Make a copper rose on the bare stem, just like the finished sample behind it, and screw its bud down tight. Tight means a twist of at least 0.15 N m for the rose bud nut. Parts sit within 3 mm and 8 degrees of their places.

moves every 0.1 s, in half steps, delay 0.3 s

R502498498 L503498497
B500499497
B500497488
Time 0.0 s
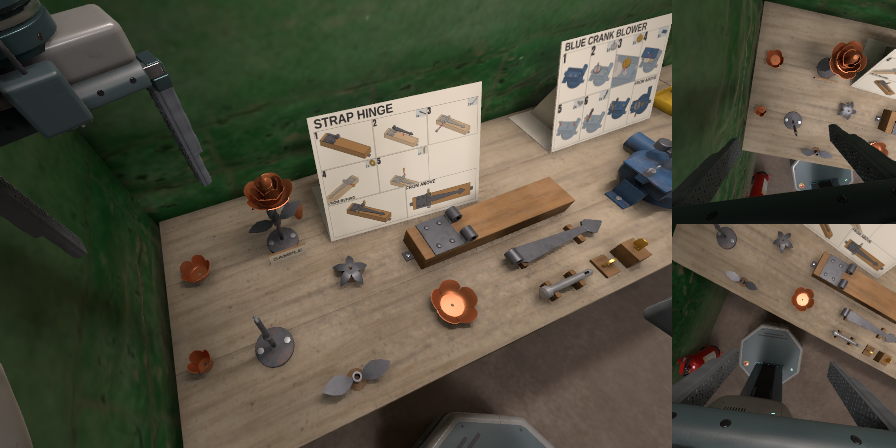C555 R567553277500600500574500567128e617509341 L444563299500600500574500567128e472531227

B501494475
B501490463
B501487452
B501485442
B501483434
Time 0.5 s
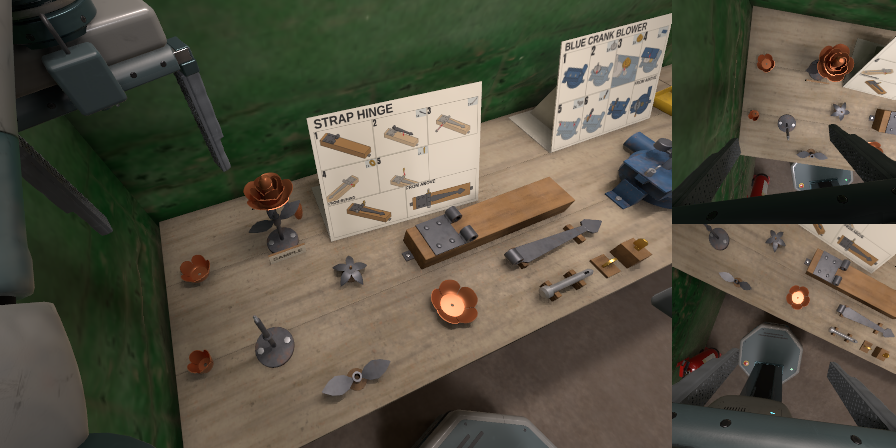C555 R574553282501600500578499562128e629509343 L452563312501600501578499562128e476531238

B501481429
B501480426
B501480424
B501480423
B501481426
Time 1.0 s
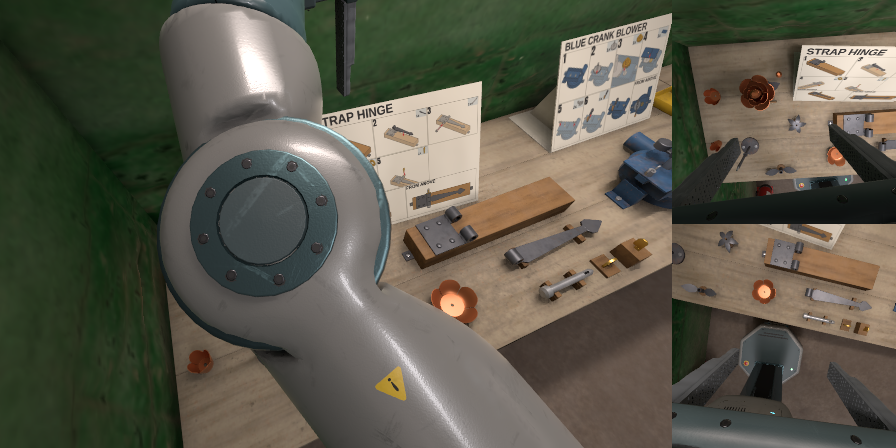C555 R603553296500600500591500541128e670509341 L492563356500600500591500541128e496531278

L503498497 B501482431
B501484438
B501486447
B500489457
B500492468
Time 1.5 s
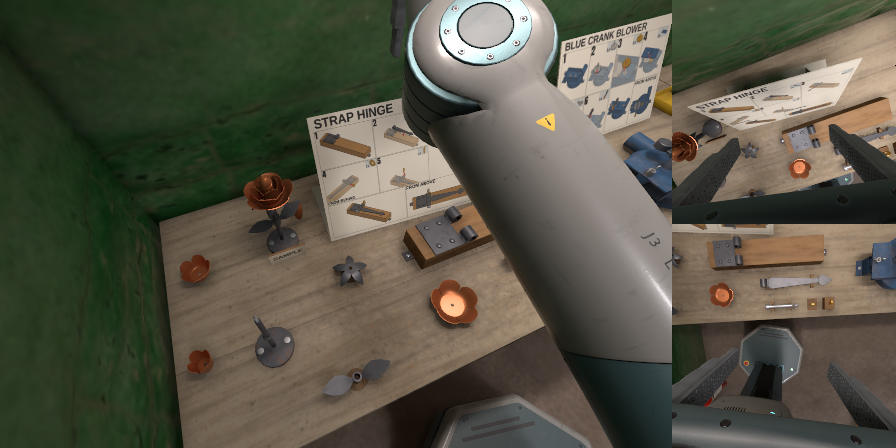C555 R637553303500600500599500515128e713509328 L547563390500600500599500515128e529531314

B501495480
hold
hold
hold
hold
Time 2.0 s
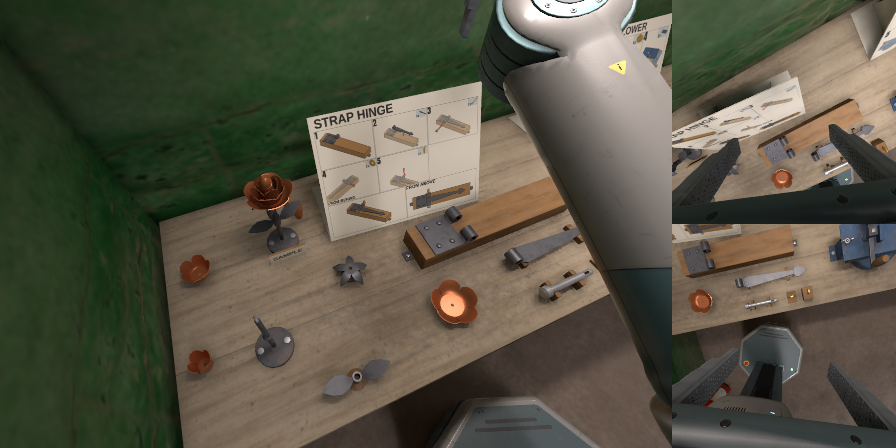C555 R650553303500600500600500504128e729509320 L570563398500600500600500504128e544531325

hold
hold
hold
hold
L497500493500500500460
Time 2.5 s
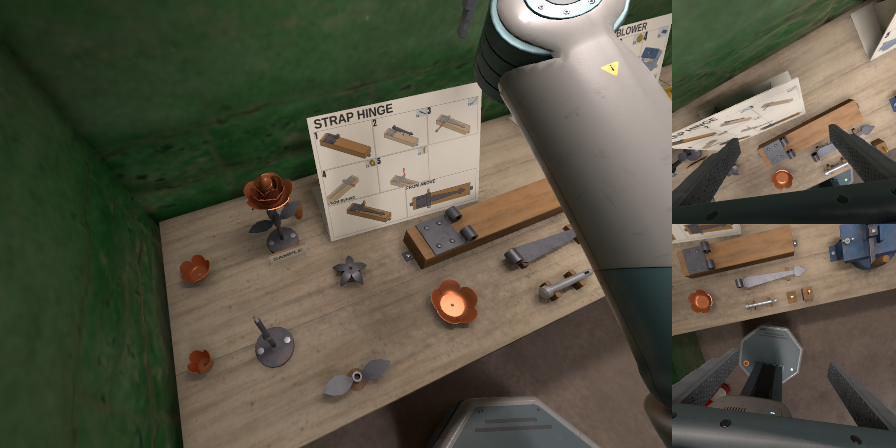C555 R650553303500600500600500504128e729509320 L569563398500600500600500505128e544531325

L491508477500504500460
L483520459500510500460e439516480
L468536433500518500460e401512459
L457548412500522500460e377504437
L450556394500526500488e367496418
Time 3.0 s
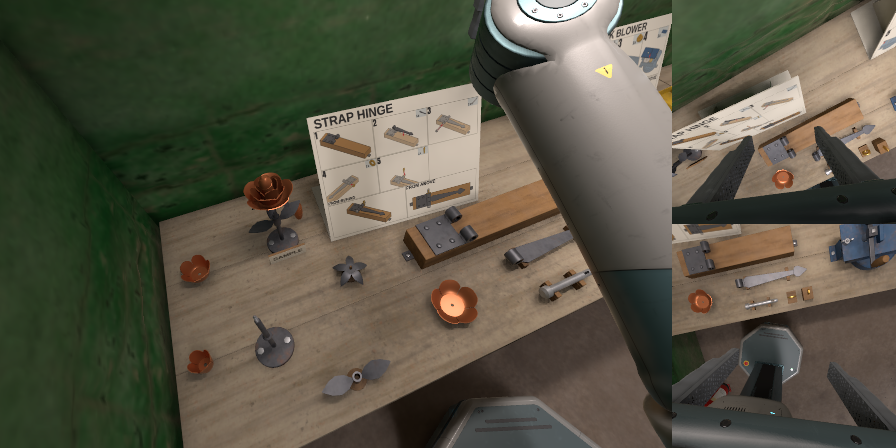C555 R650553303500600500600500505128e729509320 L568564396500600500600500503087e539532323

L448560386498528500500e373486407
L449564384497528497500e386492408
L449566384497528497500e395510412
L448566386497530497500
L448564386498530498500
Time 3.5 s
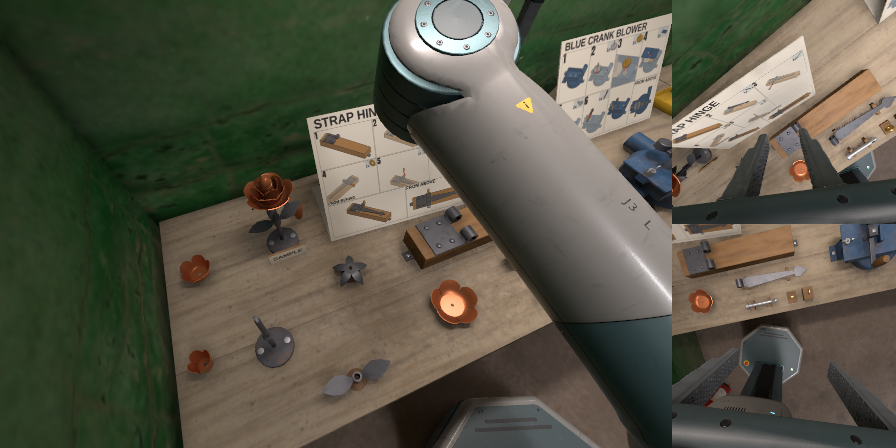C555 R649553303500600500600500505128e729509320 L557575377499600501599501485044e513531308

L448562386498530500500
L448562386498530500500
L448562386498528500500
L448562386498528500500e431546406
L448562388498528500500e436544401
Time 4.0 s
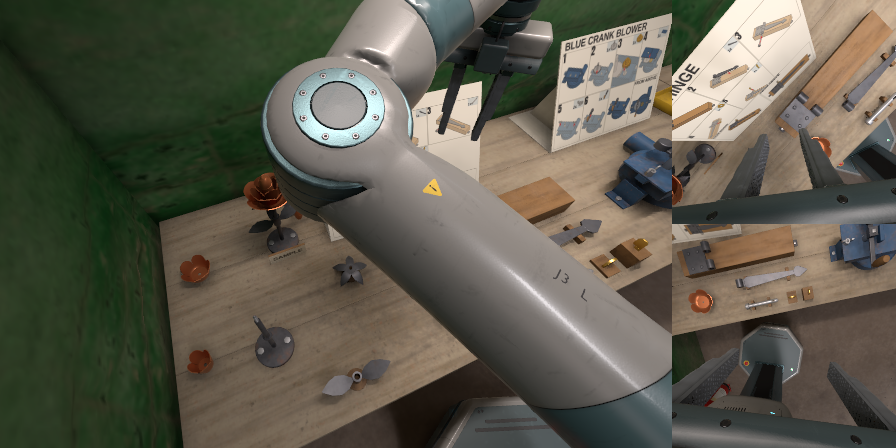C555 R649553303500600500600500505128e729509320 L546589355500600501594501465044e493538290

L448562388498530500500e443542399
L450562388498530500500
L450562388498530500500
L450562388498528500500
L450562388498528500500
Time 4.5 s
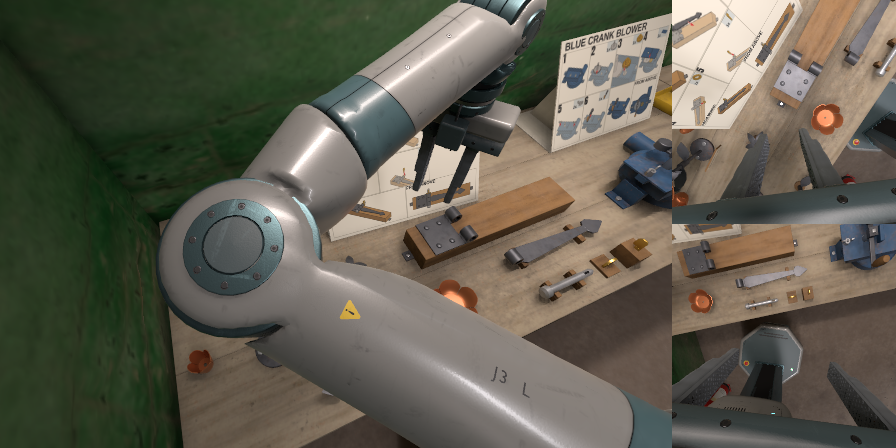C555 R649553303500600500600500505128e729509320 L534602333500600501584501446044e479548269

L450562388498528500500
L450562388498530500500
L450560388500530500500
L450560388500528502500
L450562388500528502500
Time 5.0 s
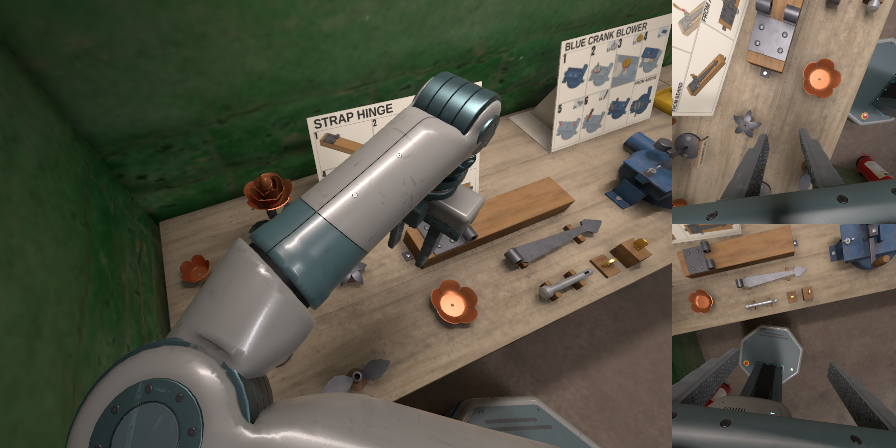C555 R649553303500600500600500505128e729509320 L523615311500600500572500430044e471558244

L450564388498528500500
L451568390498530500500
L452572397500528500500e526530360
L459580409500528500500
L466586423500526500500
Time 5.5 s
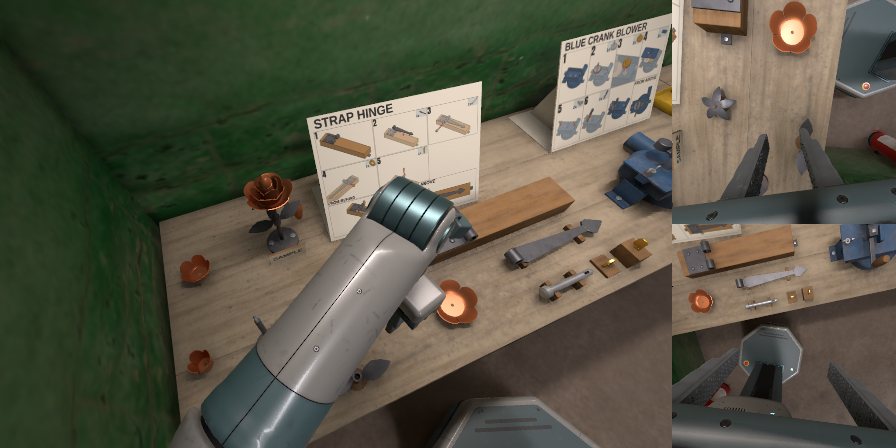C555 R649553303500600500600500505128e729510320 L511629289500600500556500417044e470566214

L478582446500522502500
L487568466500516502500
L496542483500510502500
hold
hold
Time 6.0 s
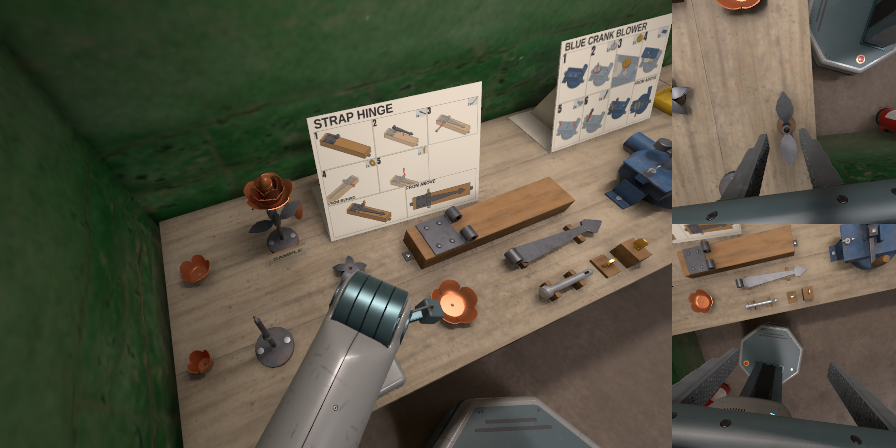C555 R649553303500600500600500504128e729510320 L504646275500600500541500409044e474569196

hold
hold
hold
hold
hold
L502496498
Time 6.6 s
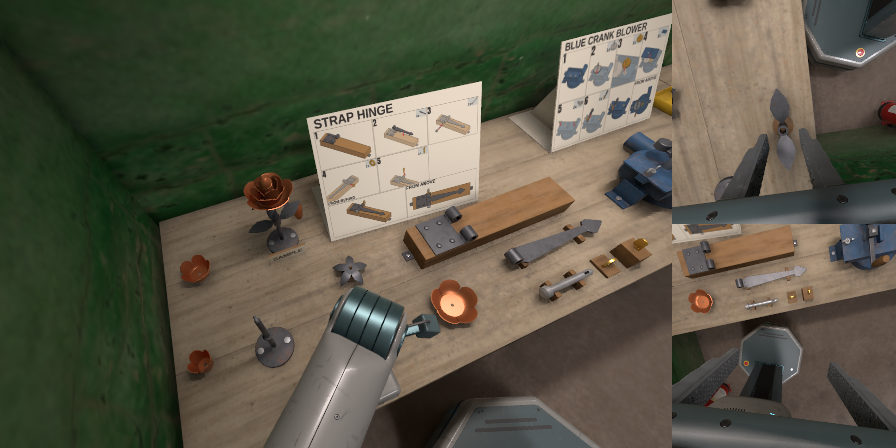C555 R649553303500600500600500505128e729510320 L504648274500600500539500408044e474569195

hold
hold
L502496498
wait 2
L502516498e499506506
L502536500e496506507
L502552500
L502558498502502500500
L503552497
L503542497
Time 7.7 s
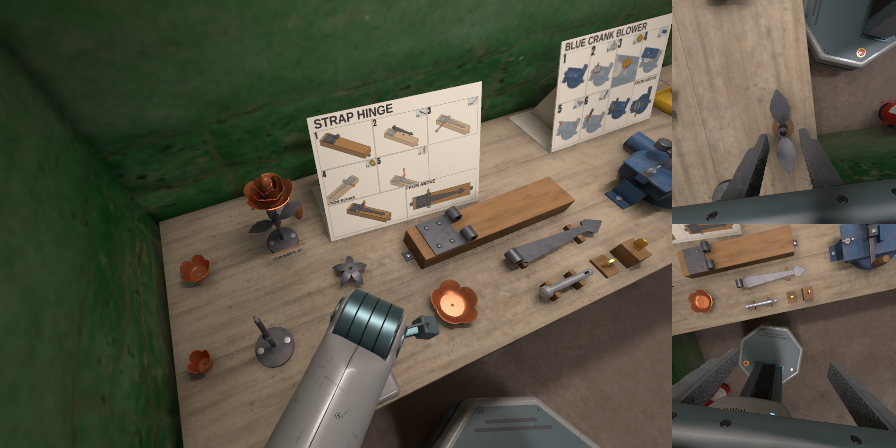C555 R649553303500600500600500505128e729509320 L504653274500600500539500408044e474569196

L500524498
L500512498500500500500
hold
L502498498500500500465
hold
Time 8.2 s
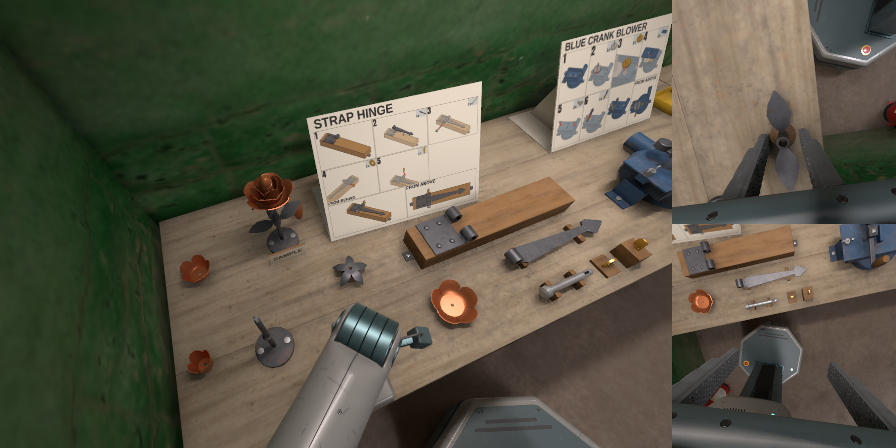C555 R649553303500600500600500505128e729509320 L504661274500600500538500408044e473569198

hold
hold
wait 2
L502484498
L502468498
L502444498500498500500e505506487
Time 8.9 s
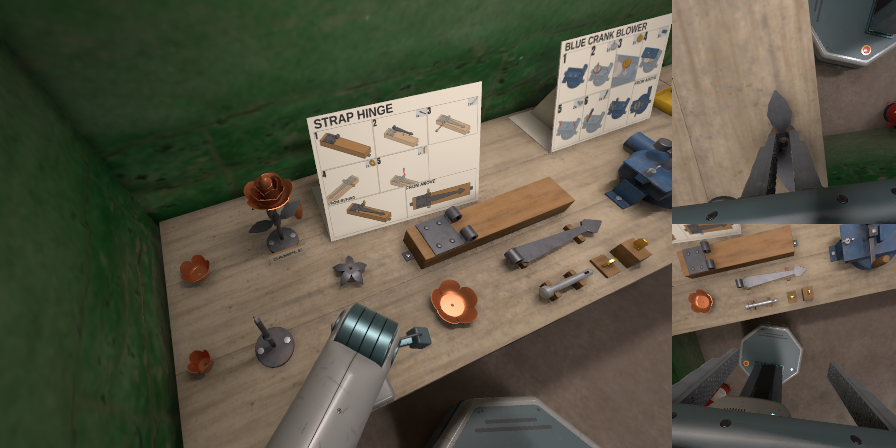C555 R649553303500600500600500504128e729509320 L504661274500600500538500408017e473569199

L498424500500494500500e506508481
L489400504500488500500e506510481
L478386507500484500500e505504489
L460382511500480500500e502504498
L445384518500478500500
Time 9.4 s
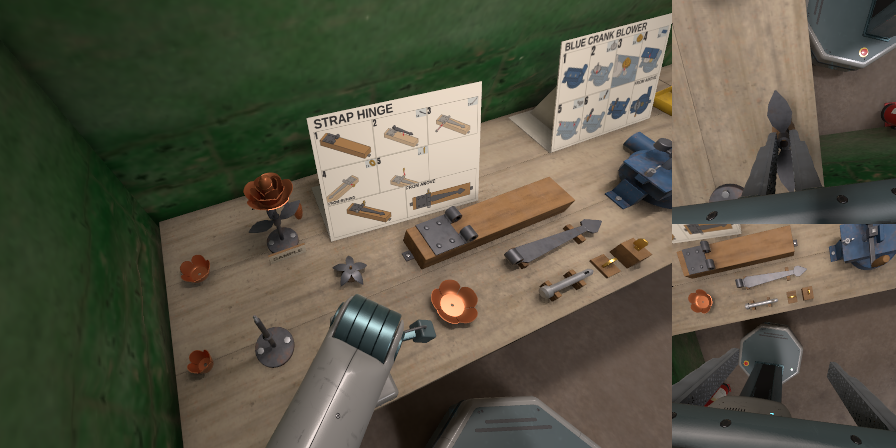C555 R649553303500600500600500504128e729510320 L504650274500600501541501409017e474570195

L429390525500478500500
L418398528498478500500
L409406530498478502500
L405414531500478502500e487492540
L405422531500478502500e486492542
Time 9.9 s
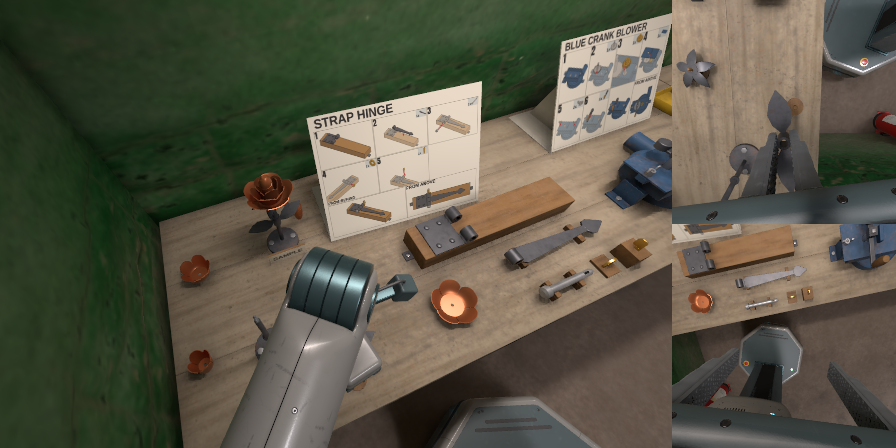C555 R649553303500600500600500504128e729510320 L492627278501600501554500416017e474569195

L409430530500480502500e487496548
L424450526500484502500e489494540
L442468520500488502500
L467486511
L485492505
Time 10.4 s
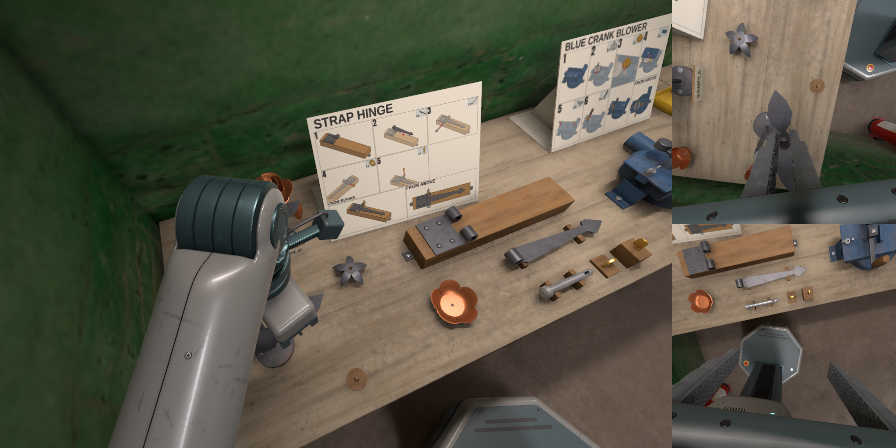C555 R649553303500600500600500505128e729510320 L473612285501600500565499424017e472568204

hold
hold
hold
L487498501
L472500506
L466506507
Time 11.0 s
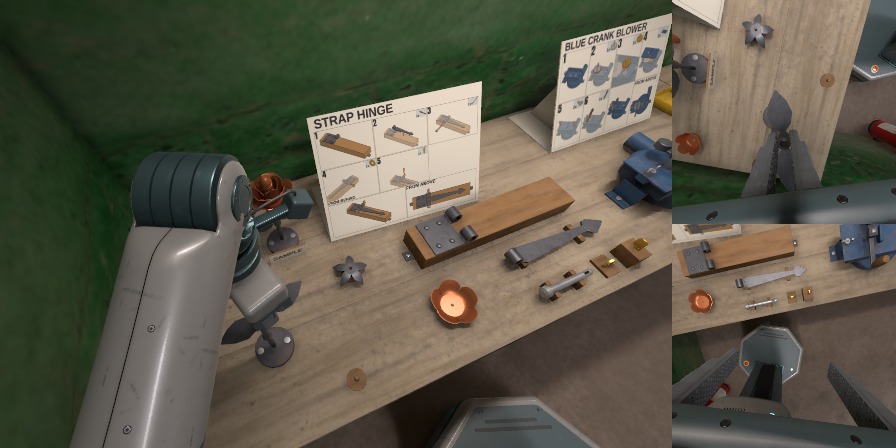C555 R649553303500600500600500505128e729510320 L469610287500600500568500426017e472567206

L470512507
L481518504502500502500
L491522502
L498526498
L500528498
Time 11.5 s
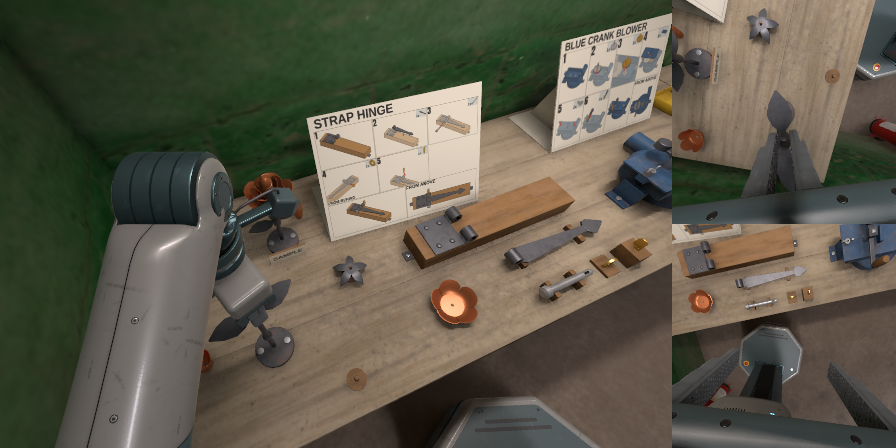C555 R649553303500600500600500504128e729510320 L463612289501600500568499426017e471567207

L503530497
L502530498
L502532498
L502538498
L503552497
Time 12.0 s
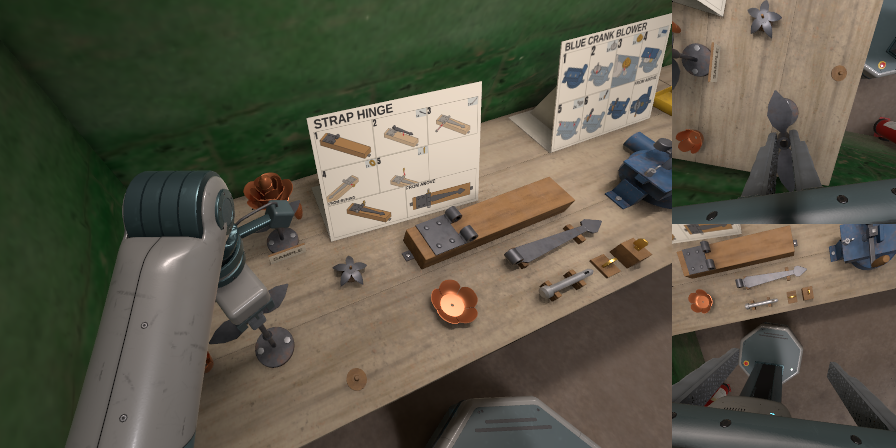C555 R649553303500600500600500505128e729510320 L462618289500600500568500426017e472567206

L502566498e501506494
L502578498e501506496
L502580498e500506498
L502570498e500502500
L502554498e500500500
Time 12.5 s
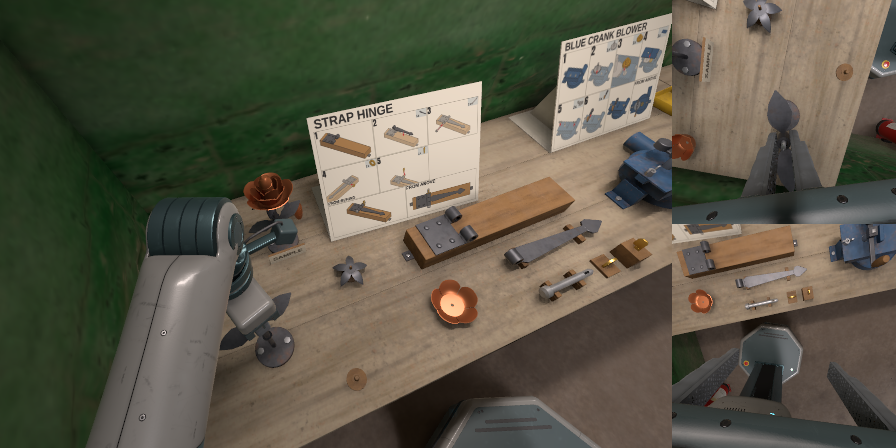C555 R649553303500600500600500504128e729510320 L462629289500600500568500426017e472567204

L502532498e500500502
Le500500502
hold
hold
hold
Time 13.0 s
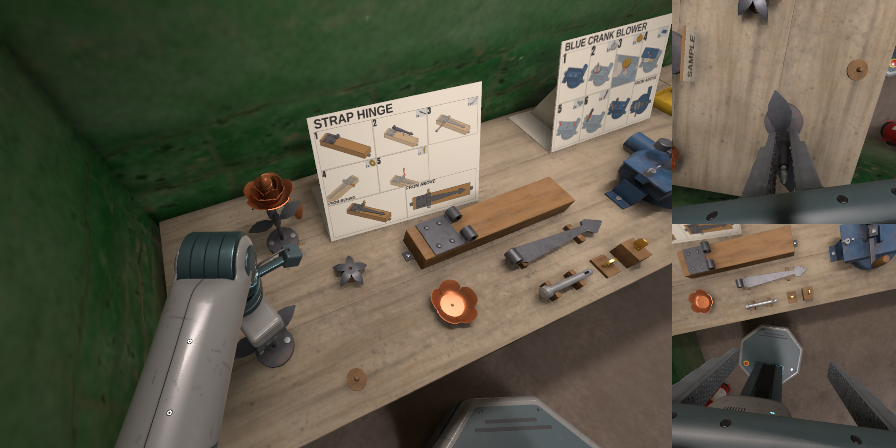C555 R649553303500600500600500505128e729510320 L462641289500600500568500426017e472568204

L502498498500500500515
hold
hold
hold
L500494498
L500474498
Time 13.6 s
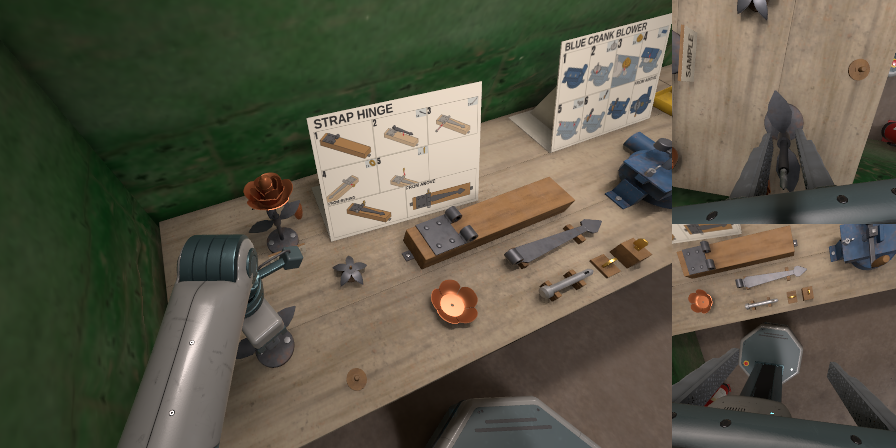C555 R649553303500600500600500504128e729510320 L463642289500600500568500426032e472568204

L502446498
L502412498
L503386497
L503374497e497498514
L504374501500500500540e495500523
L512396509500496500540
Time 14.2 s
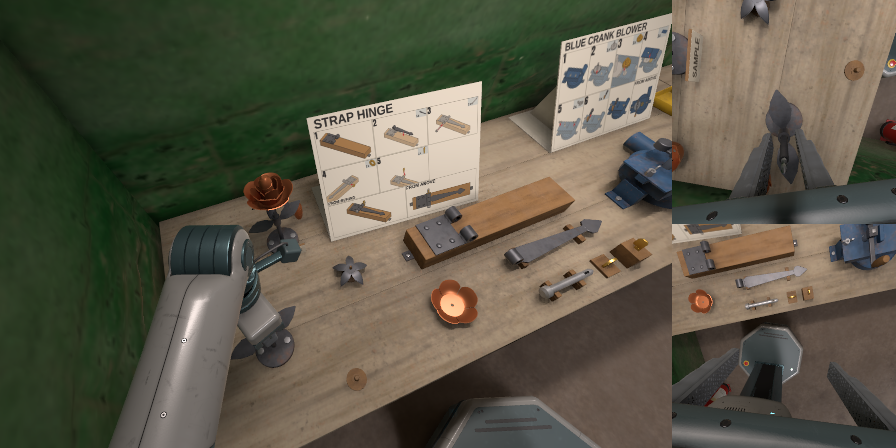C555 R649553303500600500600500505128e729510320 L462633289500600501568501426032e472567204

L526424522498494500524
L545464543498492500500
L563498566498490500500
L576528581500488500500
L583548587500486500500
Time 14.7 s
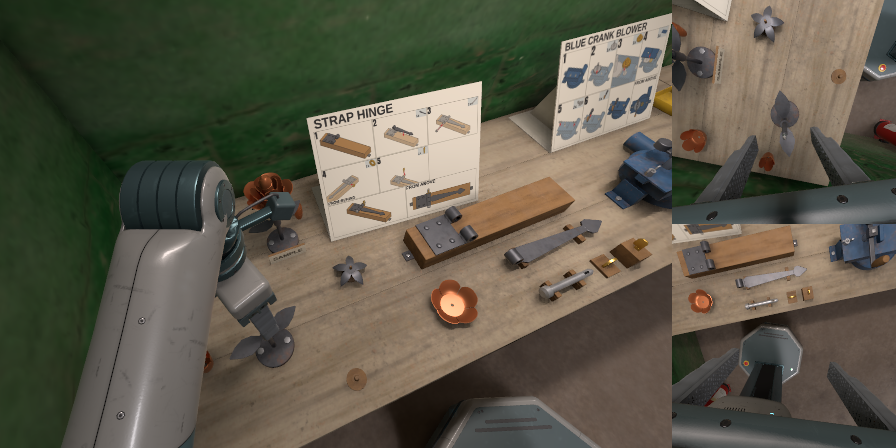C555 R649553303500600500600500504128e729510320 L465612291500600501569501428076e471566210

L584558589500486500500
L584564589500486500500
L584566589500486498500
L587568588502486498500
L585572585502486498500
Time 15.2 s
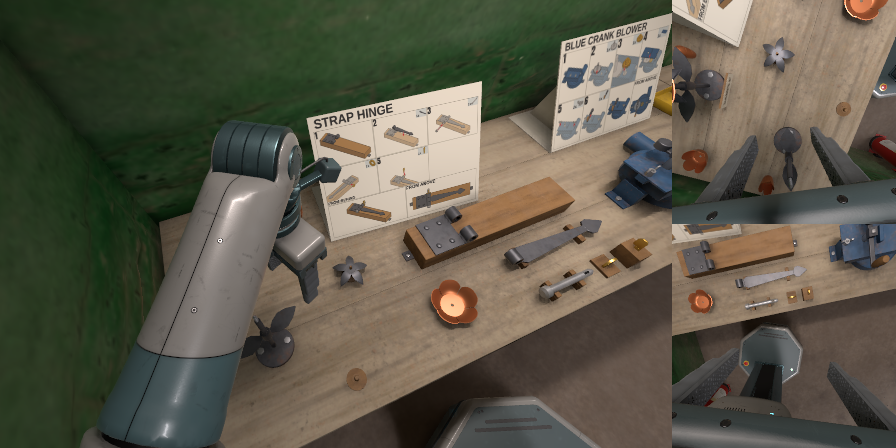C555 R649553303500600500600500504128e729510320 L480619308499600500575500434076e469563226

L580576582502486500500e507502602
L571586574502486500500e511506597
L559590563502486500500e513508587
L542584542502488500500
L525568524
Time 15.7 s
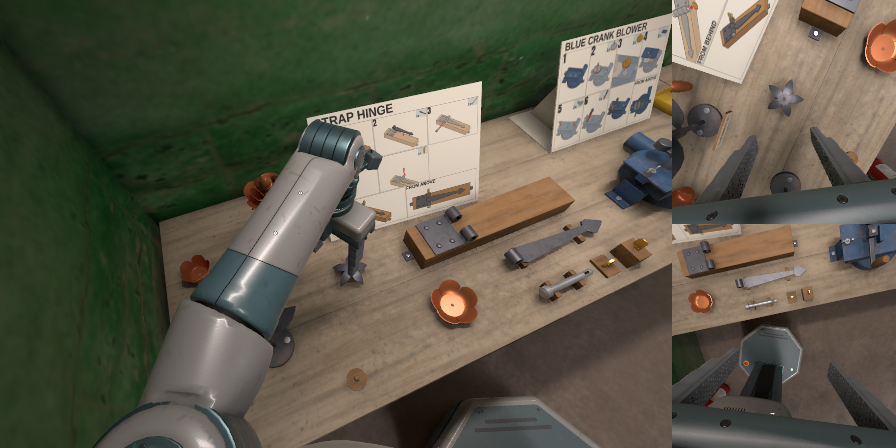C555 R649553303500600500600500505128e729509320 L497634325500600499582500442076e471564247

L512542509
L506522501502498498500
hold
hold
hold
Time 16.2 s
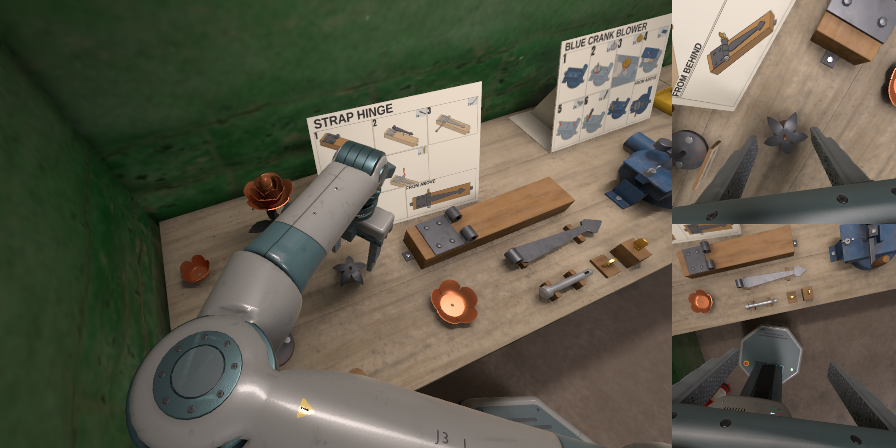C555 R649553303500600500600500505128e729509320 L504649332500600500585500447076e473566255

hold
L502512500
L502530500
L502546500
L502552500500500502500
L502546498
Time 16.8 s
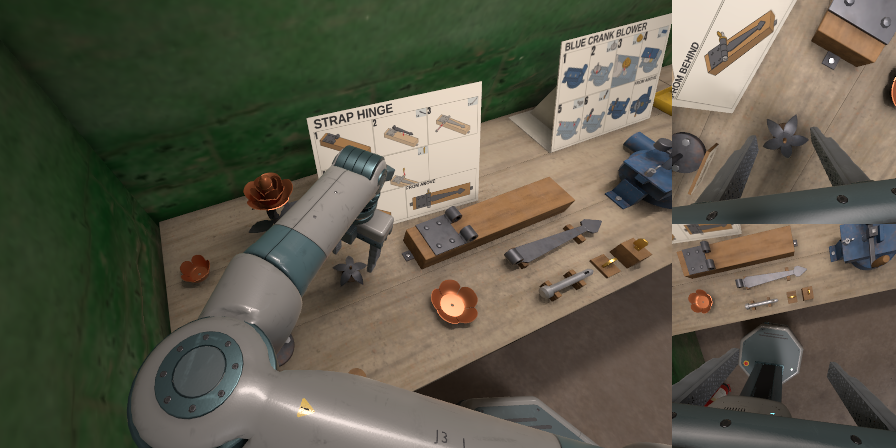C555 R649553303500600500600500504128e729509320 L504651333500600501585500448076e473566255

L502536498
L502520498
hold
hold
L502498498500500500460
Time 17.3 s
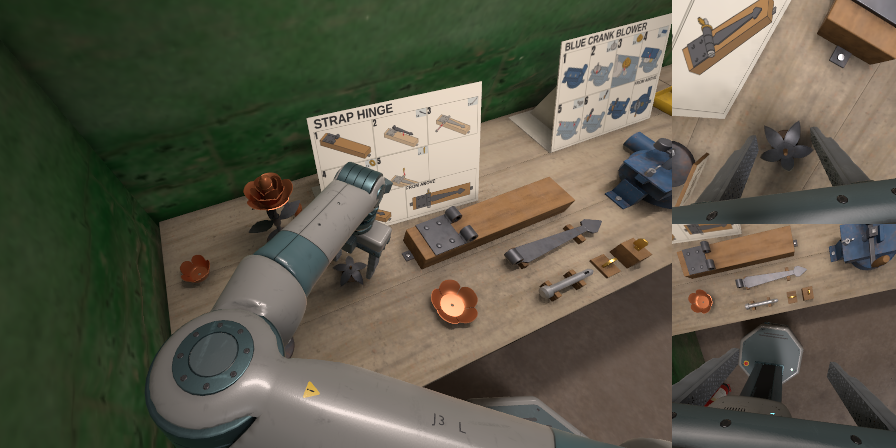C555 R649553303500600500600500504128e729509320 L504660333500600500585500448076e473569257

L502498498500500500460
L502498498500500500460
hold
hold
hold
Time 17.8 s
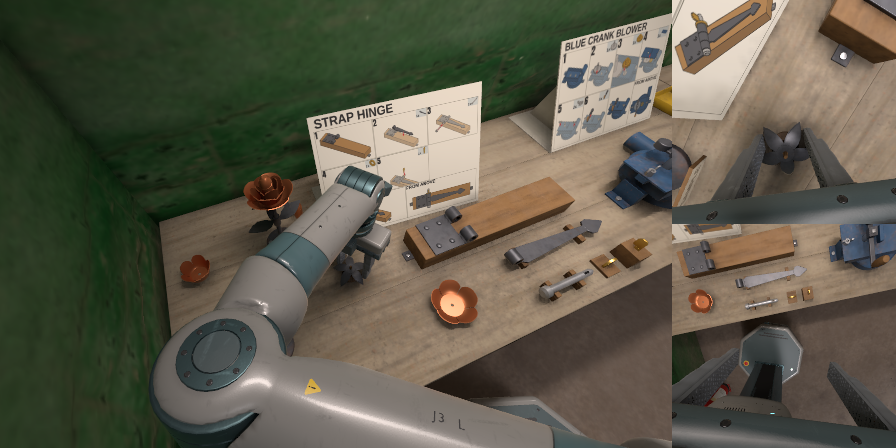C555 R649553303500600500600500505128e729509320 L504661333500600500585500448042e473569257

L502482498
L502464498
L500434498500494500500
L497408493500488500500
L486388482500480500500
L473378467500474500500
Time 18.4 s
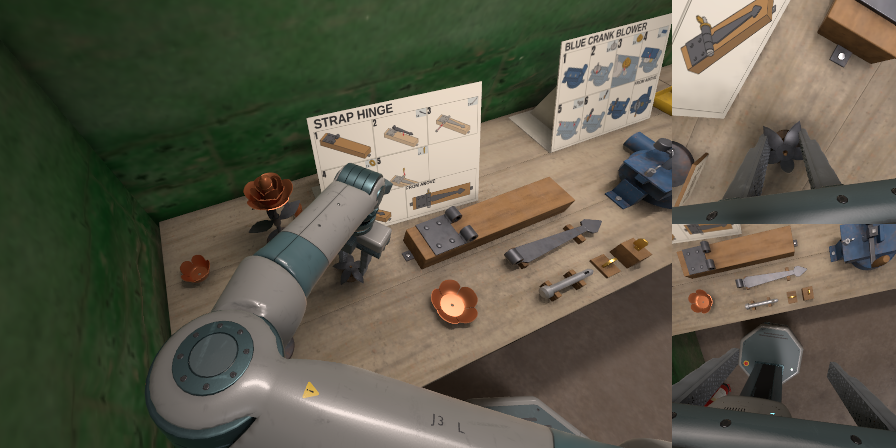C555 R649553303500600500600500504128e729509320 L504657333500600500586500448041e473568256

L452382448500470500500
L438392430500468500500
L427408418498468500500
L418420411498466500500
L415428407498466500500
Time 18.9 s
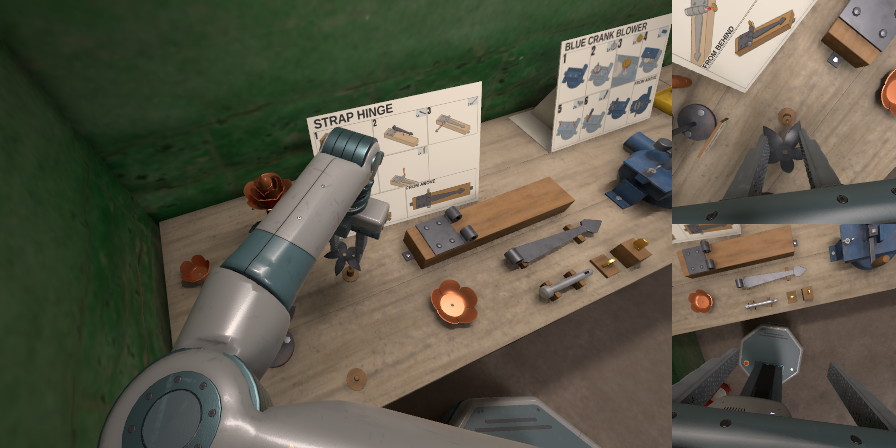C555 R649553303500600500600500505128e729509320 L497634326500600501593501464041e470564245

L411434406500466500500
L410438401498466502500
Re500502502 L410442401498468502500e507514415
L415456407498470502500
L423476417500472500500
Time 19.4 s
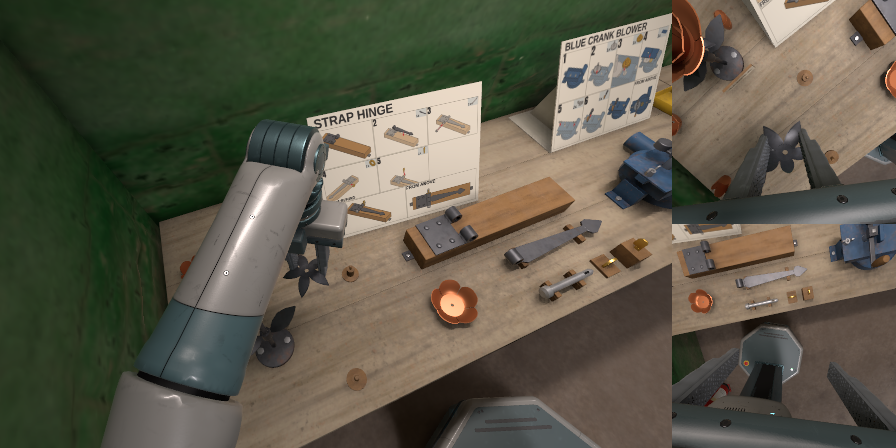C555 R649553303500600500600500504128e729510320 L479620308500600501599500487041e469563224

L443504436500476500500
L463522457500482500500
L483522478
L494514490
L499504496500498502500
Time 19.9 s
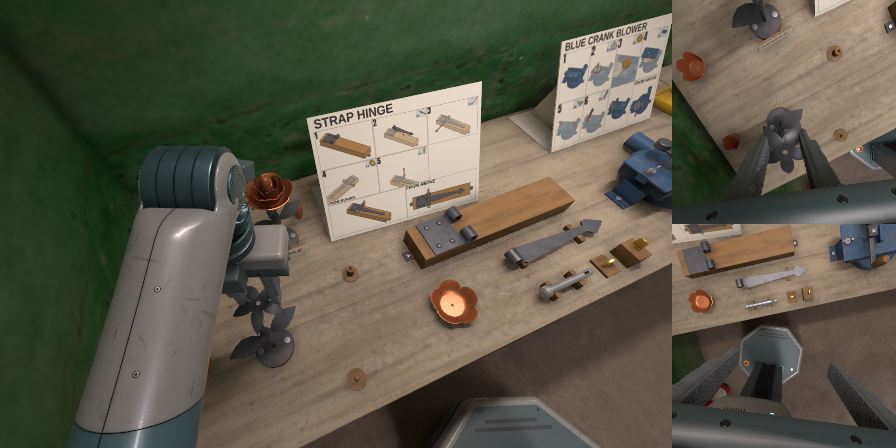C555 R649553303500600500600500505128e729510320 L464616293501600501600499506041e471566210

hold
hold
hold
L503506497
L503516497
L503526497
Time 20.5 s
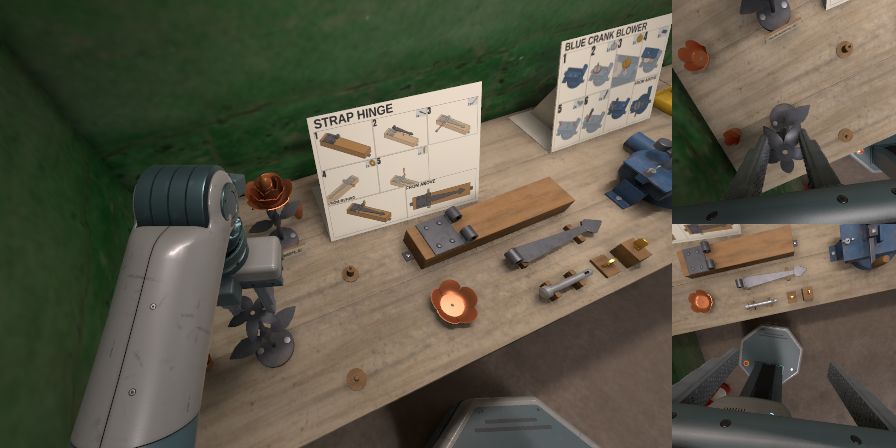C555 R649553303500600500600500504128e729510320 L462618292500600500600500508041e471566209

L503530497
L503530497
L502528498
L502518498
hold
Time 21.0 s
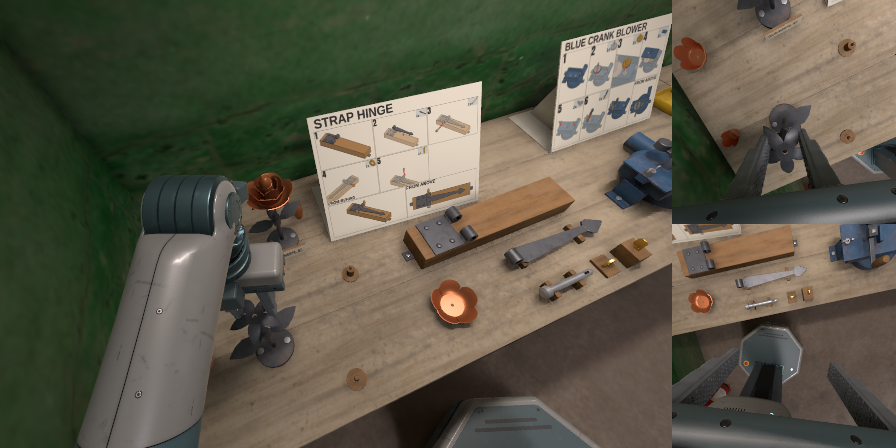C555 R649553303500600500600500505128e729510320 L462623292500600500600500508041e471566208

hold
hold
hold
L502498498500500500525
hold
hold
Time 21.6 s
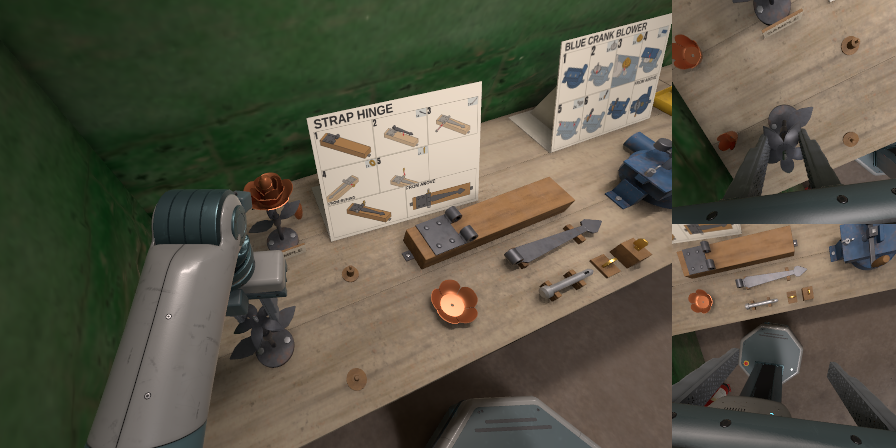C555 R649553303500600500600500505128e729510320 L462626292500600500600500508041e471566207

hold
L500484498
L500462498
L502436498
L506416499500498500500e497504520
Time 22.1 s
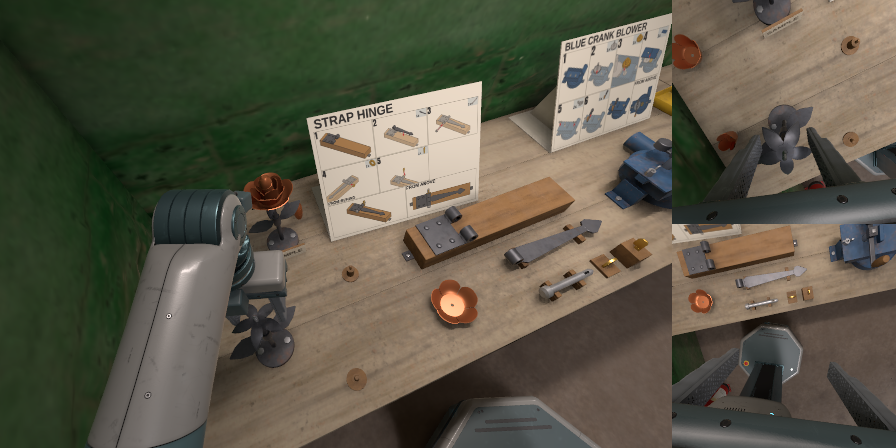C555 R649553303500600500600500504128e729510320 L462626292500600500600500508066e471566208

L521414507500496500500e494500527
L541430518500494500500
L567458532500494500540
L593488544500492500540
L609512552498492500540
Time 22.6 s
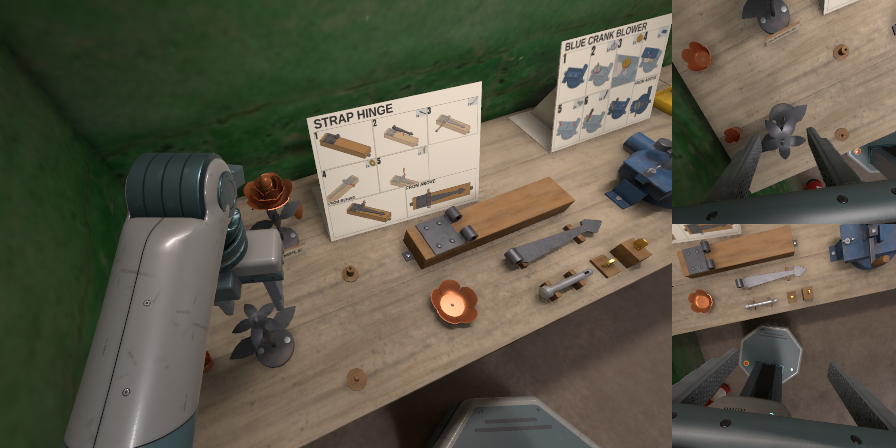C555 R649553303500600500600500504128e729510320 L465612293500600501599500510066e471566211

L617528555498490500522
L619538554500490500500
L622544550500490498500
L625546547500490498500
L626544541500490498500
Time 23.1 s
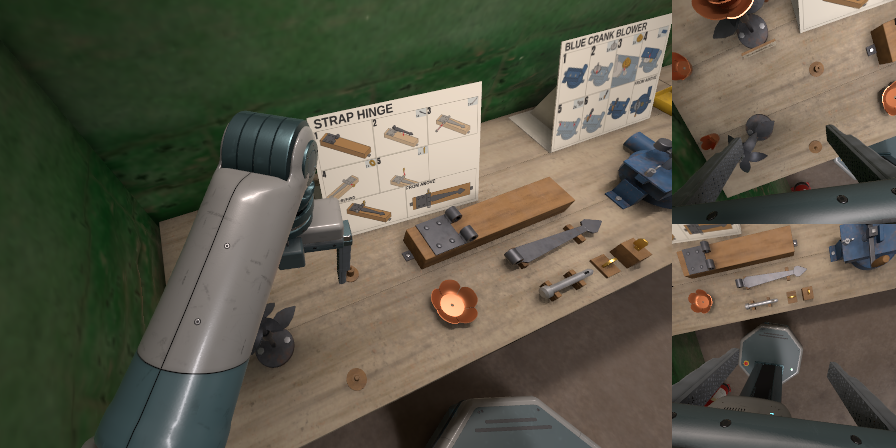C555 R649553303500600500600500504128e729510320 L485614303499600500599501516120e469564222

L627544535500492498500
L629544528502492498500
Re500502502 L631546520502490498500e507494586
L633546512500490498500
L632544508500490498500
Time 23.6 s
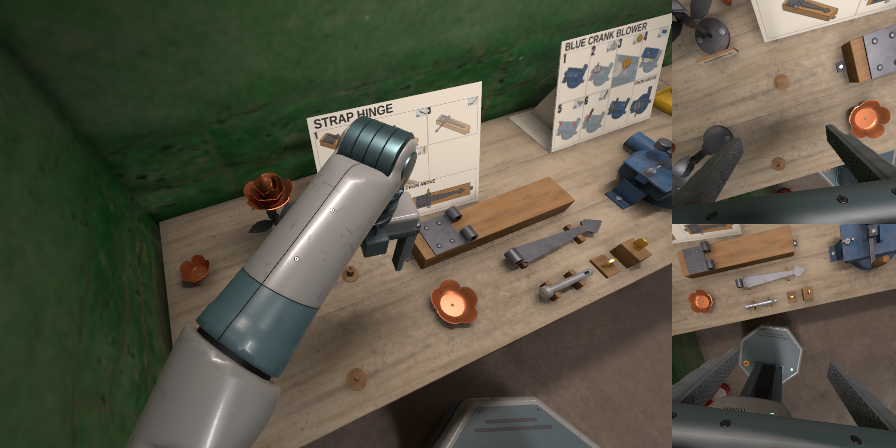C555 R649553303500600500600500505128e729509320 L511623311499600500597501523120e470563238

L633544502500490498500
L630546497500490498500
L628552495500490498500
L620562495500492498500e538518611
L608574494500492498500
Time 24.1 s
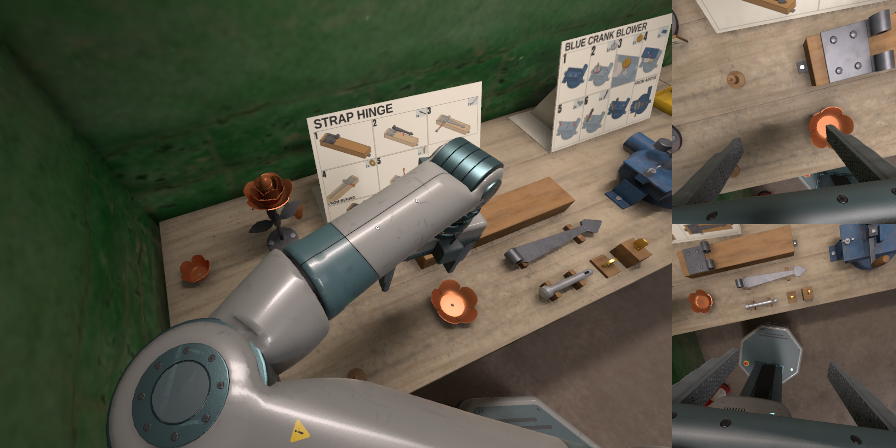C555 R649553303500600500600500505128e729509320 L537633313499600500595501530120e473563258

L583576494500492498500
L555572494
L530552497500496498500
L513530497
L506512499502498500500
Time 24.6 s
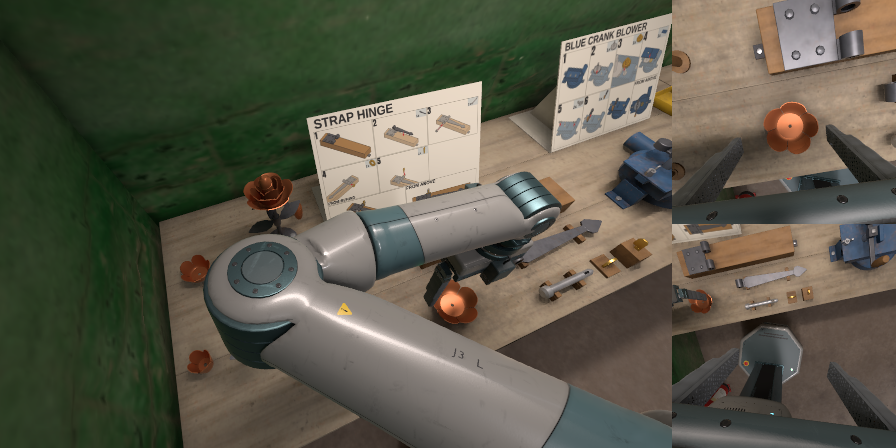C555 R649553303500600500600500504128e729509320 L557648312500600500593500536120e481568277

hold
L502498498
hold
L502500498
L502512498
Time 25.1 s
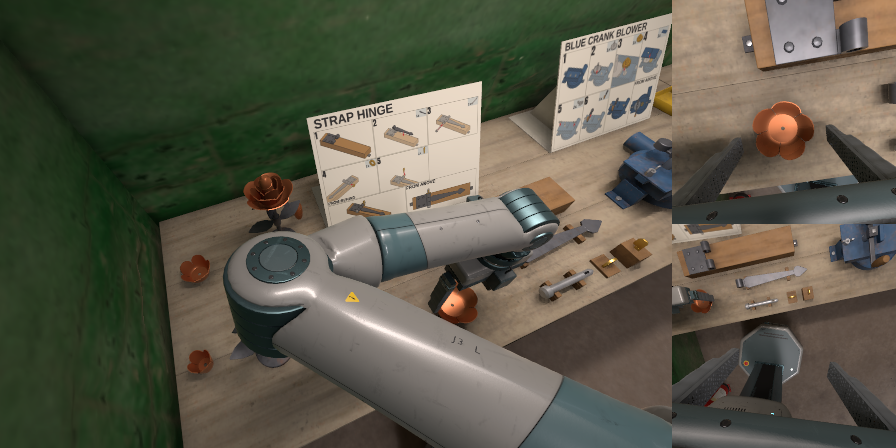C555 R649553303500600500600500505128e729509320 L559652311500600500593500537120e482570279

L502528500
L502542500
L502548498
L500544498
L500534498
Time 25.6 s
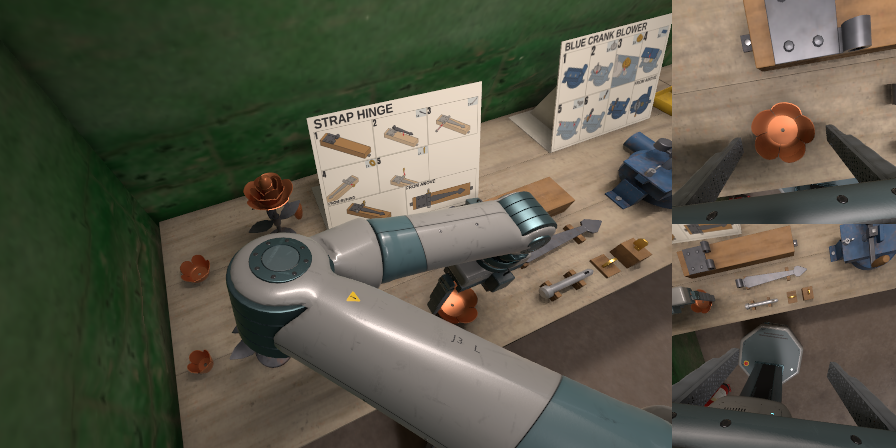C555 R649553303500600500600500504128e729509320 L559656312500600500593500537120e483572279

L500520498
hold
L502502498
L502500498500500500465
hold
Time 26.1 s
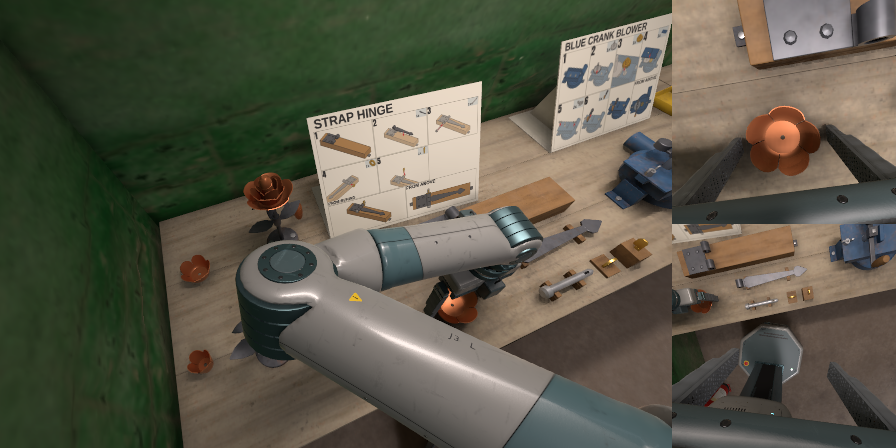C555 R649553303500600500600500505128e729509320 L559662312500600500593500537120e483576279

hold
hold
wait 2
L500474498
L498446498e495468497
L489412495
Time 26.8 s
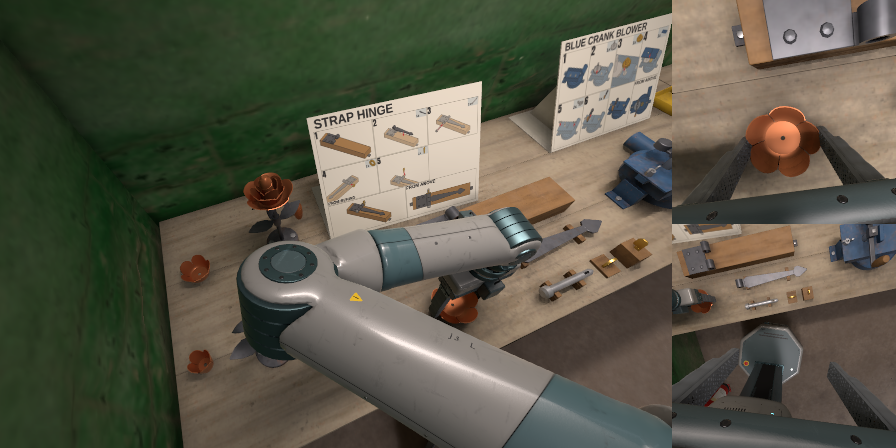C555 R649553303500600500600500504128e729509320 L559663312500600500593500537094e483576279

L474390490
L448386484
L425392477
L404406472
L390420469500498500500
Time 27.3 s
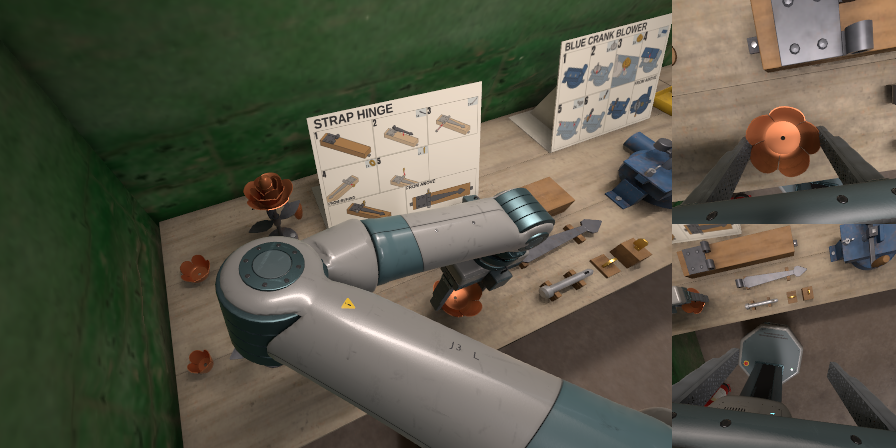C555 R649553303500600500600500505128e729509320 L555647311500600500593500537094e479567273

L382432467
L379440466
L377444466
L375446465
L373446465
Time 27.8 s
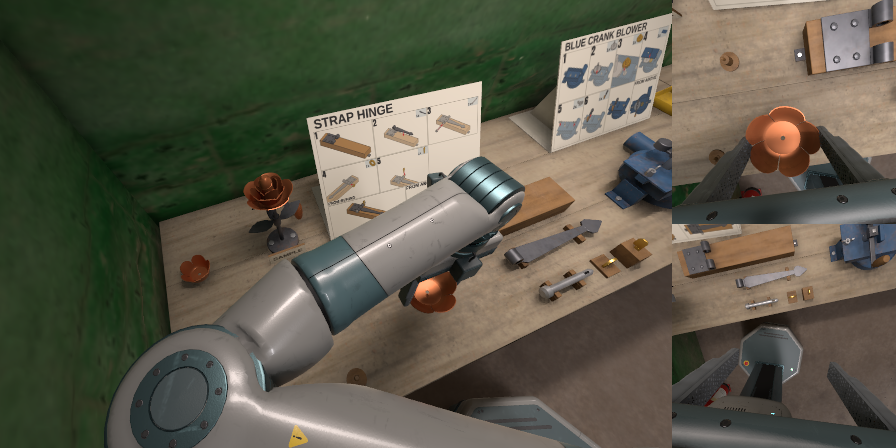C555 R649553303500600500600500504128e729509320 L532631306501600501593499538094e471563247

L373446465
L373446463
L373446465500498502500e506512428
Re498506502 L375446465e506514440
L375446465e509514453
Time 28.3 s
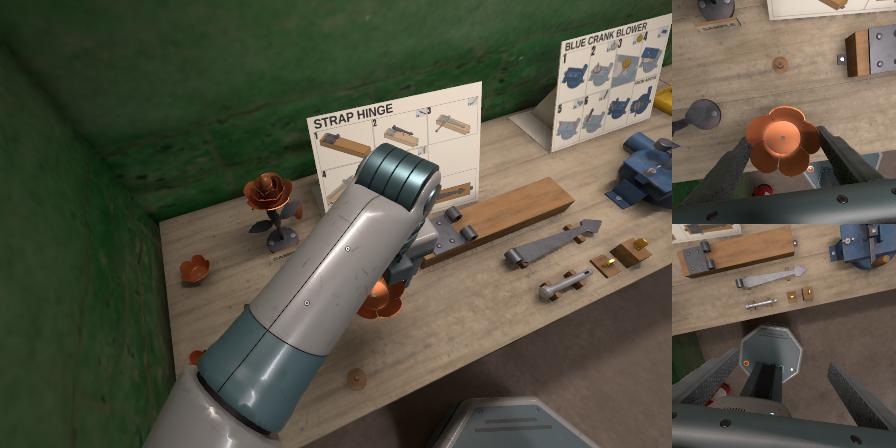C555 R649553303500600500600500504128e729509320 L506620299501600501593499538094e469563223

L373446465e505510458
L373454465e505508468
L380470466
L392486469
L419508477
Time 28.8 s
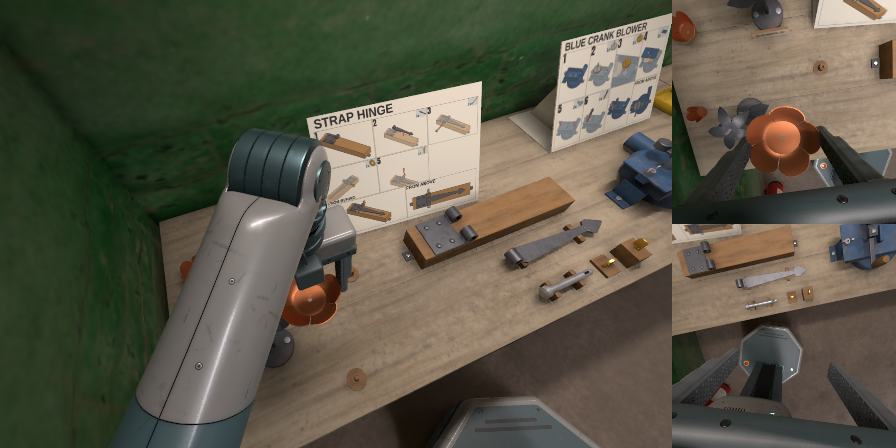C555 R649553303500600500600500505128e729510320 L480610293501600500592499538094e470566212

L448524484
L475524492
hold
hold
hold
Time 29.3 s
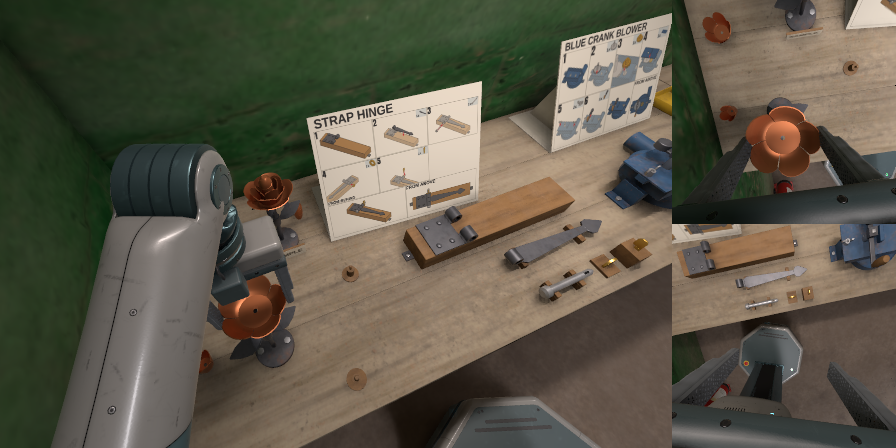C555 R649553303500600500600500505128e729510320 L464611289500600500592500538094e471566208

hold
L500506498500498500500
L501516496
L501524496
L502528498
L502528498
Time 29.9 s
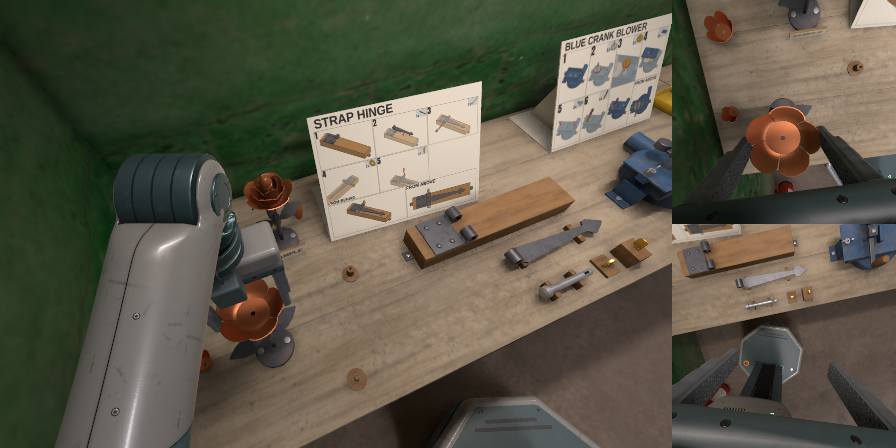C555 R649553303500600500600500504128e729510320 L463613289500600500592500539094e471566207

L502526498
hold
hold
L503500497
hold
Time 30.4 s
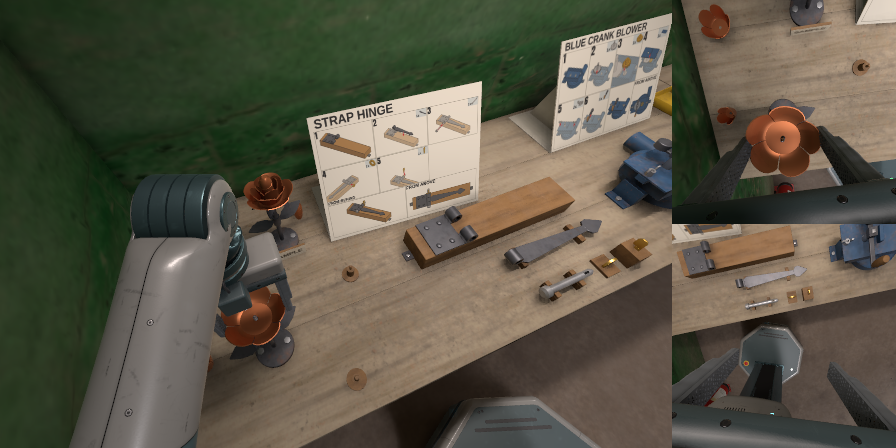C555 R649553303500600500600500505128e729510320 L463619289500600500592500539094e471566206

hold
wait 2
L500498498500500500516
hold
hold
L502498498
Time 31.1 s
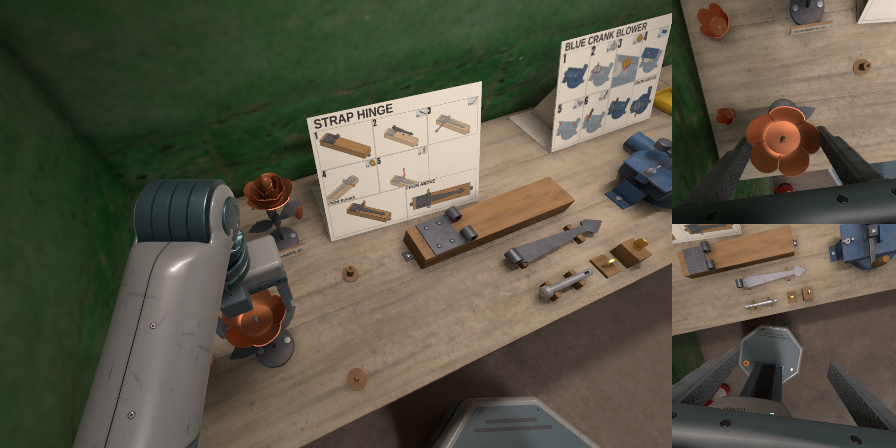C555 R649553303500600500600500504128e729510320 L463620289500600500592500539094e471566206

L502488498
L502470498
L502446498e498504518
L502426498
L502422498
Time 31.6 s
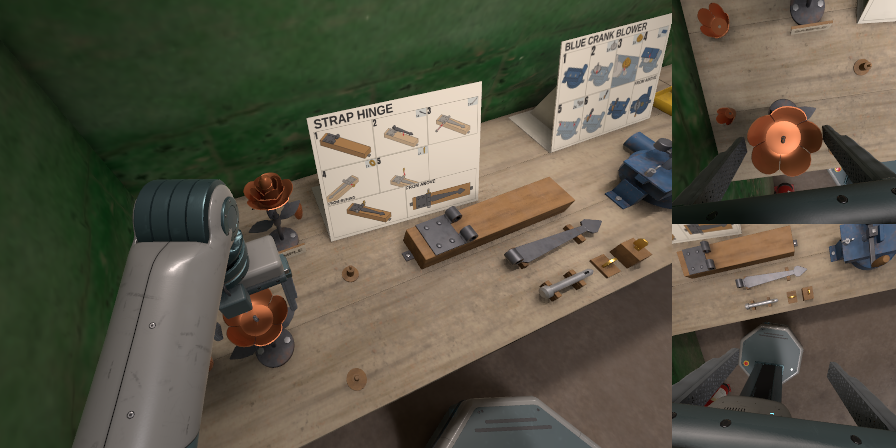C555 R649553303500600500600500505128e729510320 L463619289500600500592500539110e471566206

L502432498
L502452498
L502472498
hold
hold
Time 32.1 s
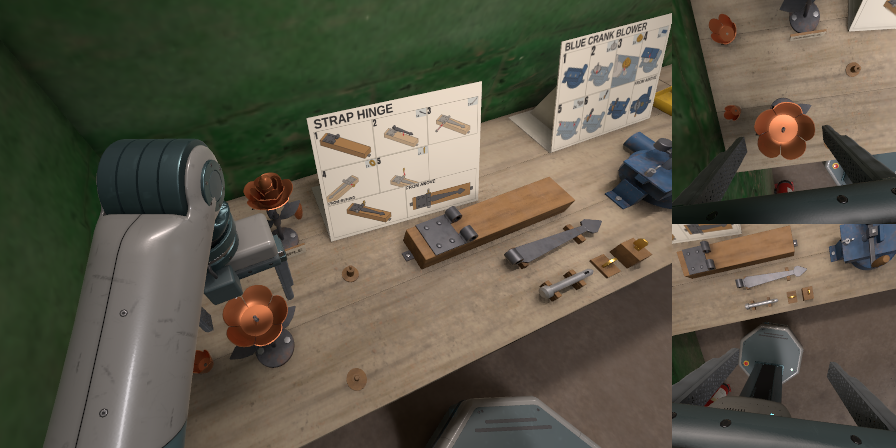C555 R649553303500600500600500504128e729509320 L463606289500600500592500539110e471566209

hold
hold
B502503495
B509512481
B517522467
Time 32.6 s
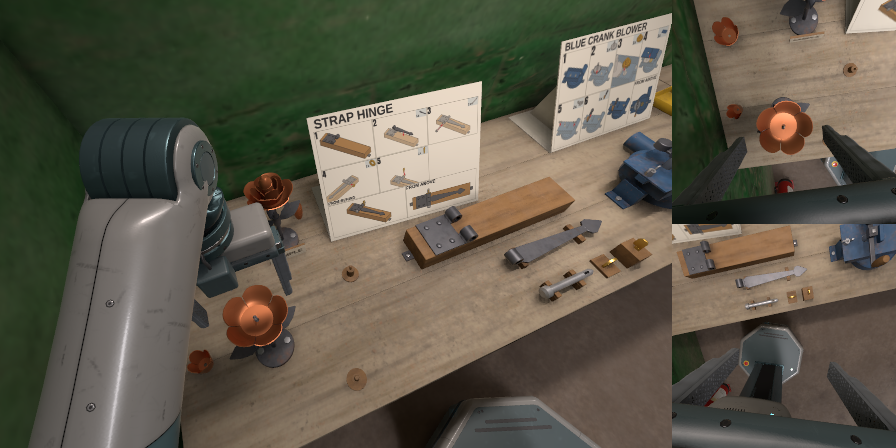C555 R649553303500600500600500505128e729509320 L463604289500600500592500539110e471566210

B520526462
B515521470
B507510486
hold
hold
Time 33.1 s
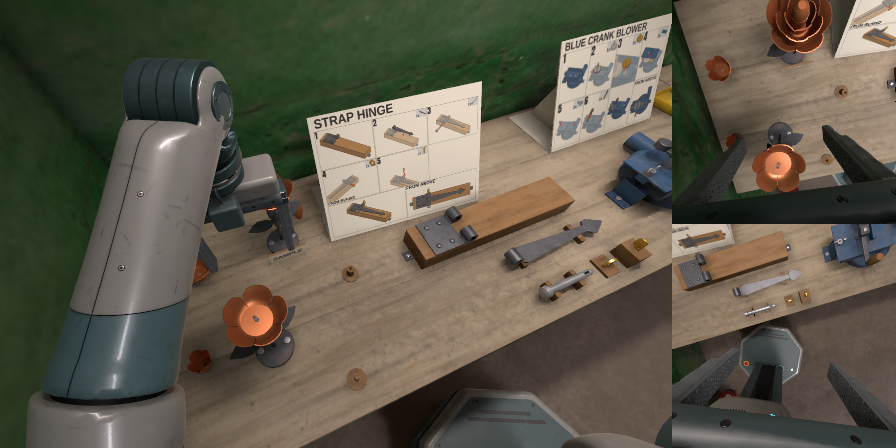C555 R647553310501600499600499494128e729510318 L461605315500600499596500530110e461566235

hold
hold
hold
hold
hold
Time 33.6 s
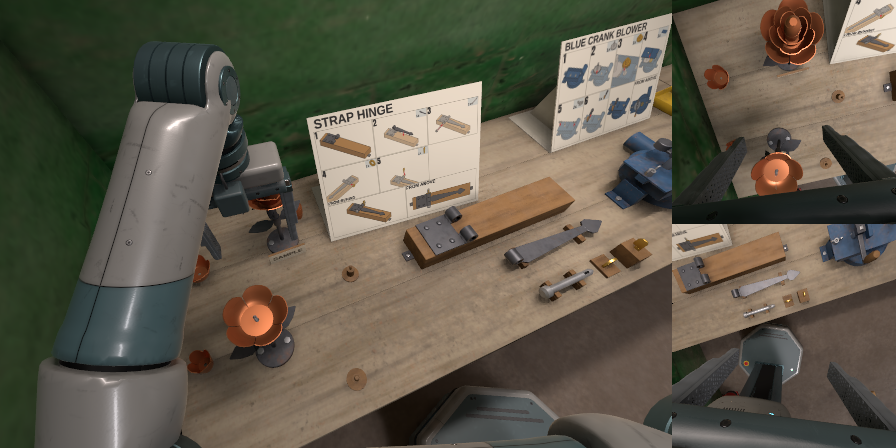C555 R649553308500600500600500494128e730509317 L462603314500600500596500529110e461566235

hold
hold
L502498498
hold
hold
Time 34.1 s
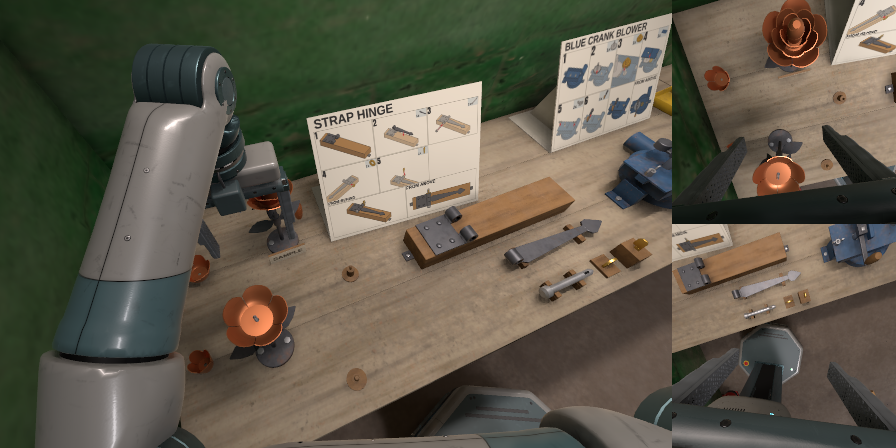C555 R649553308500600500600500494128e730509317 L462604315500600500596500529110e461566235

L498500498500498500478
L483510502500492500500
L461526510500484500500
L432546519500476500500
L408562526500468500500
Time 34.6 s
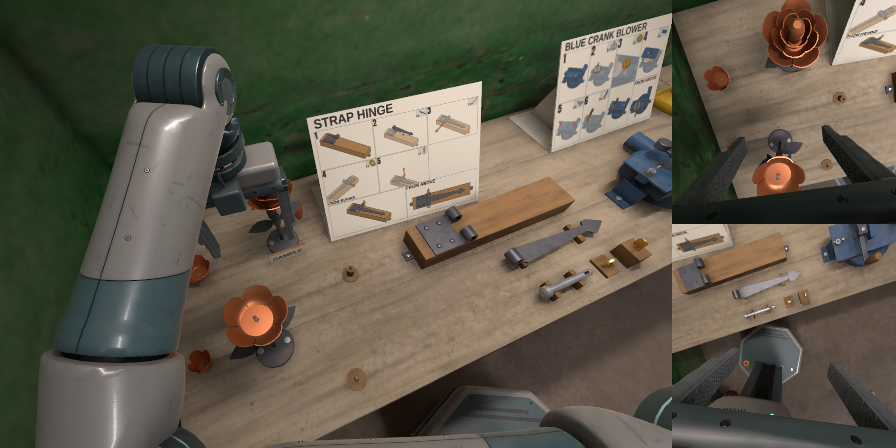C555 R649553308500600500600500494128e730509317 L461605315500600500595500530087e461566235

L393572529502462502500
L387576529502458502500
L385578529502456502500
L384578531502456502500
L386582531501456504500
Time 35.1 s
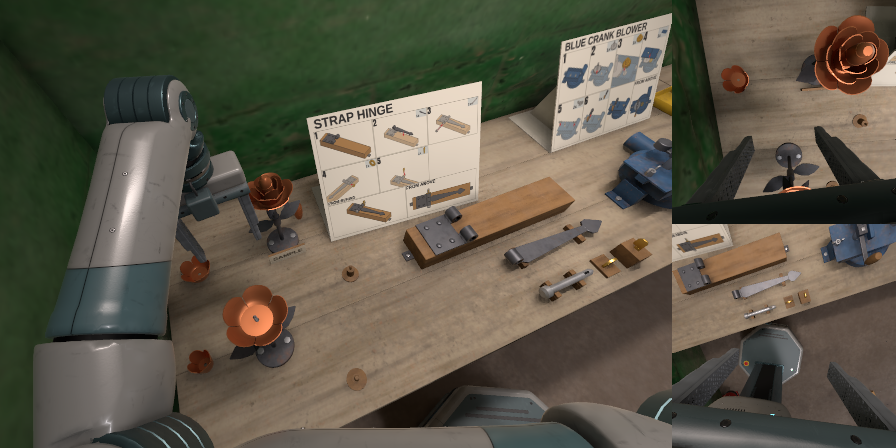C555 R648553308500600500600500494128e730509317 L443617321501600499586499550088e461565239

L389586530501458504500
L400596526501458504500
L415600522501460504500
L441590515501466504500
L463572508501474504500
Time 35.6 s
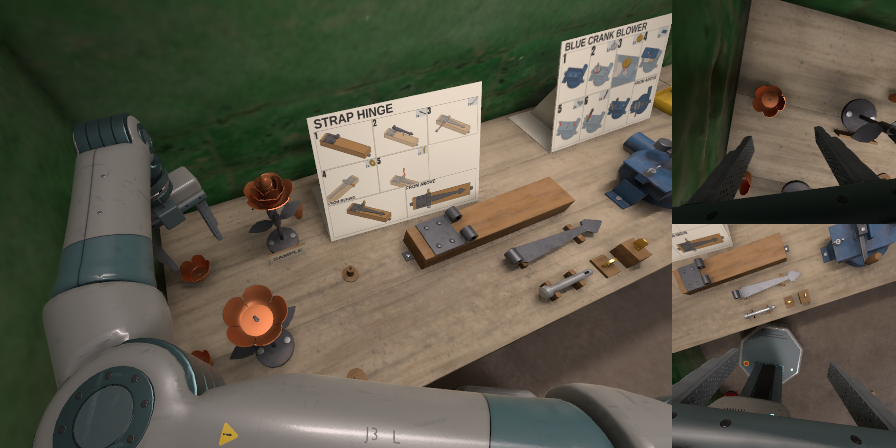C555 R648553308500600500600500494128e730509317 L421635328502600499567499574088e461564254

L483544502501484504500
hold
L500506498
hold
hold
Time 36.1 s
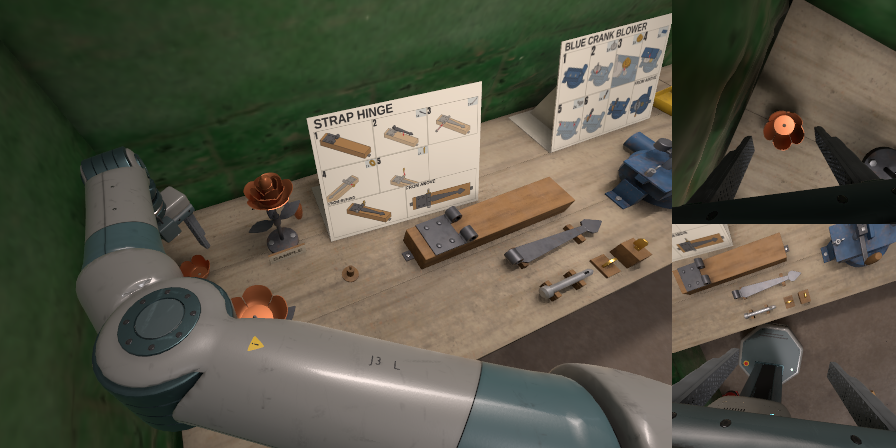C555 R648553308500600500600500494128e730509317 L413649330500600499554500584088e463566263

hold
L502510498
L502524498502500500500
L502538500
L502542500
L502538498
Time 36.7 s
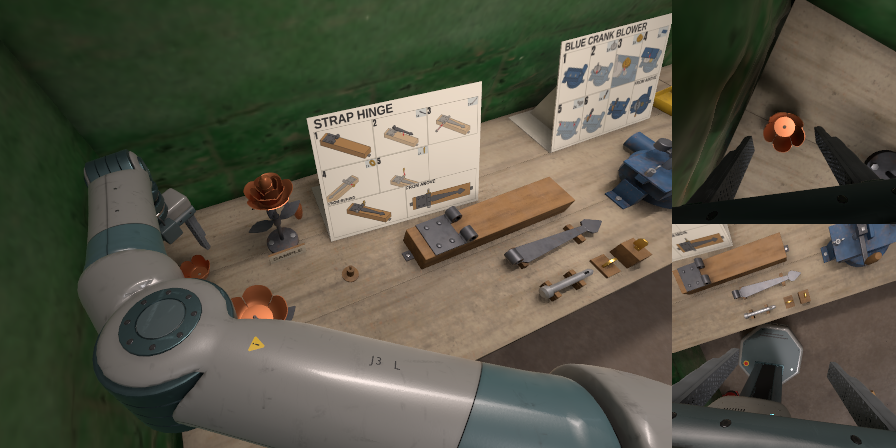C555 R649553308500600500600500494128e730509317 L413651330500600500553500585088e463566264

L502530498
hold
L502506498
hold
L502498498500500500469
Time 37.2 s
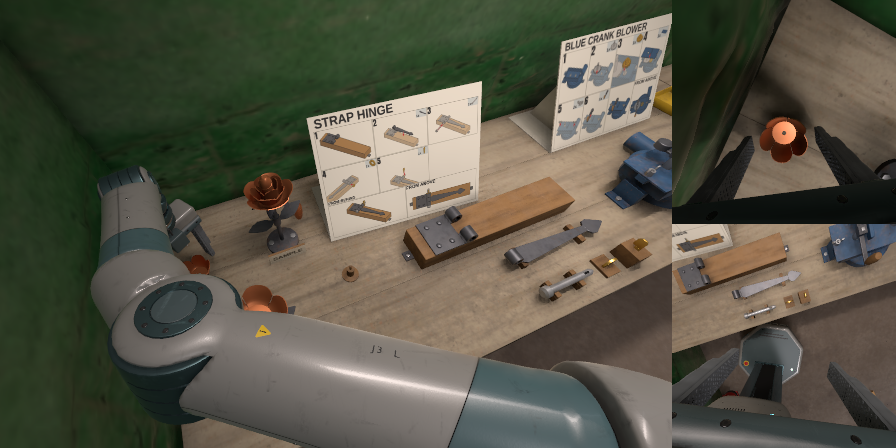C555 R648553308500600500600500494128e730509317 L413659331500600500553500585088e464568266

hold
hold
hold
hold
hold
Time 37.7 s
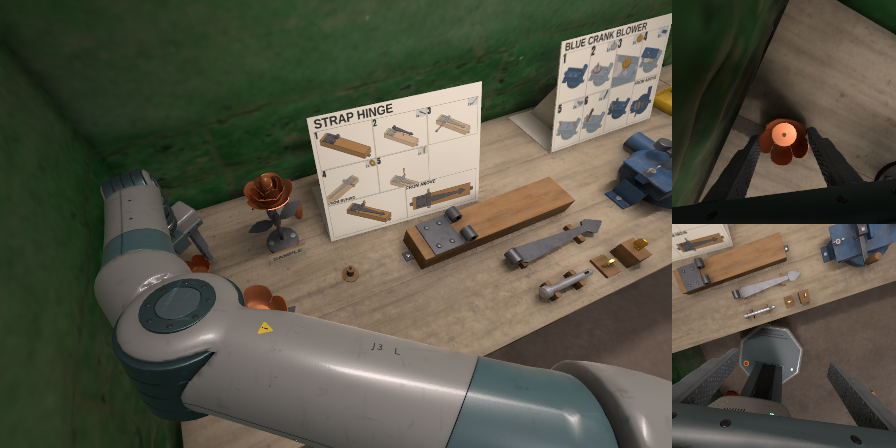C555 R649553308500600500600500494128e730509317 L413659331500600500553500585065e464568266

L501472496500498500500
L503446497500496500500
L504410491500488500500
L509386488500482500500
L514372473500476500500
L521370462500474500500
L530378441500472500500
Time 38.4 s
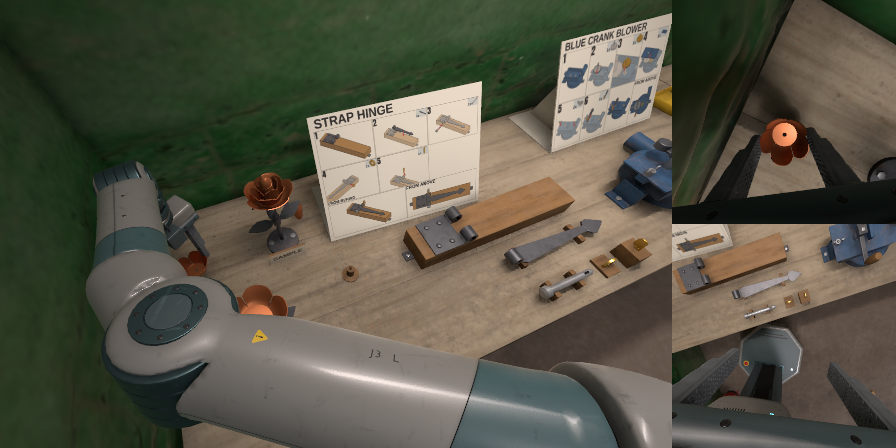C555 R648553308500600500600500494128e730509317 L413651330500600500550500587065e463566261

Re495502503 L537388426500472498500e495504413
L547402410500472498500e498516401
L560414401500472498500
L573422398498472498500
L582428404498472498500
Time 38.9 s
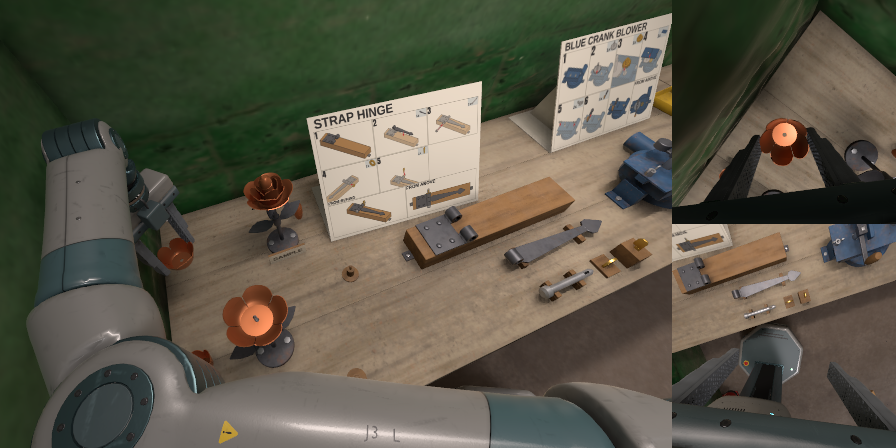C555 R649553308500600500600500494128e730509317 L417626321499600501533500594065e461564244

L593428417498472498500e512494410
L601430427498472498500e513472415
Re498498502 L610432439498472498500e516450422
Re498500500 L616438449498474498500e518438428
L612454458498476498500e521430435
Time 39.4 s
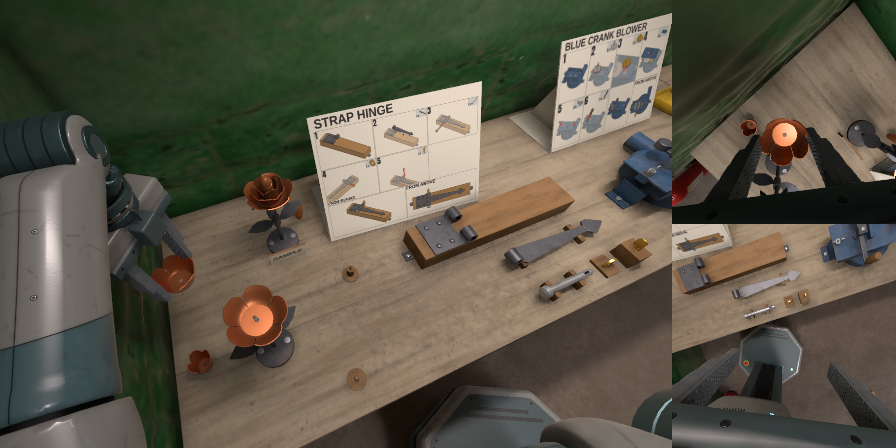C555 R648553308500600500600500494128e730509317 L432611302499600501514499599065e462566223

L600476465499480496500e520434447
L575504476499484496500e517452461
L550522487501488496500e510478474
L528524494e505492487
L513514497500494498500
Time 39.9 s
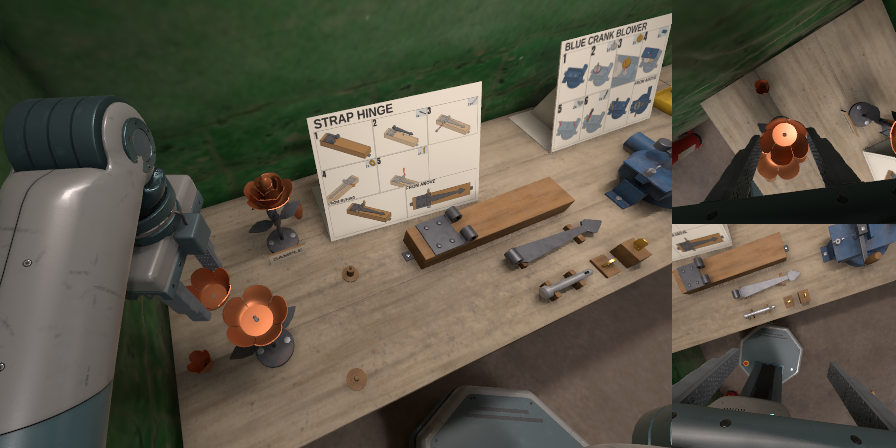C555 R649553308500600500600500494128e730510317 L452602292499600500496500600065e466554209

hold
hold
hold
hold
L516498493
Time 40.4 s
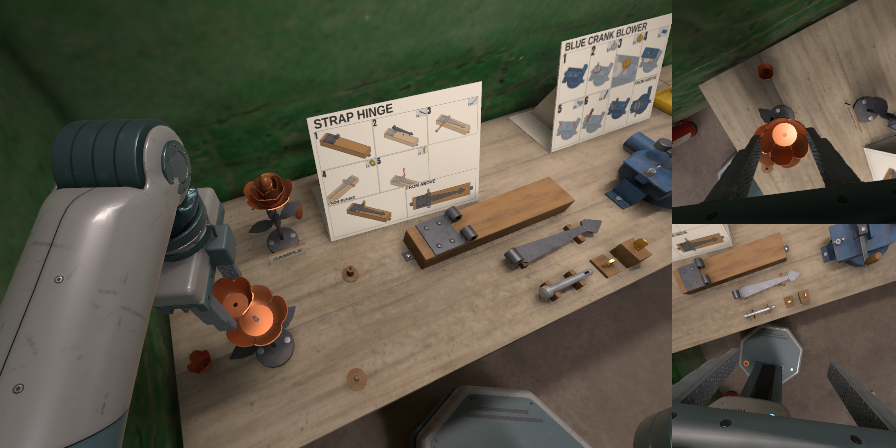C555 R648553308500600500600500494128e730509317 L457605291500600500491500600065e467553208

L529502488500502500500
L536508486
L534514487
L523520491
L512522494
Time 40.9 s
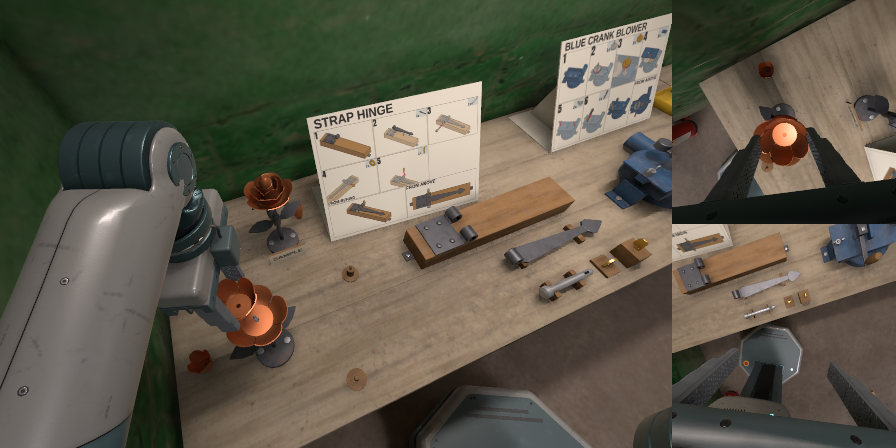C555 R648553308500600500600500494128e730509317 L459606290500600500492500600065e467552206

L505522497
L503520497
L503520497
L503520497
L502520498
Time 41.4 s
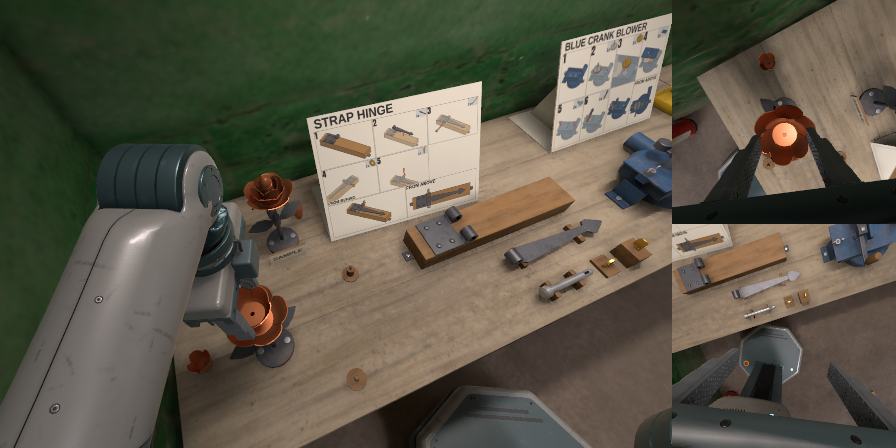C555 R648553308500600500600500494128e730509317 L462610289500600500492500600065e468552204

L502518498
L502514498
hold
hold
hold
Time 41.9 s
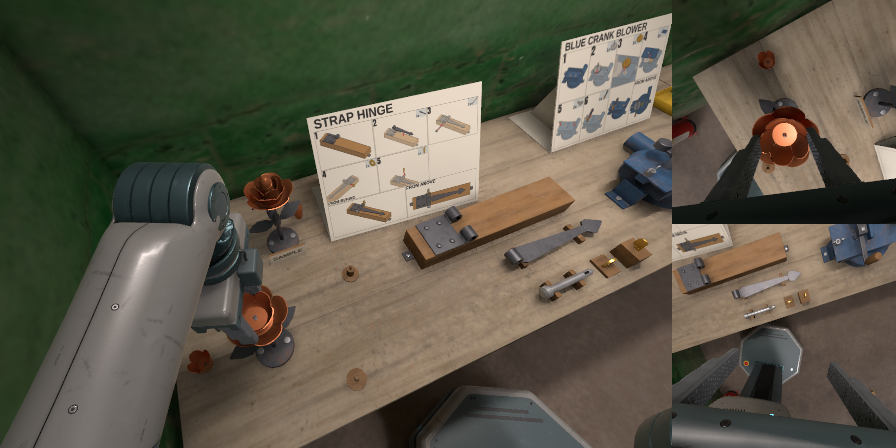C555 R649553308500600500600500494128e730509317 L462615289500600500492500600065e468552204

hold
hold
L500498498500500500514
L500498498500500500508e497510503
Le498510502
L502498498
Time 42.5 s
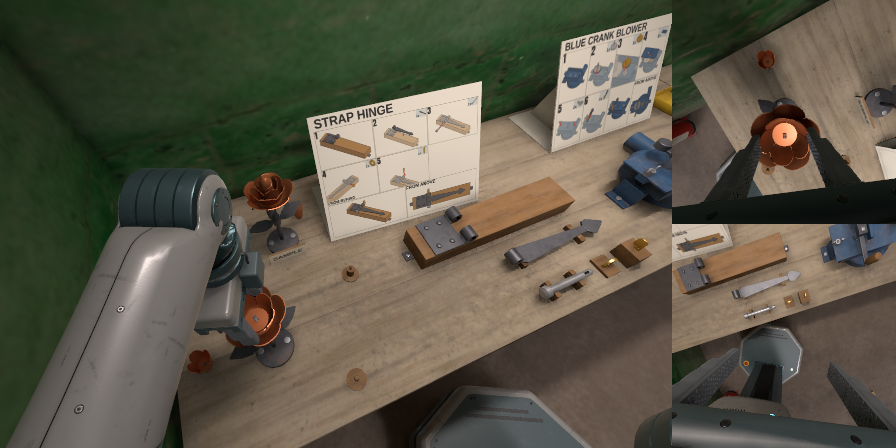C555 R649553308500600500600500494128e730509317 L462616289500600500492500600067e468552204

L502484498
L502462498
L493442496
L476436490
L449450482
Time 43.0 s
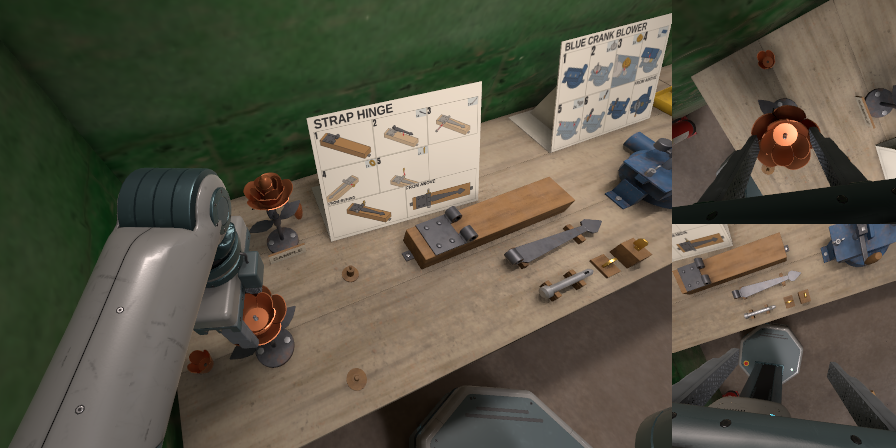C555 R648553308500600500600500494128e730509317 L462615289500600500492500600073e468553204

L418474473e503498495
L397504468500502500500e500508498
L385530465
L388556468500502502491
L400582469
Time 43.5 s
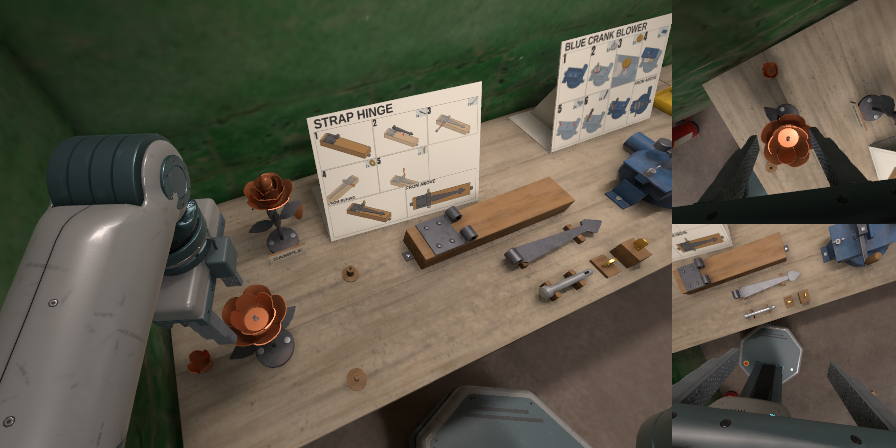C555 R649553308500600500600500494128e730509317 L453606286501600500492500600073e468552204

L421604476
L441620480501502504500e494524509
L462630487e493526511
L479632491502502502500e493528513
L491620494e493526515
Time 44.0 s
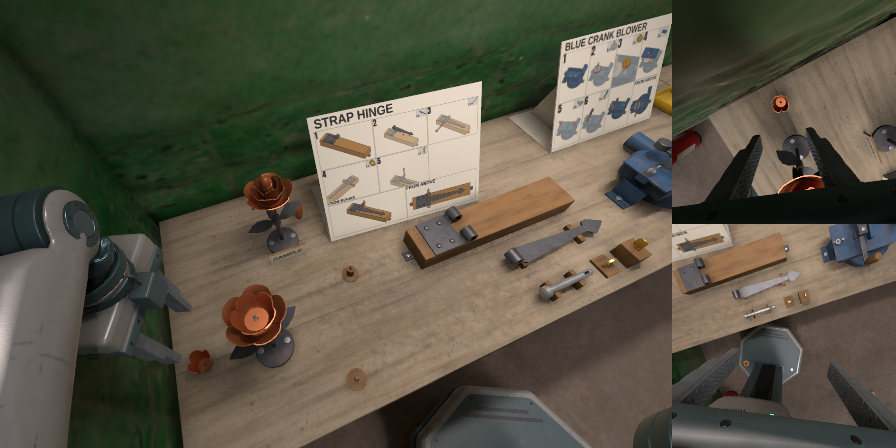C555 R649553308500600500600500494128e730509317 L432620281501600500493500600064e468555205

L499596496
L500564498
L502534498
hold
hold
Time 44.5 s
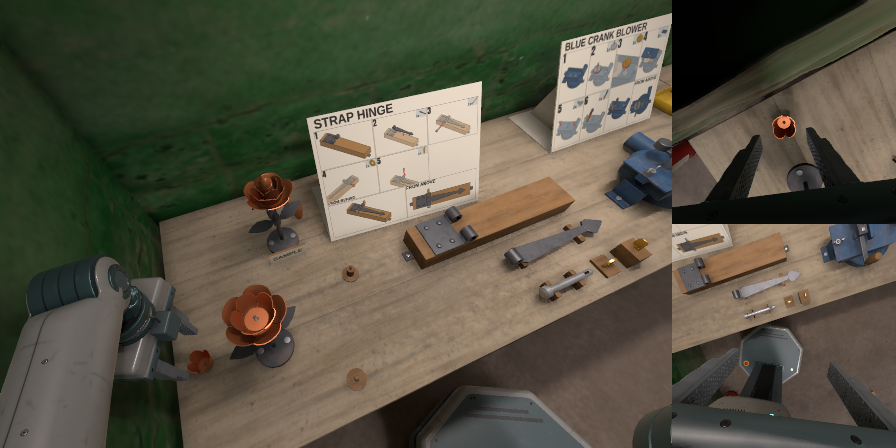C555 R648553308500600500600500494128e730509317 L428645280501600500494500600064e467559207

hold
hold
L500518498
L500538498
L502550498
L502546498
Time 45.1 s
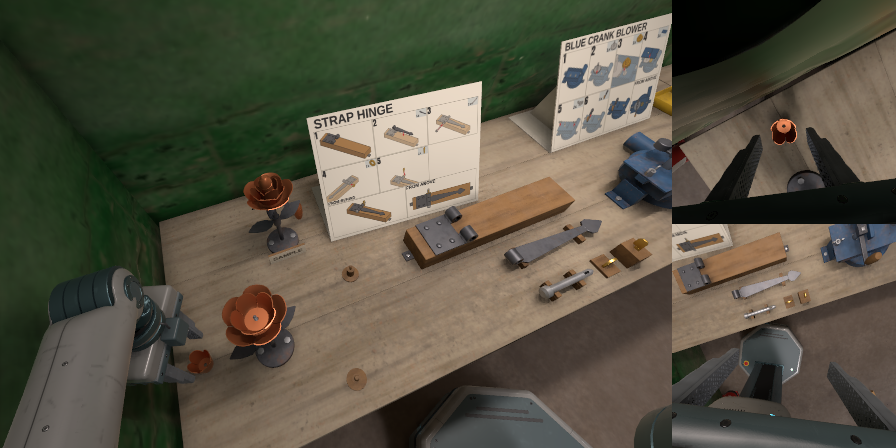C555 R649553308500600500600500494128e730509317 L428648280500600500494500600064e467560207

L502530498
hold
hold
L500498498500502500467
hold
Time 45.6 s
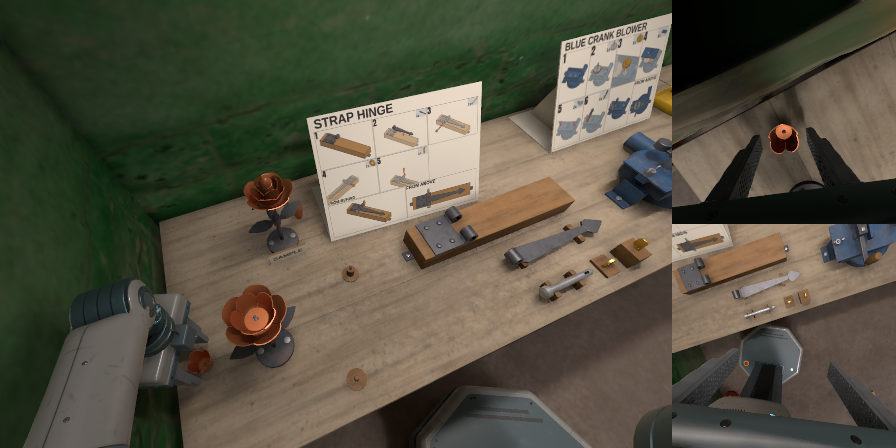C555 R648553308500600500600500494128e730509317 L428657281500600500494500600064e466561209

hold
L502498498
hold
hold
hold
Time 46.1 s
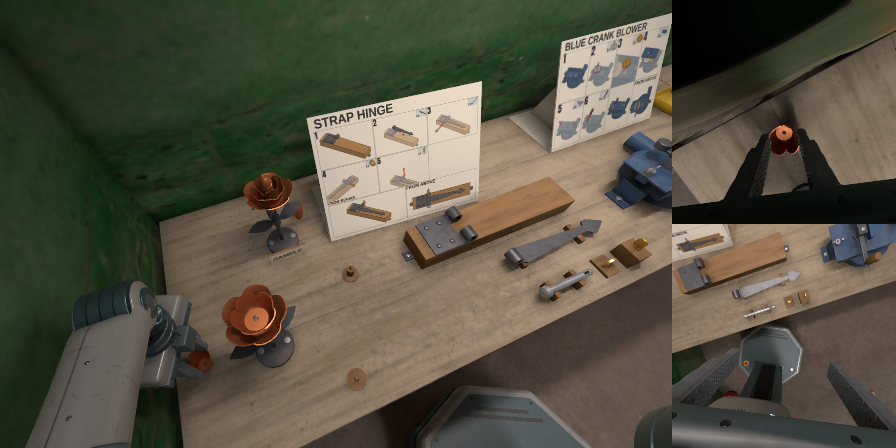C555 R649553308500600500600500494128e730509317 L428657281500600500495500600039e466561209

L502474498
L502450498
L502414498500504500500e509490479
L503390497500508500500e509486479
L503372497500512500500e509484479
L504366499500514500500e505482489
L512364501500514500500
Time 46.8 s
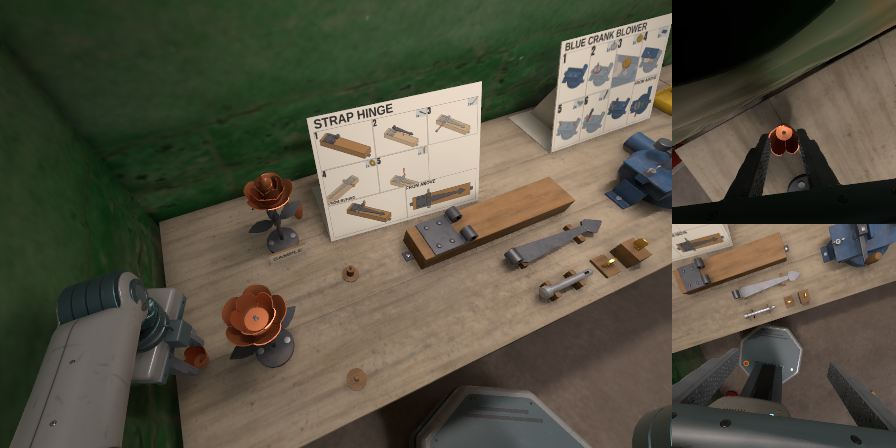C555 R649553308500600500600500494128e730510317 L428646281500600500497500600039e467559207

L520366503500512500500
L536368506500512500500
L551374512500514500500
L570386516498514500500
L587402522498514500500e503464505
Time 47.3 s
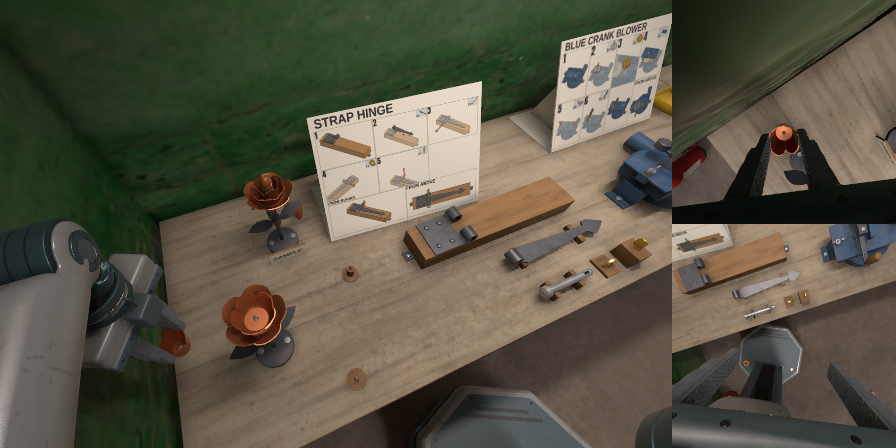C555 R648553308500600500600500494128e730509317 L431619281500600501506499600039e468555204

L605420526498514500500e503464507
L613440528500512498500e507448504
L611464527500512498500e505458505
L599488523500510498500
L574512517500508498500
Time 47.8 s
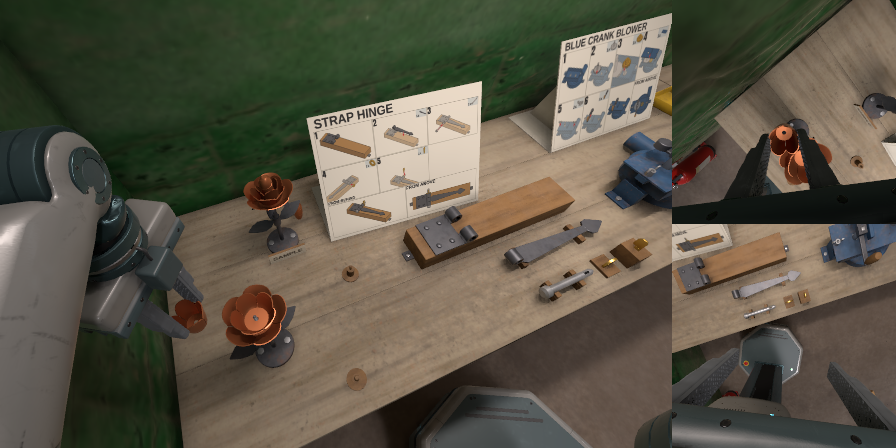C555 R649553308500600500600500494128e730509317 L448600285499600500515500599039e469547204

L547528511500506498500
L525526506
L512516501500502498500
hold
hold
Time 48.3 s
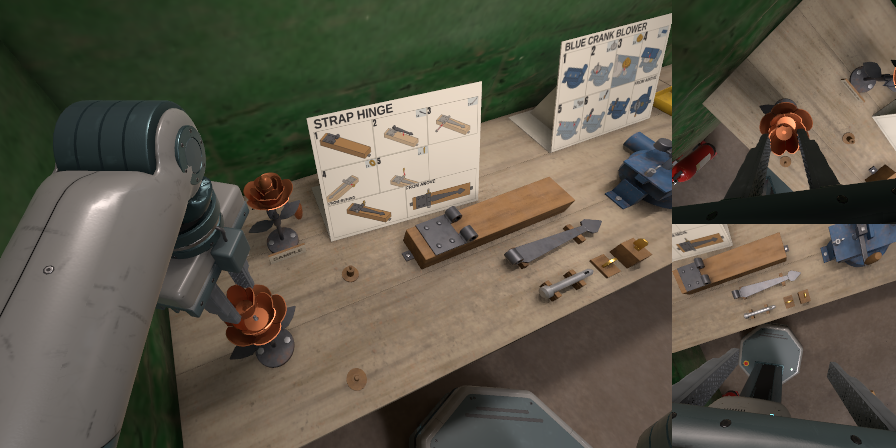C555 R648553308500600500600500494128e730509317 L462602289499600500521500598039e469544205

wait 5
L501496496
hold
hold
hold
L502512498
L502524498
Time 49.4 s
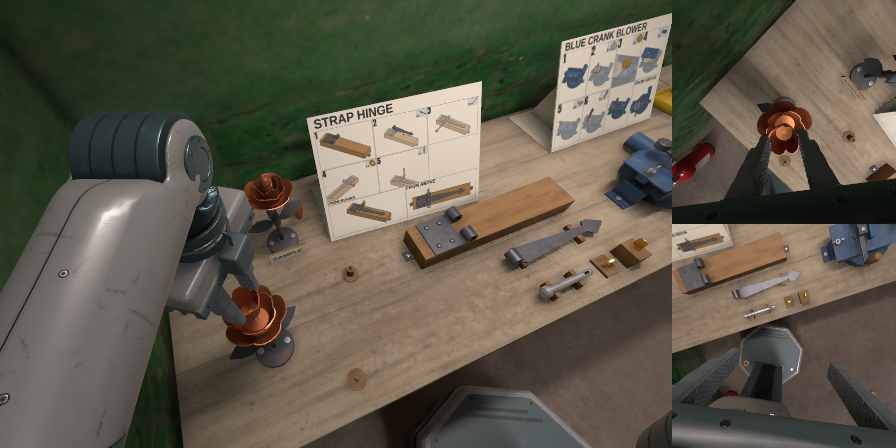C555 R649553308500600500600500494128e730509317 L462602289500600500521500598039e469544204

L502532498
L503530497
L503528497
L503526497
L502524498
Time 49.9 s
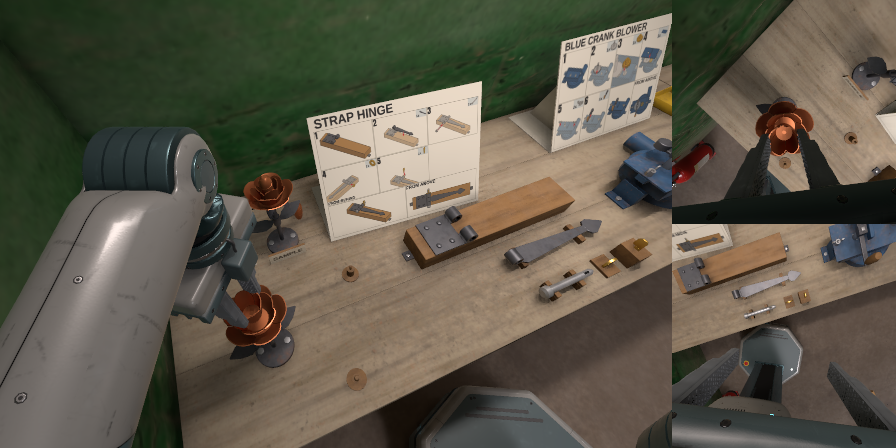C555 R648553308500600500600500494128e730509317 L462607289500600500521500598039e469544204

L502522498e498510502
L502516498
hold
hold
hold
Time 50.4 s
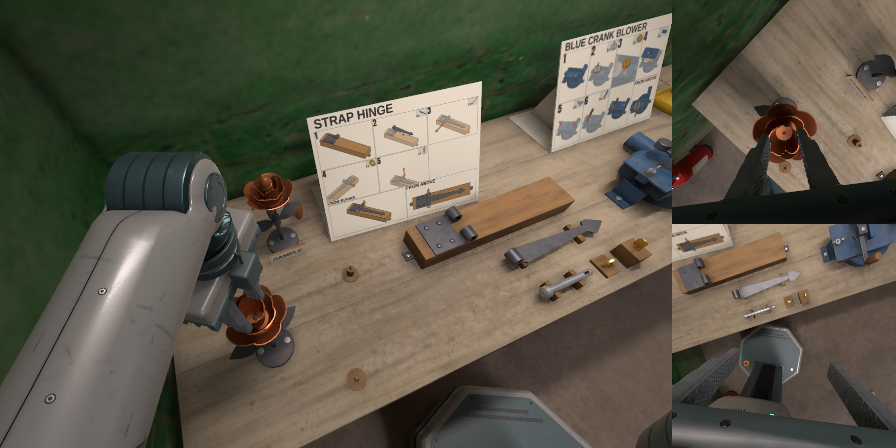C555 R649553308500600500600500494128e730509317 L462613289500600500521500598039e469545204

L502500498500500500515
L502500498500500500508
hold
L500498498
L500494498
L502474498
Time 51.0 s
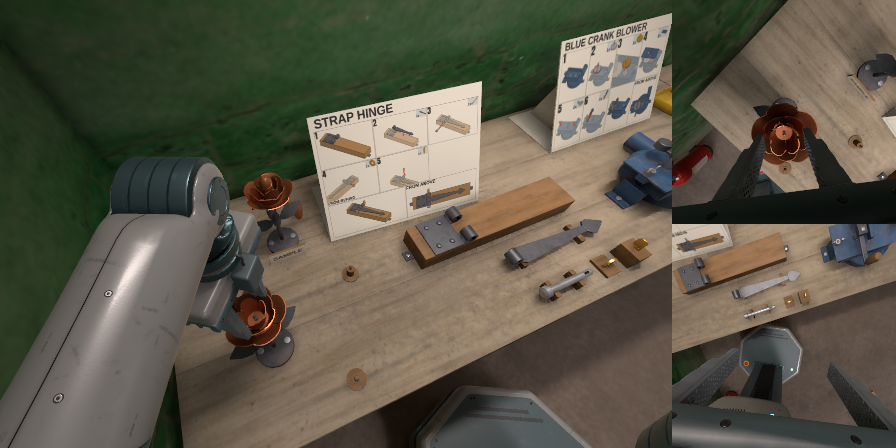C555 R649553308500600500600500494128e730509317 L462613289500600500521500598047e469546204

L502452502
L500438518502504500500
L499438541500510500500
L495452577500518500500e468516587
L493468609500524500500e461528618
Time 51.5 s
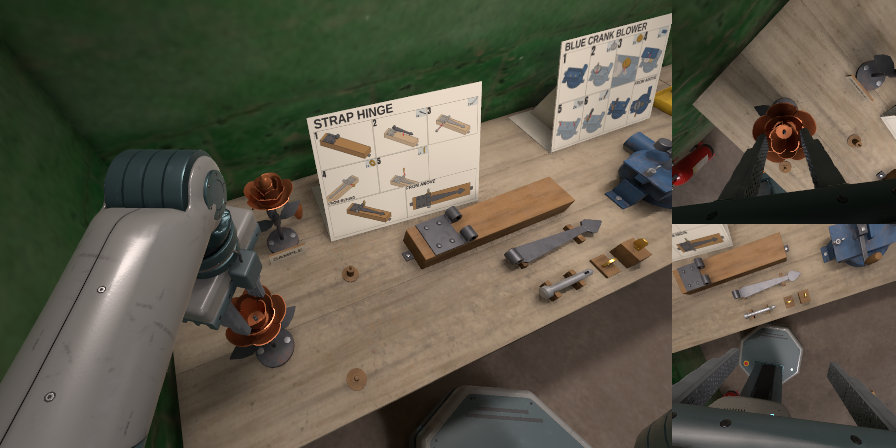C555 R648553308500600500600500494128e730509317 L462609289500600500521500598047e469545205

L491484629500528500500e460540639
L491492637500528500500e467546646
L491496639500528500500e475552654
L491496639502528502500e485556657
L491498639502530502500
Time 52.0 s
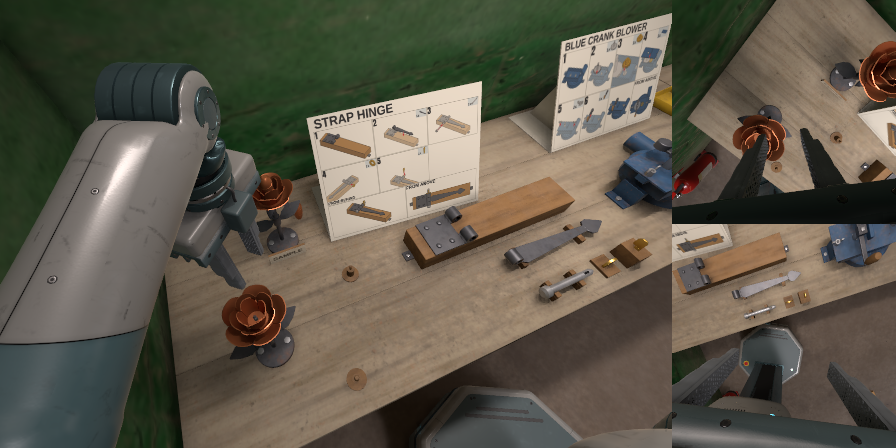C555 R648553308500600500600500494128e730509317 L461601308500600500535500594047e462550228

L493498640502530502491
L491498639502530502500
L491498639502528502500
L491500639502528502500
L493504640502528502500e548518657
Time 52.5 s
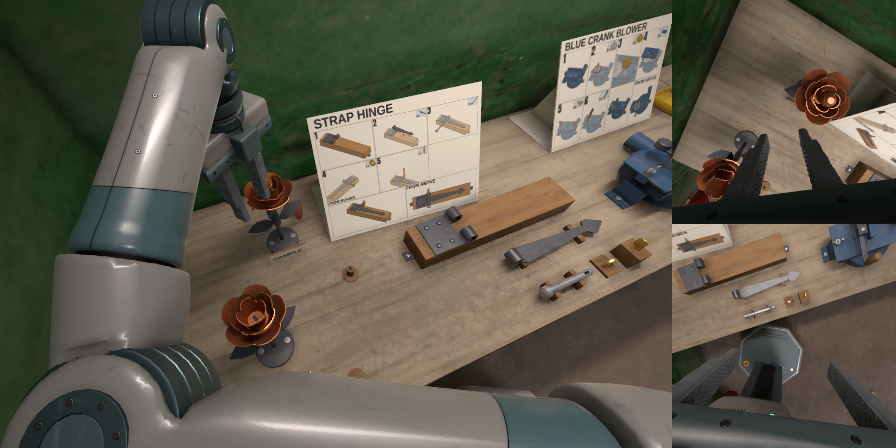C555 R649553308500600500600500494128e730509317 L459601337501600500554500584038e462562260

L492520632500522502500e553502644
L491538621498516500500
L492562599496508499500
L493584576497504497500
L493598548497500497500
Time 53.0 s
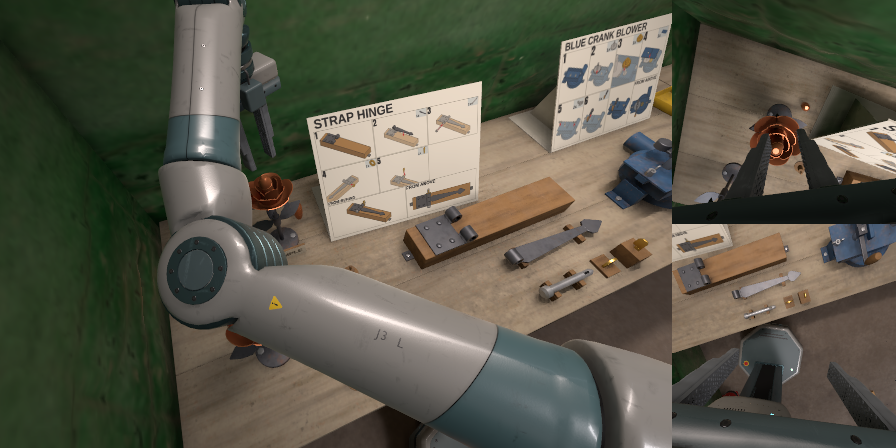C555 R649553308500600500600500494128e730509317 L458603365502600499568499573038e472566290

L494604527497500497500
L495600511
L501594504497500497500
L507586497497500497500
L512578492495500495500
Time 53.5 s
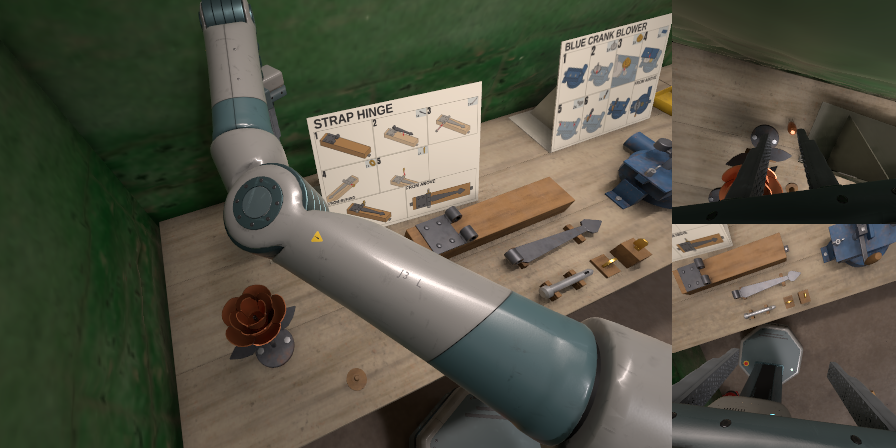C555 R648553308500600500600500494128e730509317 L457621379506600495570500571038e480572303

L517568489495500495500
L519556488494500492500
L515536489
L510518492
hold
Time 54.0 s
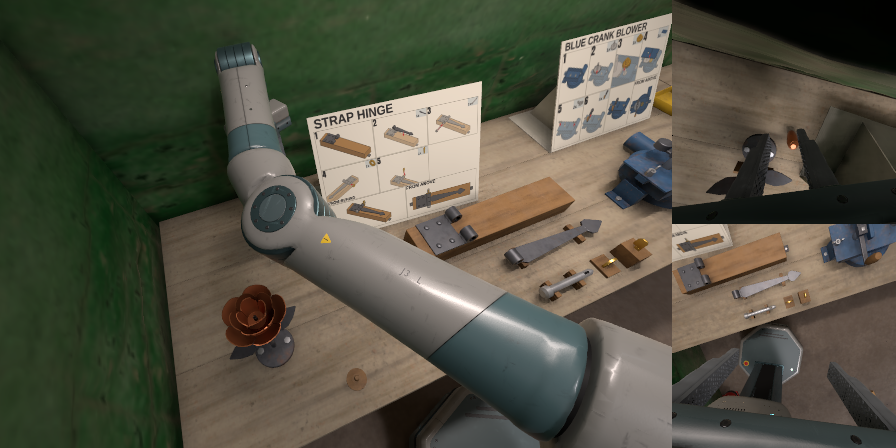C555 R649553308500600500600500494128e730509317 L459639378509599491570500571038e482578304

hold
hold
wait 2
L510510494497500497500
L516524491493500494500
L524534487490500491500
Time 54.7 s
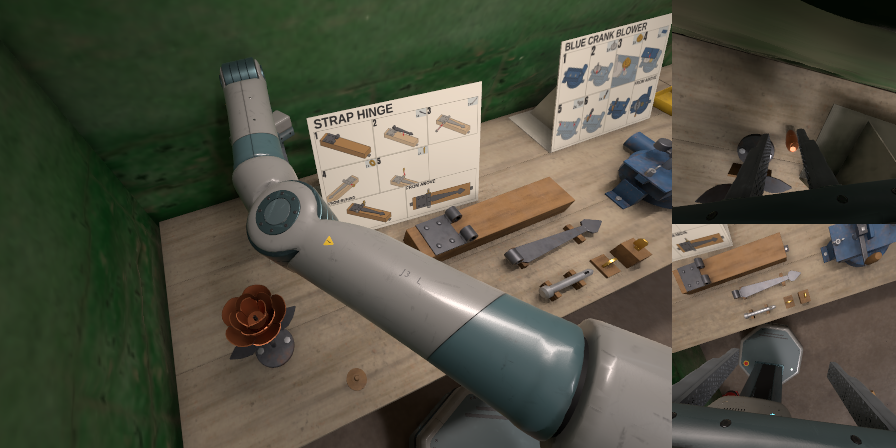C555 R649553308500600500600500494128e730509317 L460642378511599490570500571038e483580304

L528536486490500490500
L526534483490498490500
L526530483490500490500
L526526485490500490500
L524522485492500490500
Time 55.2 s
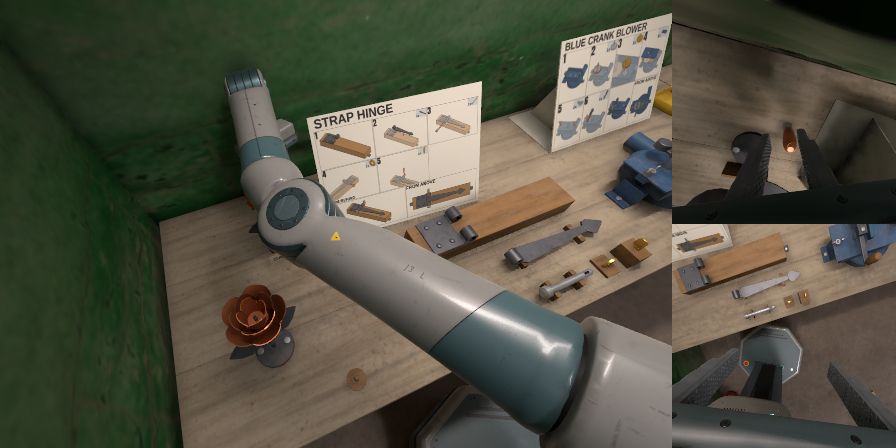C555 R649553308500600500600500494128e730509317 L464649376517597484570500572038e486582308

L521518488494500492500
L517512489493500494500
L512506491
hold
L505498495
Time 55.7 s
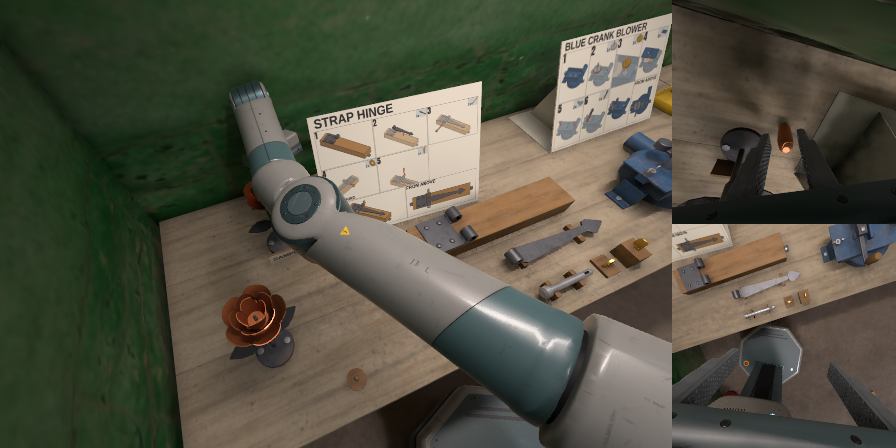C555 R649553308500600500600500494128e730509317 L467654373523595478570500572038e489584311

L503498497500500500476
hold
hold
hold
hold
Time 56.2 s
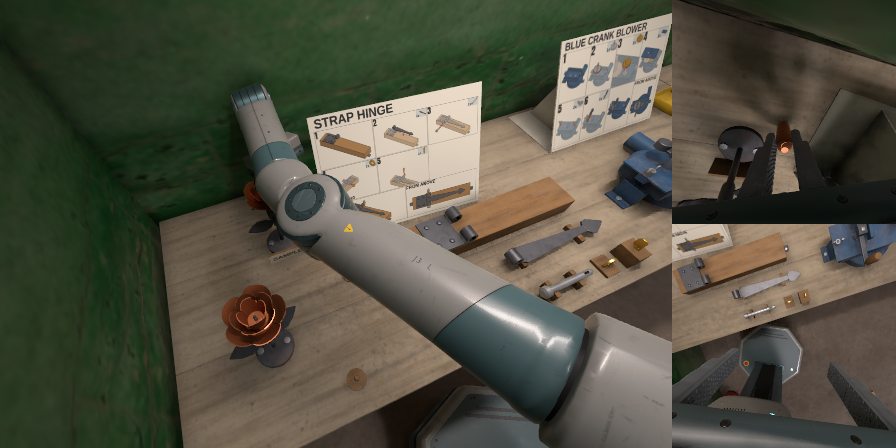C555 R649553308500600500600500494128e730509317 L468655373523594476570500571022e490585312

hold
hold
hold
L505496497
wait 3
L494486501505500503500
L484474507508500508500
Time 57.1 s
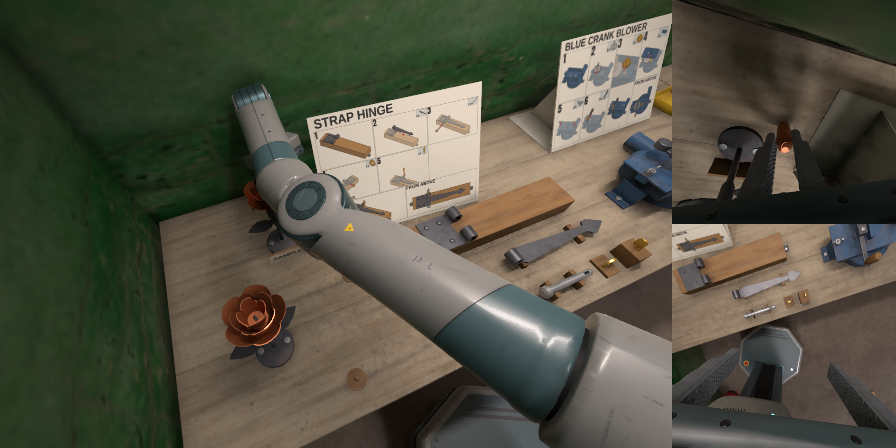C555 R648553308500600500600500494128e730509317 L468655373523594476570501572022e490585312

L475462511513500513500
L473452512515500514500e473478475
L468446513515500516500e475472476
L468442515515500514500
L470436514513500513500
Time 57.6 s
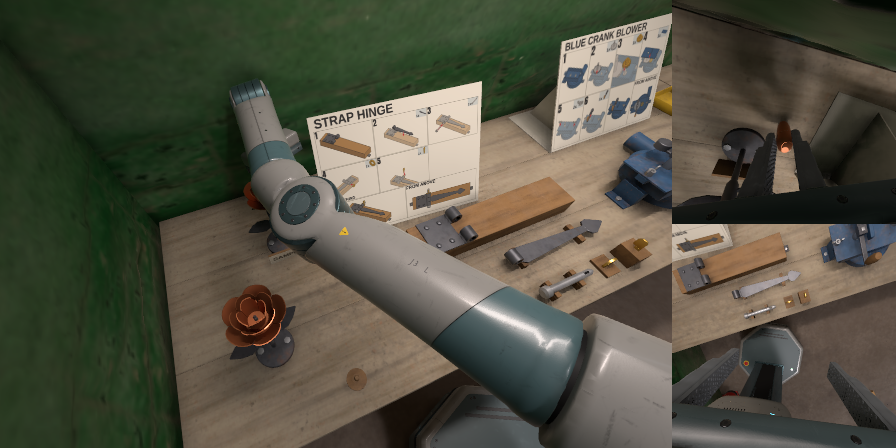C555 R648553308500600500600500494128e730509317 L465651375519596481570500571022e486583308

L473430512513500513500
L479420512510500510500
L482414506508498508500
L488406499505490505500
L490402491503482505500
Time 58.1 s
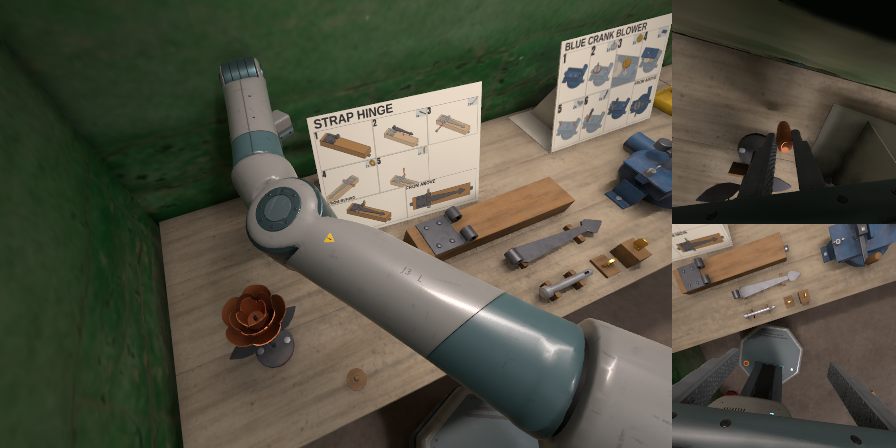C555 R649553308500600500600500494128e730509317 L459639378509599491570500571022e482577304

L483402478502474502500
L470408460500468500500
L454422440500462500500
L443438425500460500500
L436452412500458500500
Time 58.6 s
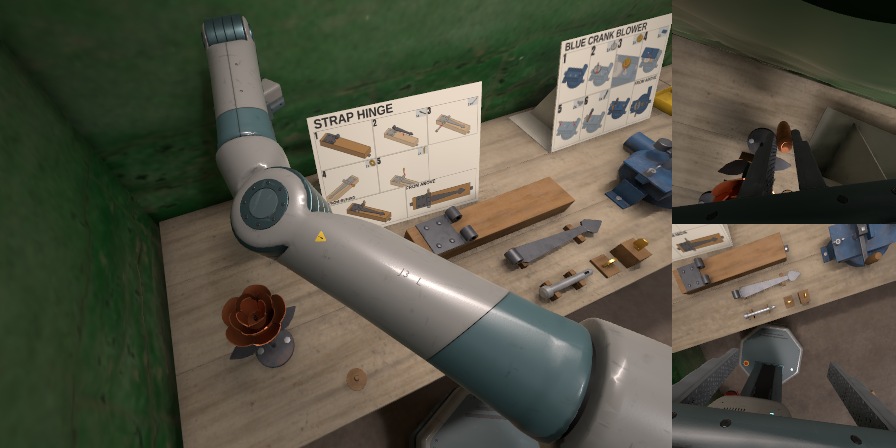C555 R649553308500600500600500494128e730509317 L455620377506600495562500578022e479570302

L438464402498458500500
L451470392498458500500e457488408
L465470385500458500500
L483468379499458496500
L499468377500456492500
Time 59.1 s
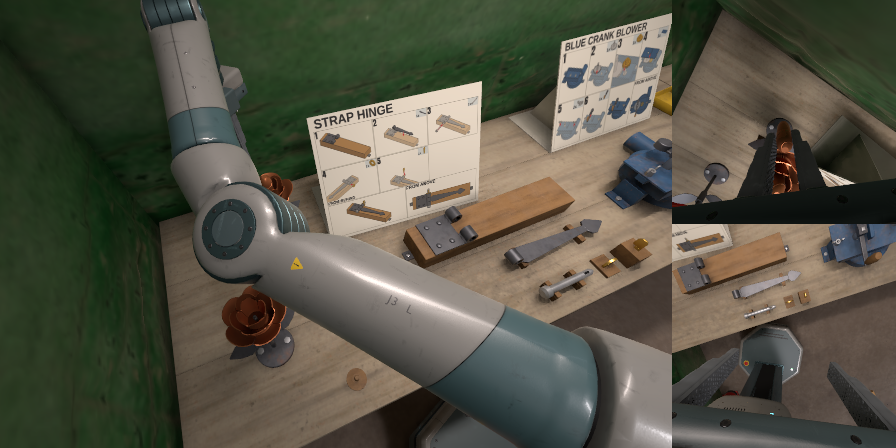C555 R648553308500600500600500494128e730509317 L443610362508600497537500593022e471566288

L517468379499456487500
L530468380499458485500
L537470381499458485500
L542470380500458484500
L544470381502456484500e502454357
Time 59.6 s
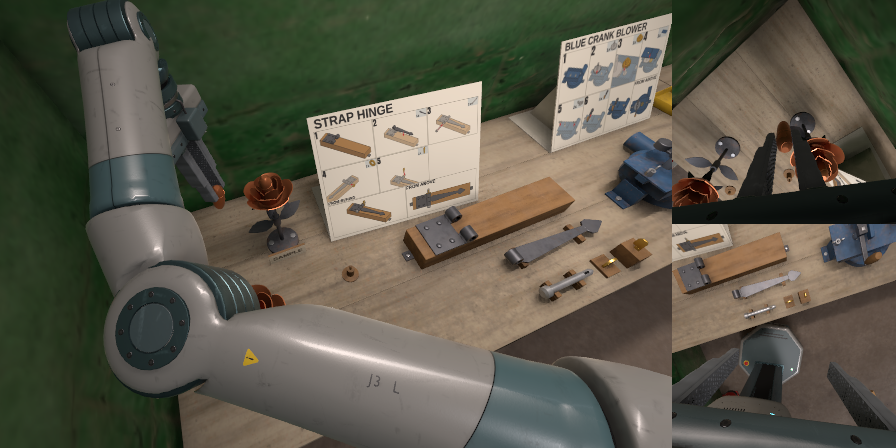C555 R648553308500600500600500494128e730509317 L440604338512599500507499600022e462562260

L546470381504456482500e511456355
L548474382504456482500e518464357
L549478384504458482500
L551488384506458485500
L550494390506460485500
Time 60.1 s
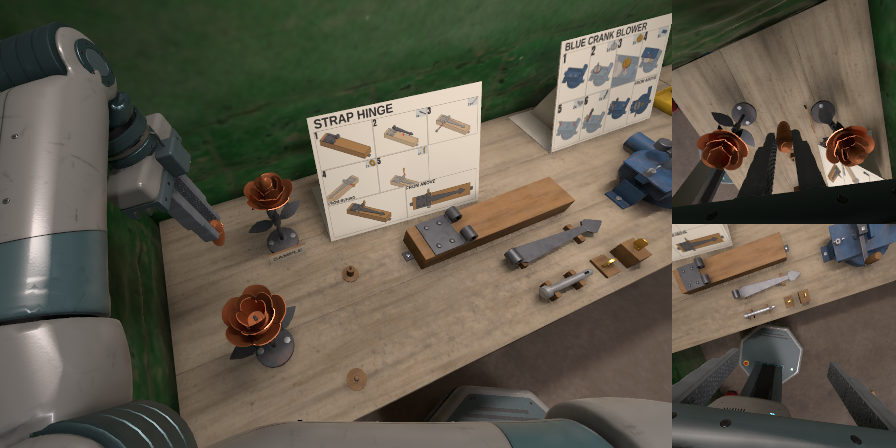C555 R649553308500600500600500494128e730509317 L447599314520598505477499597022e462552230

L544498405505466487500
L535500426505472489500
L523500454
hold
hold
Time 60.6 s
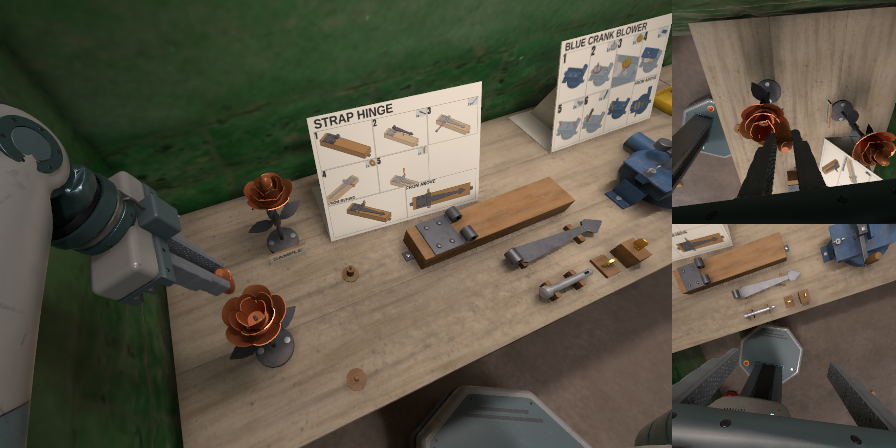C555 R649553308500600500600500494128e730509317 L455597292527595515451500587022e469547203

hold
hold
hold
L519500498e501508494
L531504499
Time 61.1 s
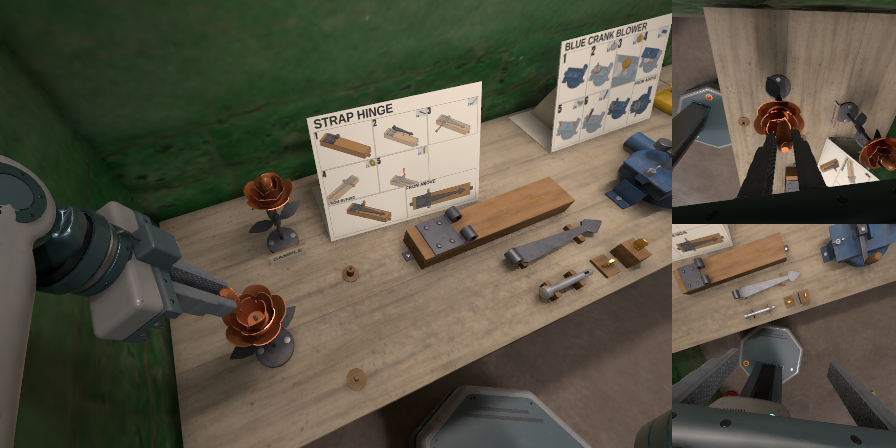C555 R648553308500600500600500494128e730509317 L457598288528594517447500585022e471547199

L533518499
L525530500
L515536497
L507532497
L503528497
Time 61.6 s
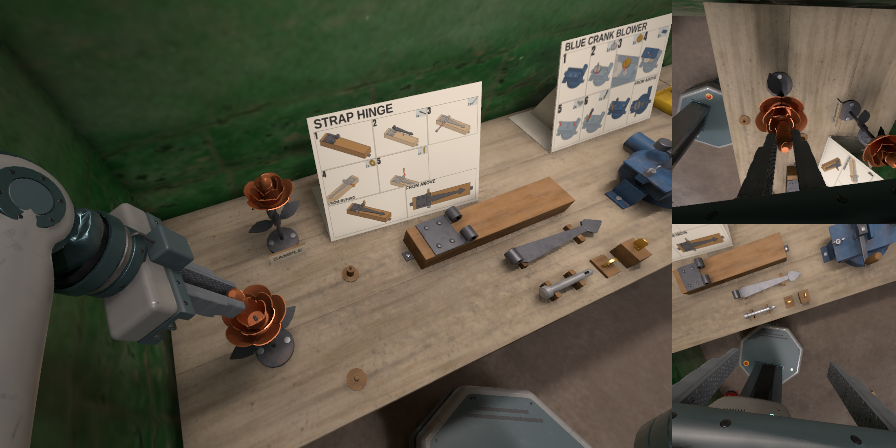C555 R649553308500600500600500494128e730509317 L461599288528594517447500585022e471548197

L503524497
L502524498
L502522498
L502516498
hold
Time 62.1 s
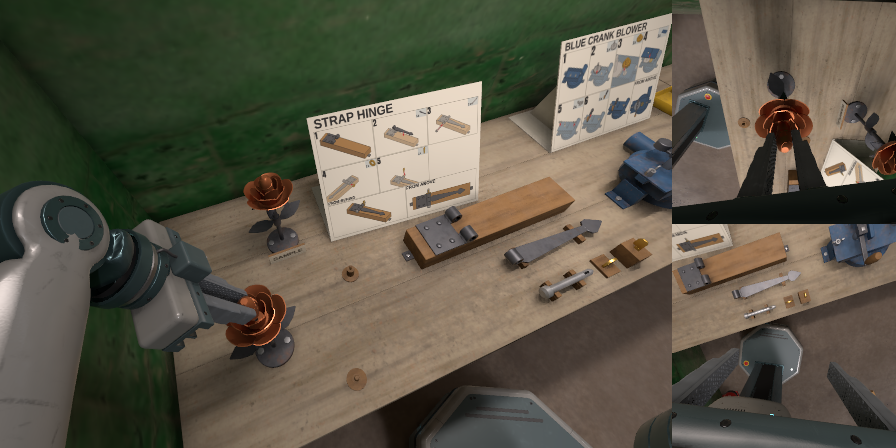C555 R648553308500600500600500494128e730509317 L462606288528594517447500585022e472549197

hold
hold
L503500497500500502514
L503500497500500502512
hold
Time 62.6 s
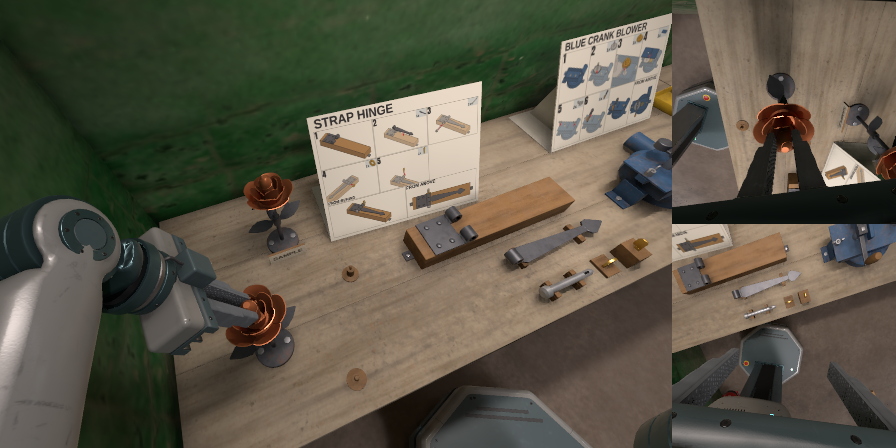C555 R648553308500600500600500494128e730509317 L462609288528594518447500585022e472549197

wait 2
L502496498
hold
L504496499494500509500e496500507
L504498499487500520500
L504498501481500529500
L504496501480500532500
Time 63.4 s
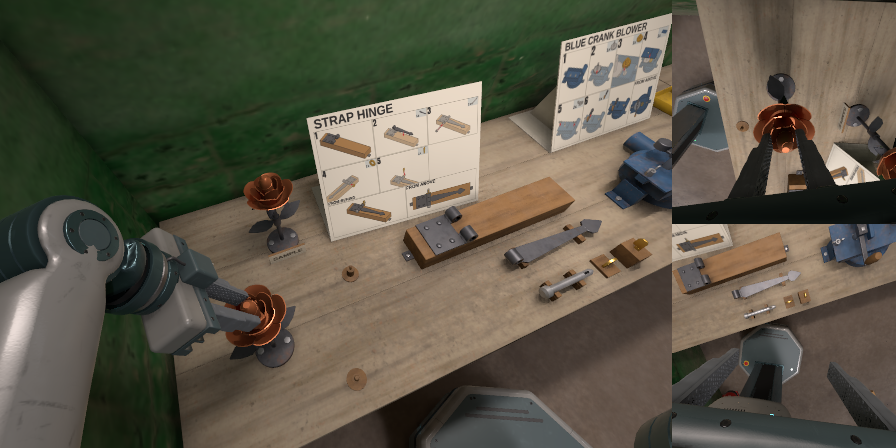C555 R649553308500600500600500494128e730509317 L462609288527595517447500585034e472549197

L506496501480500534500
L504496499480500532500
L504496499484500523500
L502496498
hold
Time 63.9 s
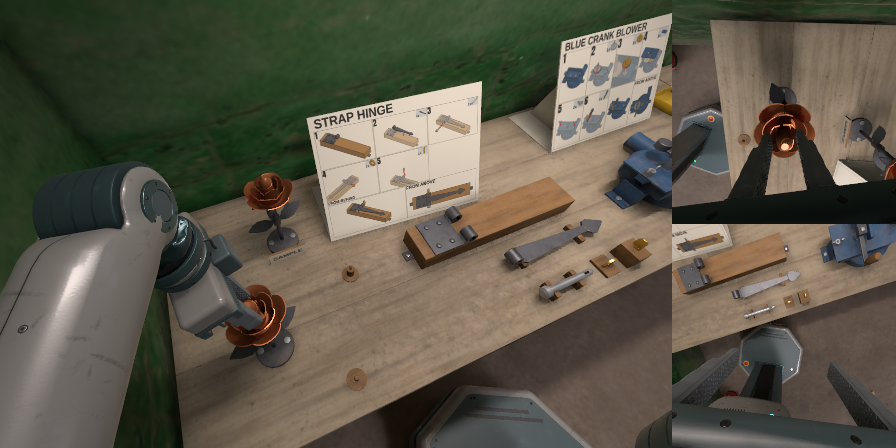C555 R649553308500600500600500494128e730509317 L463609289507600505447500585034e470544202

hold
hold
L502498498500500500479
hold
hold
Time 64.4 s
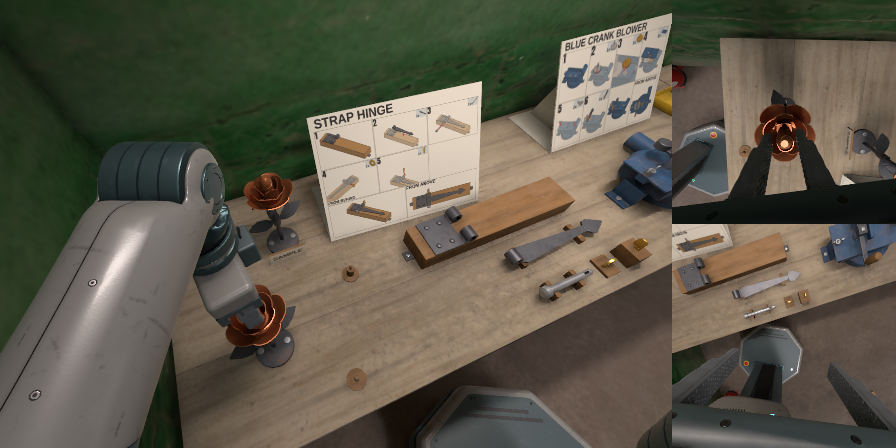C555 R648553308500600500600500494128e730509317 L463609289500600500447500584034e470542204

hold
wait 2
L503498497500542500500
L503498497500586500500e496518499
L503498497500620500500
L503498497500632500500
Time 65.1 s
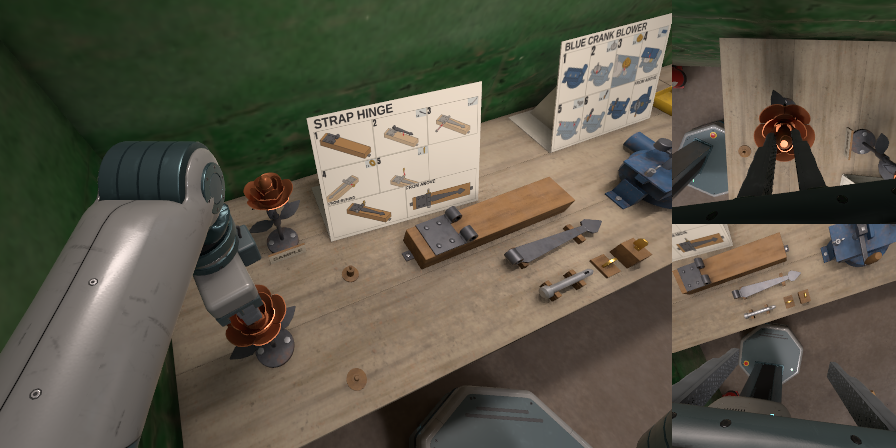C555 R649553308500600500600500494128e730509317 L463609289500600500447500585022e470542204

L503498497500634500500e495520503
L503498497500636500500
L503498497500636500500
L503498497500636500500e495520503
L503498497500636500500
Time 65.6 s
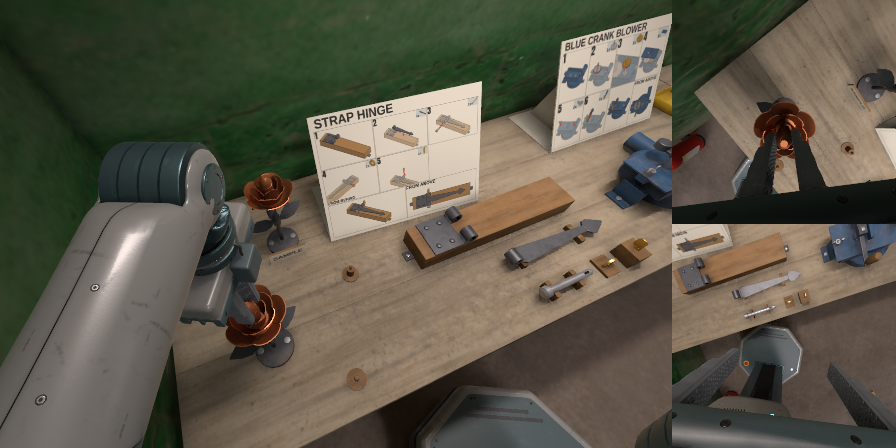C555 R649553308500600500600500494128e730509317 L463609289499600500527500596022e469546204

L503498497500638500500
L503496497498638500500e495520505
L503496497498636500500
L503496497498636500500
L503496497500636500500e497514505
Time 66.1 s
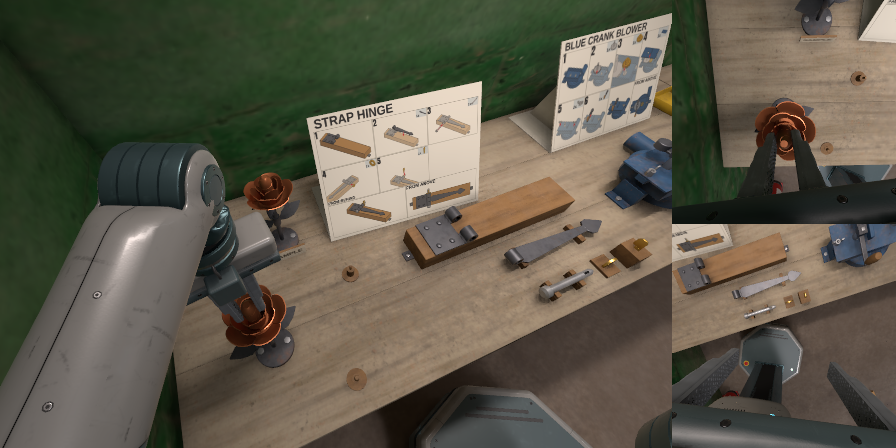C555 R648553308500600500600500494128e730509317 L463609289499600501595500532022e469549204

L503496497500636500500
L503496497500636500500e497516505
L503496497500638500500
L503496497500638500500e497516505
L503496497500638500500
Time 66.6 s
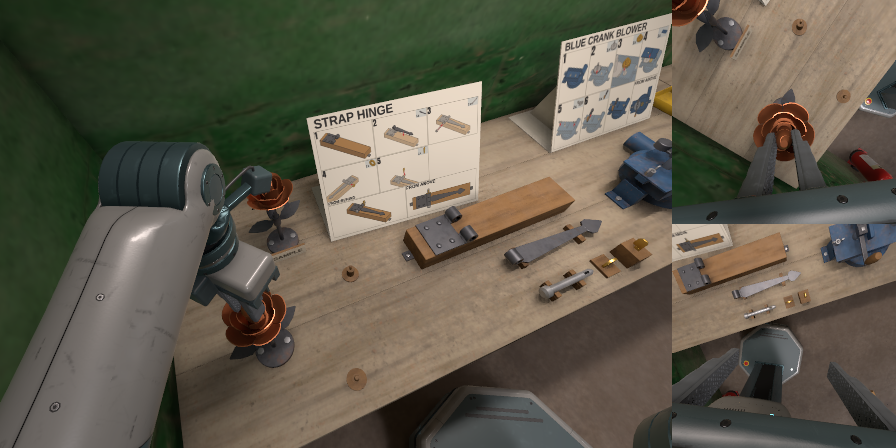C555 R649553308500600500600500494128e730509317 L463609289500600500581500441022e468552205

L503496497500636500500
L503496497500636500500e497514505
L503496497500636500500
L503496497500636500500
L503496497500636500500e497516503
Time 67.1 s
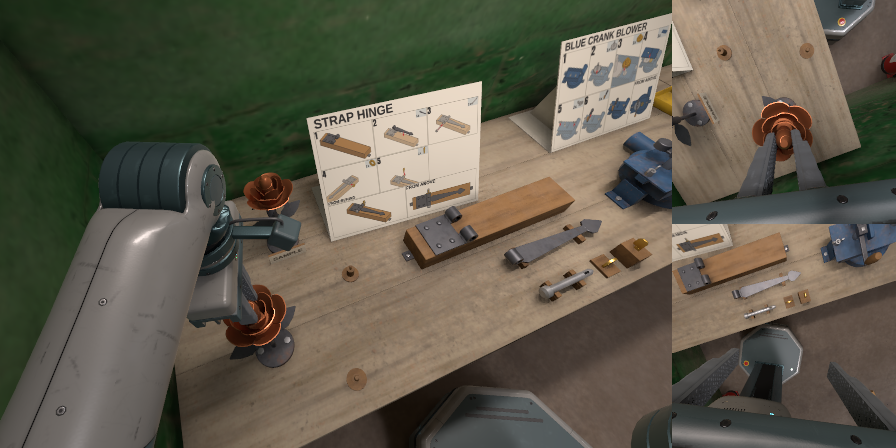C555 R648553308500600500600500494128e730509317 L463609289499600500497500400022e468555205

L503496497498636500500
L503496497498630500500
L503496497500594500500
L503496497500554500500
hold
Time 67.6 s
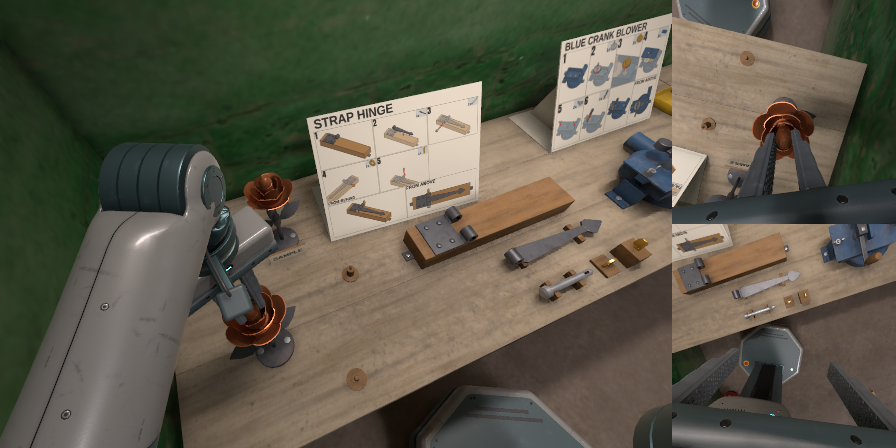C555 R648553308500600500600500494128e730509317 L463609289500600500416500446022e467557205

hold
hold
hold
L503496497500498500514
L503496497500498500510
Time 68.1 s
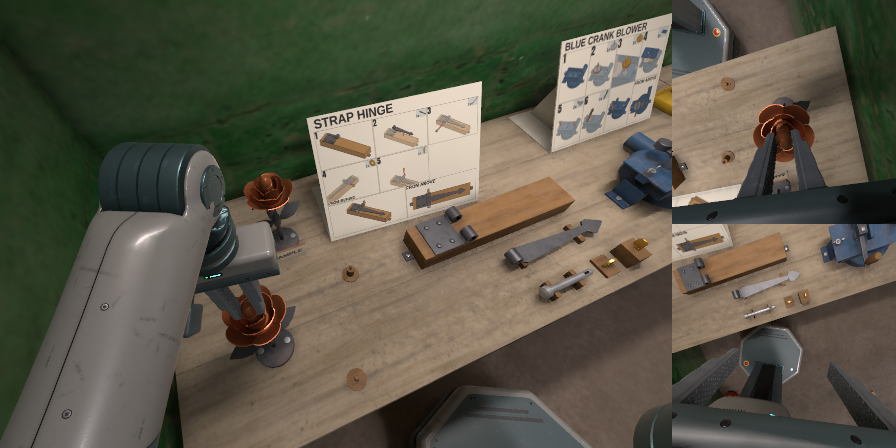C555 R648553308500600500600500494128e730509317 L463609289500600500403500475022e467557205

hold
hold
L502498498500492500500
L502500498500478500500e498502508
L502500498500448500500
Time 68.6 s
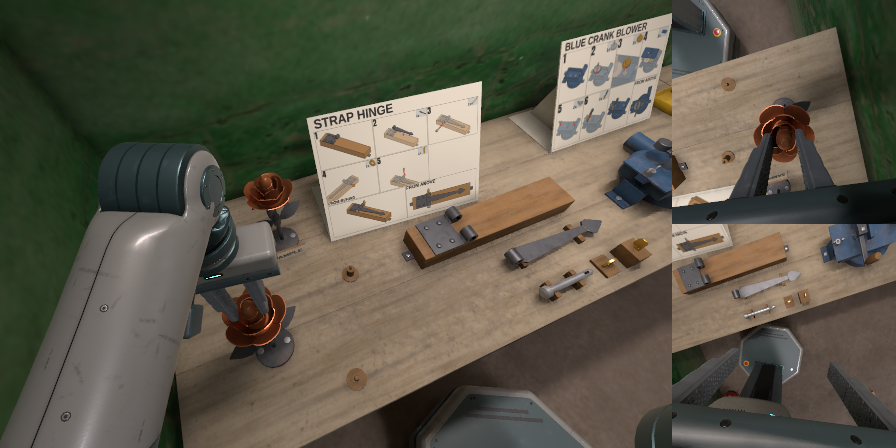C555 R649553308500600500600500494128e730509317 L463609289500600500403500475032e467557205

L502498498500410500500e499498506
L502496498500382500500
L502498498500366500500e500492502
L502498498500360500500
L500498498500356500500e500494498
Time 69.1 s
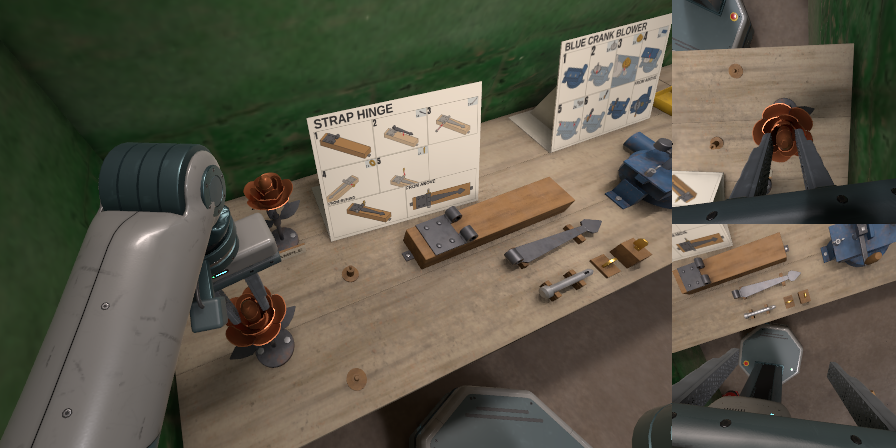C555 R649553308500600500600500494128e730509317 L463609289500600500422500437032e467557205

L500498498500356500500
L501498496500356502500
L503498497500356502500e502486502
L503496497500356502500
L502496498500356500500e500492498
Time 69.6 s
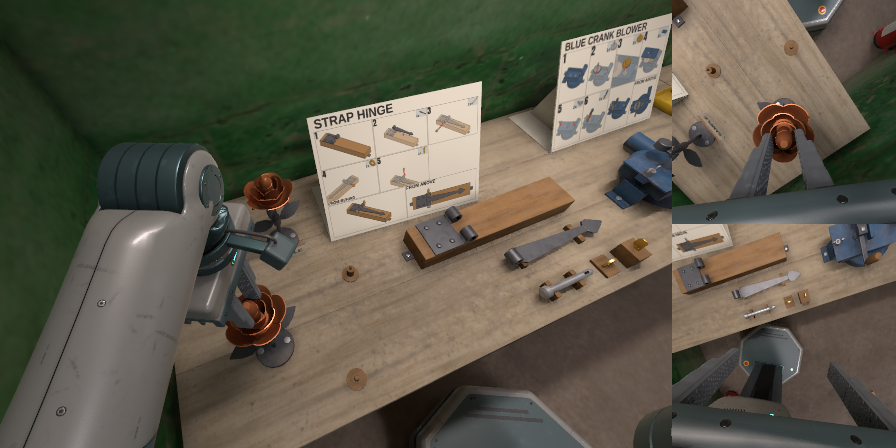C555 R648553308500600500600500494128e730509317 L463609289500600500511500401032e468554205

L502496498500356500500
L502498498500356500500
L502500498500356500500e502486502
L502498498500358500500
L502498498500358500500e502488500
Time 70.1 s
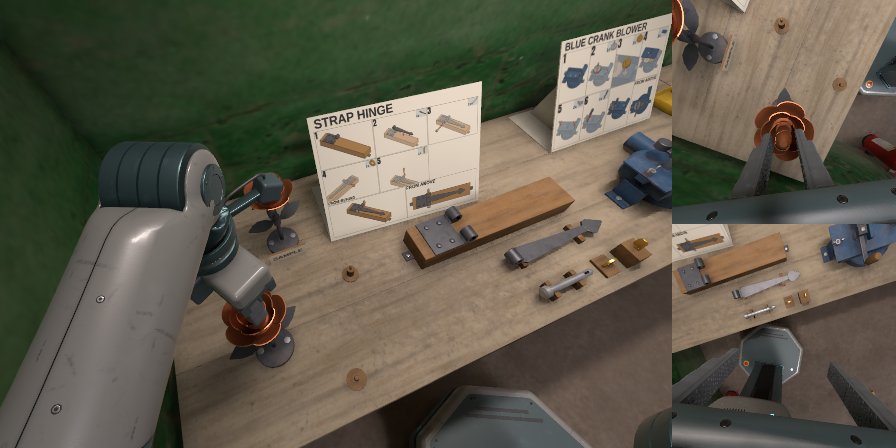C555 R648553308500600500600500494128e730509317 L463609289500600500590500457032e468551205

L502496498500356500500
L501496496500356500500e502486502
L501498496500356500500
L502498498502356500500e502488500
L502498498500356502500
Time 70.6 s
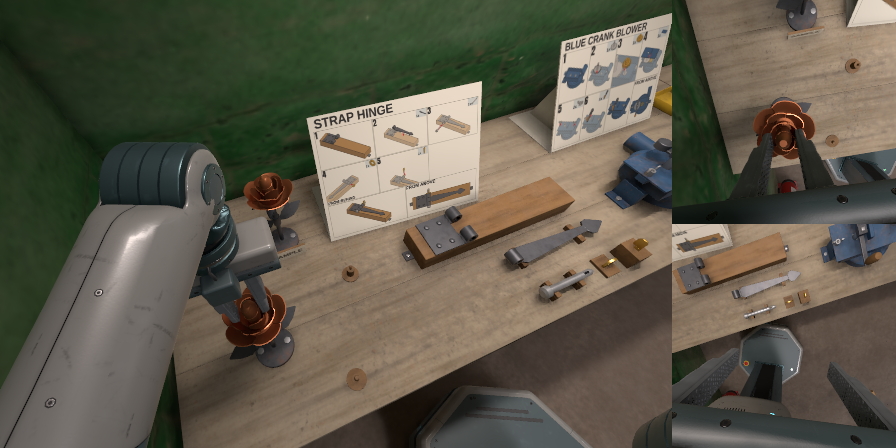C555 R649553308500600500600500494128e730510317 L463609289500600500584500554032e469548204

L502496498500356500500e502484500
L502496498500356500500
L502496498502356500500e502486498
L503498497500356500500
L503498497500358500500
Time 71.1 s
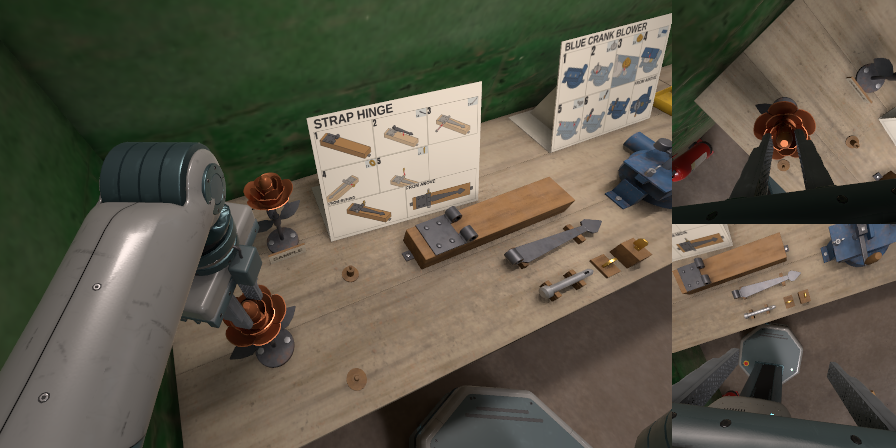C555 R649553308500600500600500494128e730509317 L463609289500600500498500600032e469545204

L502498498500382500500e503482503
L500498498500424500500
hold
hold
L502498498502496500481
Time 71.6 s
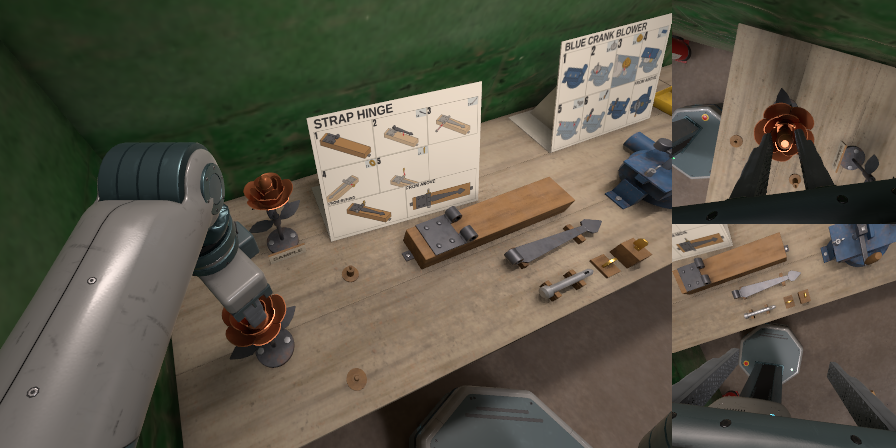C555 R649553308500600500600500494128e730509317 L463609289500600500421500562032e470541204

hold
hold
hold
L503498497500526502500
L503498497500570502500e495514503
L503498497500612500500
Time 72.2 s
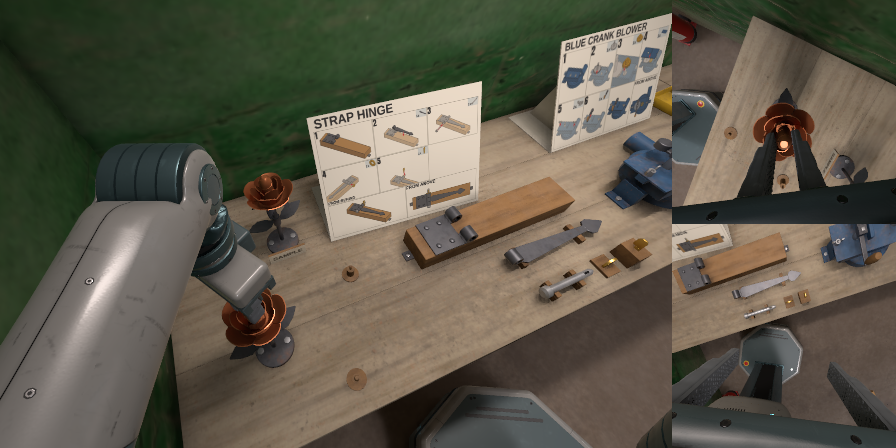C555 R648553308500600500600500494128e730509317 L462609289500600500418500557023e470541204

L505498497500636500500e493526503
L505498497500644500500
L505498497500646500500
L505498497500648500500e495522503
L505498497500648500500
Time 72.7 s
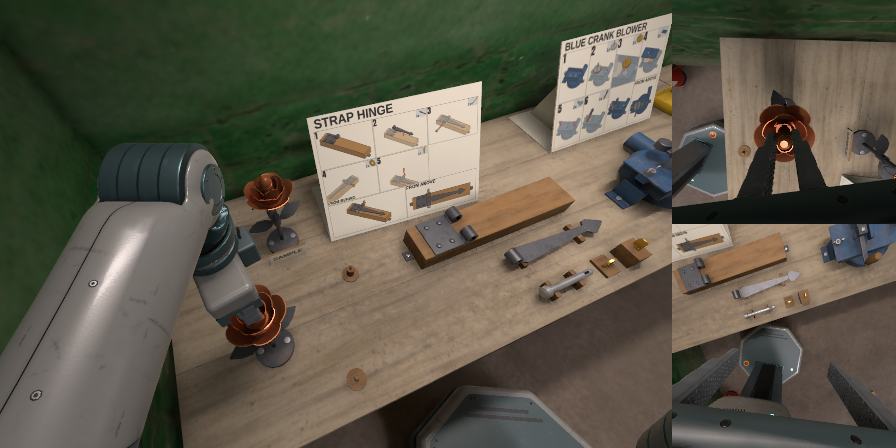C555 R648553308500600500600500494128e730509317 L462609289500600500464500593023e469544204

L505496497500648498500e495522505
L505496497498648498500
L505496497498648500500e494520507
L505496497500648500500
L503496495500648500500e496522501
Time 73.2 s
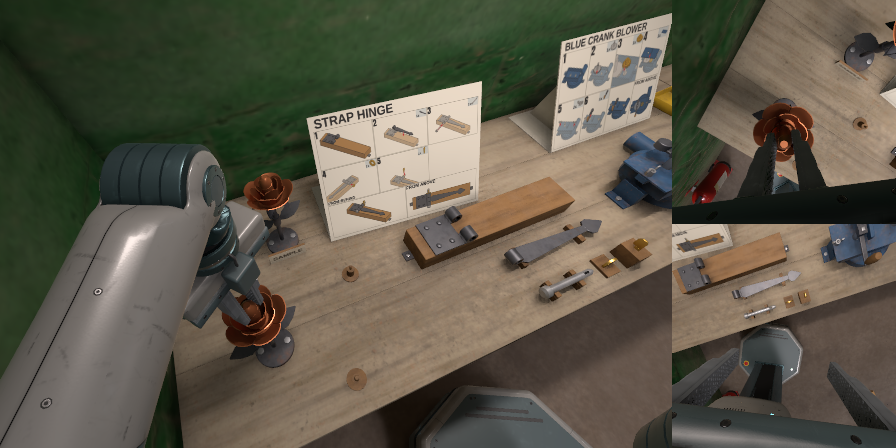C555 R648553308500600500600500494128e730509317 L462609289499600501562500579023e469548204

L503496495500650500500
L503496495500650500500
L503496497498648500500e496514509
L503496497498648500500
L503496497500648500500e496518509
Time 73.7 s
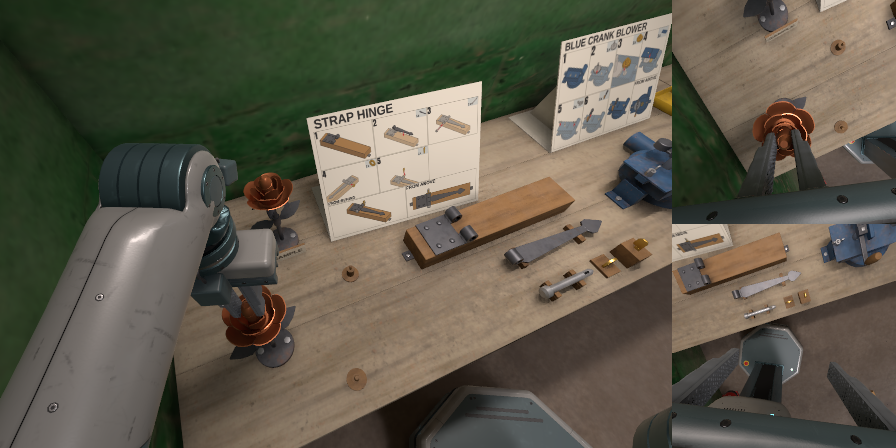C555 R648553308500600500600500494128e730509317 L463609289500600501599500486023e468551204

L503496497500648500500
L503496497500648500500e496516507
L503496497500648500500
L503496497500648500500e496514507
L503496497500648500500
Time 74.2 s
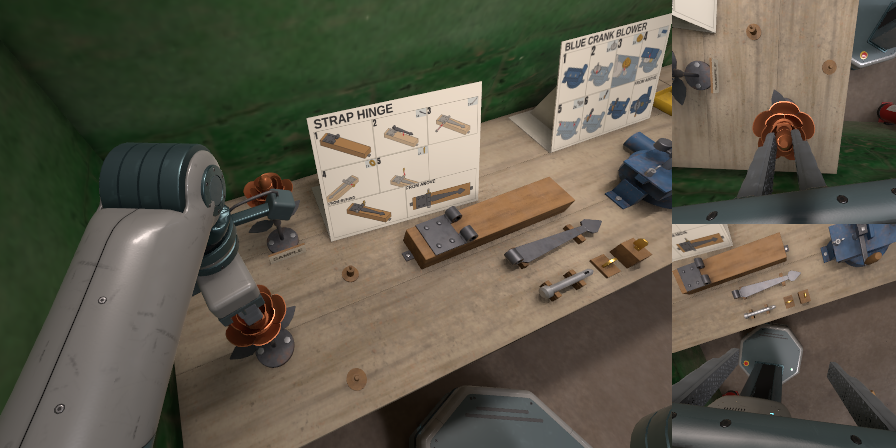C555 R648553308500600500600500494128e730510317 L463609289500600500537500407023e468554205

L503496497500648500500e497512505
L503496497500646500500
L503496497500646500500e497518505
L503496497500622500500
L502496498500580500500
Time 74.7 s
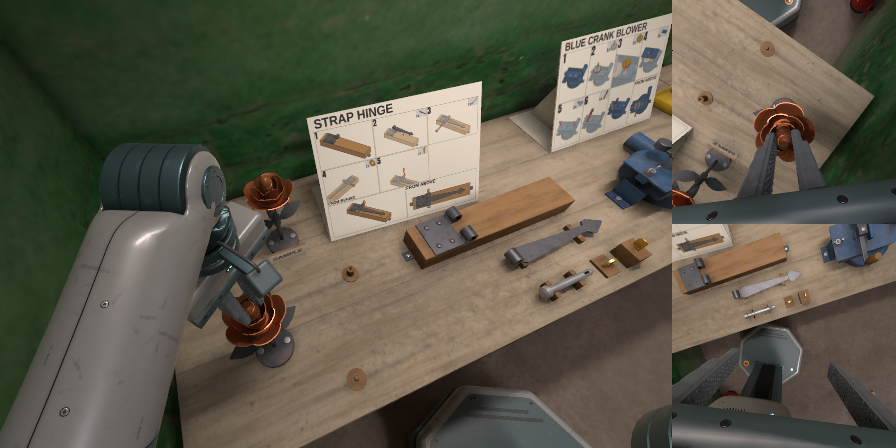C555 R648553308500600500600500494128e730509317 L463609289500600500438500421023e467556205

hold
hold
hold
hold
L502496498500500500515
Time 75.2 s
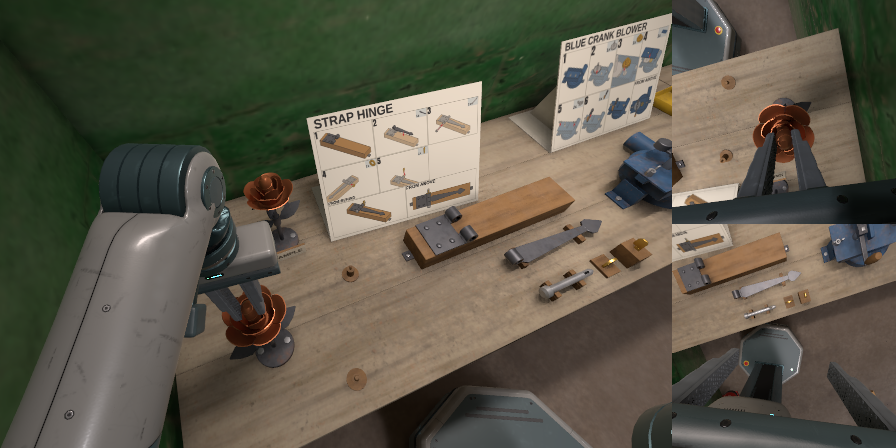C555 R648553308500600500600500494128e730509317 L463609289500600500403500474023e467558205

L503496497500500500509
L503496497
hold
L502498498500492500500
L502498498500454500500
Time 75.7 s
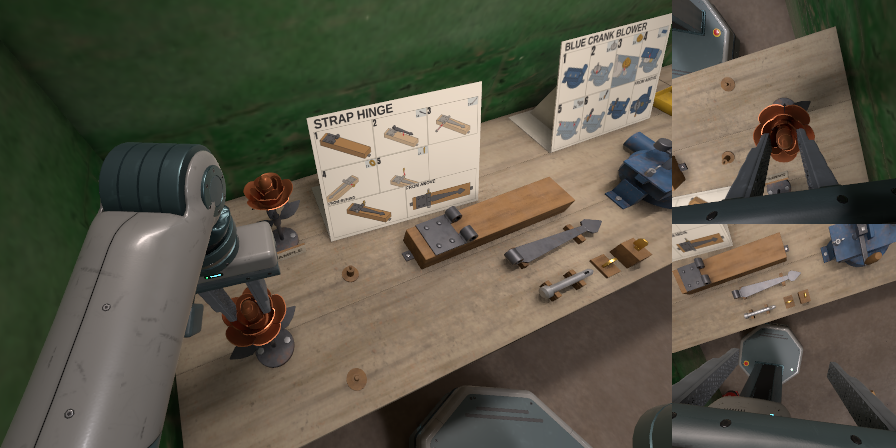C555 R649553308500600500600500494128e730509317 L463609289500600500403500475031e467558205

L502498498500408500500e500494502
L502498498500374500500
L501498496500360500500e500494498
L501496496500356500500
L500496498500354500500
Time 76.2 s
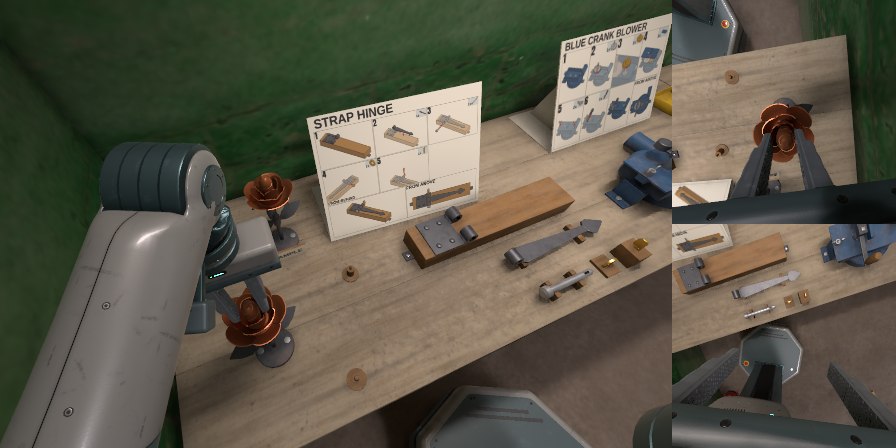C555 R649553308500600500600500494128e730509317 L463609289500600500415500447032e467557205

L502498498500352500500e502486502
L502498498500352502500
L503498497500352502500e502490500
L503496497500352502500
L502496498500352500500e500490500
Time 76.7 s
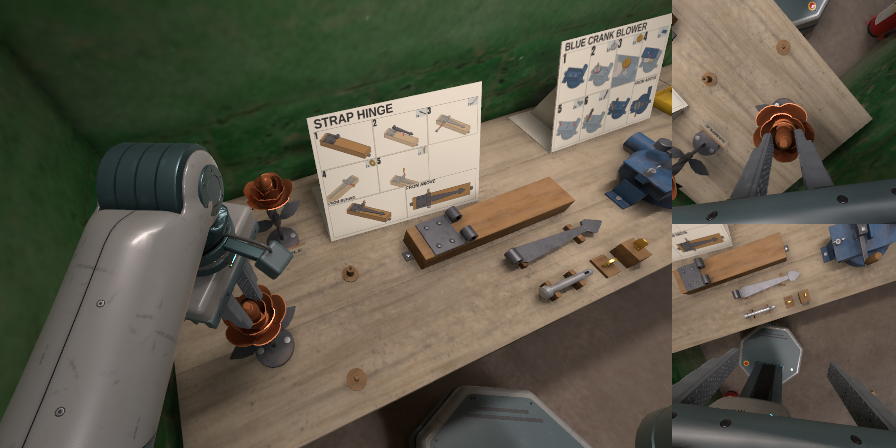C555 R649553308500600500600500494128e730510317 L463609289500600500501500400032e468554205

L502498498500352500500
L502498498500354500500e500490502
L502498498500354500500
L502498498500352500500e502486502
L502498498500352500500
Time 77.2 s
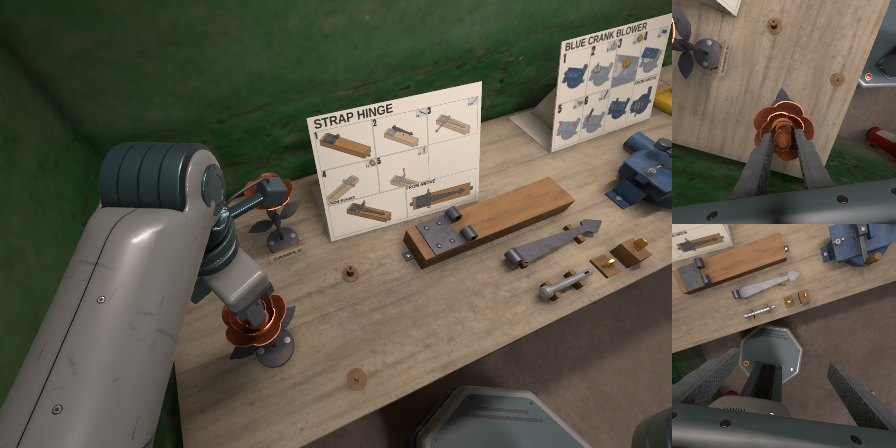C555 R648553308500600500600500494128e730509317 L463609289500600500587500450032e468552205

L500498498500352500500e502486502
L501496496500352500500
L501496496500352500500e502486502
L503498497500352500500
L502498498500354502500e502484502
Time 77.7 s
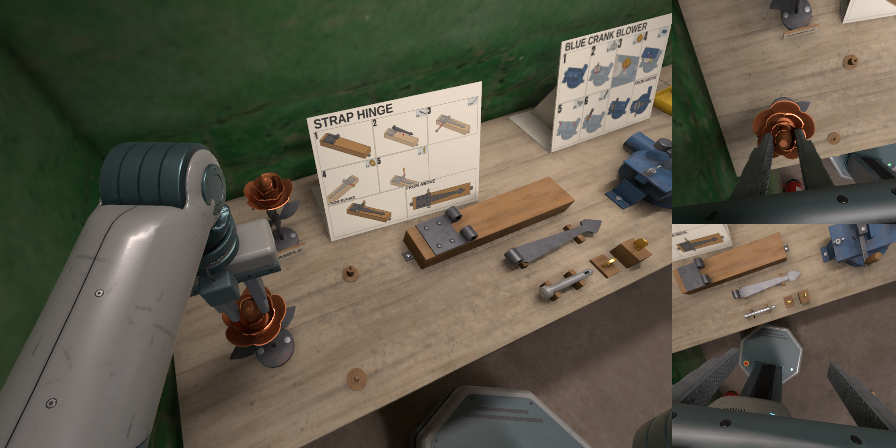C555 R649553308500600500600500494128e730509317 L463609289500600500587500550032e469548204

L502498498500354502500
L502496498502352500500e502488498
L502496498502352500500
L503498497502352500500
L503498497500360500500e503480503
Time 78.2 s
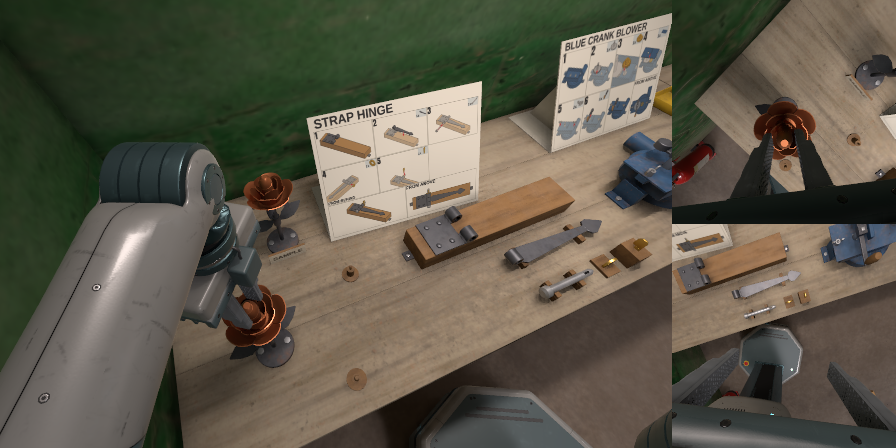C555 R649553308500600500600500494128e730509317 L463609289500600500501500600032e469544204

L502498498500398500500
hold
hold
L500498498500494500482
hold
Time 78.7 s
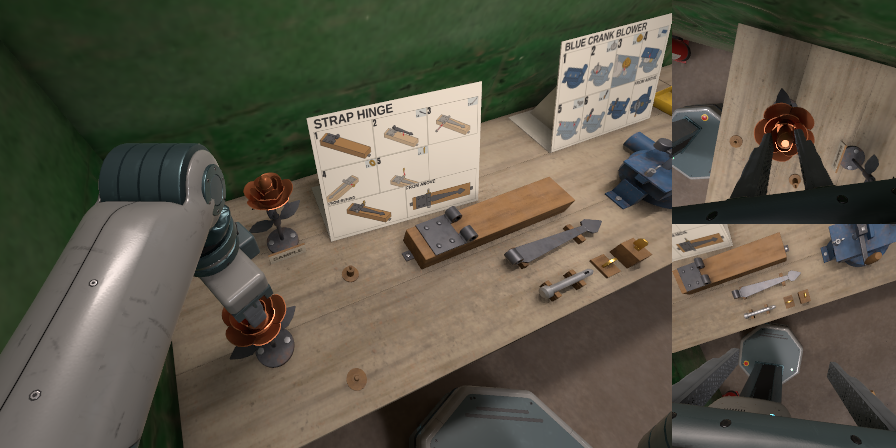C555 R649553308500600500600500494128e730509317 L463609289500600500421500561032e470541204

L503498497500500500500
hold
L503498497500508500500
L503498497500546500500
L503498497500592500500e496516501
L503498497500626500500
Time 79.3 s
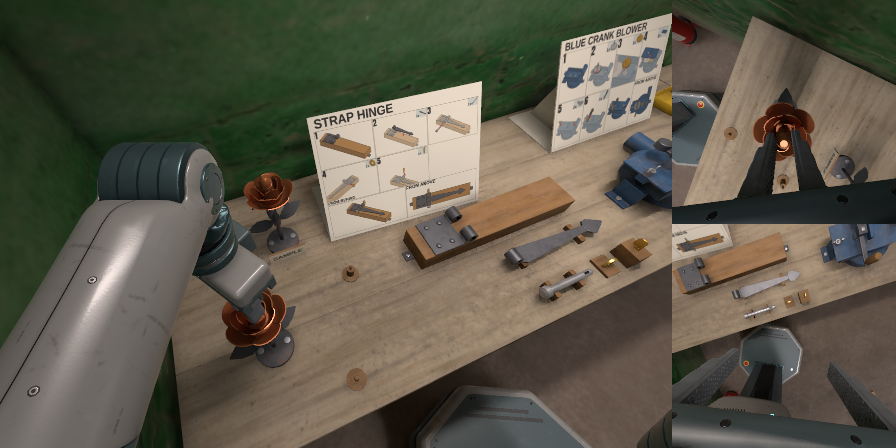C555 R649553308500600500600500494128e730509317 L463609289500600500418500557022e470541204

L503498497500640500500e494526499
L503498497500646500500
L503496497500646500500
L503496497500648500500e495522503
L503496497500648500500
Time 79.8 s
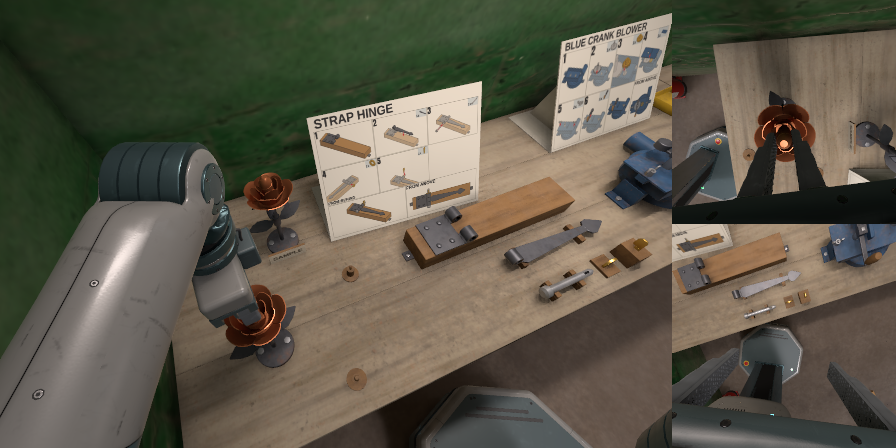C555 R648553308500600500600500494128e730509317 L463609289500600500474500597022e469545204

L503496497500648500500
L503496497500648500500e495520503
L503496497500648500500
L503496497500648500500e495522503
L503496497500646500500
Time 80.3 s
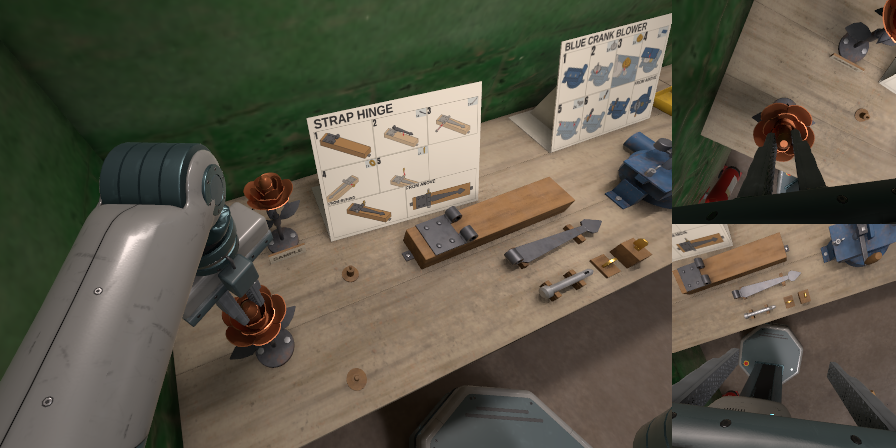C555 R648553308500600500600500494128e730509317 L463609289499600500570500571022e469548204

L503496497500646500500
L503496497500648500500e497516505
L503496497500648500500
L503496497498648500500e494522507
L503496497498648500500
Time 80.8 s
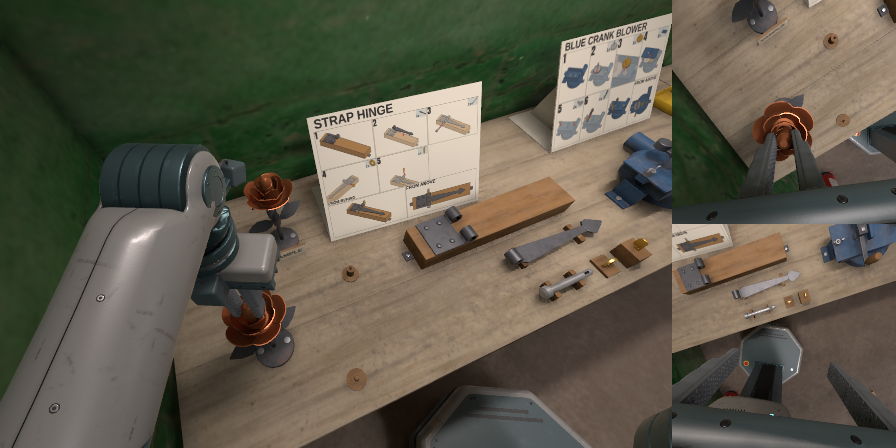C555 R648553308500600500600500494128e730509317 L463609289499600501597501475022e468551204

L503496497500648500500
L503496497500648500500e497514503
L503496497500646500500
L503496497500646500500
L503496497500648500500e497516503
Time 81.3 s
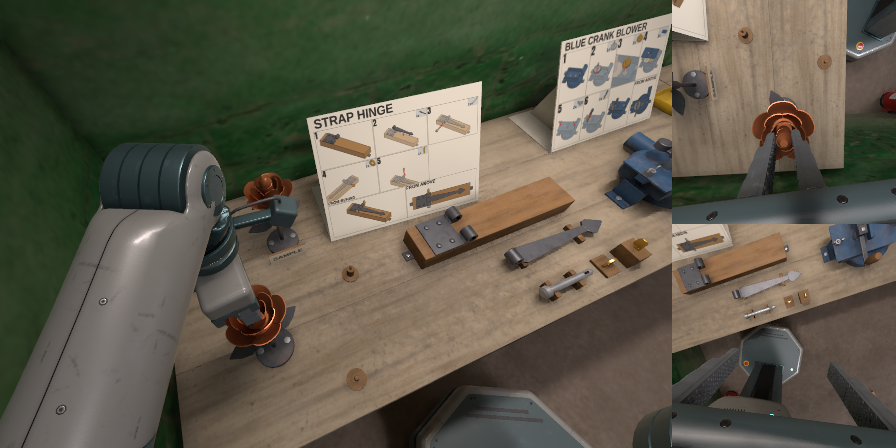C555 R648553308500600500600500494128e730509317 L463609289500600500527500404022e468554205

L503496497500648500500
L503496497500648500500
L503496497500640500500e497514503
L503496497500602500500
hold
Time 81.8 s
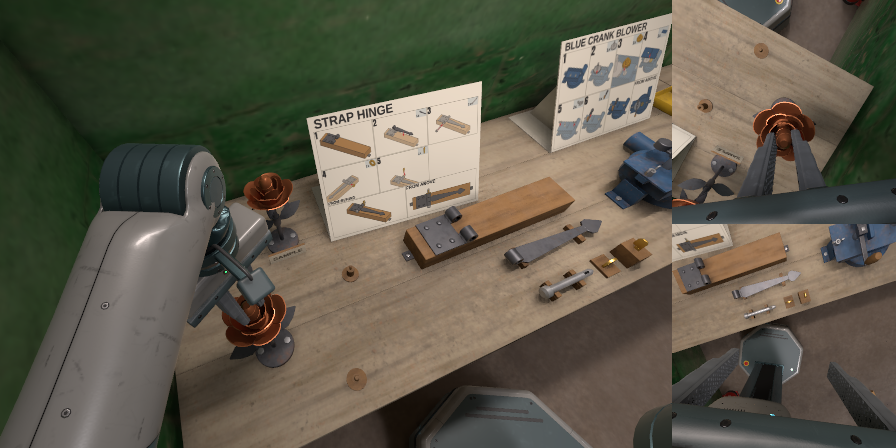C555 R648553308500600500600500494128e730509317 L463609289500600500431500428022e467557205

hold
hold
hold
hold
L503496497500500500515
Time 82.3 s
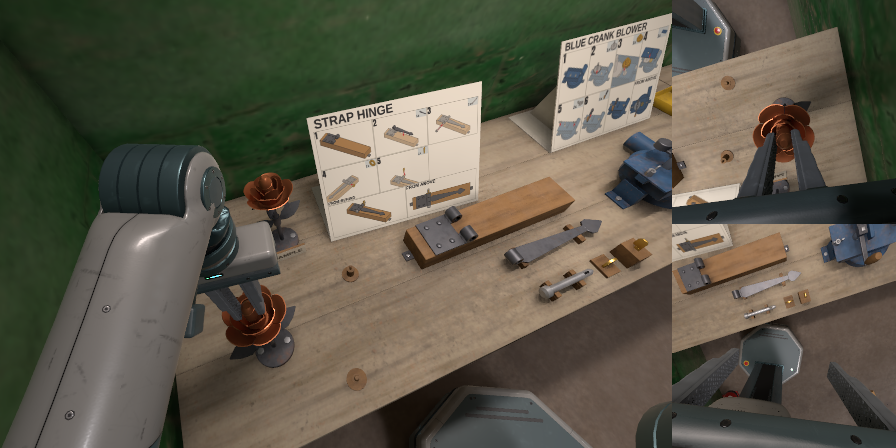C555 R648553308500600500600500494128e730509317 L463609289500600500403500475022e467558205

L503496497500500500510
hold
hold
hold
hold
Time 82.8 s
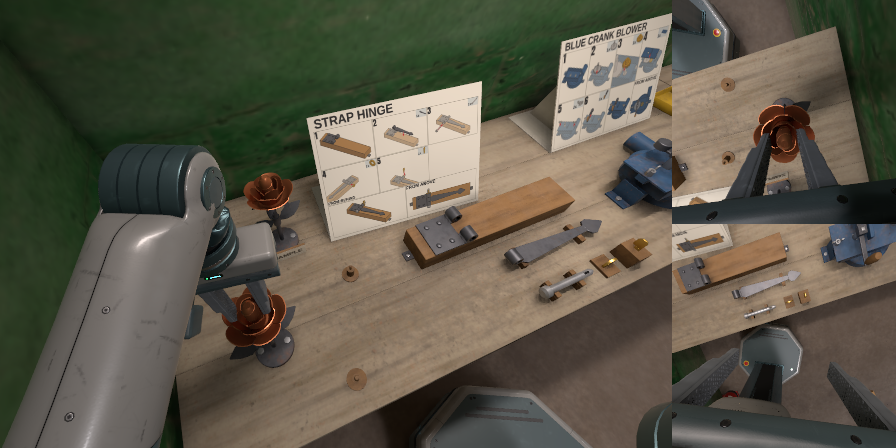C555 R649553308500600500600500494128e730509317 L463609289500600500403500475032e467558205

L502496498500474500500
L502496498500430500500
L502496498500390500500e500492502
L502498498500366500500
L502498498500356500500e499496504
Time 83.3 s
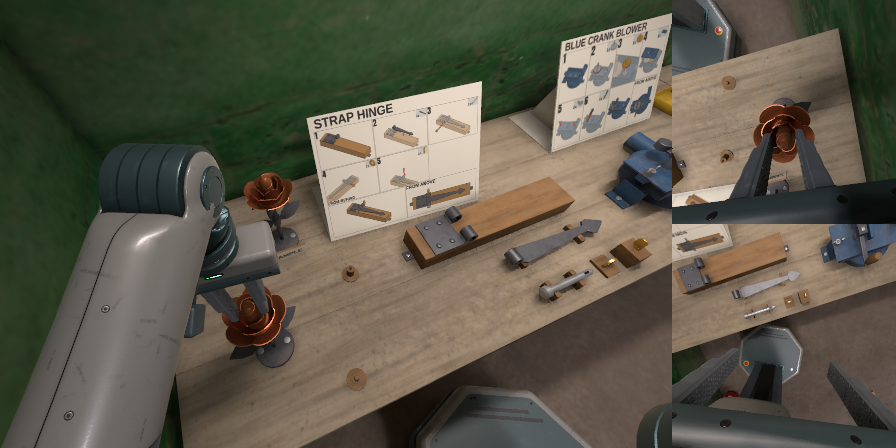C555 R648553308500600500600500494128e730509317 L463609289500600500407500463032e467558205

L503498497500354500500
L503498497500352500500
L503498497500352500500e500492498
L502498498500352500500
L500496498500354500500
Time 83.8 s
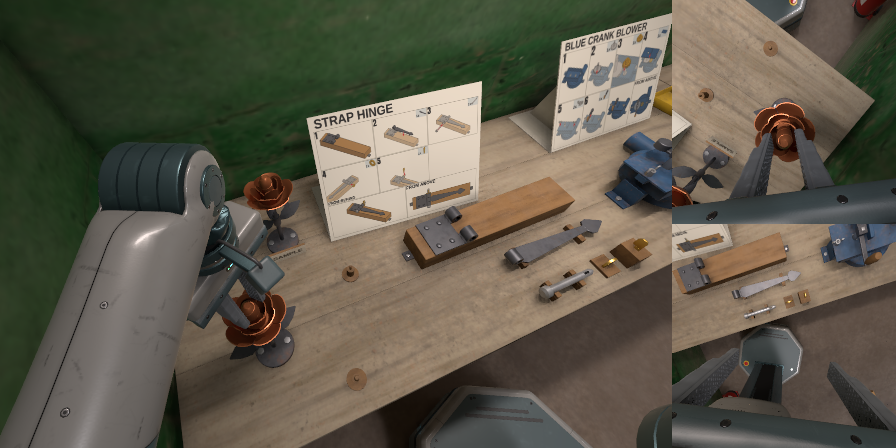C555 R648553308500600500600500494128e730509317 L463609289500600500480500402032e467556205

L500498498500354500500e502486502
L500496498500352500500
L502498498500352500500e500494502
L502496498500352500500
L502498498500352500500
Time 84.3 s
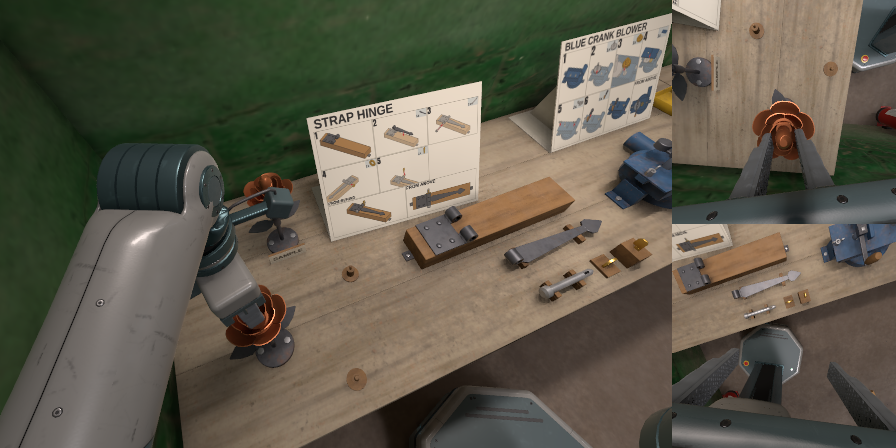C555 R649553308500600500600500494128e730509317 L463609289500600500574500433032e468553204

L503498497500352500500e502486502
L503498497500352500500
L502498498500354500500e500494500
L502496498500354500500
L502498498500352500500
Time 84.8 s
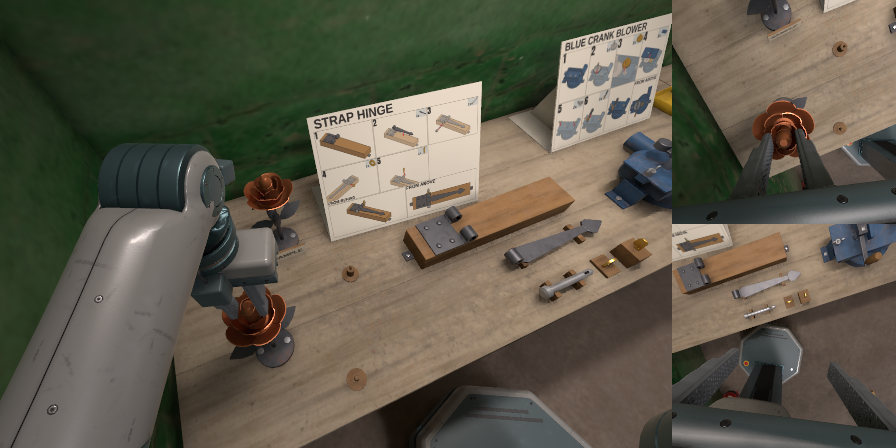C555 R649553308500600500600500494128e730509317 L463609289500600500595500531032e468551204

L502498498500352500500e502484502
L502498498500352500500
L502496498500352500500e502486502
L501496496500352500500
L501496496500352500500e502488500
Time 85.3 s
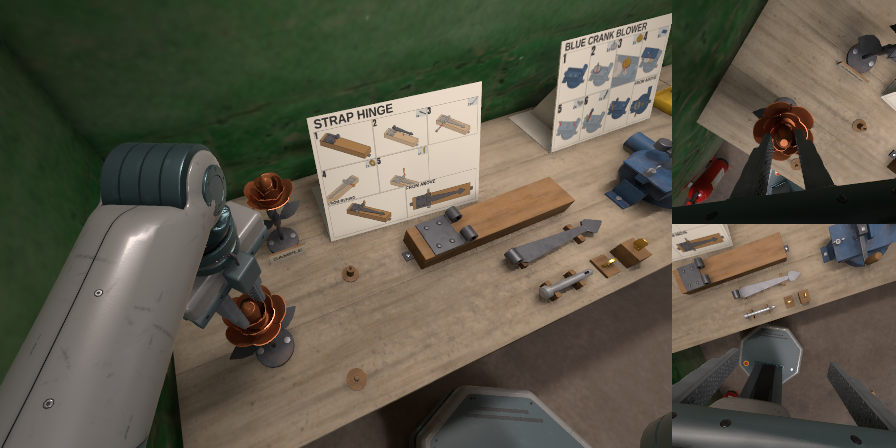C555 R649553308500600500600500494128e730509317 L463609289500600500521500598032e469547204

L501498496502354500500
L502498498502378500500
L502498498500422500500
hold
hold
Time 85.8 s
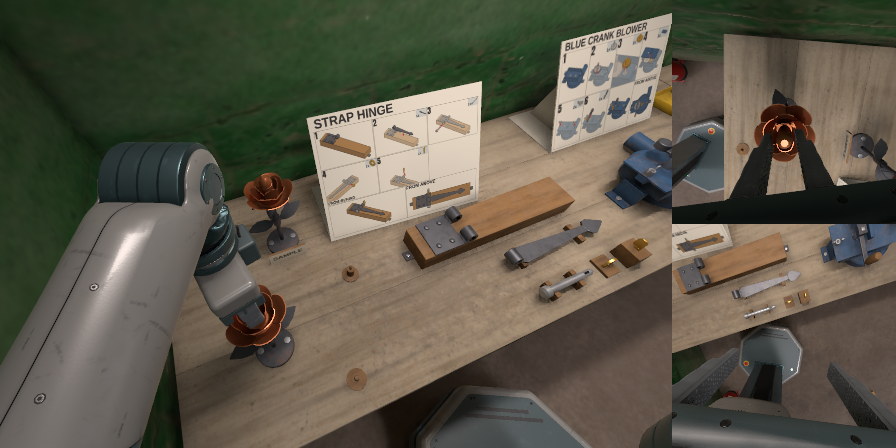C555 R648553308500600500600500494128e730509317 L463609289500600500428500570032e469544204

L502498498500496500481
hold
hold
hold
L503498497502526500500e498512500
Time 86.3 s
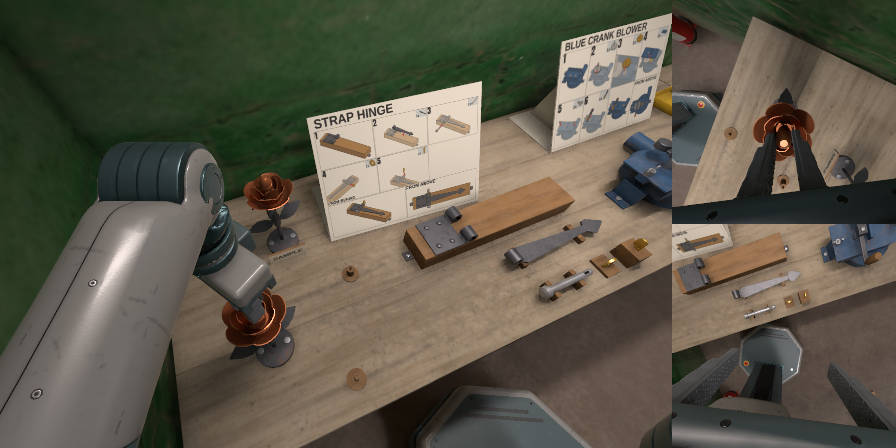C555 R648553308500600500600500494128e730509317 L463609289500600500418500557023e469543204

L503498497502570500500
L503498497500612500500
L503498497500634500500e495518503
L503496497500644500500
L503496497500646500500e495522503
L503496497500648500500
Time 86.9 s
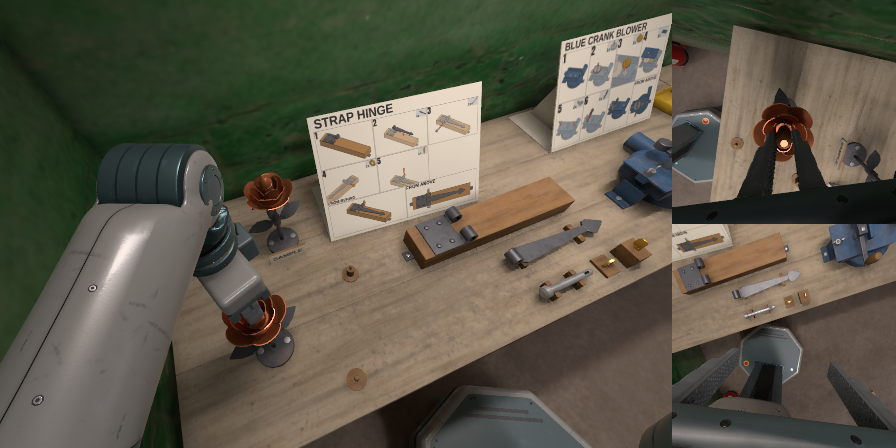C555 R648553308500600500600500494128e730509317 L463609289500600500446500584023e469545204

L503496497500648500500e495522503
L503496497500648500500
L503496497500648500500
L503496497500648500500e497514505
L503496497500646500500
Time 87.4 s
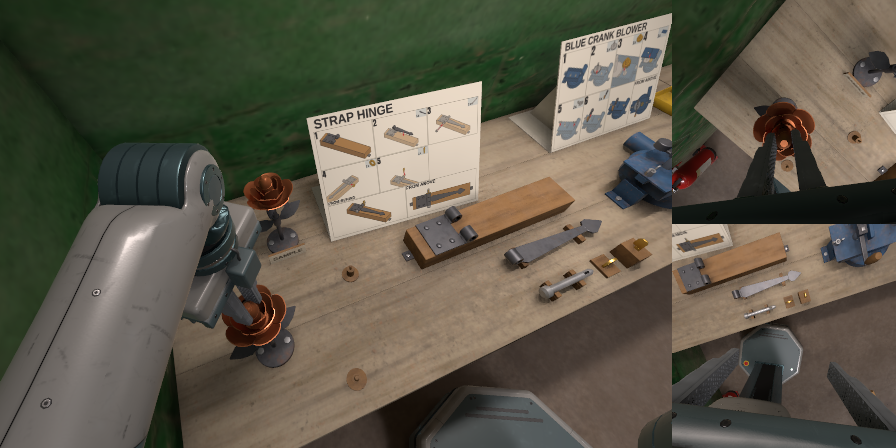C555 R648553308500600500600500494128e730508317 L462609289500600500545500589023e468549204

L503496497500646500500e496516507
L503496497500648500500
L503496497500648500500e496516507
L503496497500648500500
L503496497500648500500e497516505
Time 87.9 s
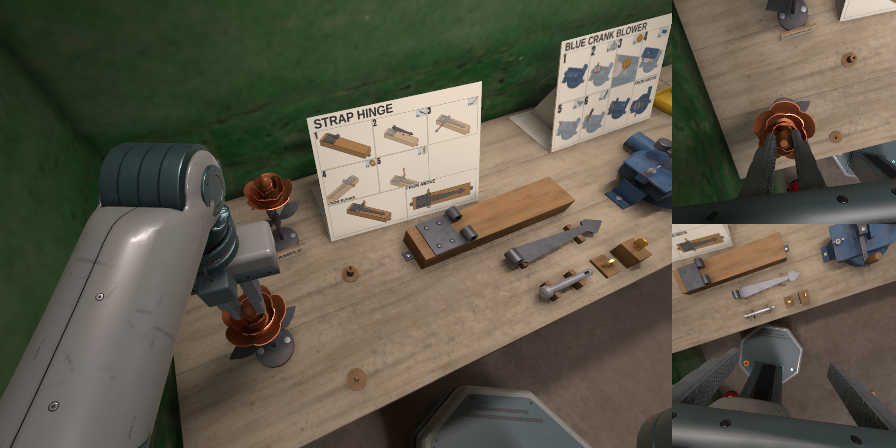C555 R648553308500600500600500494128e730509317 L463609289500600500600500507023e468552204

L503496497500648500500
L503496497500648500500e497514505
L503496497500648500500
L503496497500646500500e497516505
L503496497500646500500
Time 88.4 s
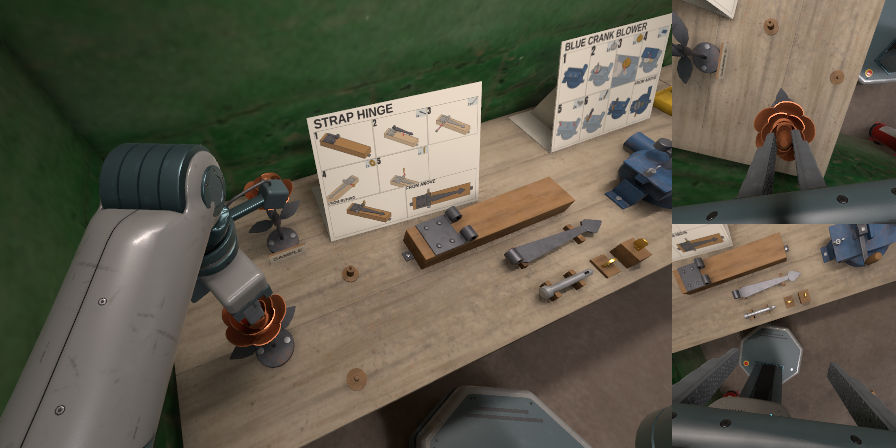C555 R648553308500600500600500494128e730509317 L463609289500600500556500417023e468554205

L503496497500648500500
L503496497500648500500e497514503
L503496497500648500500
L503496497500648500500
L503496497500622500500e499508506
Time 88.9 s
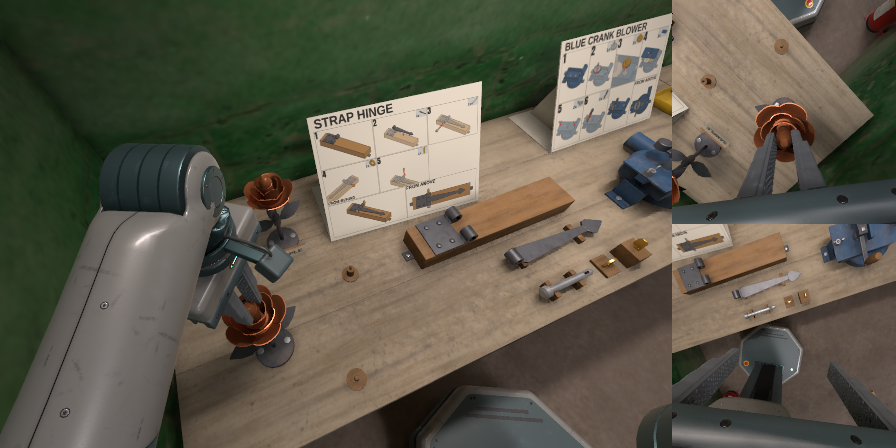C555 R648553308500600500600500494128e730509317 L463609289500600500456500410023e467556205

L503496497500578500500
hold
hold
L503496497500504500500
hold
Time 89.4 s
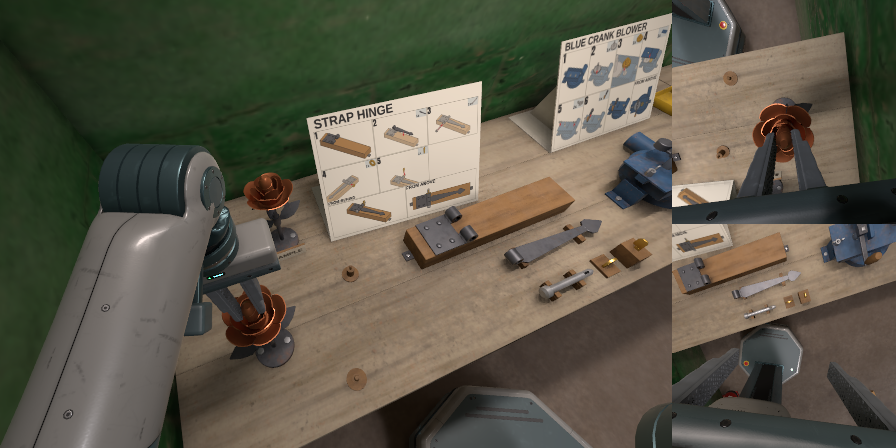C555 R649553308500600500600500494128e730509317 L463609289500600500404500472023e467558205

hold
L503496497500500500515
L503496497500500500510
hold
hold
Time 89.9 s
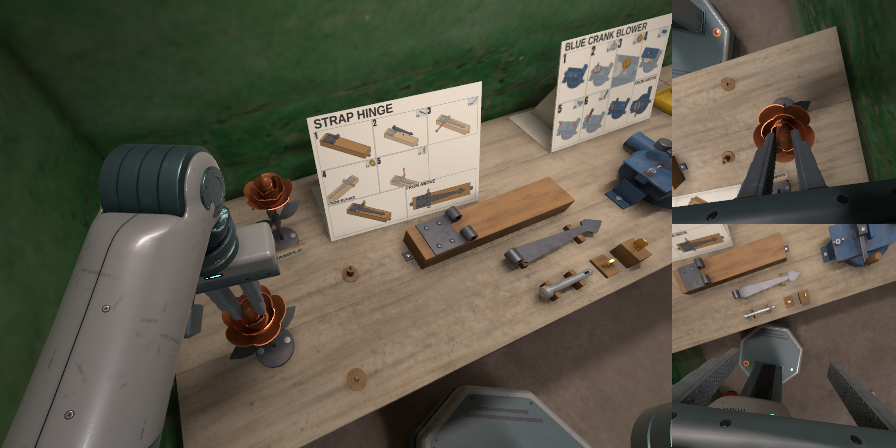C555 R648553308500600500600500494128e730509317 L463609289500600500403500475023e467558205

L502498500500492500500
L502498498500456500500
L502496498500412500500e500494502
L503496497500380500500
L502496498500364500500
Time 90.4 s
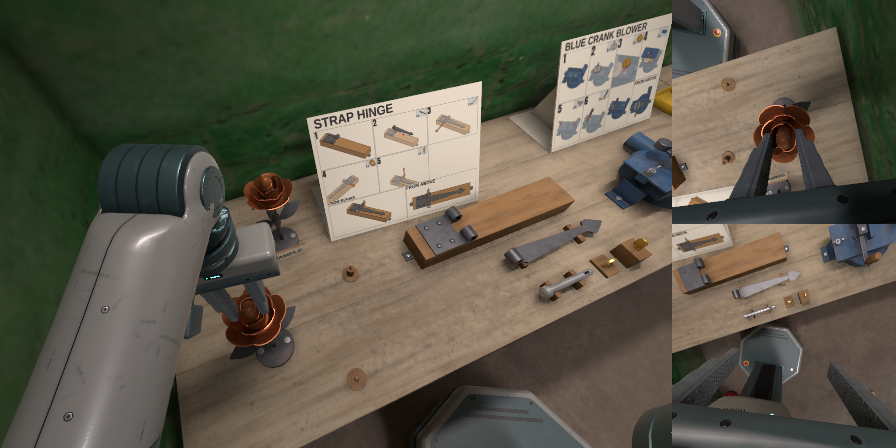C555 R648553308500600500600500494128e730509317 L463609289500600500404500473033e467558205

L500498498500360500500e500492500
L500498498500358500500
L500498498500358500500
L502498498500358502500e500490500
L503498497500358502500
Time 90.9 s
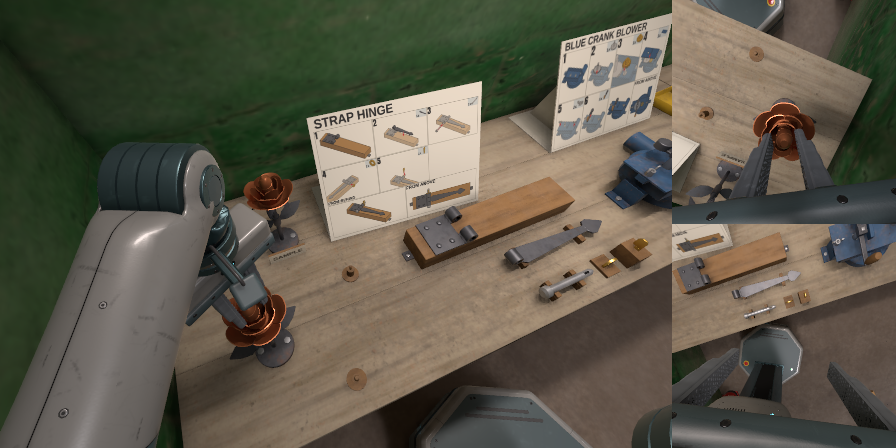C555 R649553308500600500600500494128e730509317 L463609289500600500457500410033e467556205

L503498497500358500500
L503498497500356500500e502486502
L502496498500356500500
L502496498500358500500e501488506
L502496498500358500500
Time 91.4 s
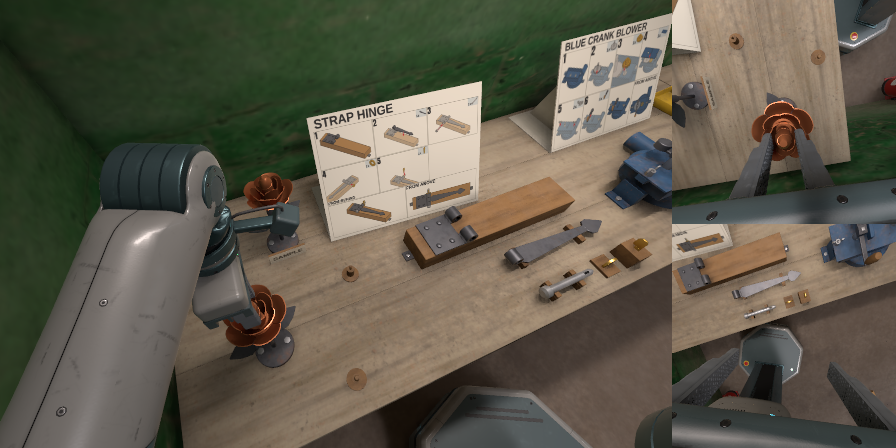C555 R649553308500600500600500494128e730509317 L463609289500600500553500415033e468553204

L502498498500358500500e500492500
L502498498500358500500
L502498498500358500500
L502498498500358500500e502484500
L500498498500358500500
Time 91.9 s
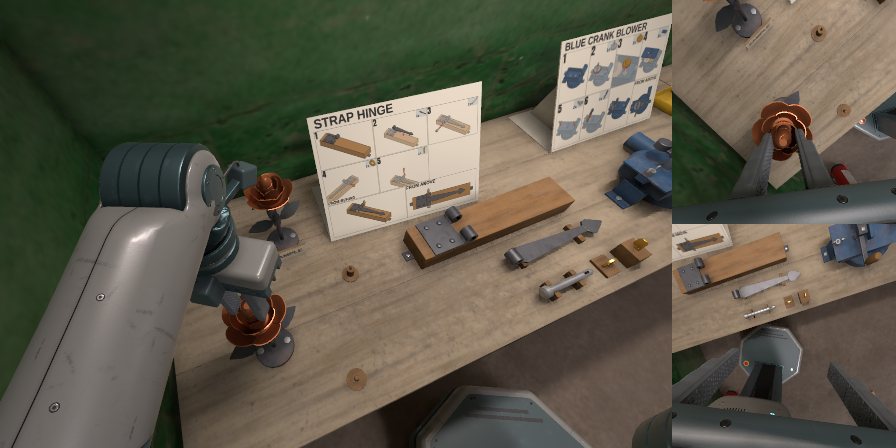C555 R649553308500600500600500494128e730509317 L463609289500600500600500500033e468550204

L500496498500358500500e502486500
L501498496500356500500
L503498497500356500500e502486500
L503498497500358500500
L502496498502358500500
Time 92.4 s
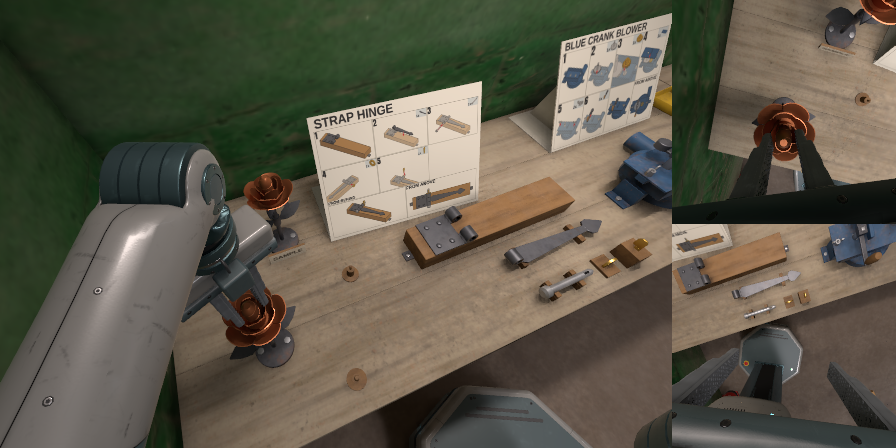C555 R649553308500600500600500494128e730509317 L463609289500600500554500584033e469547204

L502496498500358502500e502484500
L502498498500364502500
L502498498500402500500
hold
hold
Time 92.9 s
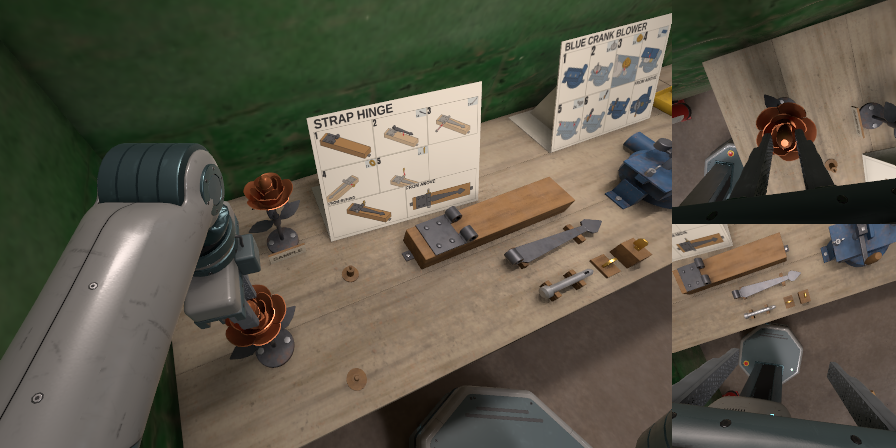C555 R649553308500600500600500494128e730509317 L463609289500600500457500590033e470543204

L502496498502494500481
hold
L503498497
hold
L503498497500508500500
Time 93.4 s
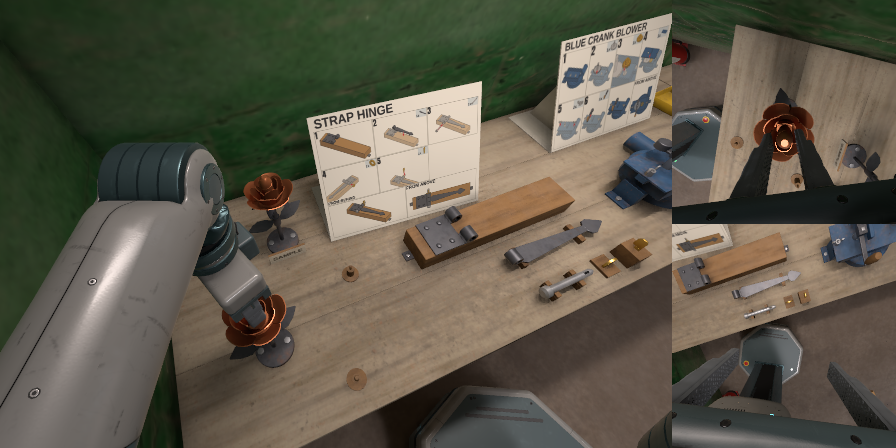C555 R648553308500600500600500494128e730509317 L463609289500600500430500571023e470542204

L503498497500546500500
L503498497500590500500e495518503
L503498497500622500500
L503498497500638500500
L503498497500644500500e495520503
L503498497500644500500
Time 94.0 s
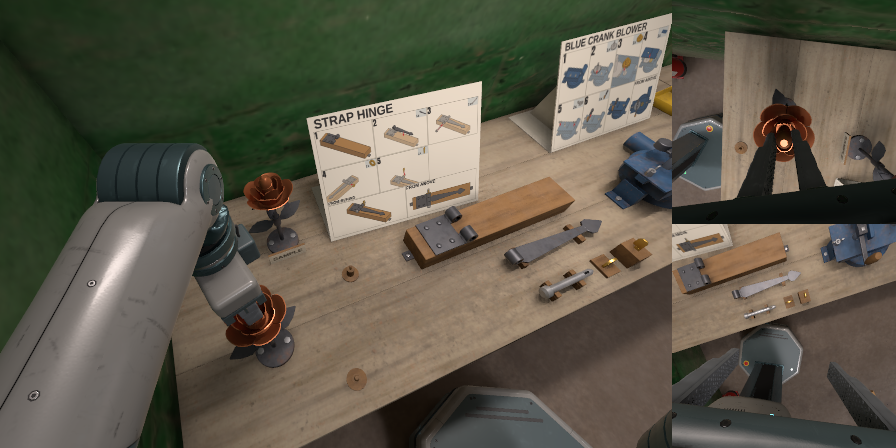C555 R649553308500600500600500494128e730509317 L463609289500600500453500588023e470544204

L503498497500644500500e495522505
L503498497500644500500
L503498497500646500500e495522503
L503498497500646500500
L503496497500646500500
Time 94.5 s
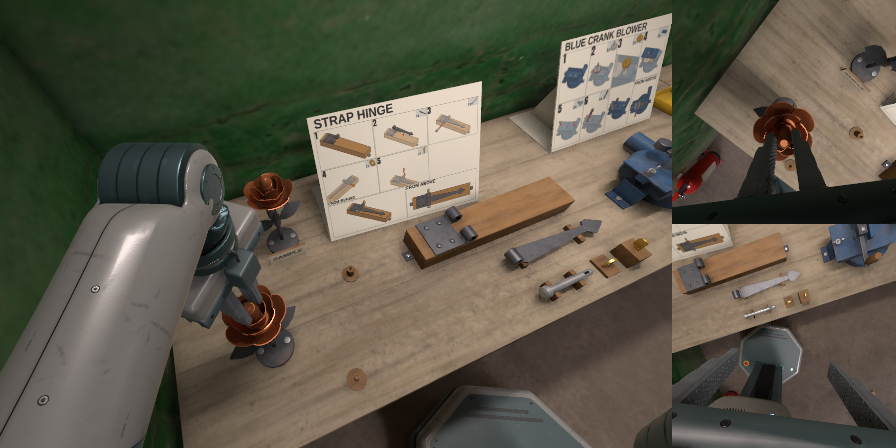C555 R649553308500600500600500494128e730509317 L462609289500600500550500587023e469547204

L503496497500646500500e496520501
L503496497500646500500
L503496497500644500500
L503496497500644500500e497514505
L503496497500644500500
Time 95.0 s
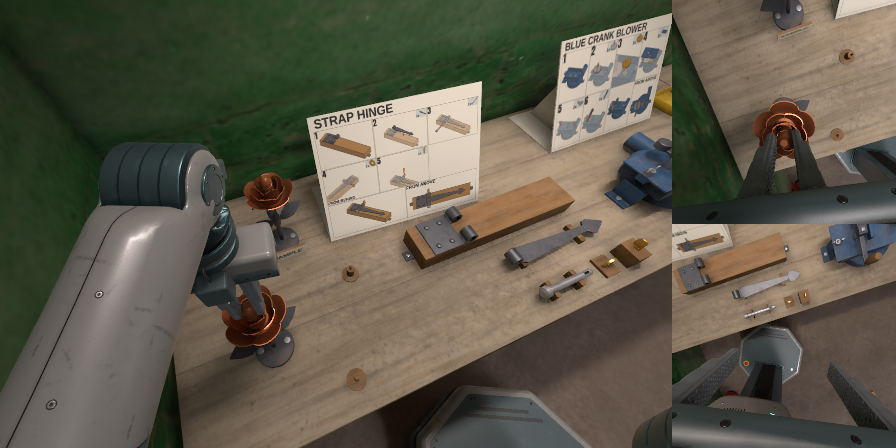C555 R648553308500600500600500494128e730509317 L463609289500600500600500502023e468551204

L503496497500646500500e496518507
L503496497500646500500
L503496497500646500500e496516507
L503496497500644500500
L503496497500644500500e496514507
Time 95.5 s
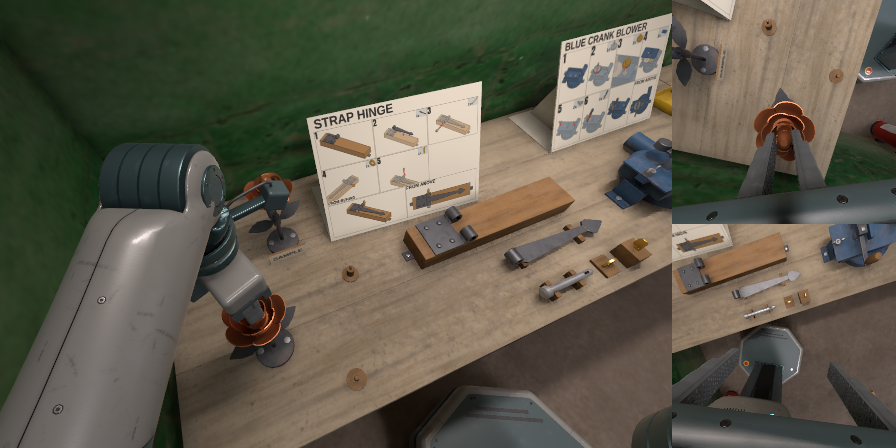C555 R648553308500600500600500494128e730510317 L463609289500600500554500416023e468554205

L503496497500646500500
L503496497500646500500e497516505
L503496497500638500500
L503496497500600500500
L502496498500558500500
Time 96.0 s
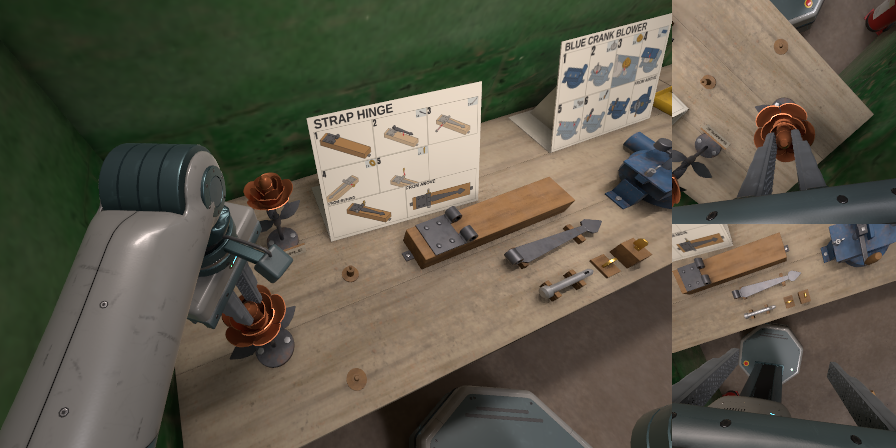C555 R648553308500600500600500494128e730509317 L463609289500600500456500410023e468556205

hold
hold
hold
hold
L502496498500500500514
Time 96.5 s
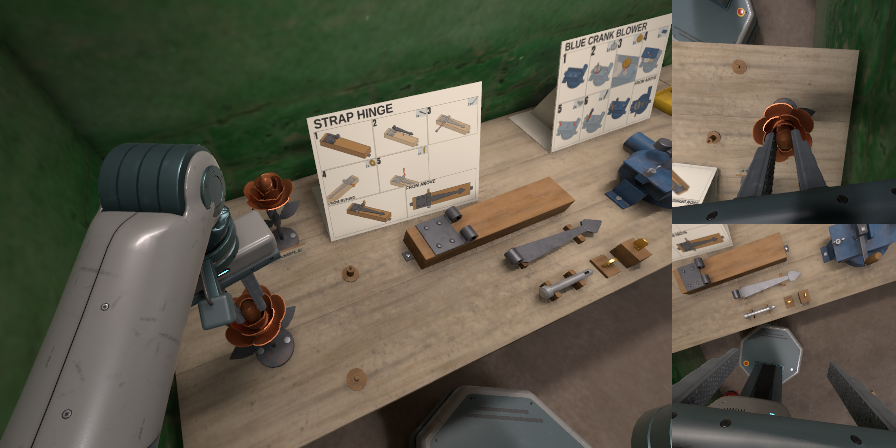C555 R649553308500600500600500494128e730509317 L463609289500600500416500446023e467557205

L502496498500500500509
hold
hold
L501486496
L503466497e500482502
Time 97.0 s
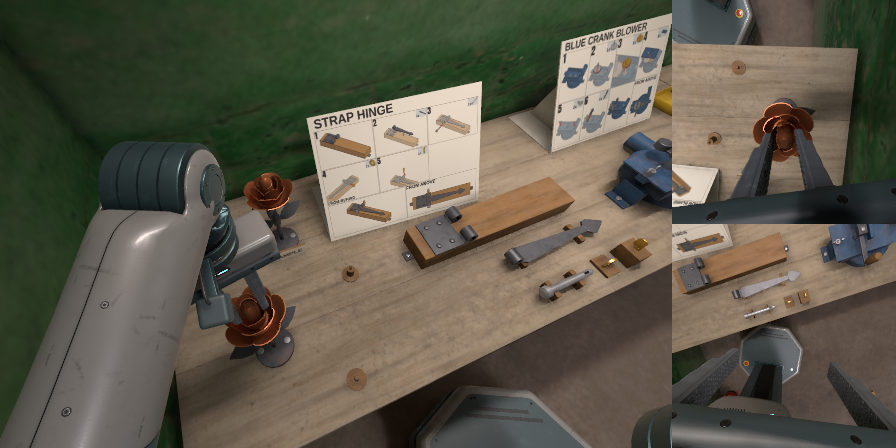C555 R649553308500600500600500494128e730509317 L463609289500600500416500446032e467557205

L510442494e503456503
L521424490e509436498
L543420481e516428483
L572428471e525422471
L595446462500502500538e531424462
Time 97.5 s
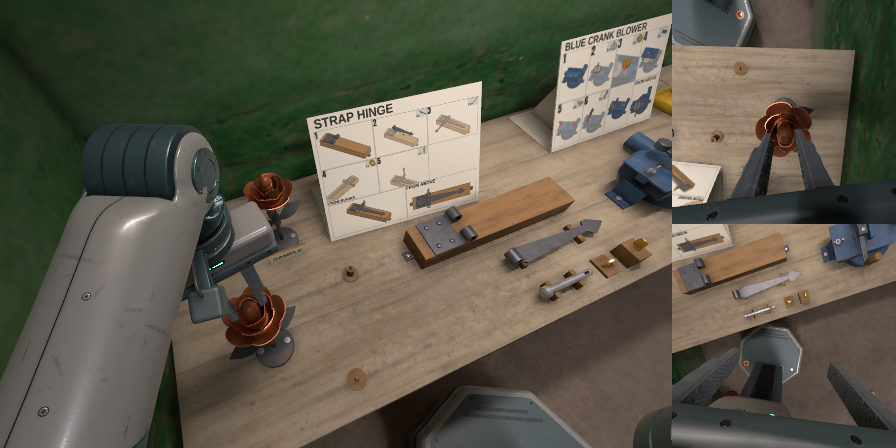C555 R648553308500600500600500494128e730509317 L464602288500600500416500446032e468552205

L608464457
L604476458
L586486466
L559492475
L534496485
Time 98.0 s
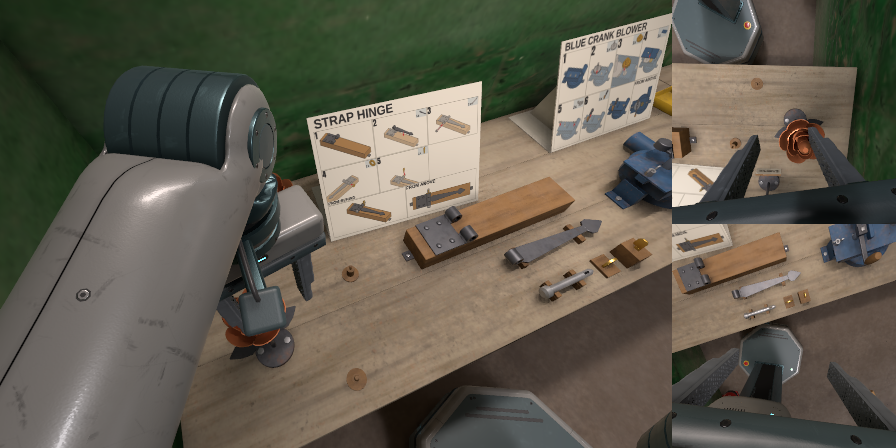C555 R649553308500600500600500494128e730509317 L481591281499600500415499447070e473539198

hold
hold
hold
hold
hold
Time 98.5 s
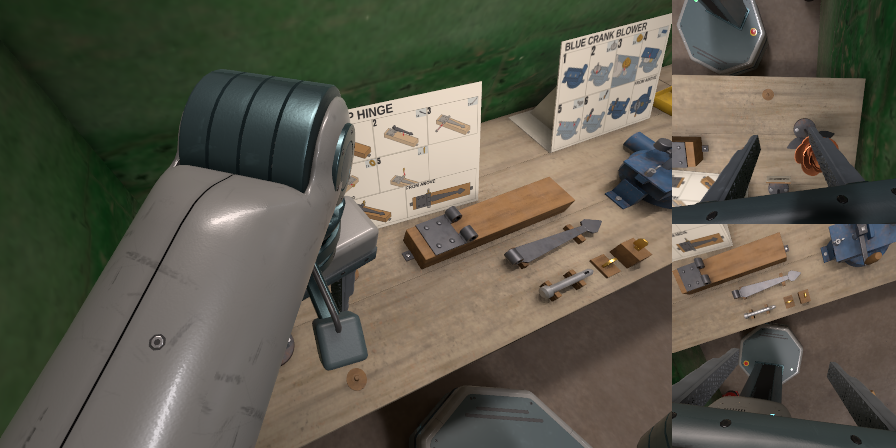C555 R648553308500600500600500494128e729509317 L488590278499600500415499447070e474538196

hold
hold
hold
hold
hold
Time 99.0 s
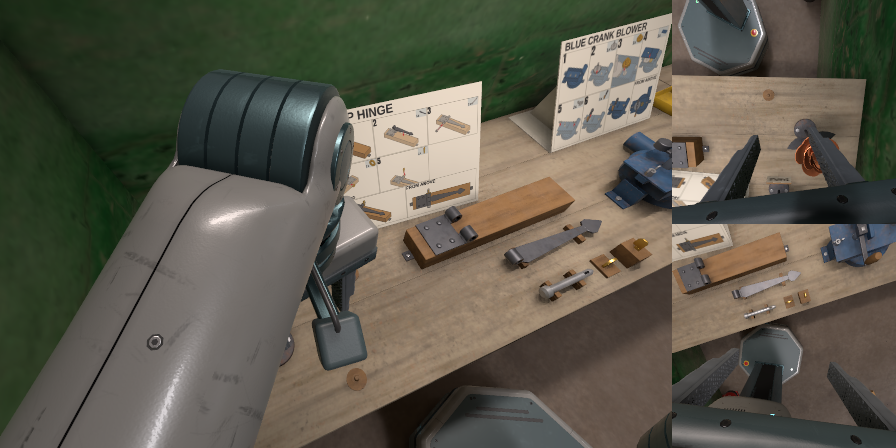C555 R649553308500600500600500494128e730509317 L488591278500600500415500447070e474538196

hold
hold
hold
hold
hold
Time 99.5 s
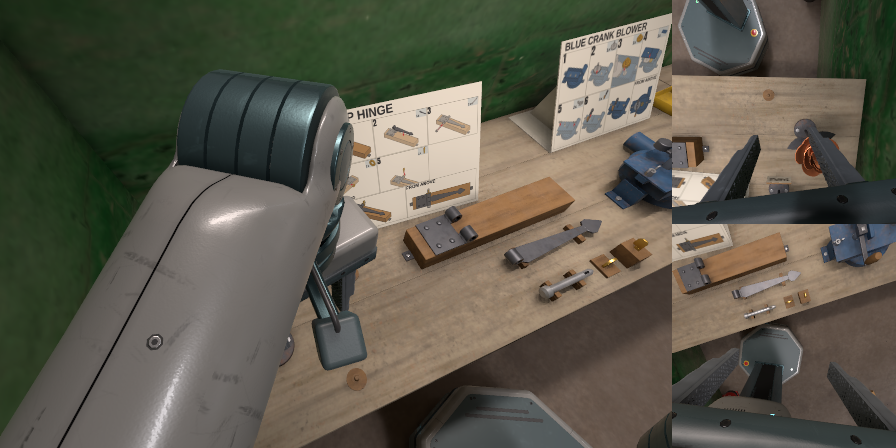C555 R649553308500600500600500494128e730509317 L488591278500600500415500447070e474538196

done
